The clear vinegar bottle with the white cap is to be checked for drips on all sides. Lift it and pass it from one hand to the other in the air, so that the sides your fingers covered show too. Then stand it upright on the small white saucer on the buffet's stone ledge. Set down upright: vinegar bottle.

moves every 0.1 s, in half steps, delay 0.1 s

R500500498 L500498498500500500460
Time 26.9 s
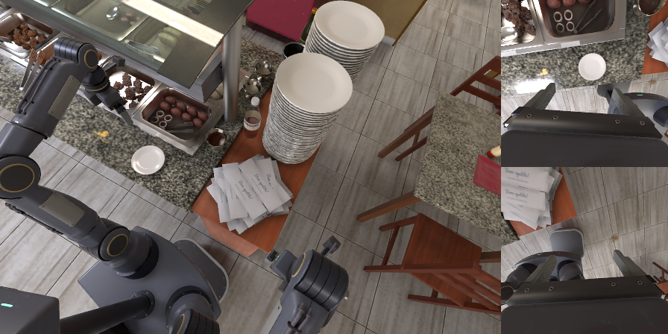C566 R533664247500600500576500435110e494628183 L399675369500600500576500435110e378628294

L508502497502500498500
L519508495506498497500
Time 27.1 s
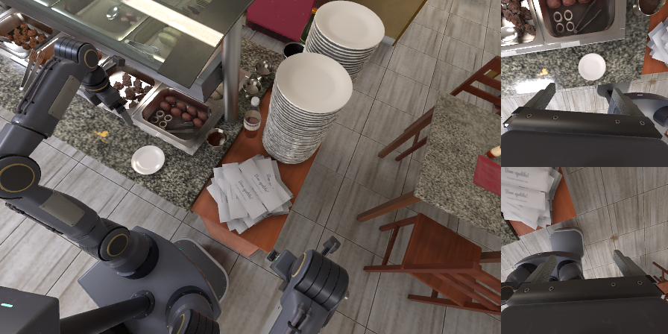C566 R533664247500600500576500435110e494628183 L400675369501600500576500435110e378628294

L539518493511498494500
L563528491518496489500
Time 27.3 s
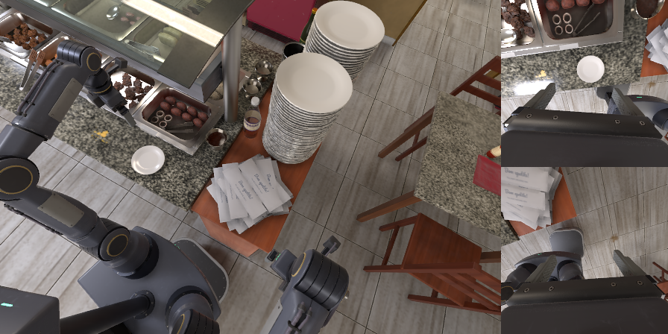C566 R533664247500600500576500435110e494628183 L404677368502600504577501436096e377628292

L582536490524496484500
L594538492525496482500
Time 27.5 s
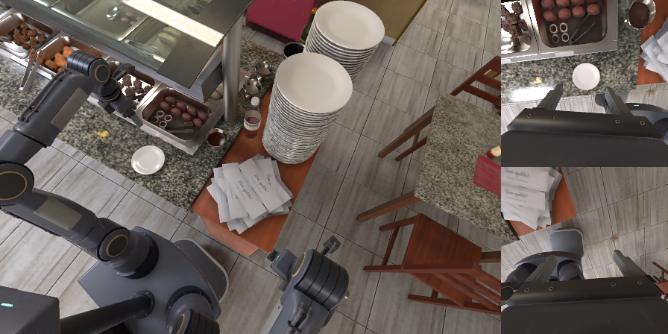C566 R533664247500600500576500435110e494628183 L413681367508599513578502438070e375627289

L599536498525494482500
L602536501527494481500
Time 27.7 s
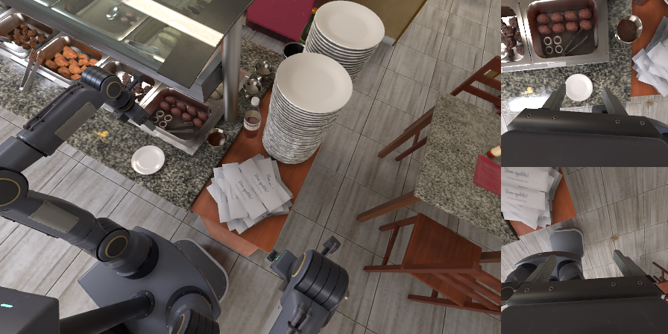C566 R533664247500600500576500435110e494628183 L425686367514596523580503440070e374627288

L602534503527494481500
L605530507527494481500
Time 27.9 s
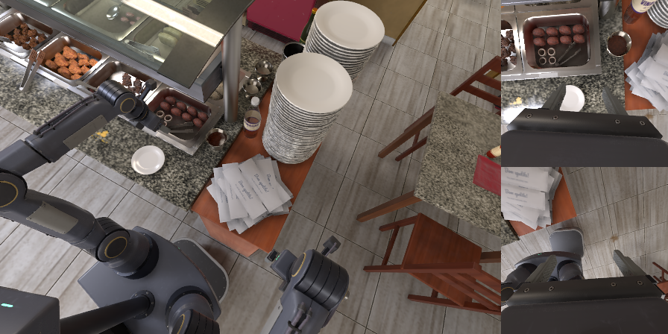C566 R533664247500600500576500435110e494628183 L436690368520592533581503442070e375627288

L606526513527494481500
L604524517527496481500
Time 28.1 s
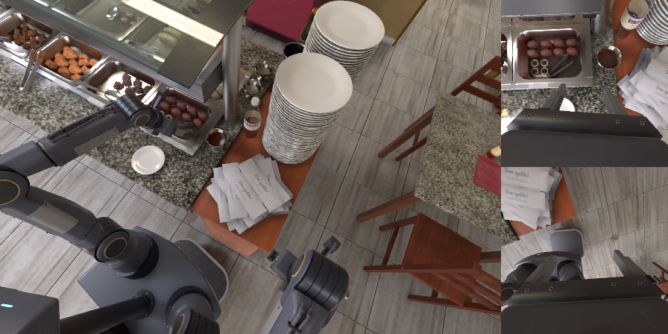C566 R533664247500600500576500435110e494628183 L447693369525587543583504444070e377627291

R498498498 L605522521527496481500
L608520525527494481500
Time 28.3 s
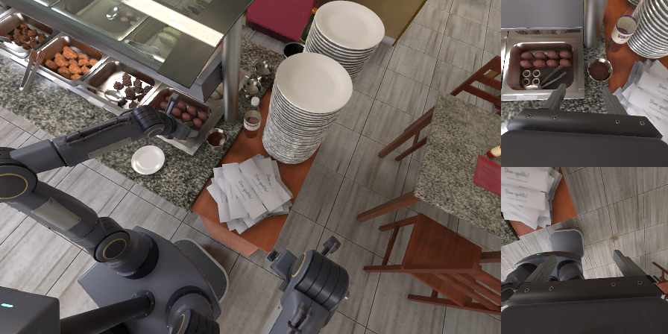C566 R533664247500600500576500435110e494628183 L459695371530580552584504446070e381628296

L604516527525494482500
L607512531527496481500
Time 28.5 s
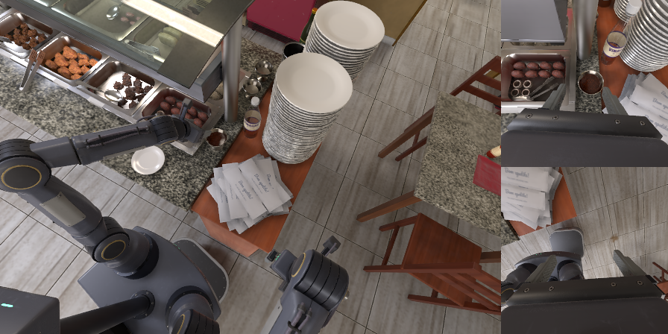C566 R533664247500600500576500435110e494628183 L471698374534573559585503448070e387629302

L603508534528496483500
L601506536526494484500
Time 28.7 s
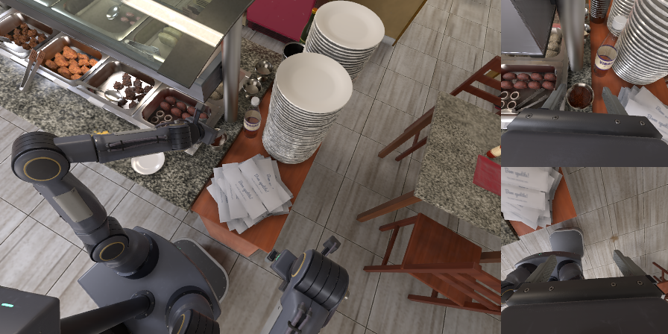C566 R533664247500600500576500435110e494628183 L480699377536567565586503449070e391629305

L596502539524494484500
L590500540524496484500
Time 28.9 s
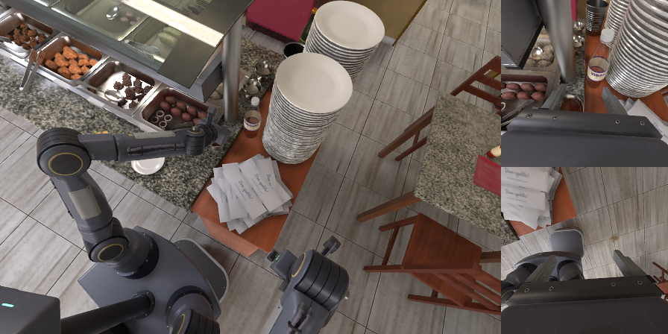C566 R533664247500600500576500435110e494628183 L493700382539557573588501452070e405632311

L577498538520496487500
L560498533517496491500
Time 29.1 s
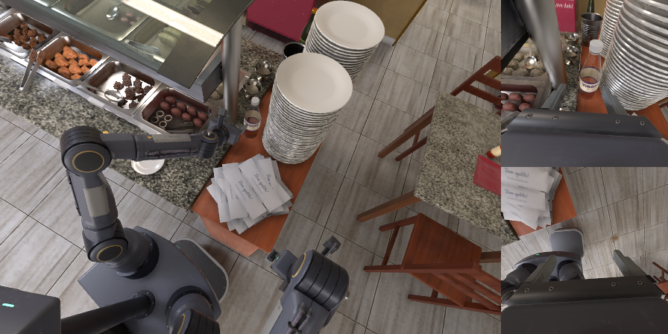C566 R533664247500600500576500435110e494628183 L503700386541549577588500453070e414635314

L542496523513498494500
L527496516507498495500
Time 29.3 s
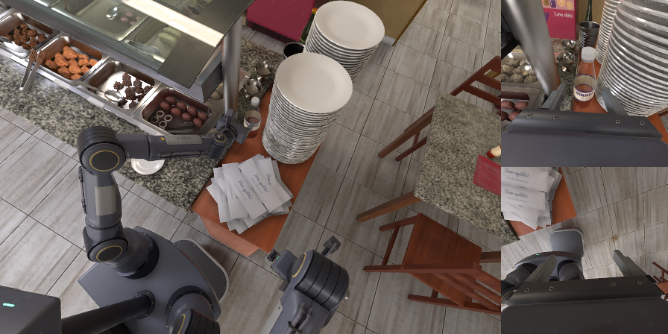C566 R533664247500600500576500435110e494628183 L508700389541544579588501453070e419638316

L512496508504498497500
hold
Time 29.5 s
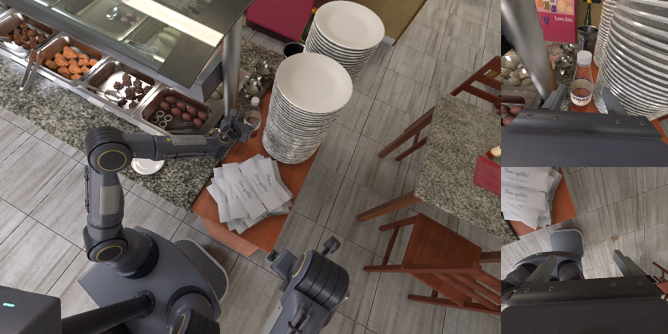C566 R533664247500600500576500435110e494628183 L510700390541543580589500454070e421639316

hold
hold
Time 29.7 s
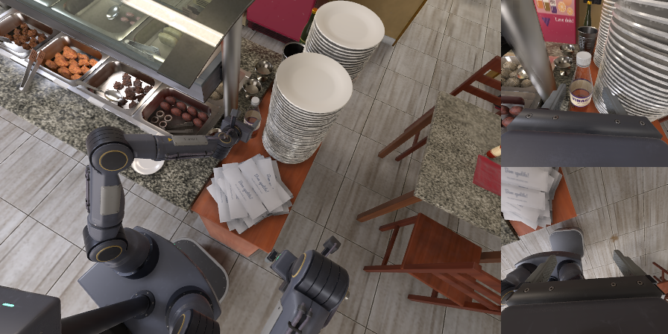C566 R533664247500600500576500435110e494628183 L510700390541543580589500454070e421639316

hold
hold
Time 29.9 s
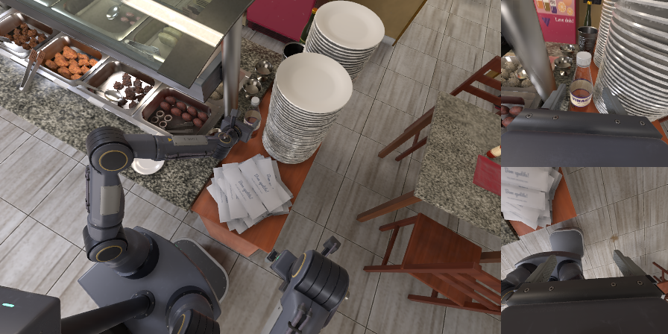C566 R533664247500600500576500435110e494628183 L510700390541543580589500454070e421639316

L496498499
hold
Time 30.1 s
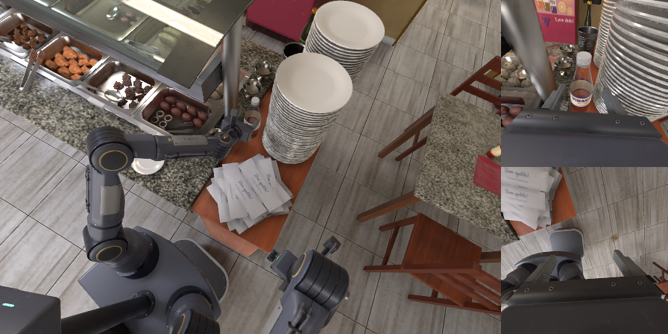C566 R533664247500600500576500435110e494628183 L510700390541543580589500454070e421639316

hold
L498498500502500498497
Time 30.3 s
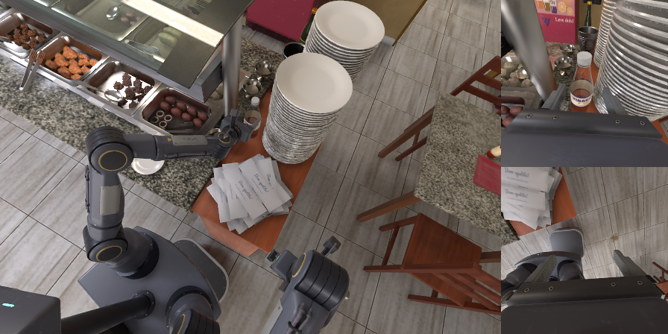C566 R533664247500600500576500435110e494628183 L509700390541543580589500454070e420639316

L502500510
L508504523500500500500
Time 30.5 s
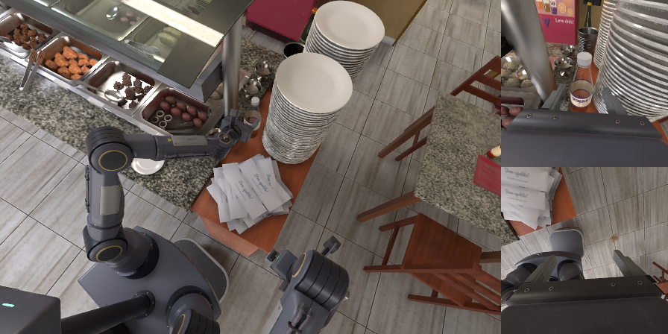C566 R533664247500600500576500435110e494628183 L510700391542542581589500454070e421639317

L517510542
L523512555
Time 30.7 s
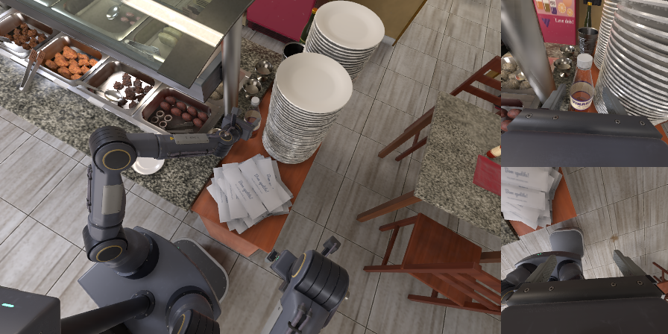C566 R533664247500600500576500435110e494628183 L512701395541542581589500454067e423641319

L526514559500500500497
L523510553
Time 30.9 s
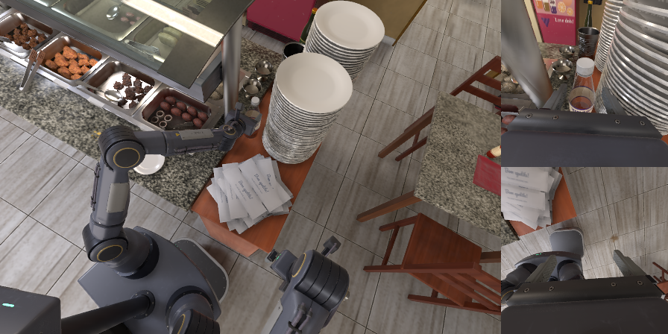C566 R533664247500600500576500435110e494628183 L515702402541543581589500454064e427645322

L517508544500500500497
L513506532
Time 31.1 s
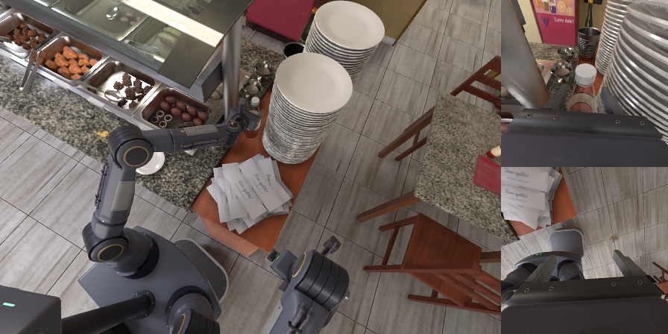C566 R533664247500600500576500435110e494628183 L517704407541543581589500455061e430649324

L510504521502500498497
L504502513
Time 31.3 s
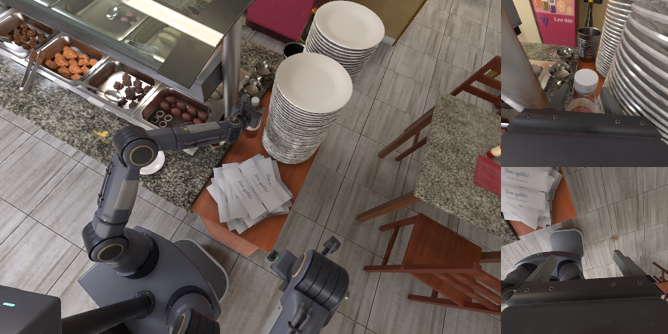C566 R533664247500600500576500435110e494628183 L519704410541542581589500454058e431651325

L501498506500500500500
hold
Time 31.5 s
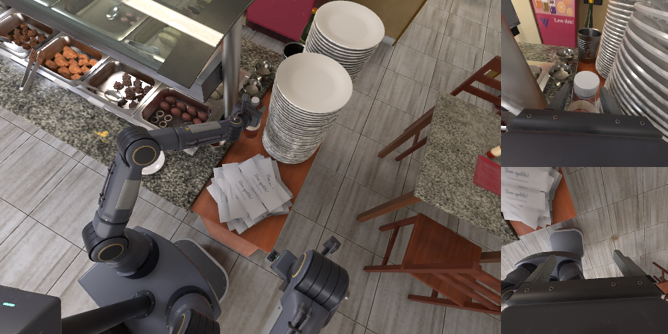C566 R533664247500600500576500435110e494628183 L519704411541542581589500454058e432651326

hold
hold
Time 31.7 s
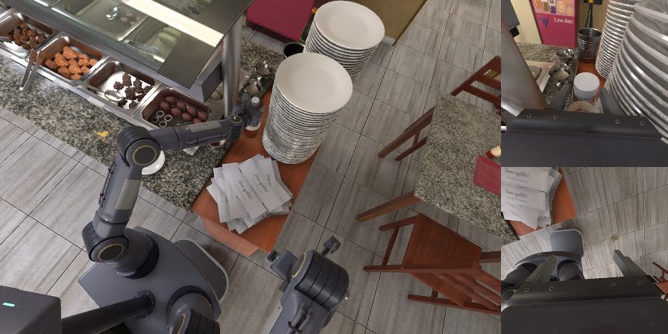C566 R533664247500600500576500435110e494628183 L519704410541542581589500454058e431651326

hold
L498498498500500500497
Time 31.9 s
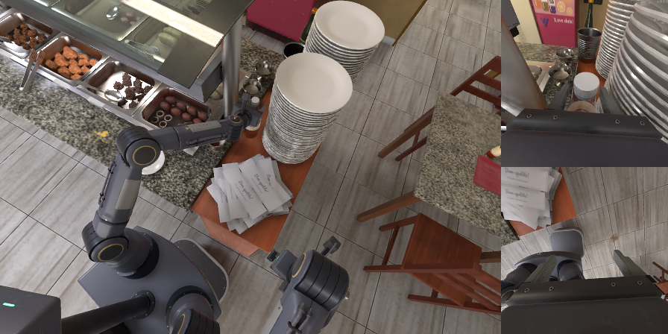C566 R533664247500600500576500435110e494628183 L519704410541542581589500454058e432651326

hold
hold
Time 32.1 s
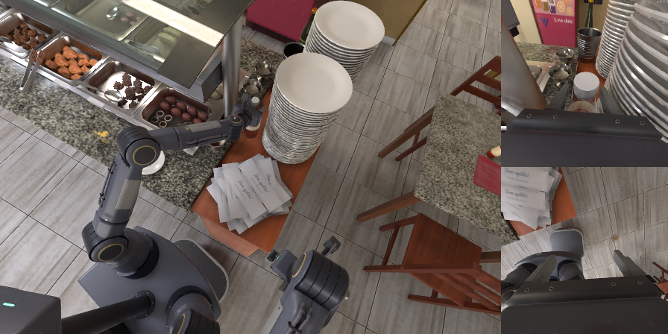C566 R533664247500600500576500435110e494628183 L519704410541542581589500454058e431651326

hold
L498500498500500500497
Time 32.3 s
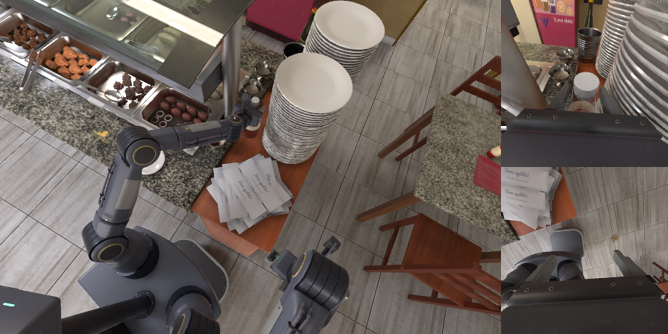C566 R533664247500600500576500435110e494628183 L519704410541542581589500454055e431651326

L498500498500500500497
L498498498500500500497
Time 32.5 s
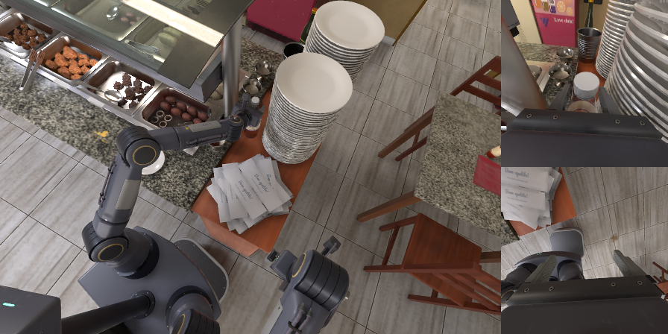C566 R533664247500600500576500435110e494628183 L519705410541543581589500454052e431651326

L498498498500500500497
L498498498500500500497
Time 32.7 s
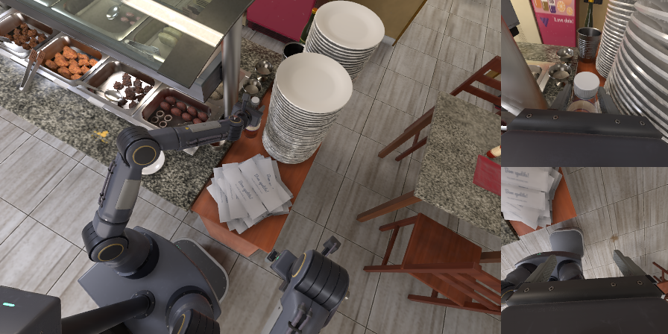C566 R533664247500600500576500435110e494628183 L519705410541543581589500454049e431651326

L498498498500500500497
L498498500502500500497
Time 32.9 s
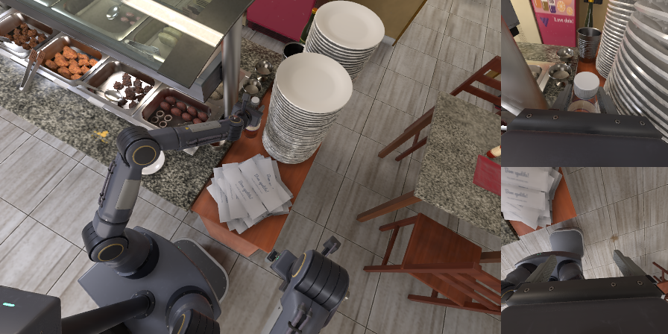C566 R533664247500600500576500435110e494628183 L519705410541543581589500454046e431651326

L498498500502500500497
L498500498500500500497
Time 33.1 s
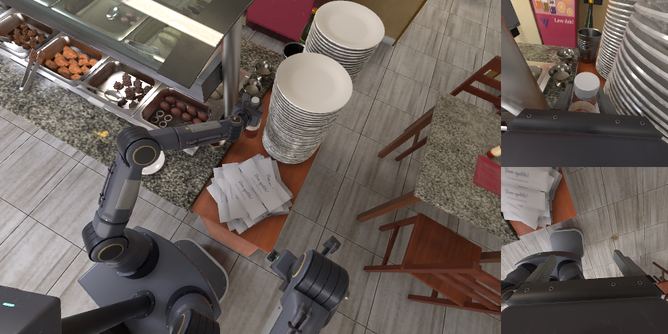C566 R533664247500600500576500435110e494628183 L519704411541542581589501454044e432651326

hold
L498500498500500500497
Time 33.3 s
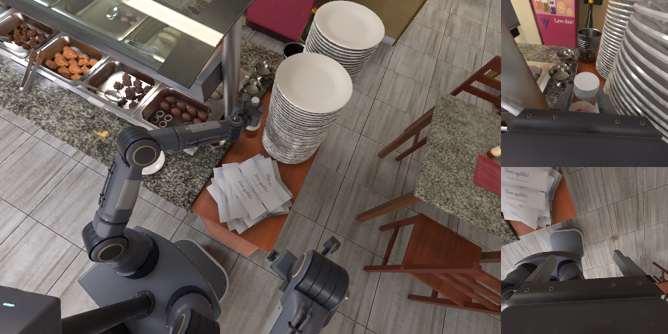C566 R533664247500600500576500435110e494628183 L519704410541542581589501454044e432651326

hold
hold
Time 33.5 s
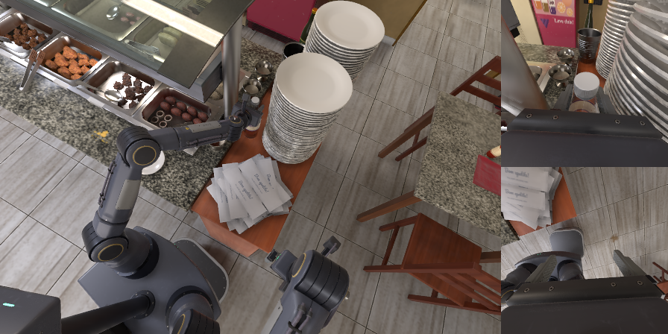C566 R533664247500600500576500435110e494628183 L519704410541542581589501454044e432651326

R493502507504498499490 L497486496
R485506517508494499500 L497470492
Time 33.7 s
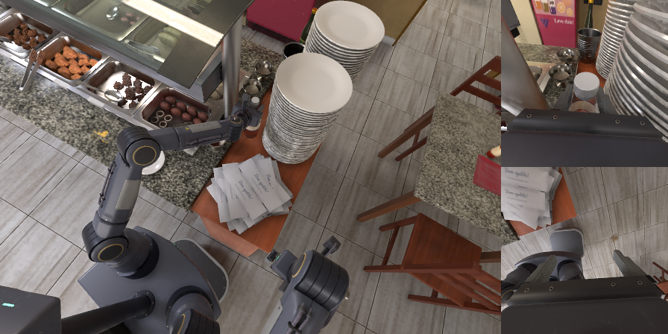C566 R533664248500600501577501436110e494628182 L519704410541542581589501454044e431651325

R471512533514486500500 L494438489500500498500
R462518549520480499500 L489416486500500498497
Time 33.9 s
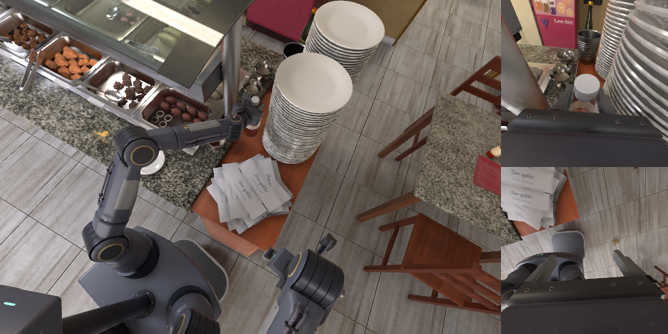C566 R530665251500600506580504440104e493628181 L518698409541542581589500455041e429649324

R455522558524478498500 L482404477500502500497e460470488
R450524563526478498500 L475406470500504500500
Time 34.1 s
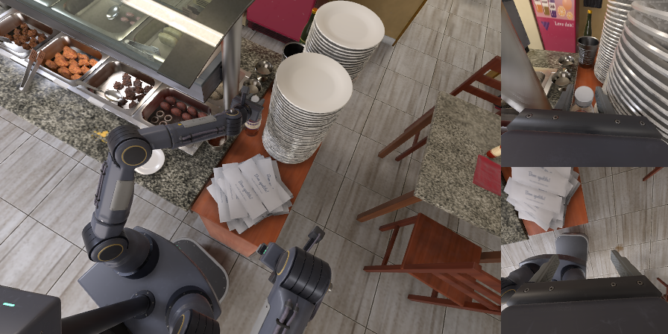C566 R525668258500599515585508447100e493628180 L517688407542542580589500454041e425645323

R446524568528476497500 L461412458500508500500
R448524567528476499500 L448430446500510500500
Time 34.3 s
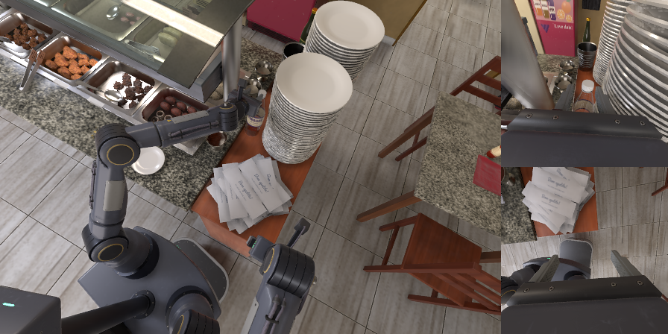C566 R520671265499597525589512456100e493629179 L513678402544542579587500451038e418640320

R450522565526476500500 L437452438500512500497
R468514540516484499500 L456480457500510500500
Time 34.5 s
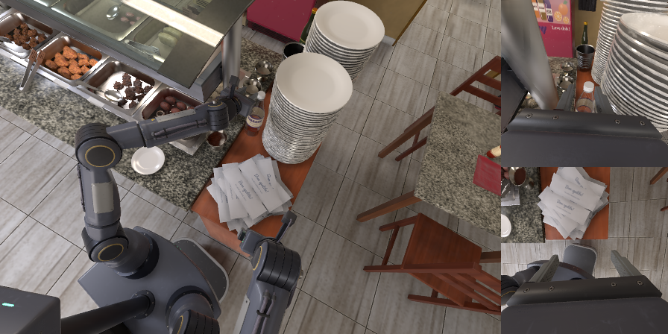C566 R514674273496594534593516466100e493629179 L506672396548542577585500447035e409635315

R488504512506494499500 L484498487500504500497
R500500502
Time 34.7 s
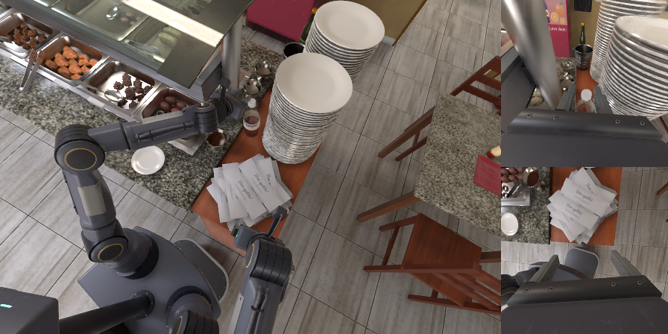C566 R513674274496593536594516469100e493629179 L504672394549542576584500446032e407634314

L500500500500500500497
hold
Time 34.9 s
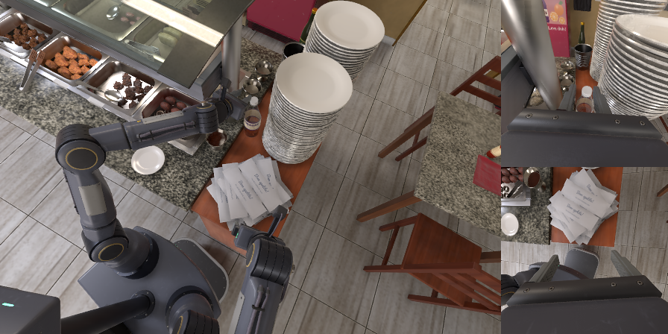C566 R513674275496593536594516469100e493629179 L505672394549542576584500446029e407634314

L498498498500500500497
hold
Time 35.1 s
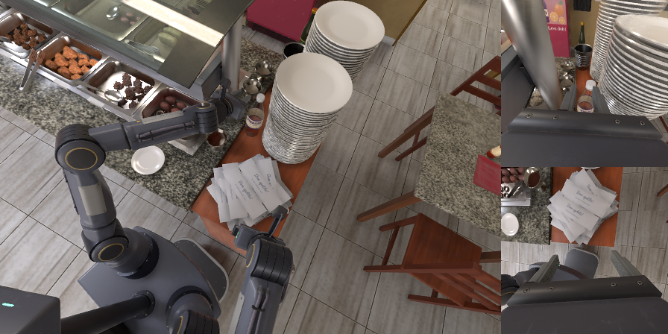C566 R513674274496593536594516469100e493629179 L504672394549542576584500446026e407634314

L498498498500500500497
L498498498
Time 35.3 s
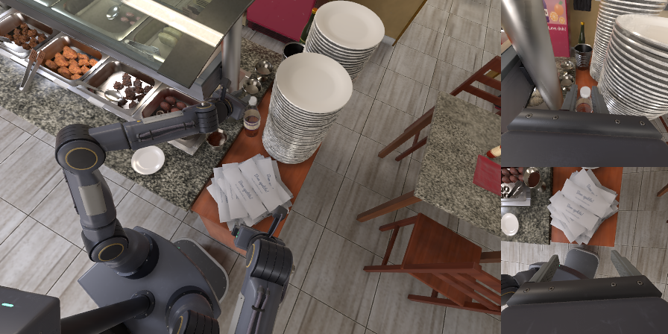C566 R513674274496593536594516469100e493629179 L504672394549542576584500446023e407634314

L498498498500500500497
hold
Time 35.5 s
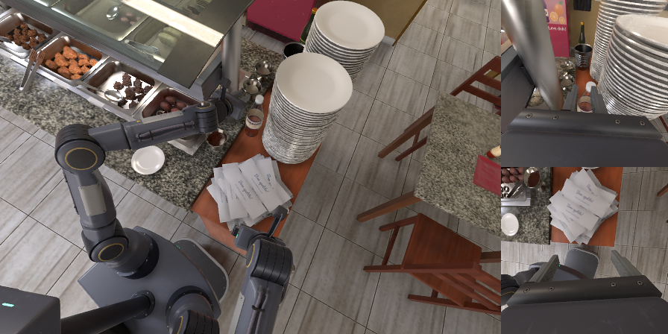C566 R513674274496593536594516469100e493629179 L504672394549542576584500446020e407634314

L500498498500500500497
hold
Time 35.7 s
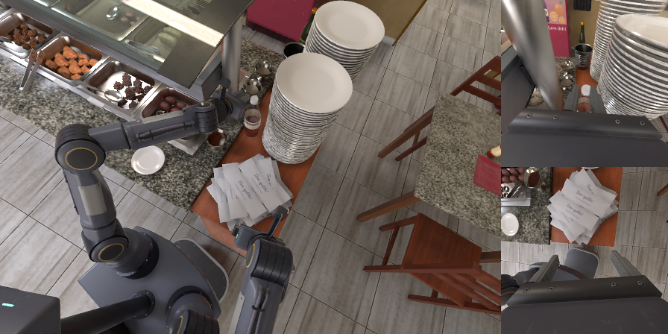C566 R513674274496593536594516469100e493629179 L504672394549542576584500446017e407634314

L498498498500500500497
hold
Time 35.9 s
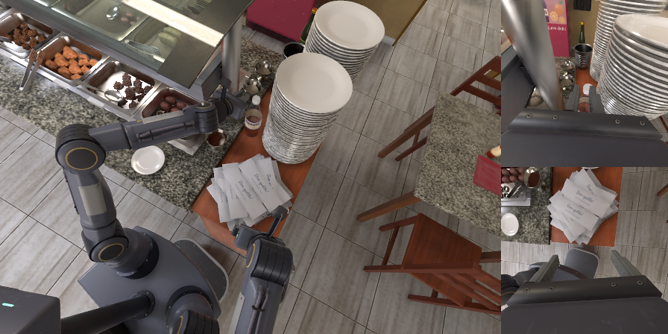C566 R513674274496593536594516469100e493629179 L504672394549542576584500446014e407634314

L498498498500500500497
hold
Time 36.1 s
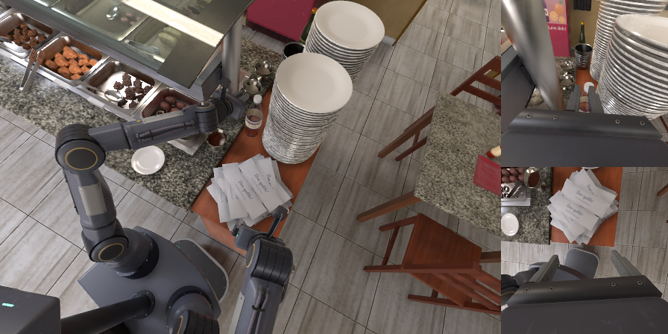C566 R513674274496593536594516469100e493629179 L504672394549542576584500446011e407634314

L500498498502500500497
hold
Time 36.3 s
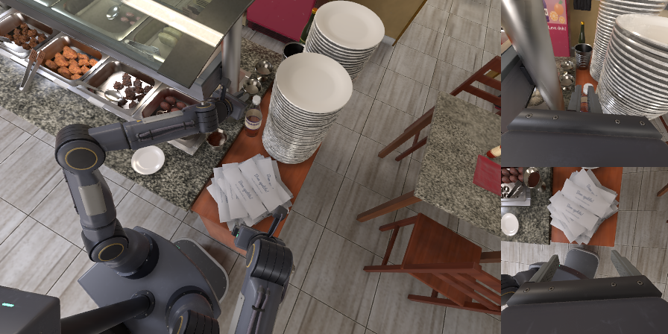C566 R513674274496593536594516469100e493629179 L504672394549542576584501446006e407634314

L498500498500500500497
hold
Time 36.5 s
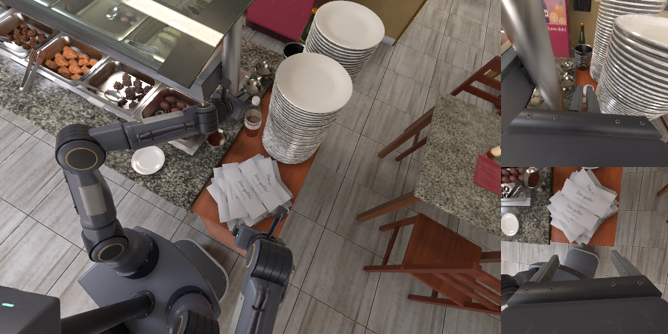C566 R513674274496593536594516469100e493629179 L504672394549542576584501446000e407634314

L498498498
hold
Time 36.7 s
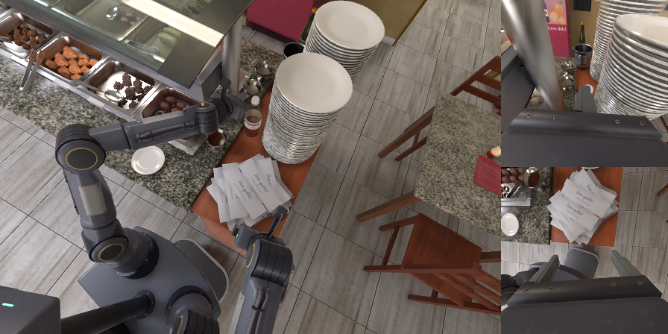C566 R513674274496593536594516469100e493629179 L504672394549542576584501446000e407634314

hold
hold
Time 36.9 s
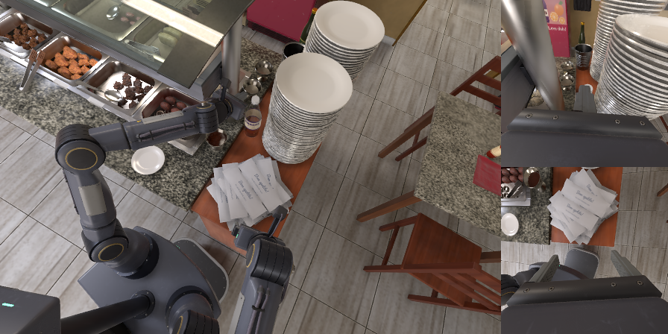C566 R513674274496593536594516469100e493629179 L504672394549542576584501446000e407634314

hold
hold
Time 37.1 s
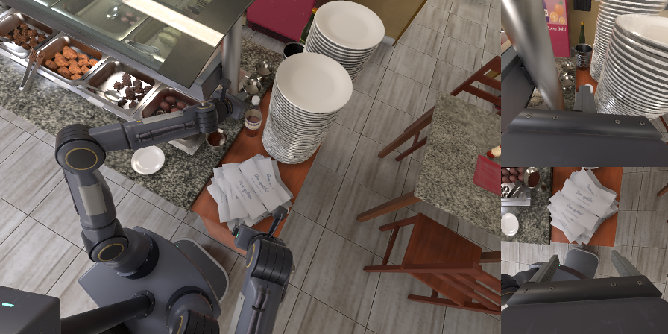C566 R513674274496593536594516469100e493629179 L504672394549542576584501446000e407634314

hold
hold
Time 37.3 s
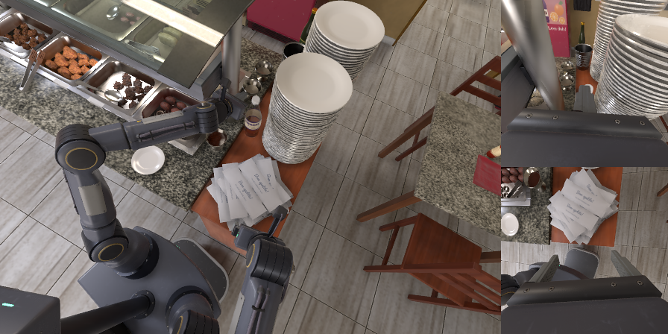C566 R513674274496593536594516469100e493629179 L504672394549542576584501446000e407634314

hold
hold
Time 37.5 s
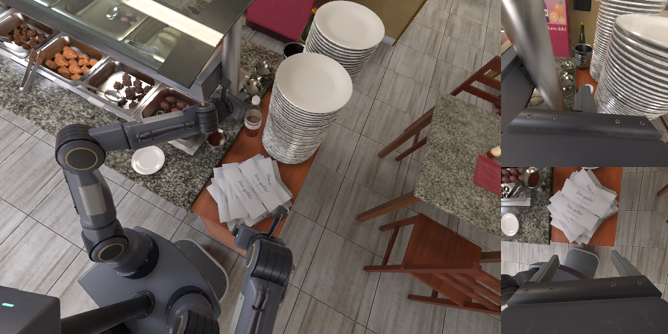C566 R513674274496593536594516469100e493629179 L504672394549542576584501446000e407634314

hold
hold
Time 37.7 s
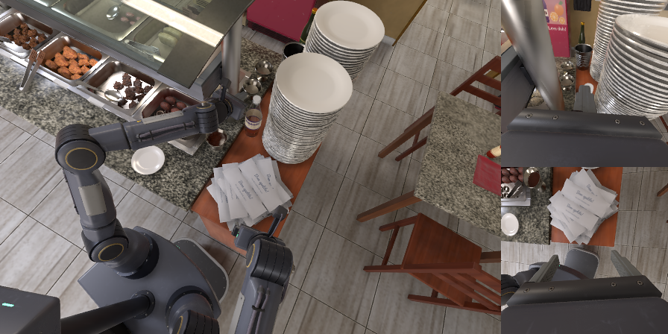C566 R513674274496593536594516469100e493629179 L504672394549542576584501446000e407634314

hold
hold
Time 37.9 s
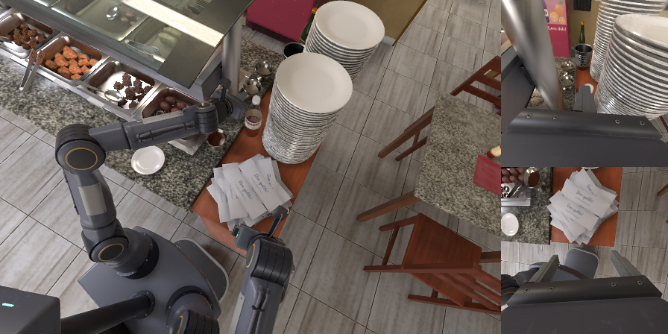C566 R513674274496593536594516469100e493629179 L504672394549542576584501446000e407634314

hold
hold
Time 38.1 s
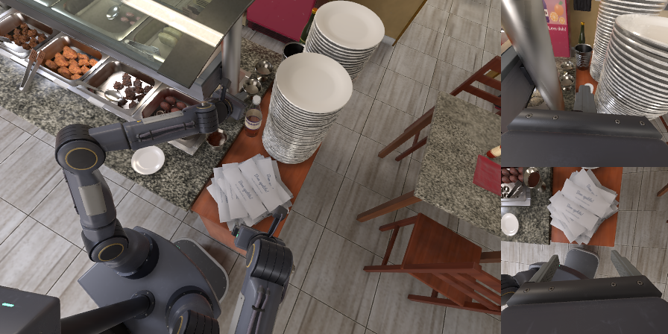C566 R513674274496593536594516469100e493629179 L504672394549542576584501446000e407634314

hold
hold
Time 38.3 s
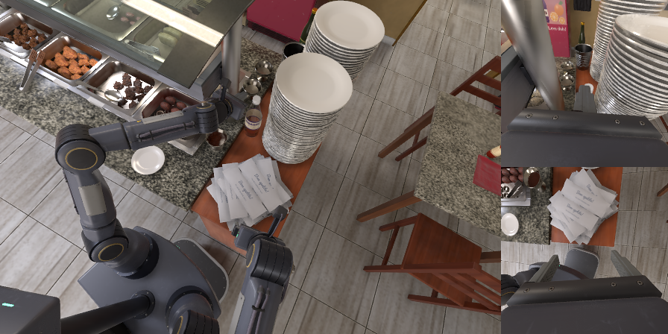C566 R513674274496593536594516469100e493629179 L504672394549542576584501446000e407634314

hold
L502508500500498500540
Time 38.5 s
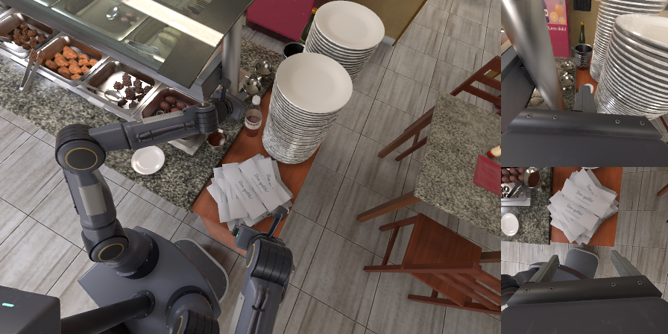C566 R513674274496593536594516469100e493629179 L504672394549542576584501446000e407634314

L509522503500498500540
L517544505500496498540
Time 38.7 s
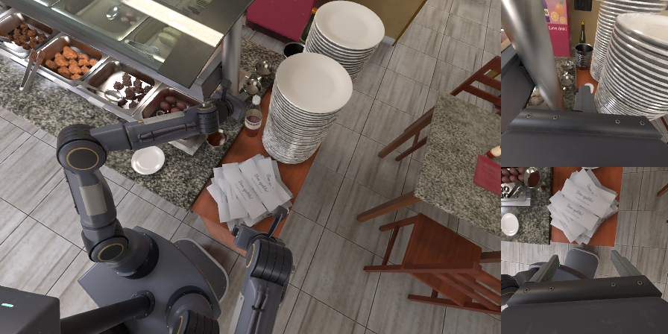C566 R513674274496593536594516469100e493629179 L505674395548542577585501447000e408635315

L522562509500494498540
L524566510500494500538
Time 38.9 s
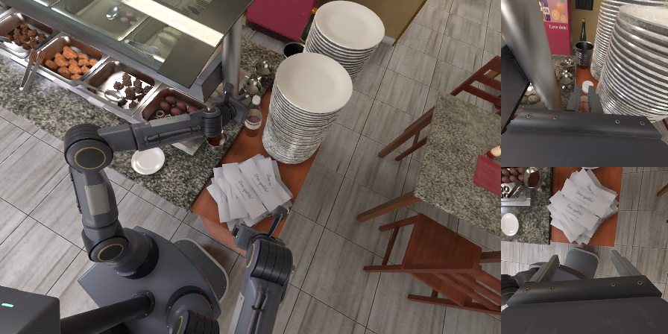C566 R513674274496593536594516469100e493629179 L508681396547542578586500448028e413636316

L522562509500494500500
L515544506
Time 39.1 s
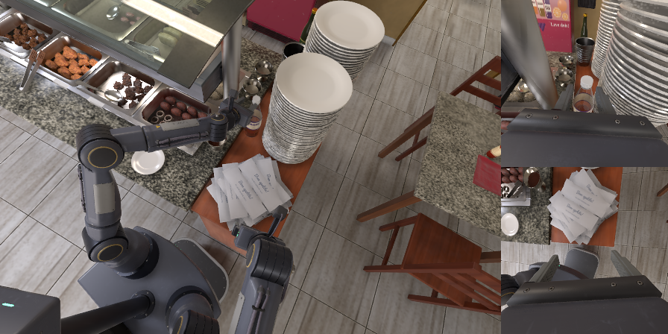C566 R513674275496593536594516469100e493629179 L511688397545542579587500450052e417639318

L509528503500498500500
L502510500
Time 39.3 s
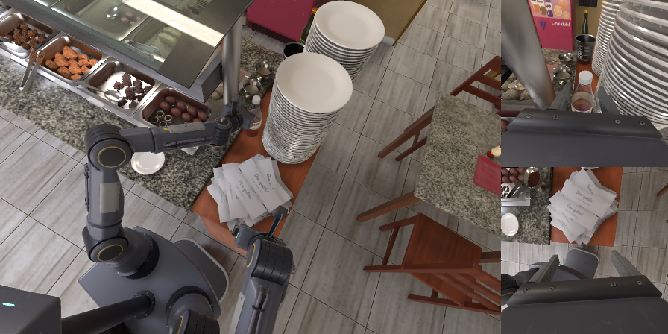C566 R513674274496593536594516469100e493629179 L512692398544542579587500451052e419640319

L500502498
hold
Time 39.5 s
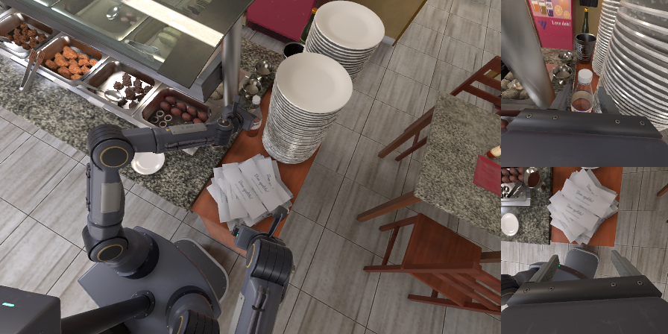C566 R513674274496593536594516469100e493629179 L512692397544542579587500451052e420640319

hold
L503502506
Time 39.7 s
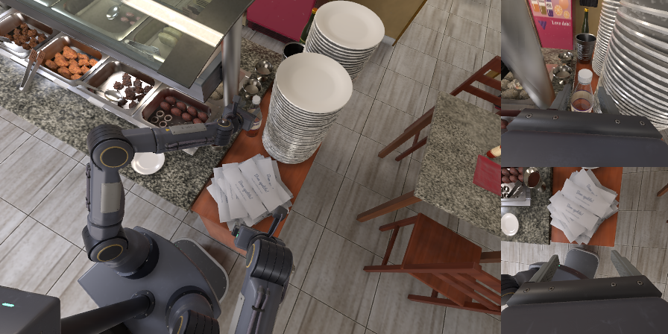C566 R513674274496593536594516469100e493629179 L512692397544542579587500451052e420640319

L509508515
L515518528
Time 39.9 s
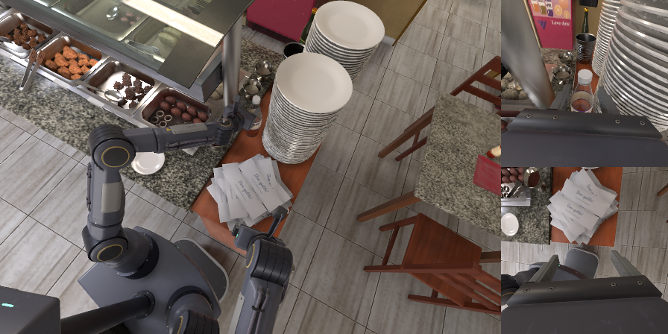C566 R513674274496593536594516469100e493629179 L513693399544542579587500451052e421641320

L520524537
L521522539
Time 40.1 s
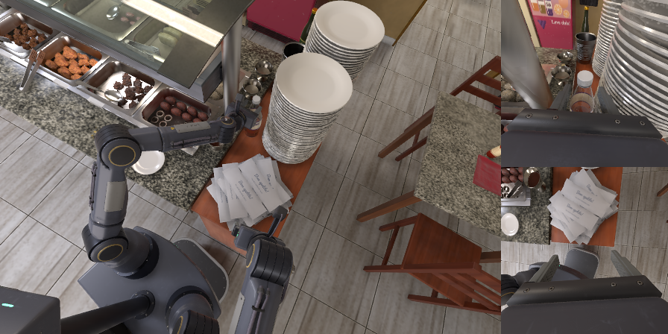C566 R513674274496593536594516469100e493629179 L516696403544542579587500451052e424645322

L518520537
L515518530
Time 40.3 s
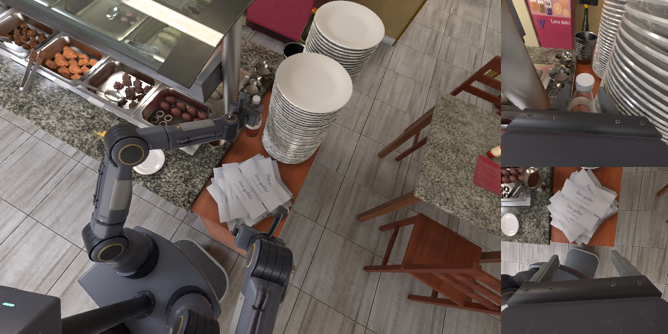C566 R513674274496593536594516469100e493629179 L518699408544542579587500451052e427648325

L514514522
L508506513
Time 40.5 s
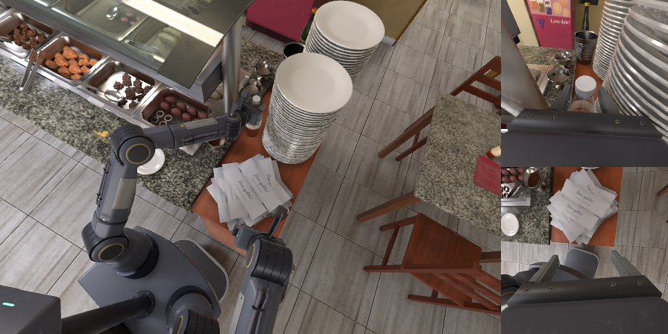C566 R513674274496593536594516469100e493629179 L520701410544542579587500451052e429651326

L503504508
hold
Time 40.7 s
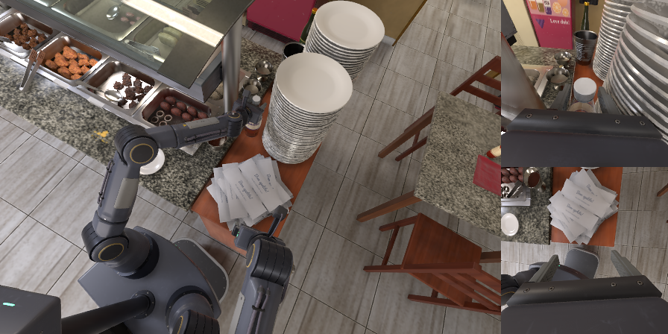C566 R513674274496593536594516469100e493629179 L520701411544542579587500451052e430652327

L498498500
hold
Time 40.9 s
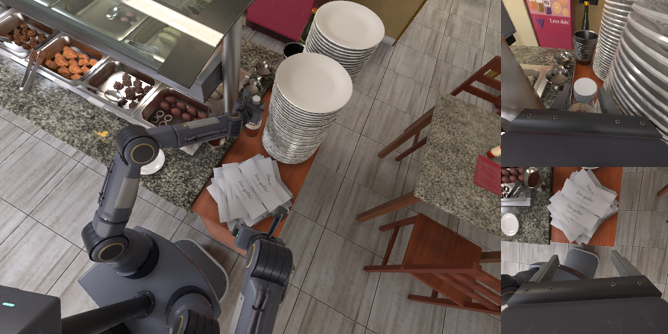C566 R513674274496593536594516469100e493629179 L520701412544542579587500451052e430652327

hold
hold
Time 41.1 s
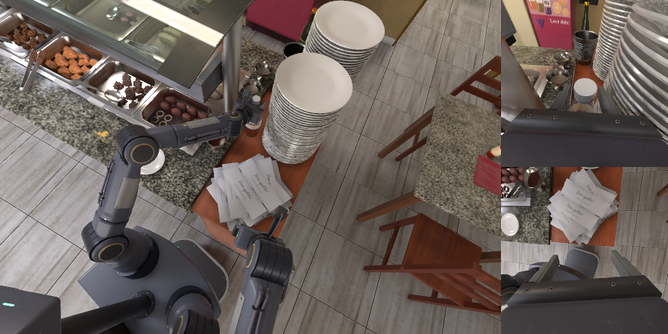C566 R513674274496593536594516469100e493629179 L520701412544542579587500451052e430652327

hold
hold
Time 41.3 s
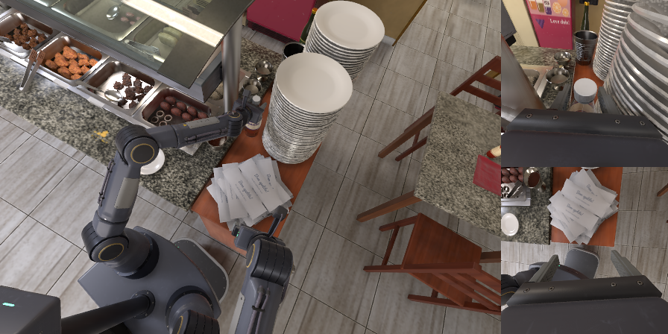C566 R513674274496593536594516469100e493629179 L520701412544542579587500451052e430652327

hold
hold
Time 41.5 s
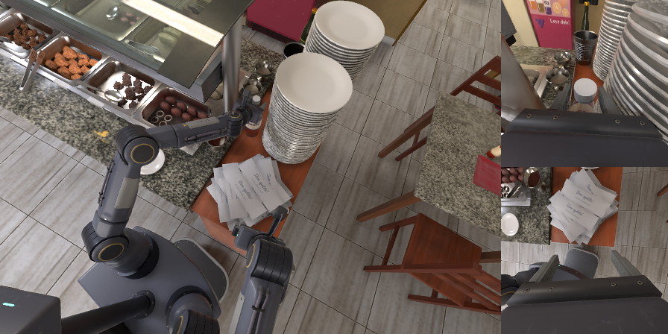C566 R513674274496593536594516469100e493629179 L520701412544542579587500451052e430652327

L500498498500500500497
hold
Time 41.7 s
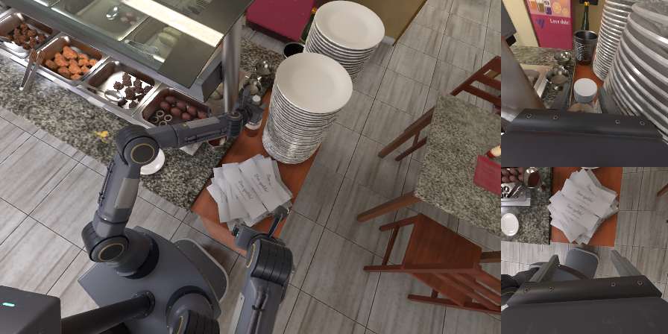C566 R513674274496593536594516469100e493629179 L520701412544542579587500451052e430652327

hold
L498498498
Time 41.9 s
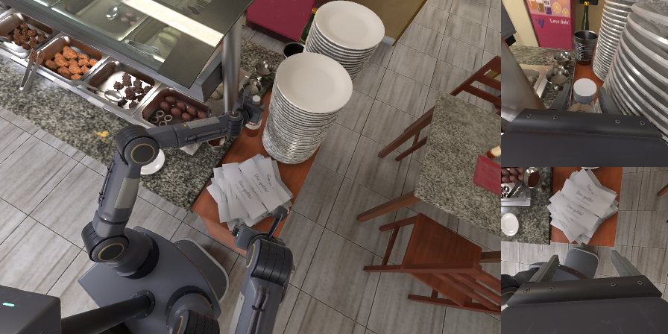C566 R513674274496593536594516469100e493629179 L520701412544542579587500451049e430652327

L498498498500500500497
hold
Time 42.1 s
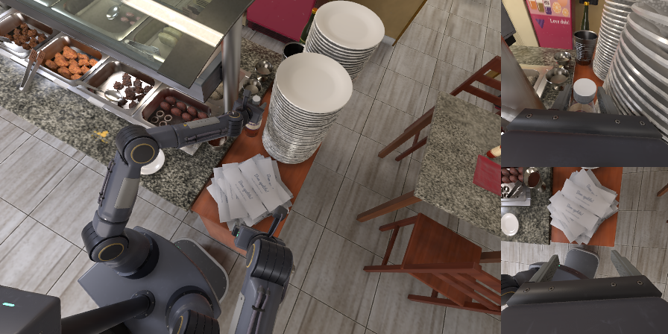C566 R513674274496593536594516469100e493629179 L520701412544542579587500451046e430652327

L498498498500500500497
hold
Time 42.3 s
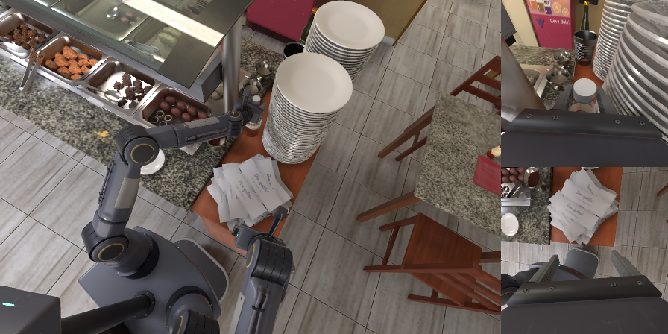C566 R513674274496593536594516469100e493629179 L520701412544542579587500451043e430652327

L498498498500500500497
hold
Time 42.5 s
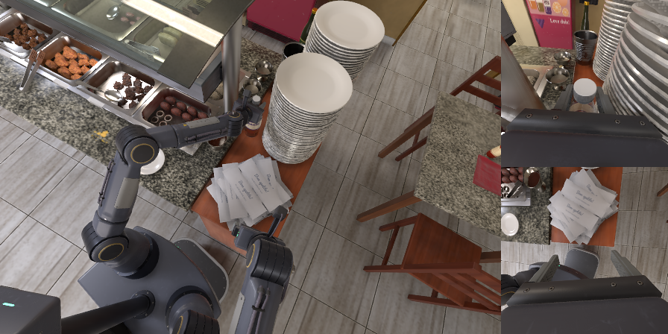C566 R513674274496593536594516469100e493629179 L520701412544543579587500451040e430652327

L498498498500500500497
hold
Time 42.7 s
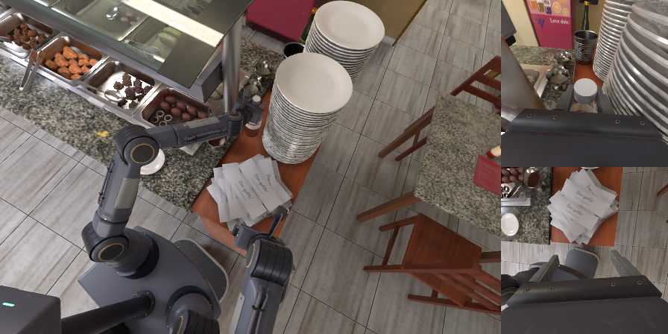C566 R513674274496593536594516469100e493629179 L520701412544543579587500451038e430652327

L498498498500500500497
hold
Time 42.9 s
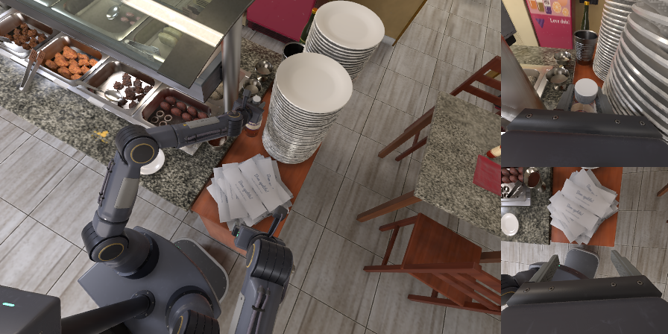C566 R513674274496593536594516469100e493629179 L520701412544543579587500451038e430652327

hold
hold
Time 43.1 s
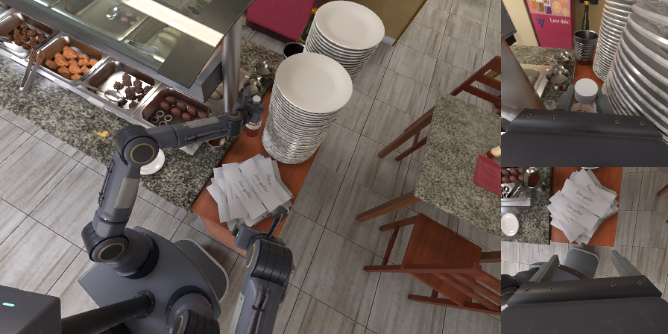C566 R513674274496593536594516469100e493629179 L520701412544543579587500451038e430652327

L500494498
L500488498
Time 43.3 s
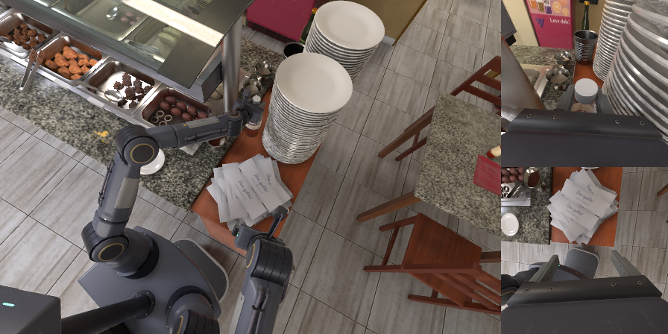C566 R513674274496593536594516469100e493629179 L520701412544543579587500451038e430652327

L498482498
L498480498
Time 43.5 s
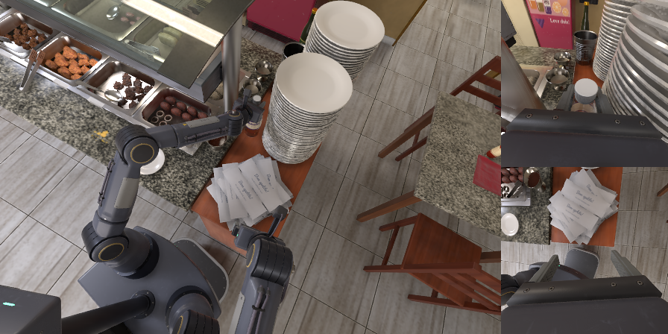C566 R513674274496593536594516469100e493629179 L520700412544543579587500451038e430651327

L498480498
L498484498
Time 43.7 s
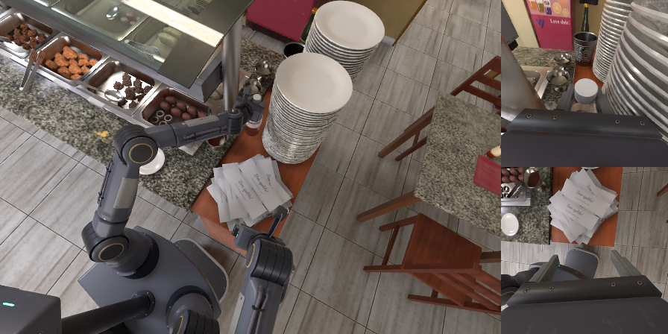C566 R513674274496593536594516469100e493629179 L520698412544543579587500451038e429651327

L498490498
hold
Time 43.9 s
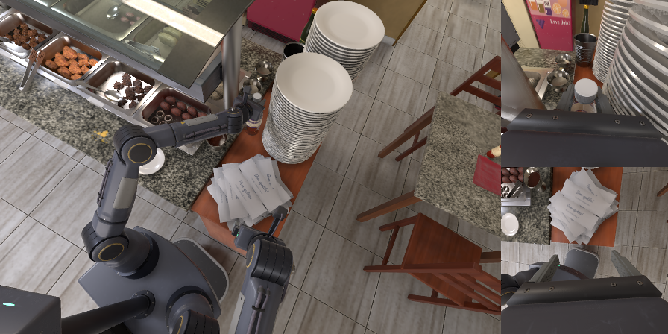C566 R513674274496593536594516469100e493629179 L520697412544543579587500451038e429651326

hold
R493502507504496499500 L497484494
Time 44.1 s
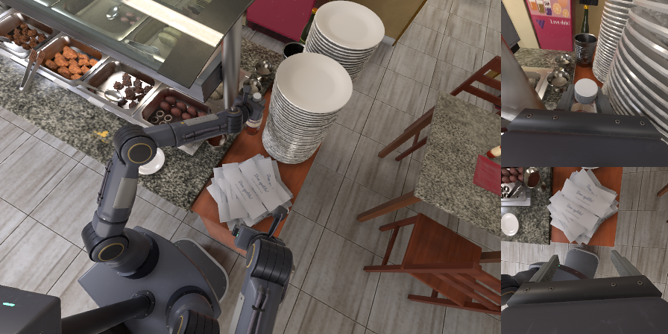C566 R513674274496593536594516469100e493629179 L520697412544543579587500451038e429651327

R485506517506494499500 L495468493
R474510529512488500500 L492444487
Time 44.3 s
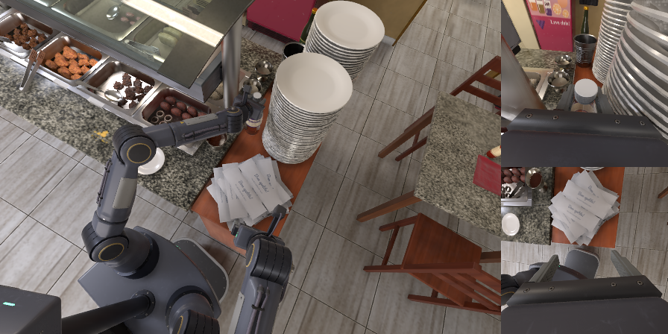C566 R512675276495592538594517471100e493629179 L520694411544543579587500451037e428650326

R464514542518484499500 L487422482502500500497
R456518552522480498500 L479410469502502500497
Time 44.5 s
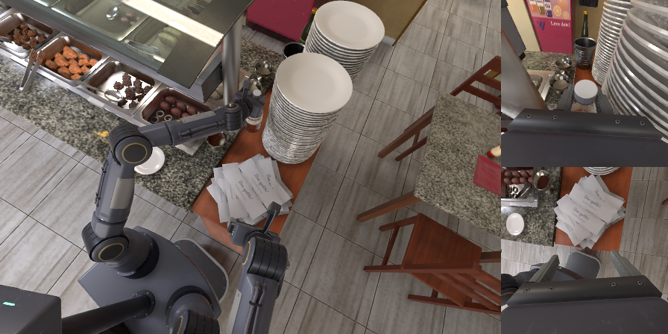C566 R508676281493590544596518478100e493629179 L519686409544542579587500451037e426647324

R451520559524476498500 L467412459500506500500
R449520561526476498500 L451424447500508500497e429458475
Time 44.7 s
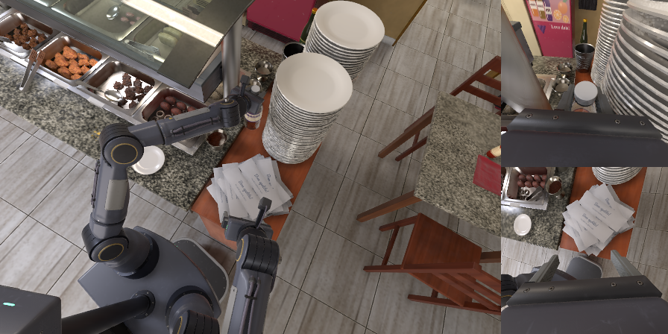C566 R503679288489586551598519489100e494628181 L515676405546542578586500449035e420642321

R449520561526478498500 L441446439500510500497
R451520557526478498500 L435468438500512500497
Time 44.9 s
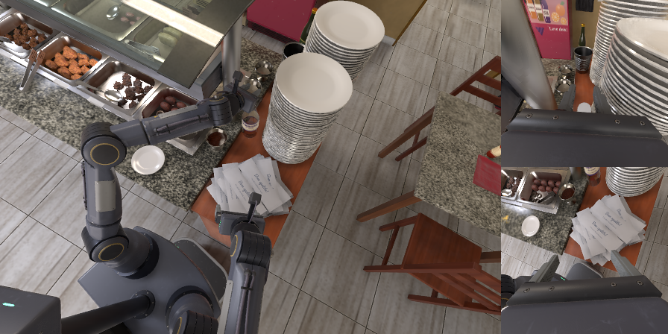C566 R497681295485581557598519499100e495628183 L509669398549542577584500446032e411637318

R469510534516486499500 L459488458498508500497
L486500486498502500497
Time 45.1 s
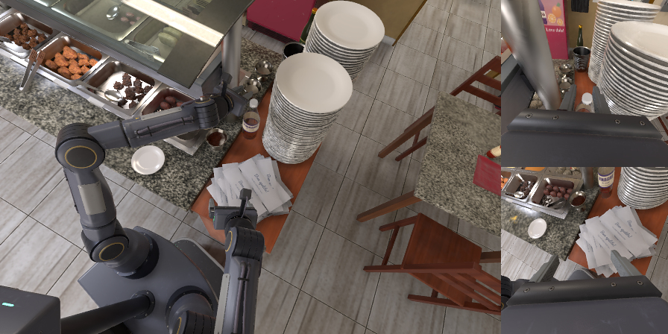C566 R494683299482577562598518506100e496628186 L504667393551542575582500443029e404634314

L502504500500500500497
L500502500500500500497
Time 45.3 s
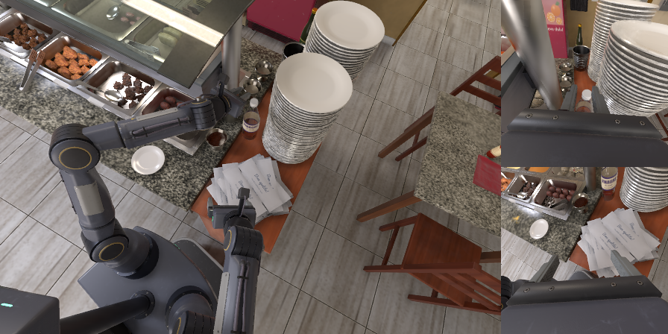C566 R494683299482576562598518506100e496628186 L504668393551542575582500443026e404634314

L498498498500500500497
L498498498500500500497
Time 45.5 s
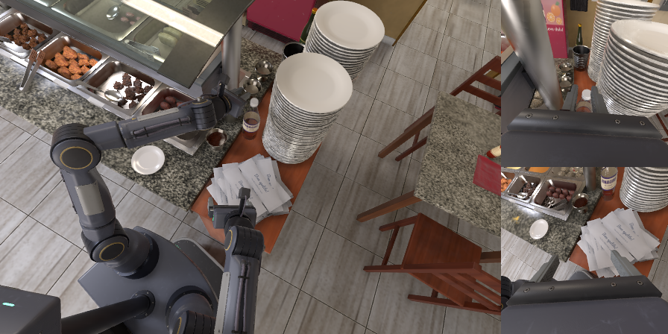C566 R494683299482576562598518506100e496628185 L504668393551542575582500443023e404634314

L500498498500500500497
L500500498500500500497
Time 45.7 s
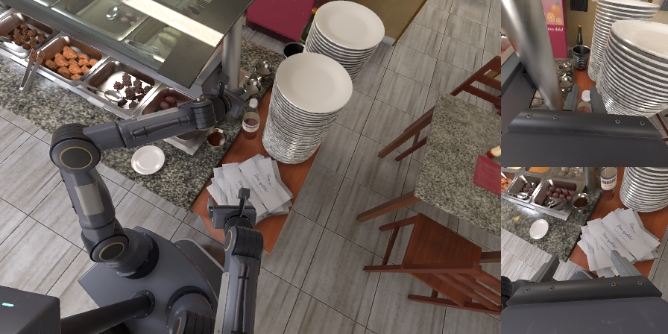C566 R494683299482576562598518506100e496628185 L504668393551542575582500443020e404634314

L498498498500500500497
L498498498500500500497
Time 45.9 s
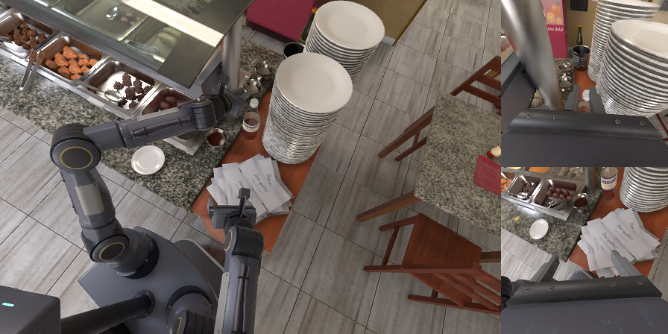C566 R494683299482576562598518506100e496628185 L504668393551542575582500443017e404634314

L498498498500500500497
L500498498500500500497
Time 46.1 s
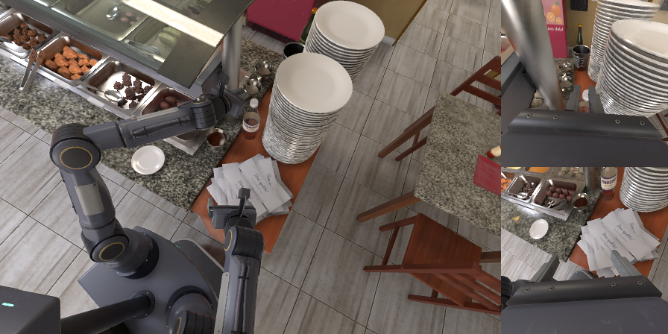C566 R494683299482576562598518506100e496628185 L504668393551542575582500443014e404634314

L500498498500500500497
L500498498500500500497
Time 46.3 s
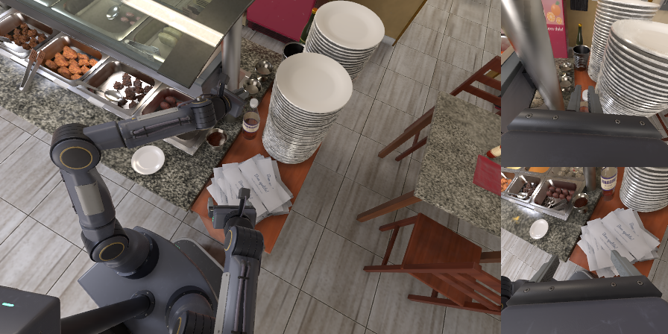C566 R494683299482576562598518506100e496628185 L504668393551543575582500443011e404634314

L498498498500500500497
hold
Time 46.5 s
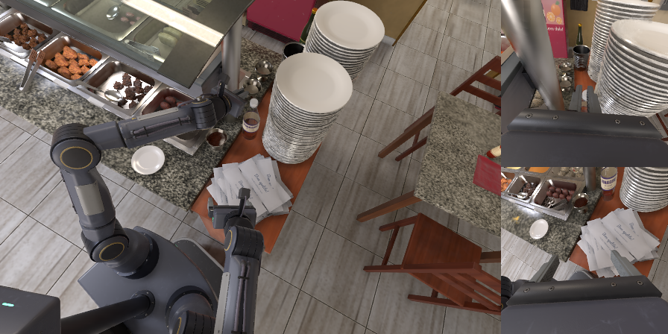C566 R494683299482576562598518506100e496628185 L504668393551543575582500443006e404634314

L498498498502500500497
L500502498502500500540
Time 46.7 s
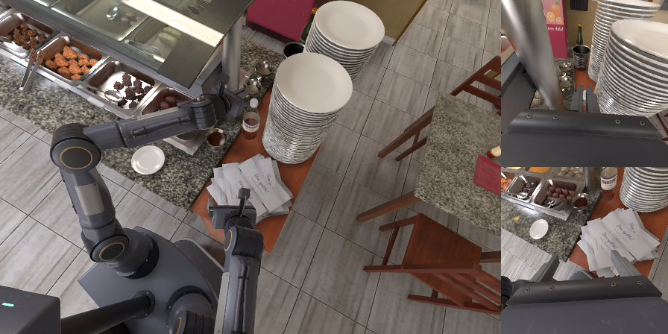C566 R494683299482576562598518506100e496628185 L504668394551542575582500443000e404634314

L504512497500500500540
L506530501500500500540
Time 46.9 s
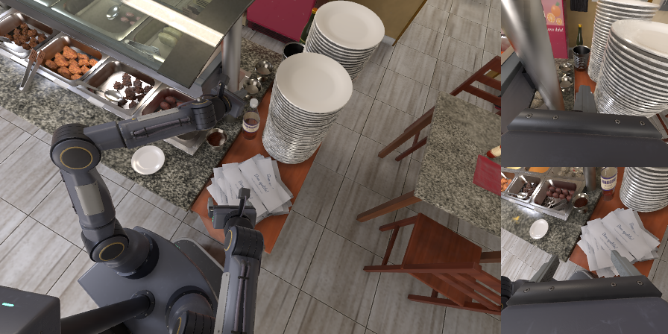C566 R494683299482576562598518506100e496628185 L504669393551542575582500443000e405634315

L513554504500502500540
L517568503500502500539
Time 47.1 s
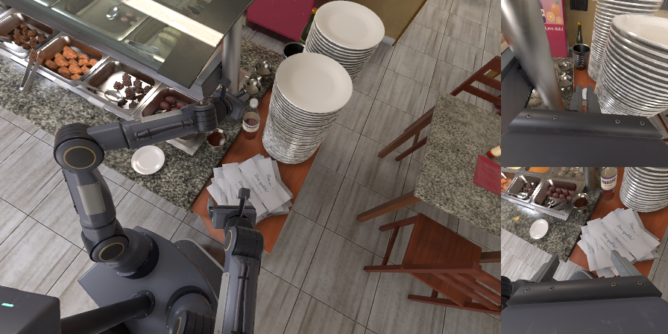C566 R494683299482576562598518506100e496628185 L506675394552542574582500443022e407635316

L517570505
L515560504
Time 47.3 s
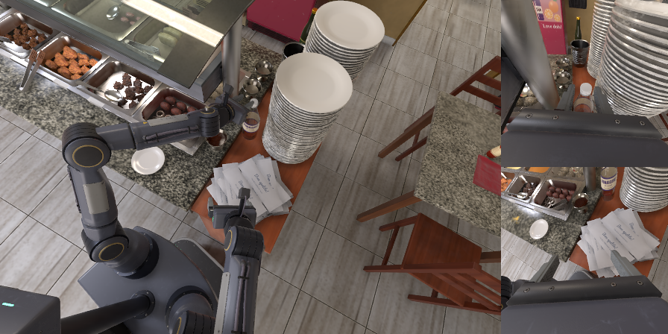C566 R494683299482576562598518506100e496628185 L508683395552542574582500443040e410637317

L510544500
L504524499
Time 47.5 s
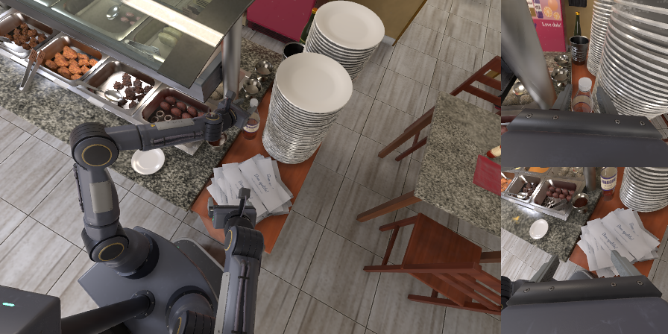C566 R494683299482576562598518506100e496628185 L509689395552542574582500443047e413638318

L500508498
hold
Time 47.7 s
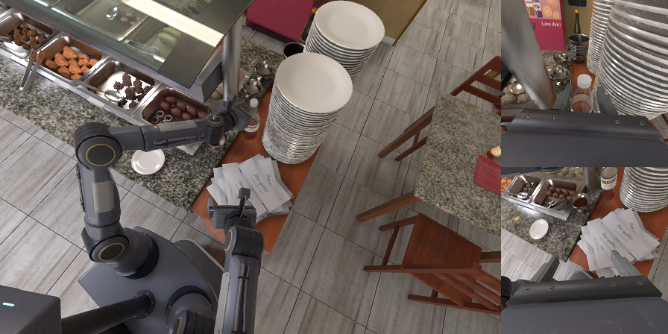C566 R494683299482576562598518506100e496628185 L510690395552542574582500443047e413638319

hold
L503502506
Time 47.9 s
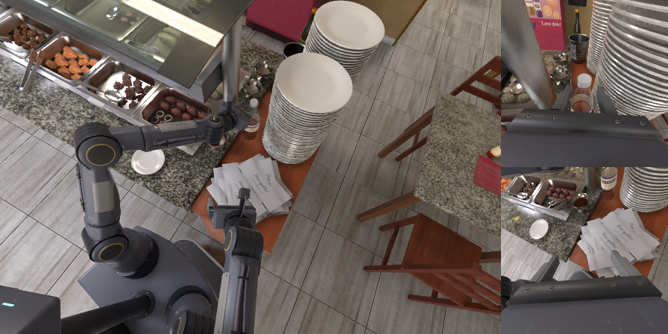C566 R494683299482576562598518506100e496628185 L510690395552542574582500443047e413638319

L508508513
L516516524
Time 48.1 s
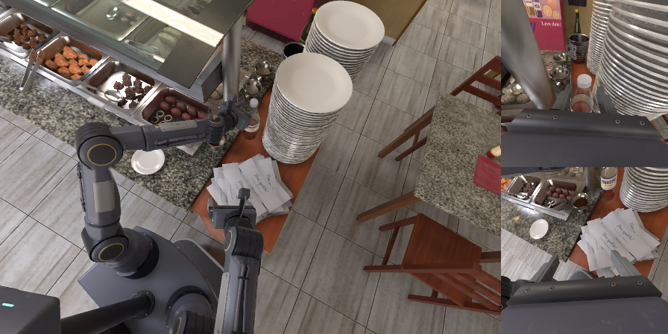C566 R494683299482576562598518506100e496628185 L511691397552542574582500443047e414639320

L522520533
L524524535
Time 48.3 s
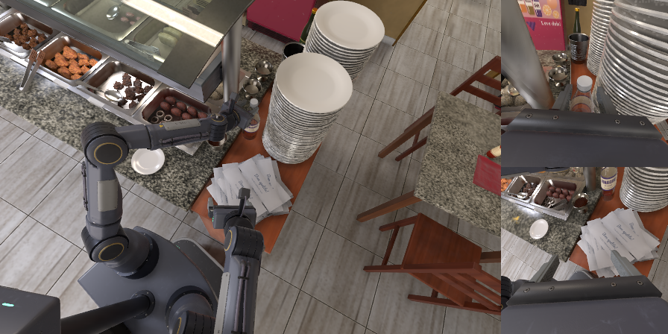C566 R494683299482576562598518506100e496628185 L513693400552542574582500443047e418642322

L521522531
L516516526
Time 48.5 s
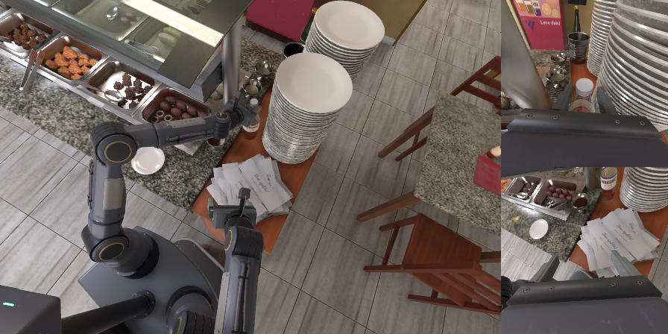C566 R494683299482576562598518506100e496628185 L516696404552542574582500443047e421645324

L511512518
L508506511
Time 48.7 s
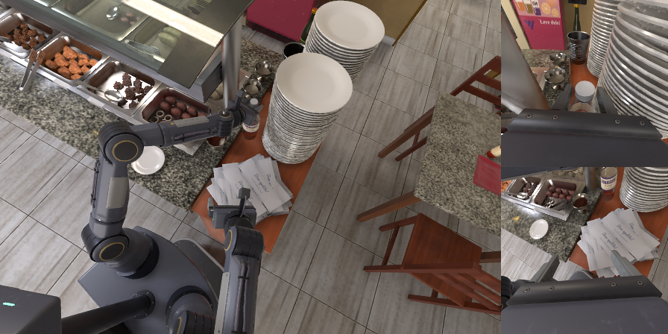C566 R494683299482576562598518506100e496628185 L517698407552542574582500443047e423647326

L505504507
hold
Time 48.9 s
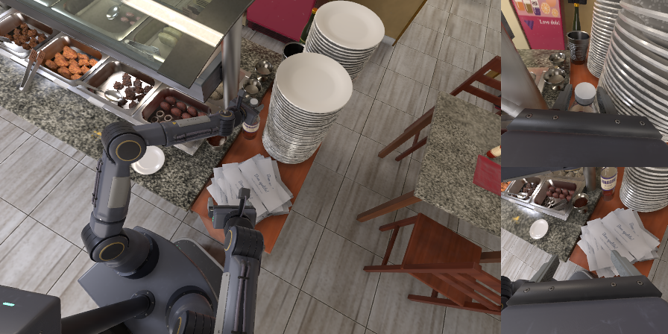C566 R494683299482576562598518506100e496628185 L518698408552542574582500443047e424648326

hold
hold
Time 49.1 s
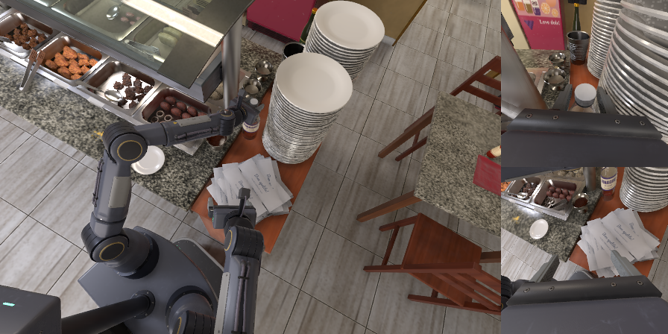C566 R494683299482576562598518506100e496628185 L518699408552542574582500443047e424648326

L498498498500500500497
hold
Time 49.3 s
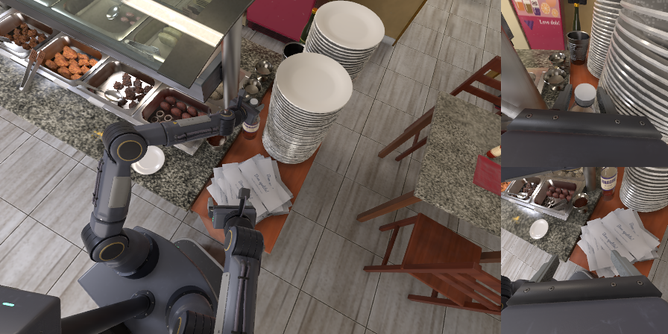C566 R494683299482576562598518506100e496628185 L518699408552542574582500443047e424648326

L500498498
L500498498500500498497
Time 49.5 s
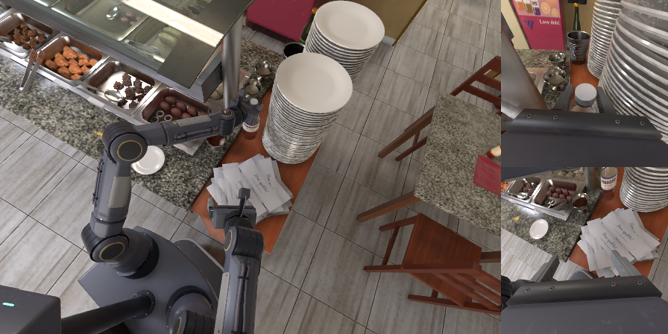C566 R494683299482576562598518506100e496628185 L518698408552542574582500443044e424648326

hold
L498498498500500500497
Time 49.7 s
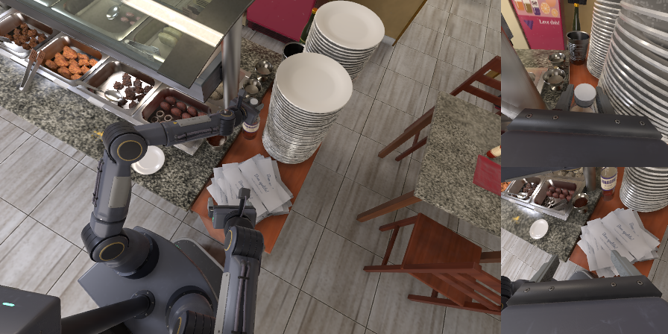C566 R494683299482576562598518506100e496628185 L518699408552542574582500443041e424648327

hold
L498498498500500500497
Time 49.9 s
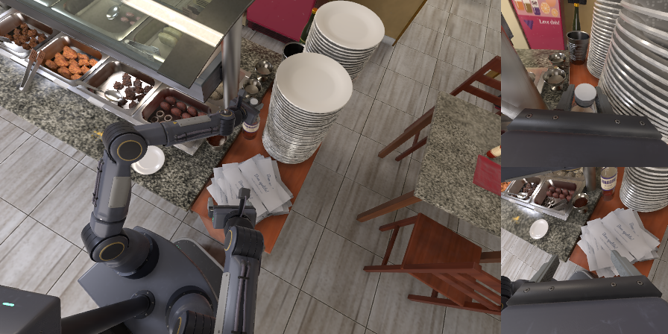C566 R494683299482576562598518506100e496628185 L518698408552542574582500443038e424648326

hold
L498498498500500500497
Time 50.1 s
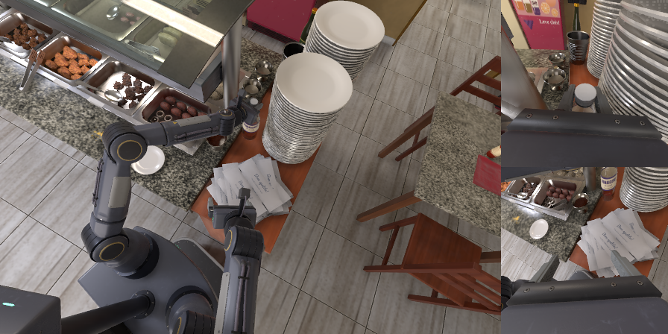C566 R494683299482576562598518506100e496628185 L518698408552542574582500443035e424648327

hold
L500498498500500500497
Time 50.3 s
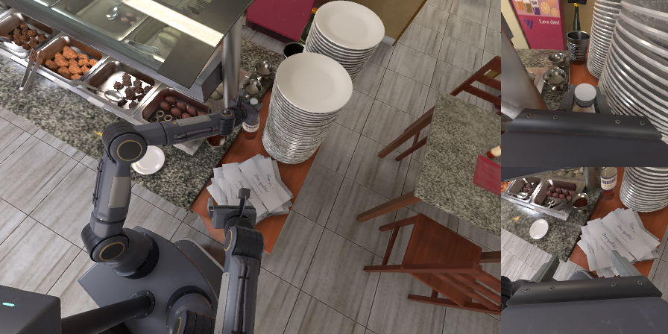C566 R494683299482576562598518506100e496628185 L518698408552542574582500443032e423648327

hold
hold
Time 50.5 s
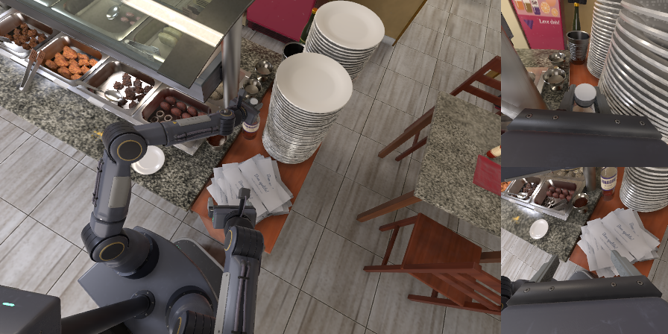C566 R494683299482576562598518506100e496628185 L518698408552542574582500443032e424648327

hold
hold
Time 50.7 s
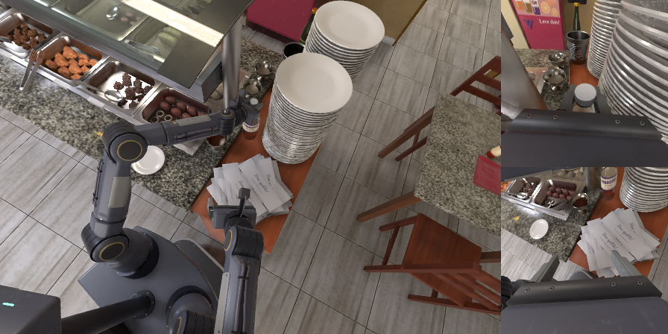C566 R494683299482576562598518506100e496628185 L518698408552542574582500443032e424648327

R496500501 L497494496
R494500503502498500500 L497488496
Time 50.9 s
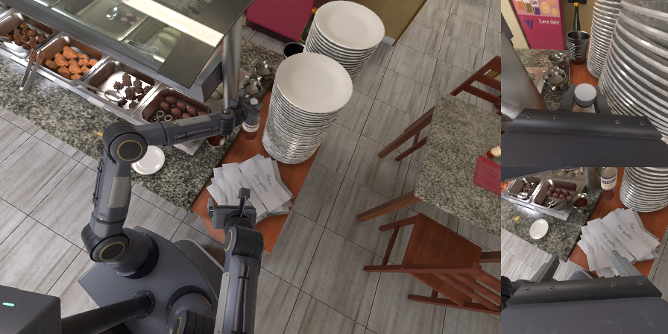C566 R494683299482576562598518506100e496628186 L518698408552543574582500443032e423648326

R489502508506496499500 L497478494
R486504514508494499500 L497468492500500500497
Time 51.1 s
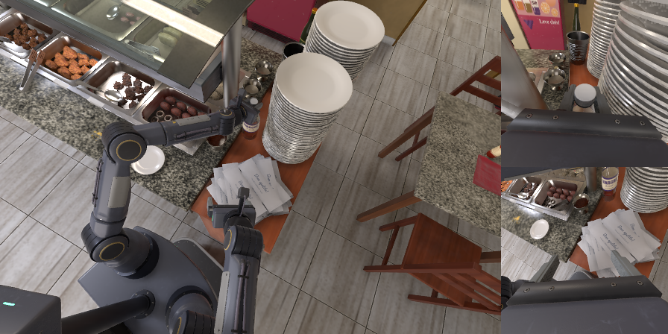C566 R493683300481575563598518508100e496628186 L518697407552543574582500443032e423647326

R483506519508492501500 L494458491
R480508524510490500500 L494450491
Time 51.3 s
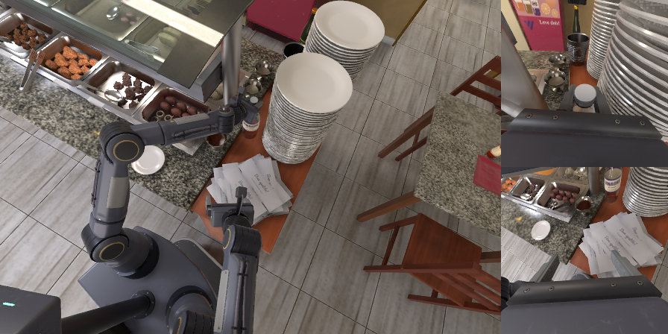C566 R491684303479573565598518512100e497627188 L518692407552543574582500442032e422646325

R474510529512488500500 L492442489502500500497
R470510529514486498500 L489436486
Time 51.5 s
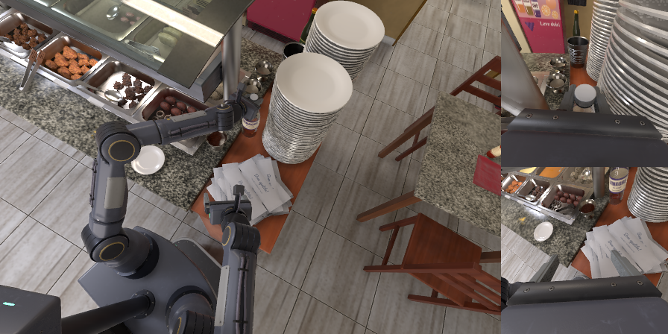C566 R488685306476570567597517517100e498627190 L517686406552542574582500442031e420644324

R471510531514486498500 L484428478500502500500
R471510533514486500500 L475424470500504498497
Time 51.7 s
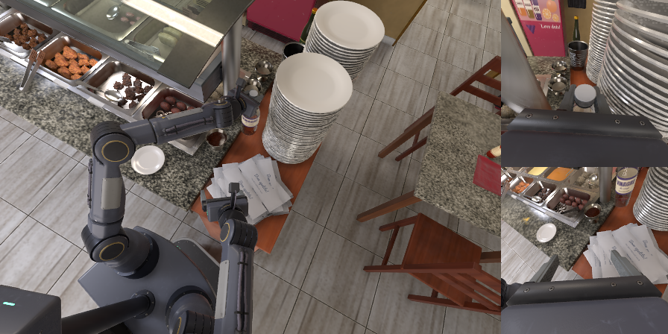C566 R485687310473567569596515523100e499627193 L516679403552542574581500442031e417642322

R471510533516486499500 L461430458500504498500
R471512531516488499500 L449442448500506500500
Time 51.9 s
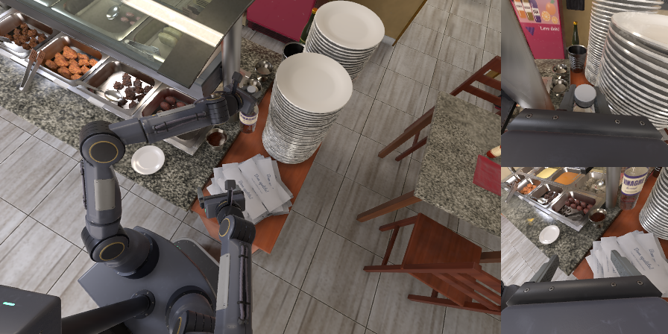C566 R482688314469563571595513529100e500627197 L511671399554542573580500441031e411638319

R471512531514488500500 L440458443500508500500
R471510531514486500500 L435476438500510500500
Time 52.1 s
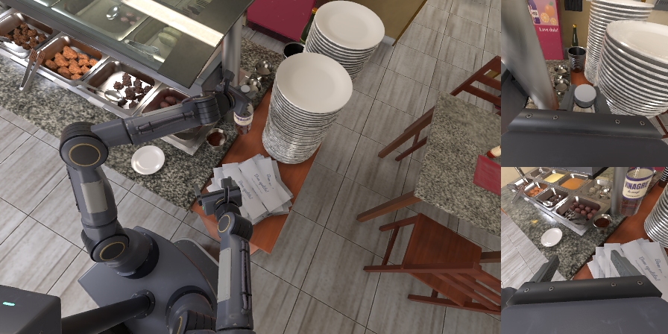C566 R479690317466559573593511534100e502627201 L505666393556542571579500438031e403634315

R469510532516486499500 L431488437500510500500
R469510532516486499500 L428494433500510500500
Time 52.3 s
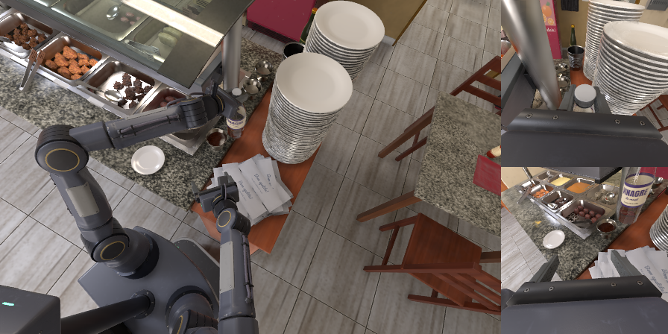C566 R476691321462555574591509540100e505628206 L497665386559542569576500435031e394631309

R472510529514486500500 L430500435500510500500
R476508526512488500500 L430500435500510500500
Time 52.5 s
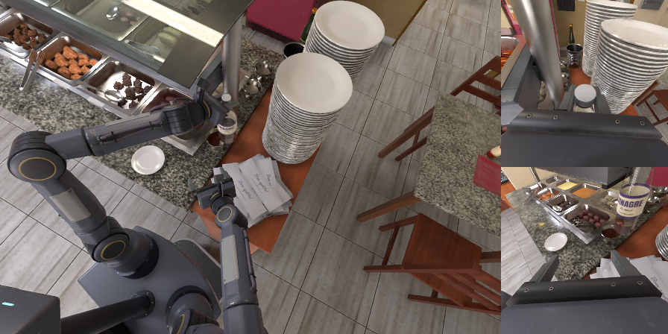C566 R473692325458551575589507545100e508629210 L490665379561542567574500432031e386629302

R478508524512490500500 L428500433500510500500
R479506520512490498500 L428500435500510500500
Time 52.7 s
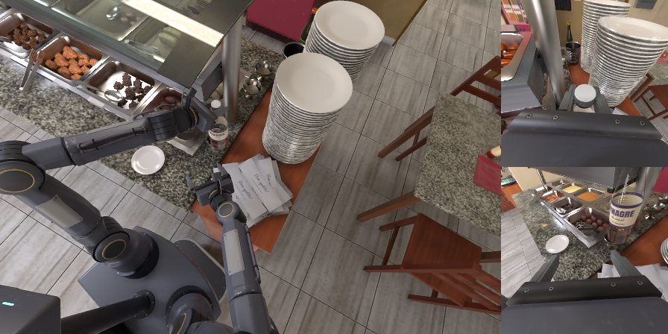C566 R470693328455548576587504549100e512631214 L482665372564542565571500430031e378627293

R483506517510492498500 L431500437500510502500
R486504514508494501500 L438498441498510502500
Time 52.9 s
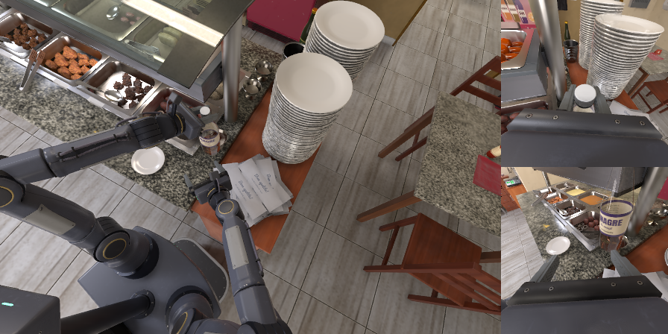C566 R468694330453545576586502552100e516634218 L474665365566542562568500427031e372627284

R490502512506494501500 L447498450498508500500
R491502510504496499500 L454498457500506500500
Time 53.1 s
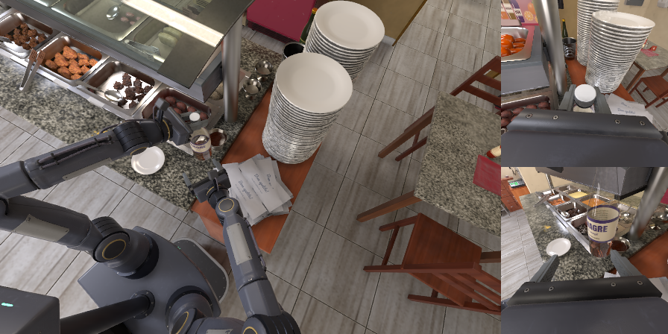C566 R467694332451543576584501554100e519636220 L468665359568542560566500425031e366628278

R493502505502496500500 L462500464500506500500
R494500501502498500500 L471498472
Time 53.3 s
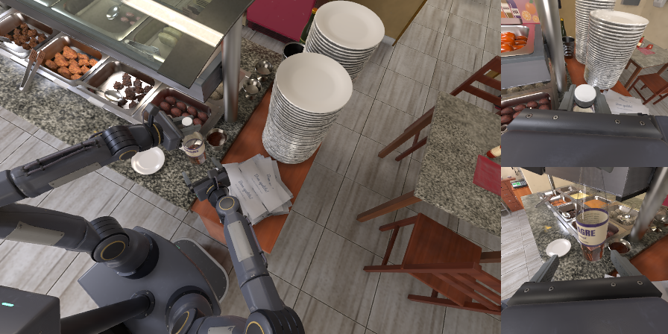C566 R466695332450543575584500555100e520637221 L464665355570542558564500423031e362630274

L481498481500504500500
L488498488
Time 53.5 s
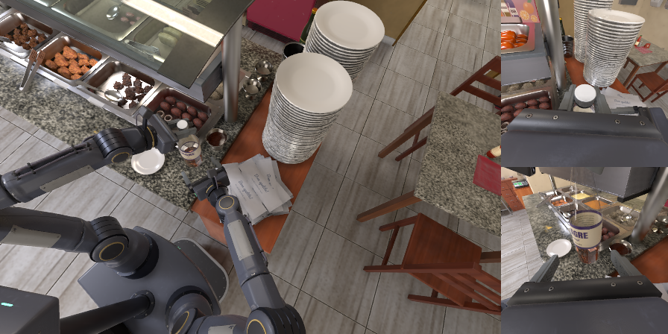C566 R466695333450543576584500555100e520637222 L462665353570542557563500423031e359632272

L493498493
hold
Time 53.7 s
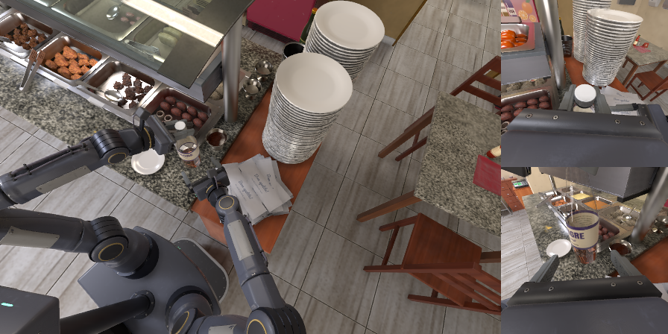C566 R466695333450543576584500555100e520637222 L461665353571542557563500422031e358632271

hold
hold
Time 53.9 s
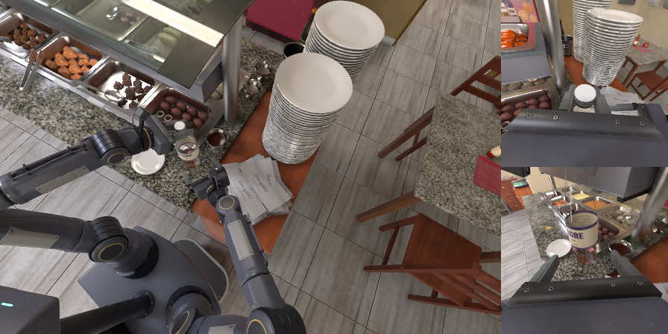C566 R466695333450543576584500555100e520637222 L461665353571542557563500422031e358632271

hold
R497498496 L499498496
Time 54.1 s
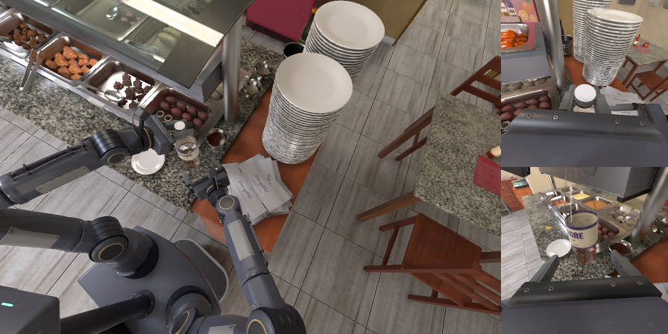C566 R466695333450543576584500555100e520637222 L461665353570542557563500422031e358632271

hold
R499498496
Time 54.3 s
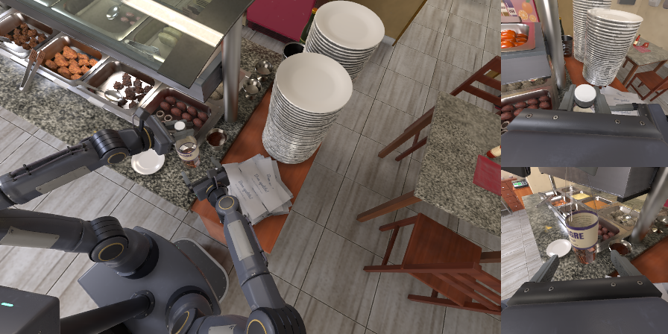C566 R466695333450543576584500555100e520637222 L461665353570542557563500422031e358632271

R499498496 L499496496
hold
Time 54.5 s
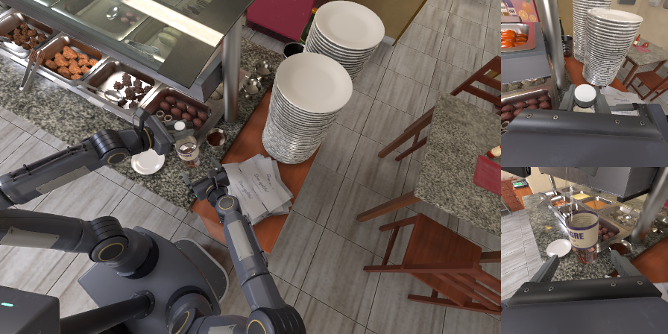C566 R466695332450543576584500555100e520637221 L461665353570542557563500422031e358632271

hold
R491500508500500500497
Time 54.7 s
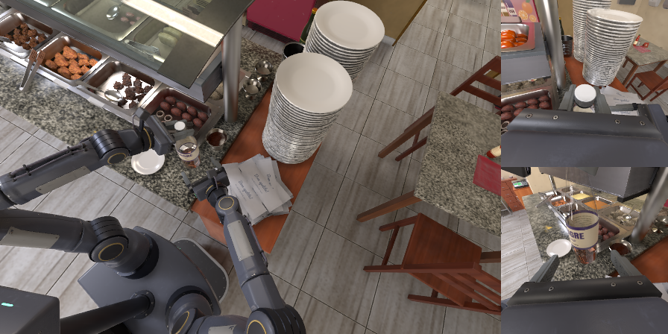C566 R466695332450543576584500555100e520637221 L461665353570542557563500422031e358632271

R483502521
R470506539
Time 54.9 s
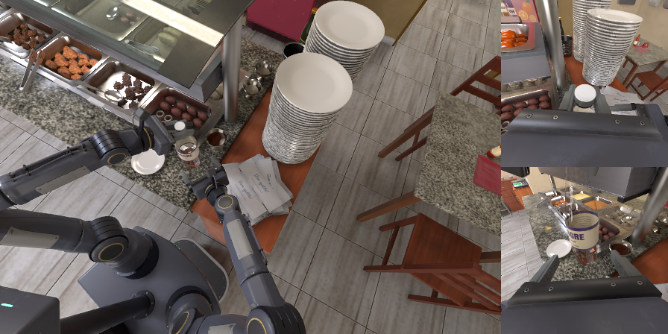C566 R464695335450543576584500555100e520637224 L461665353570542557563500422031e358632271

R462510553
R461512557
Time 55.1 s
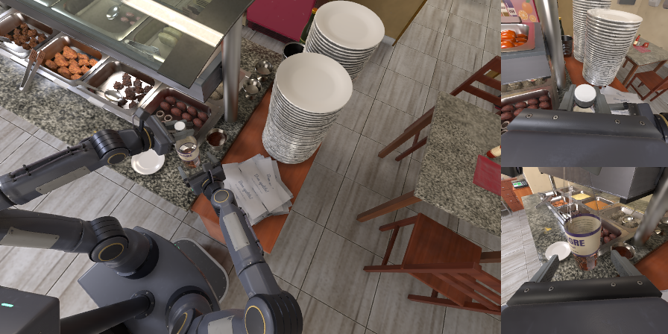C566 R460696341450543575584500555097e518639231 L461665353570542557563500422031e358632271

R462510553502500500497
R469506544
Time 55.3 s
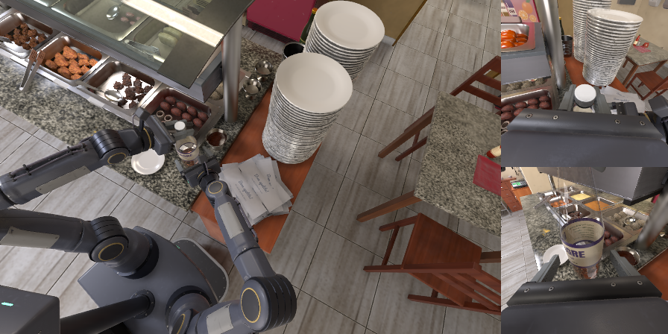C566 R456698347450543576583500555094e516640238 L461665353570542557563500422031e358632271

R477504532500500500497
R483502521
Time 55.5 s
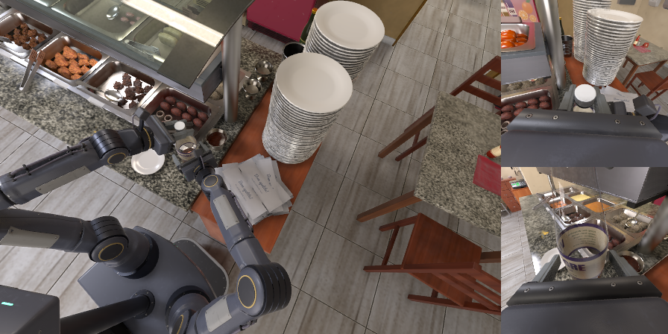C566 R454698351450543576583500555091e514641243 L461665353570542557563500422031e358632271

R489500510500500500497
hold
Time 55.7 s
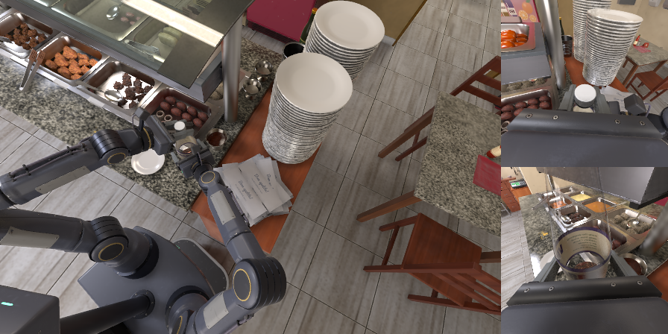C566 R452699353450543575583500555088e512641244 L461665353570542557563500422031e358632271

R500500498502500500496 L501498496
hold
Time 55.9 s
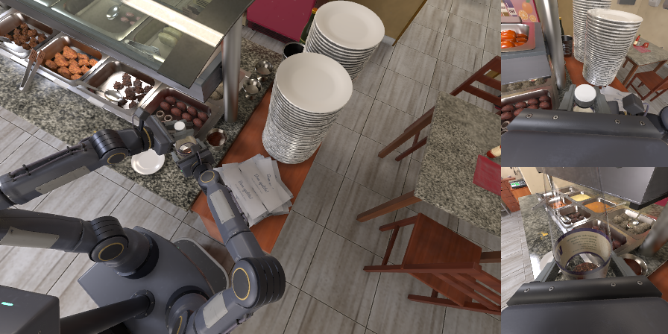C566 R452699353450542576583500555084e513642244 L461665353571542557563500422031e358632271

hold
R499498496500500500497
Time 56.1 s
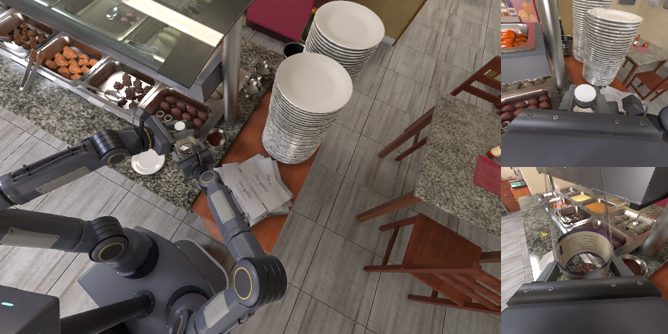C566 R452699353450542576583500555084e513642245 L461665353570542557563500422031e358632271

hold
R500498498500500500497
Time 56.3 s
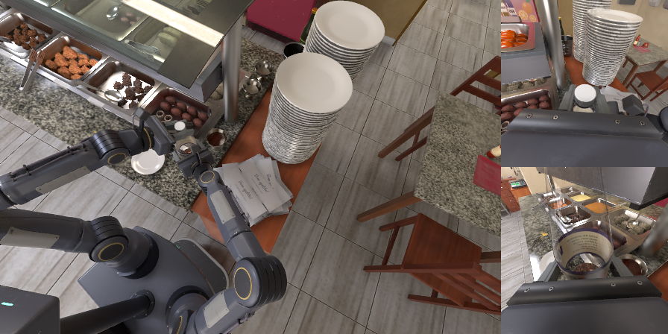C566 R452699353450542576583500555081e513642245 L461665353571542557563500422031e358632271

hold
R502498498500500500497
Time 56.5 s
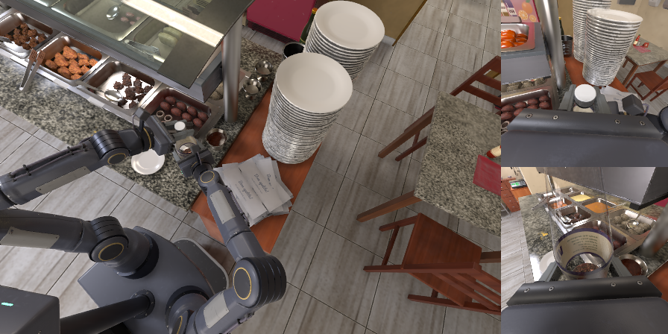C566 R452699353450542576583500555078e513642245 L461665353571542557563500422031e358632271

hold
R499498496500500500497
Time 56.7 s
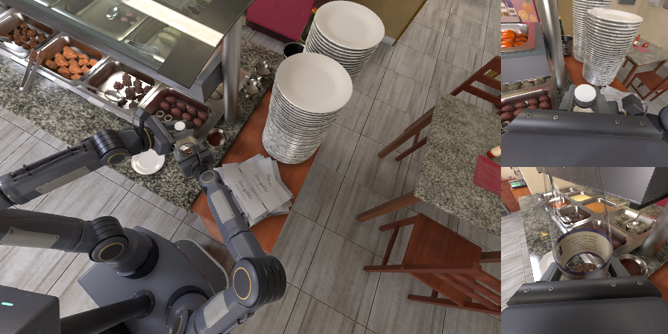C566 R452699353450542576583500555075e513642245 L461665353571542557563500422031e358632271

hold
R499498496500500500497
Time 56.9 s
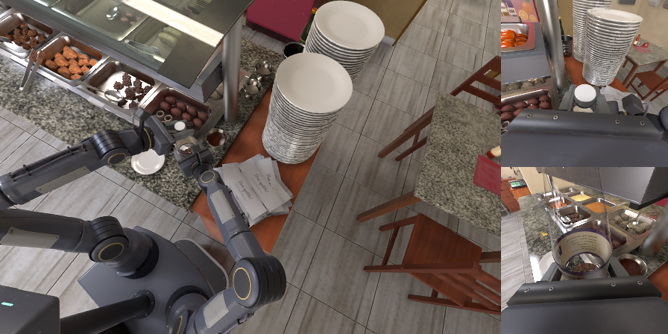C566 R452699353450543576583500555073e513642244 L461665353570542557563500422031e358632271

hold
R500498498
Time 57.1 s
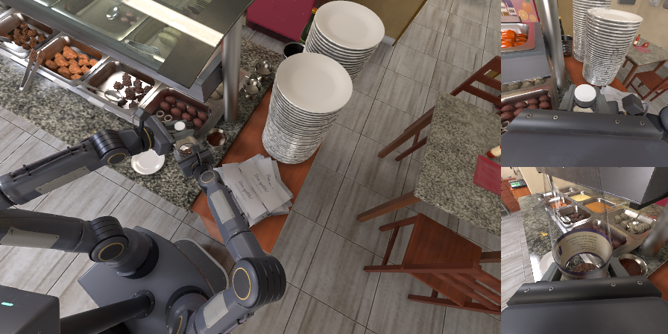C566 R452699353450543576583500555073e513641244 L461665353570542557563500422031e358632271

hold
hold
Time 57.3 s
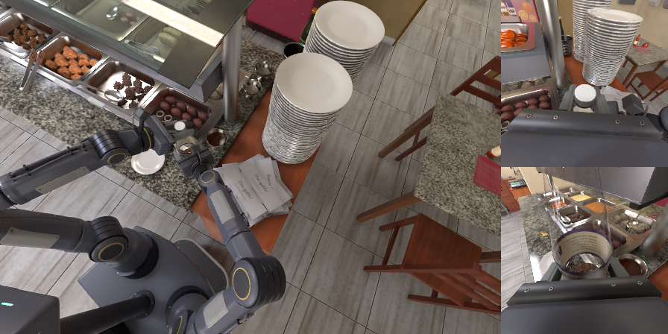C566 R452699353450543576583500555073e513641244 L461665353570542557563500422031e358632271

L499498496500500500540
L499498496500500500540
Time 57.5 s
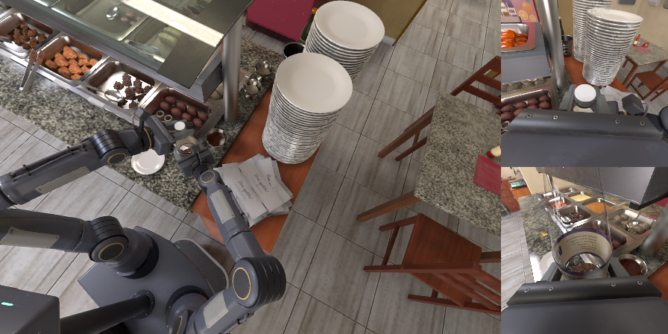C566 R452699353450543576583500555073e513641244 L461665353570542557563500422031e358632271

L500498498500500500540
L500498498500500500540
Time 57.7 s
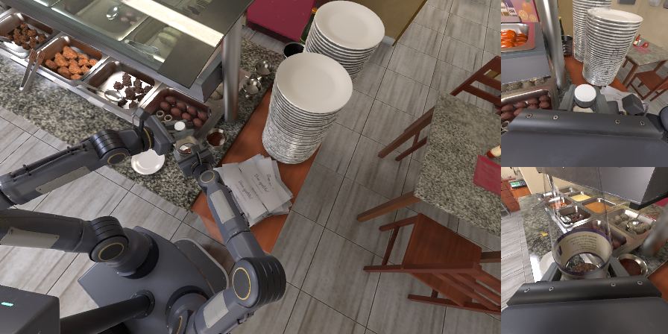C566 R452699353450543575583500555073e513641245 L461665353570542557563500422035e358632271

L499498496500500500540
hold
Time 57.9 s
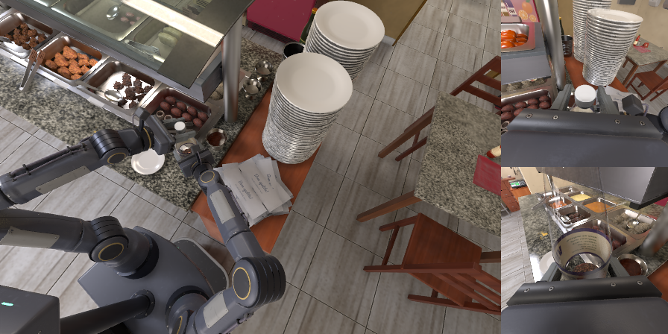C566 R452699353450543575583500555073e513642245 L461665353570542557563500422064e358632271

hold
hold
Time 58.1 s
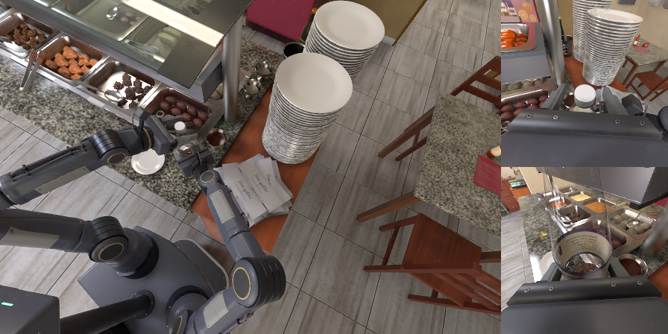C566 R452699353450543576583500555073e513642245 L461665353570542557563500422075e358632271

hold
hold
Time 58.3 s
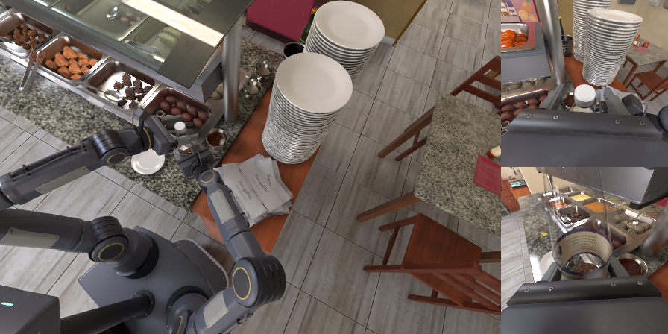C566 R452699353450543576583500555073e513641245 L461665353570542557563500422075e358632271

hold
hold
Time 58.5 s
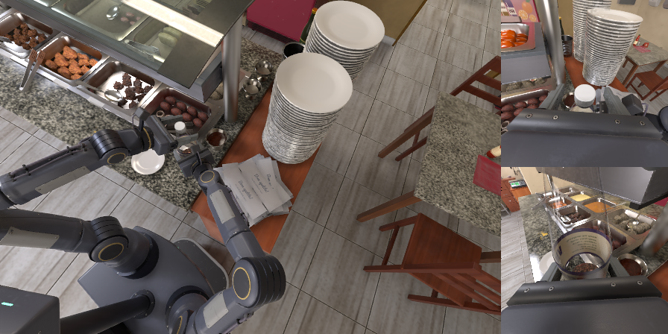C566 R452699353450543576583500555073e513641245 L461665353570542557563500422075e358632271

L492494491
L483486483
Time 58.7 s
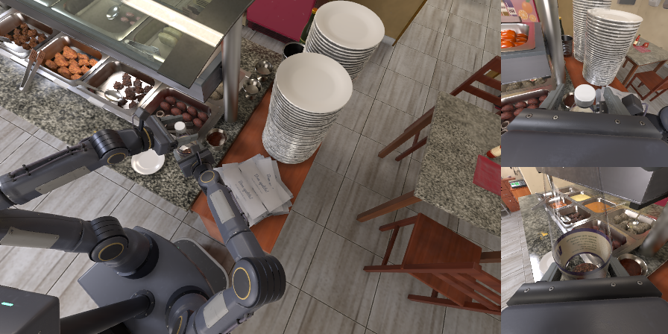C566 R452699353450543576583500555073e513641245 L460665352570542557563500422075e357632271

L469474471
L455464461e462526454
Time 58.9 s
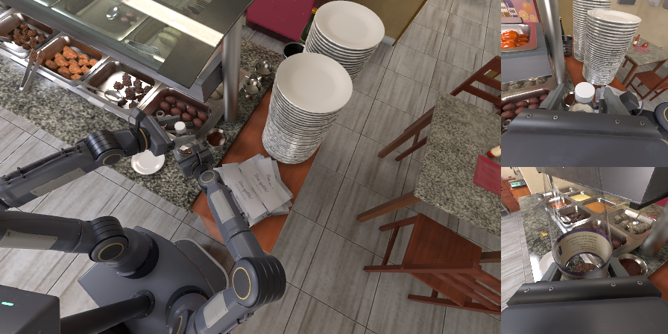C566 R452699353450543575583500555073e513641245 L457662350570542557563500422075e354634268

R493498497 L448460454e457534448
R486500498 L448460454
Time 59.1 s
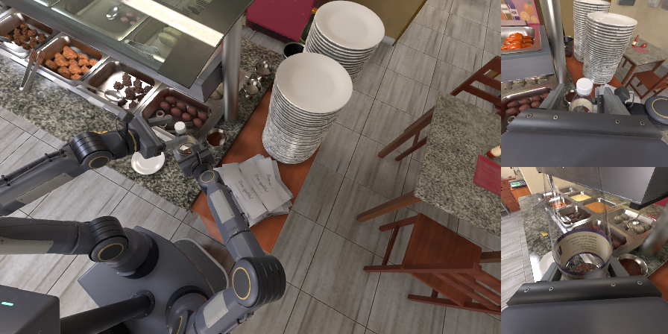C566 R452699353450543575583500555073e512642245 L451658345570542557563500422075e349638262

R472504505500502500500 L455466461
R461506507 L466474469
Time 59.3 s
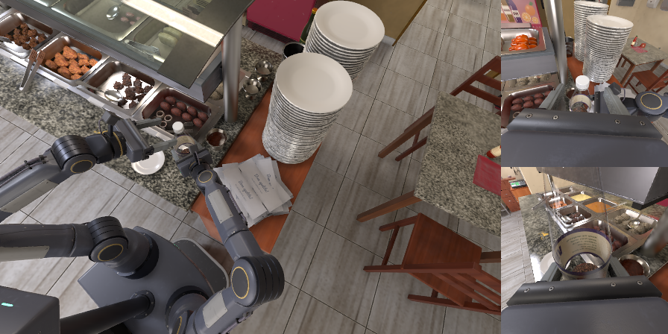C566 R449700354451543576584500555073e511642246 L446654340571542557563500422075e345642258

R447510509502502500500 L476482480
R433512511502504502500 L486488486
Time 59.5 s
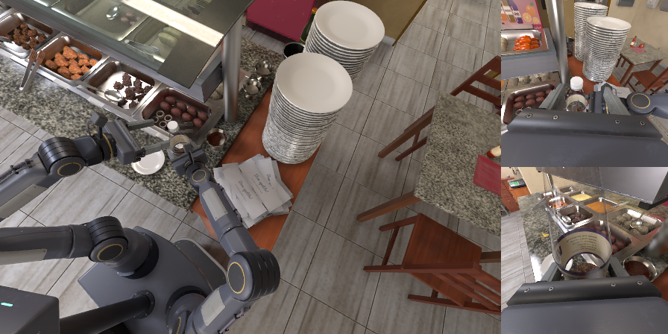C566 R443701355451542576584500554073e509643250 L443652338570542557563500422075e343644256

R421514515e463514547 L495494493
R411514515500504500500e452516551
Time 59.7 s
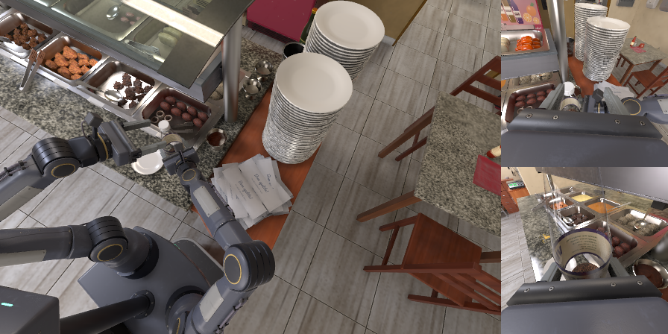C566 R434703357452542577585500553073e505645255 L442652338570542557563500422075e343645255

R409516515500506500500e445518550
R411518515e441520546
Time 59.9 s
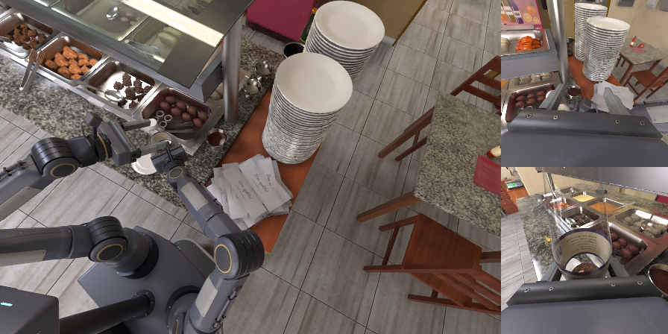C566 R424705359454542578586500551073e499647261 L442652338570542557563500422075e343645255

R417518514502504500500e442522544
R429518512502504500500e448524539
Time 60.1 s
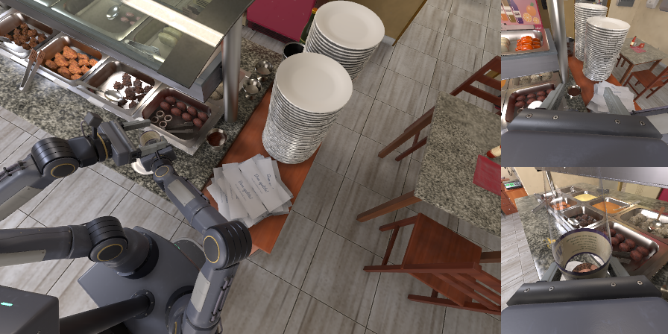C566 R415707361455542579587500550073e492649266 L442652338570542557563500422075e343645255

R439526510e460530537 L501498496
R450536506500502500500e469536535
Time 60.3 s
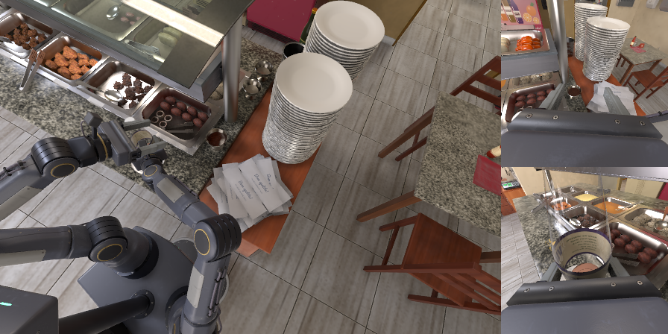C566 R408710363456542579587499549073e487652270 L442652338570542557563500422075e343644255

R466542504e481540534
R478540502
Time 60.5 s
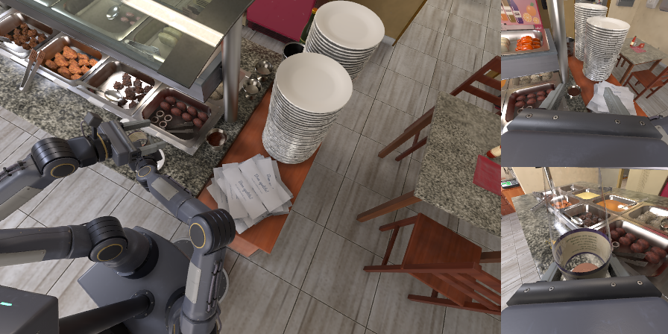C566 R403715363456542579588500548073e485657273 L442652338570542557563500422075e343645255

R488536500
R494534499
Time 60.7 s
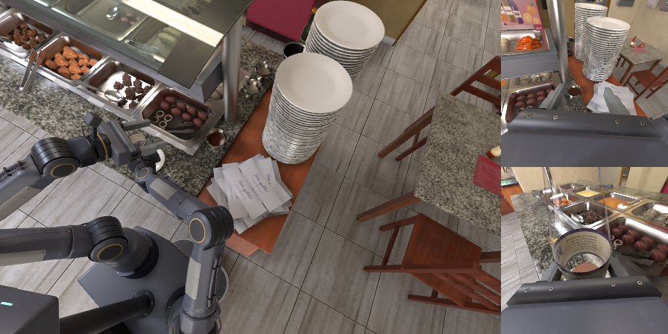C566 R402720364456542579588500548073e484660276 L442652338570542557563500422075e343645255

R498528498
R500520498
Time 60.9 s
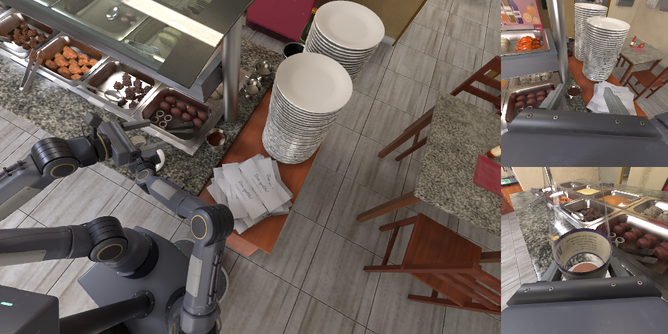C566 R401723364456542579587500548073e485663278 L442652338570542557563500422075e343645255

R501514496
R499510496
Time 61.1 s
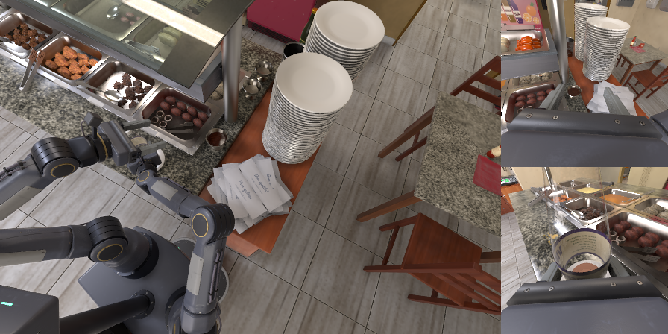C566 R401725364456542580588500548073e485665279 L442652338570542557563500422075e343645255

R500504498500502500500
hold
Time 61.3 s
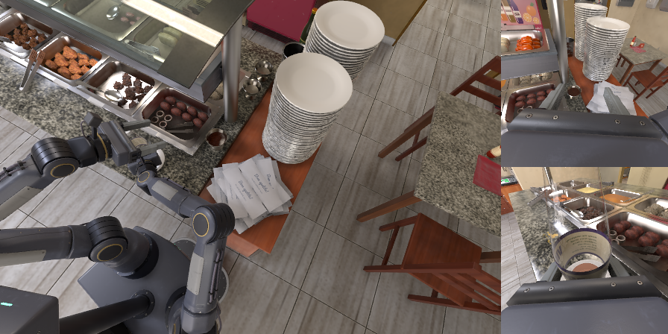C566 R401725364457542580588500548073e485665279 L442652338570542557563500422075e343645255

R499504496500500500500
hold
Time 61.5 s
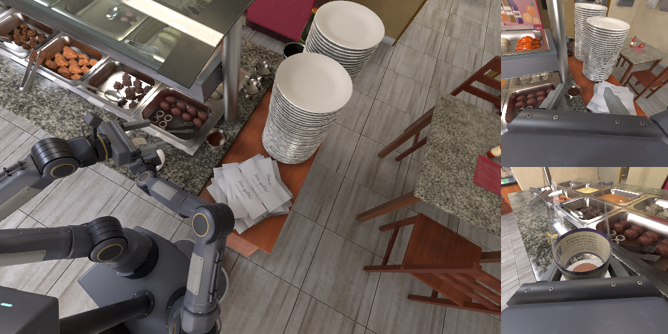C566 R401725364457541580588500548073e485665279 L442652338570542557563500422075e343645255

hold
R499504496500500500537
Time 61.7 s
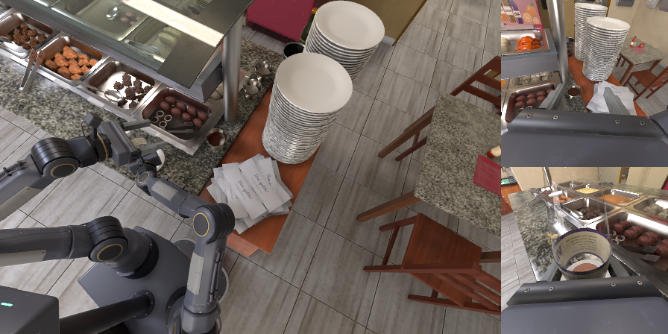C566 R401725364457541580588500548073e485665279 L442652338570542557563500422075e343645255

hold
hold
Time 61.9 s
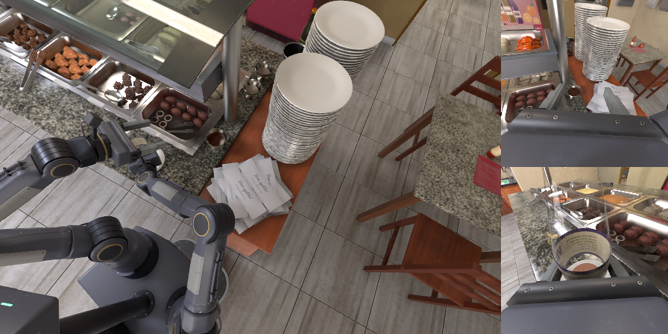C566 R401725364457541580588500548073e485665279 L442652338570542557563500422075e343645255

hold
hold
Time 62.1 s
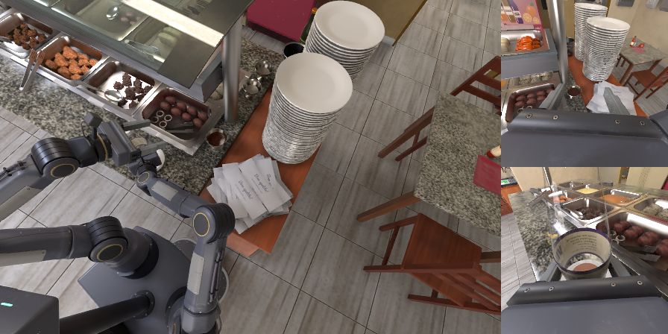C566 R401726364457541580588500548090e485666279 L442652338570542557563500422075e343645255

R502498498
hold
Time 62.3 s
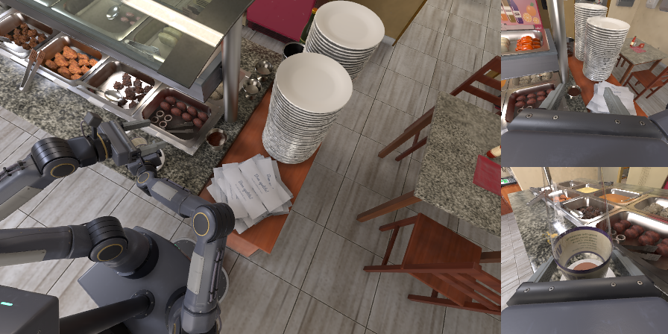C566 R401726364457541580588500548110e485666279 L442652338570542557563500422075e343645255

hold
hold
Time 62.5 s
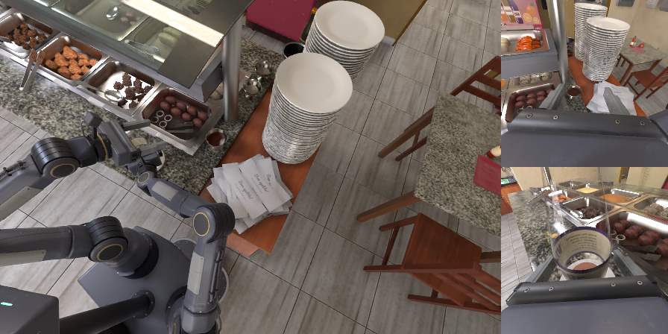C566 R401726364457541580588500548110e485666279 L442652338570542557563500422075e343645255

hold
R506494487
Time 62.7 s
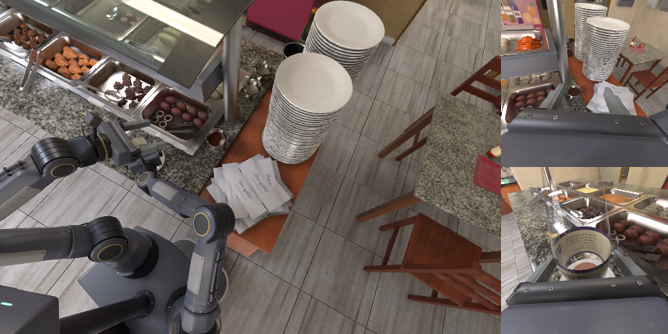C566 R401726364457541580588500548110e485666279 L442652338570542557563500422075e343645255

R513488471
R526480451
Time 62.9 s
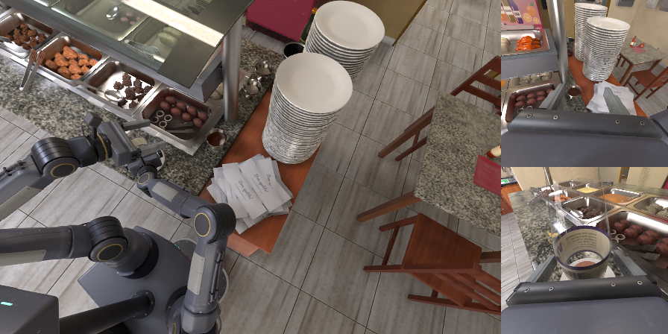C566 R403725361457541580588500548110e487664278 L442652338570542557563500422075e343645255

R537474431e549466467
R543470420e556462460
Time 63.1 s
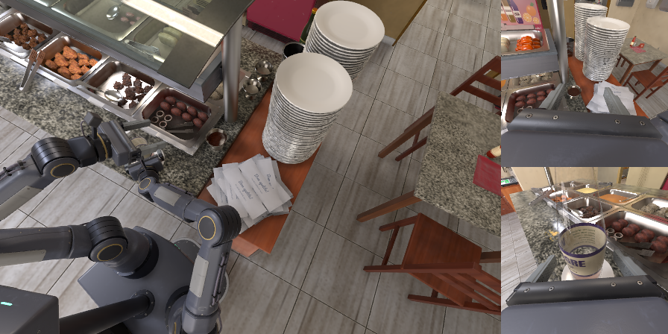C566 R407722354457541580588500548110e493660274 L442652338571542557563500422075e343645255

R543470420e551460455
R535474431e539464457
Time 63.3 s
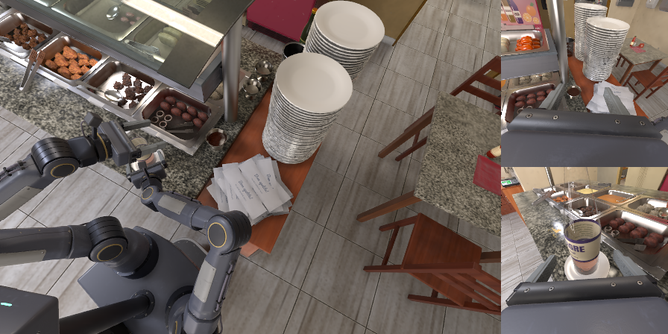C566 R411719345457541580588500548110e498656270 L443652338571542557563500422075e343644255

R527480445e530472463
R518488464e520482474
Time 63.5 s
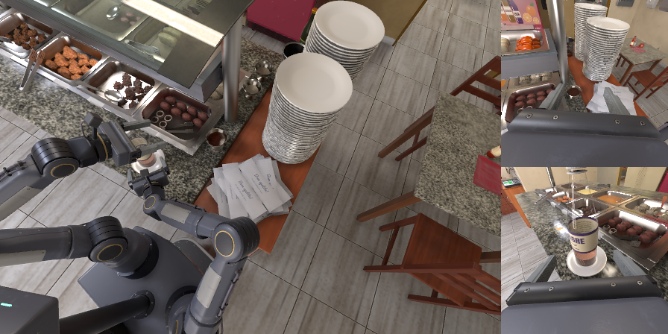C566 R414717339457541580588500548110e502653265 L442652338571542557563500422075e343645255

R514492475e513488484
Re507494493
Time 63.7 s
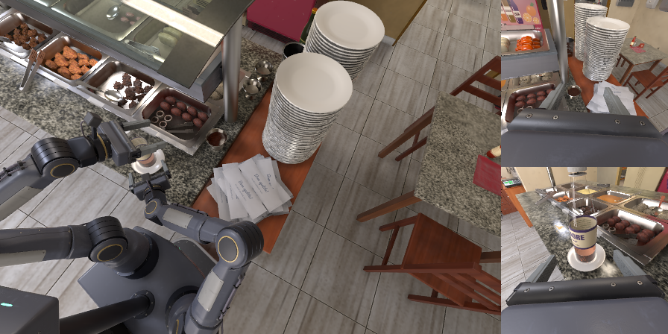C566 R416716337457541580588500548110e503651263 L442652338571542557563500422075e343645255

R501498496
hold
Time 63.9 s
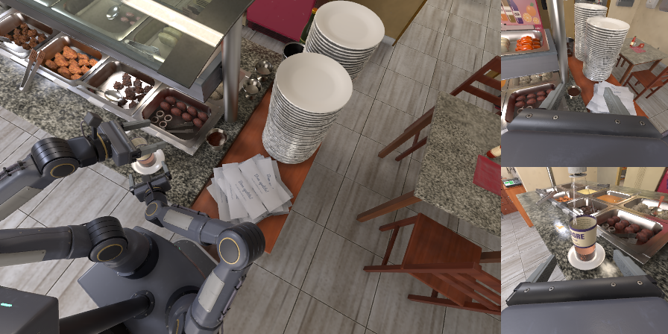C566 R416716336457541580588500548110e503651263 L442652338570542557563500422075e343645255

hold
hold
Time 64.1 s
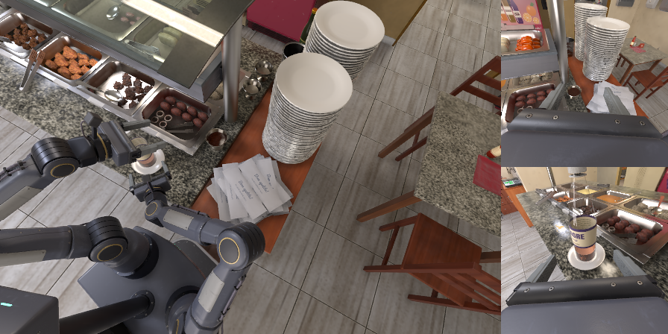C566 R416716336457541580588500548110e503651263 L442652338570542557563500422075e343645255

hold
hold
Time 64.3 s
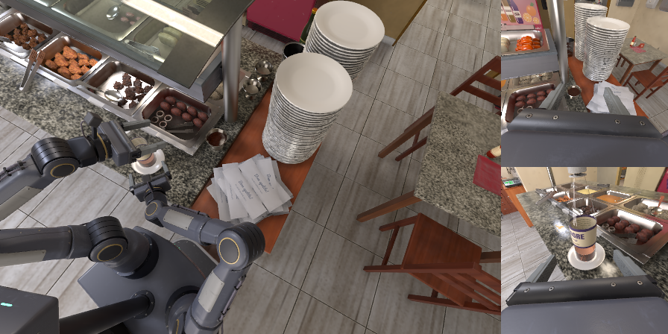C566 R416716336457541580588500548110e503651263 L442652338570542557563500422075e343645255

hold
hold
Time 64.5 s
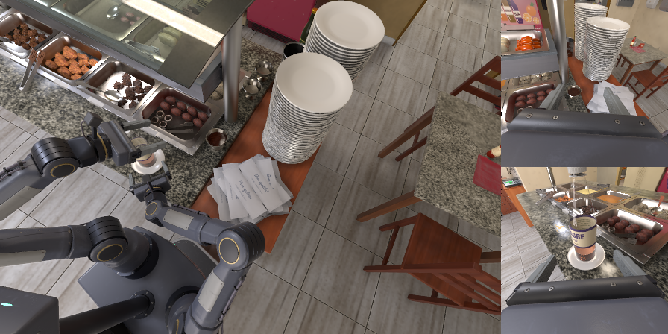C566 R416716336457541580588500548110e503651263 L442652338570542557563500422075e343645255

hold
hold
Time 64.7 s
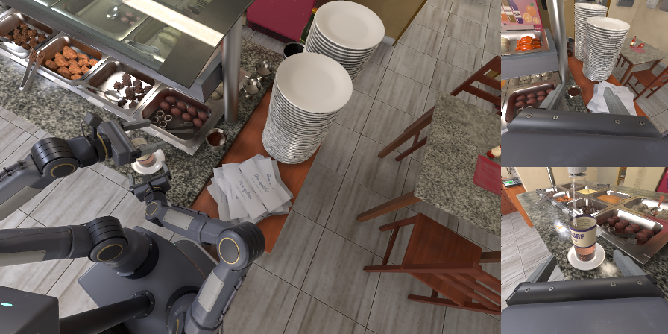C566 R416716336457541580588500548110e503651263 L442652338570542557563500422075e343645255

hold
hold
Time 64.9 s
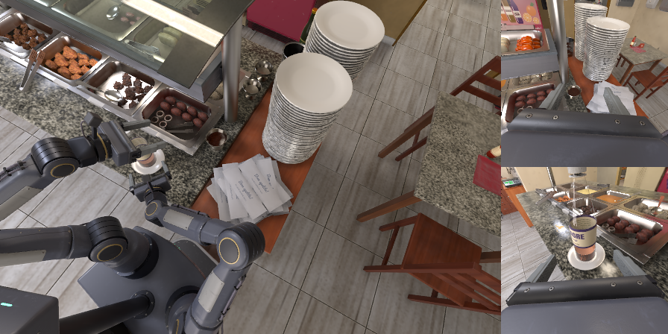C566 R416716336457541580588500548110e503651263 L442652338570542557563500422075e343645255

hold
hold
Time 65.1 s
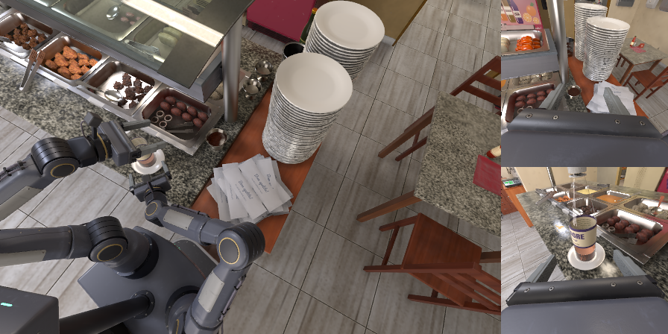C566 R416716336457541580588500548110e503651263 L442652338570542557563500422075e343645255

hold
hold
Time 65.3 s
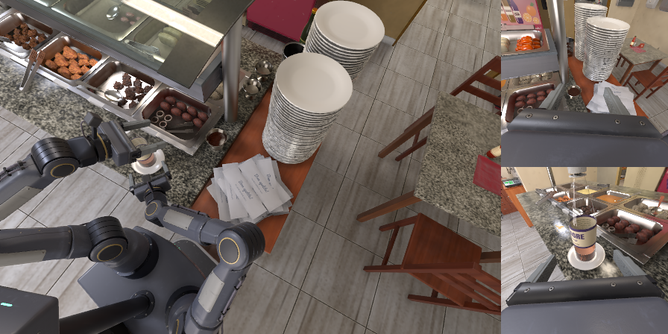C566 R416716336457541580588500548110e503651263 L442652338570542557563500422075e343645255

done
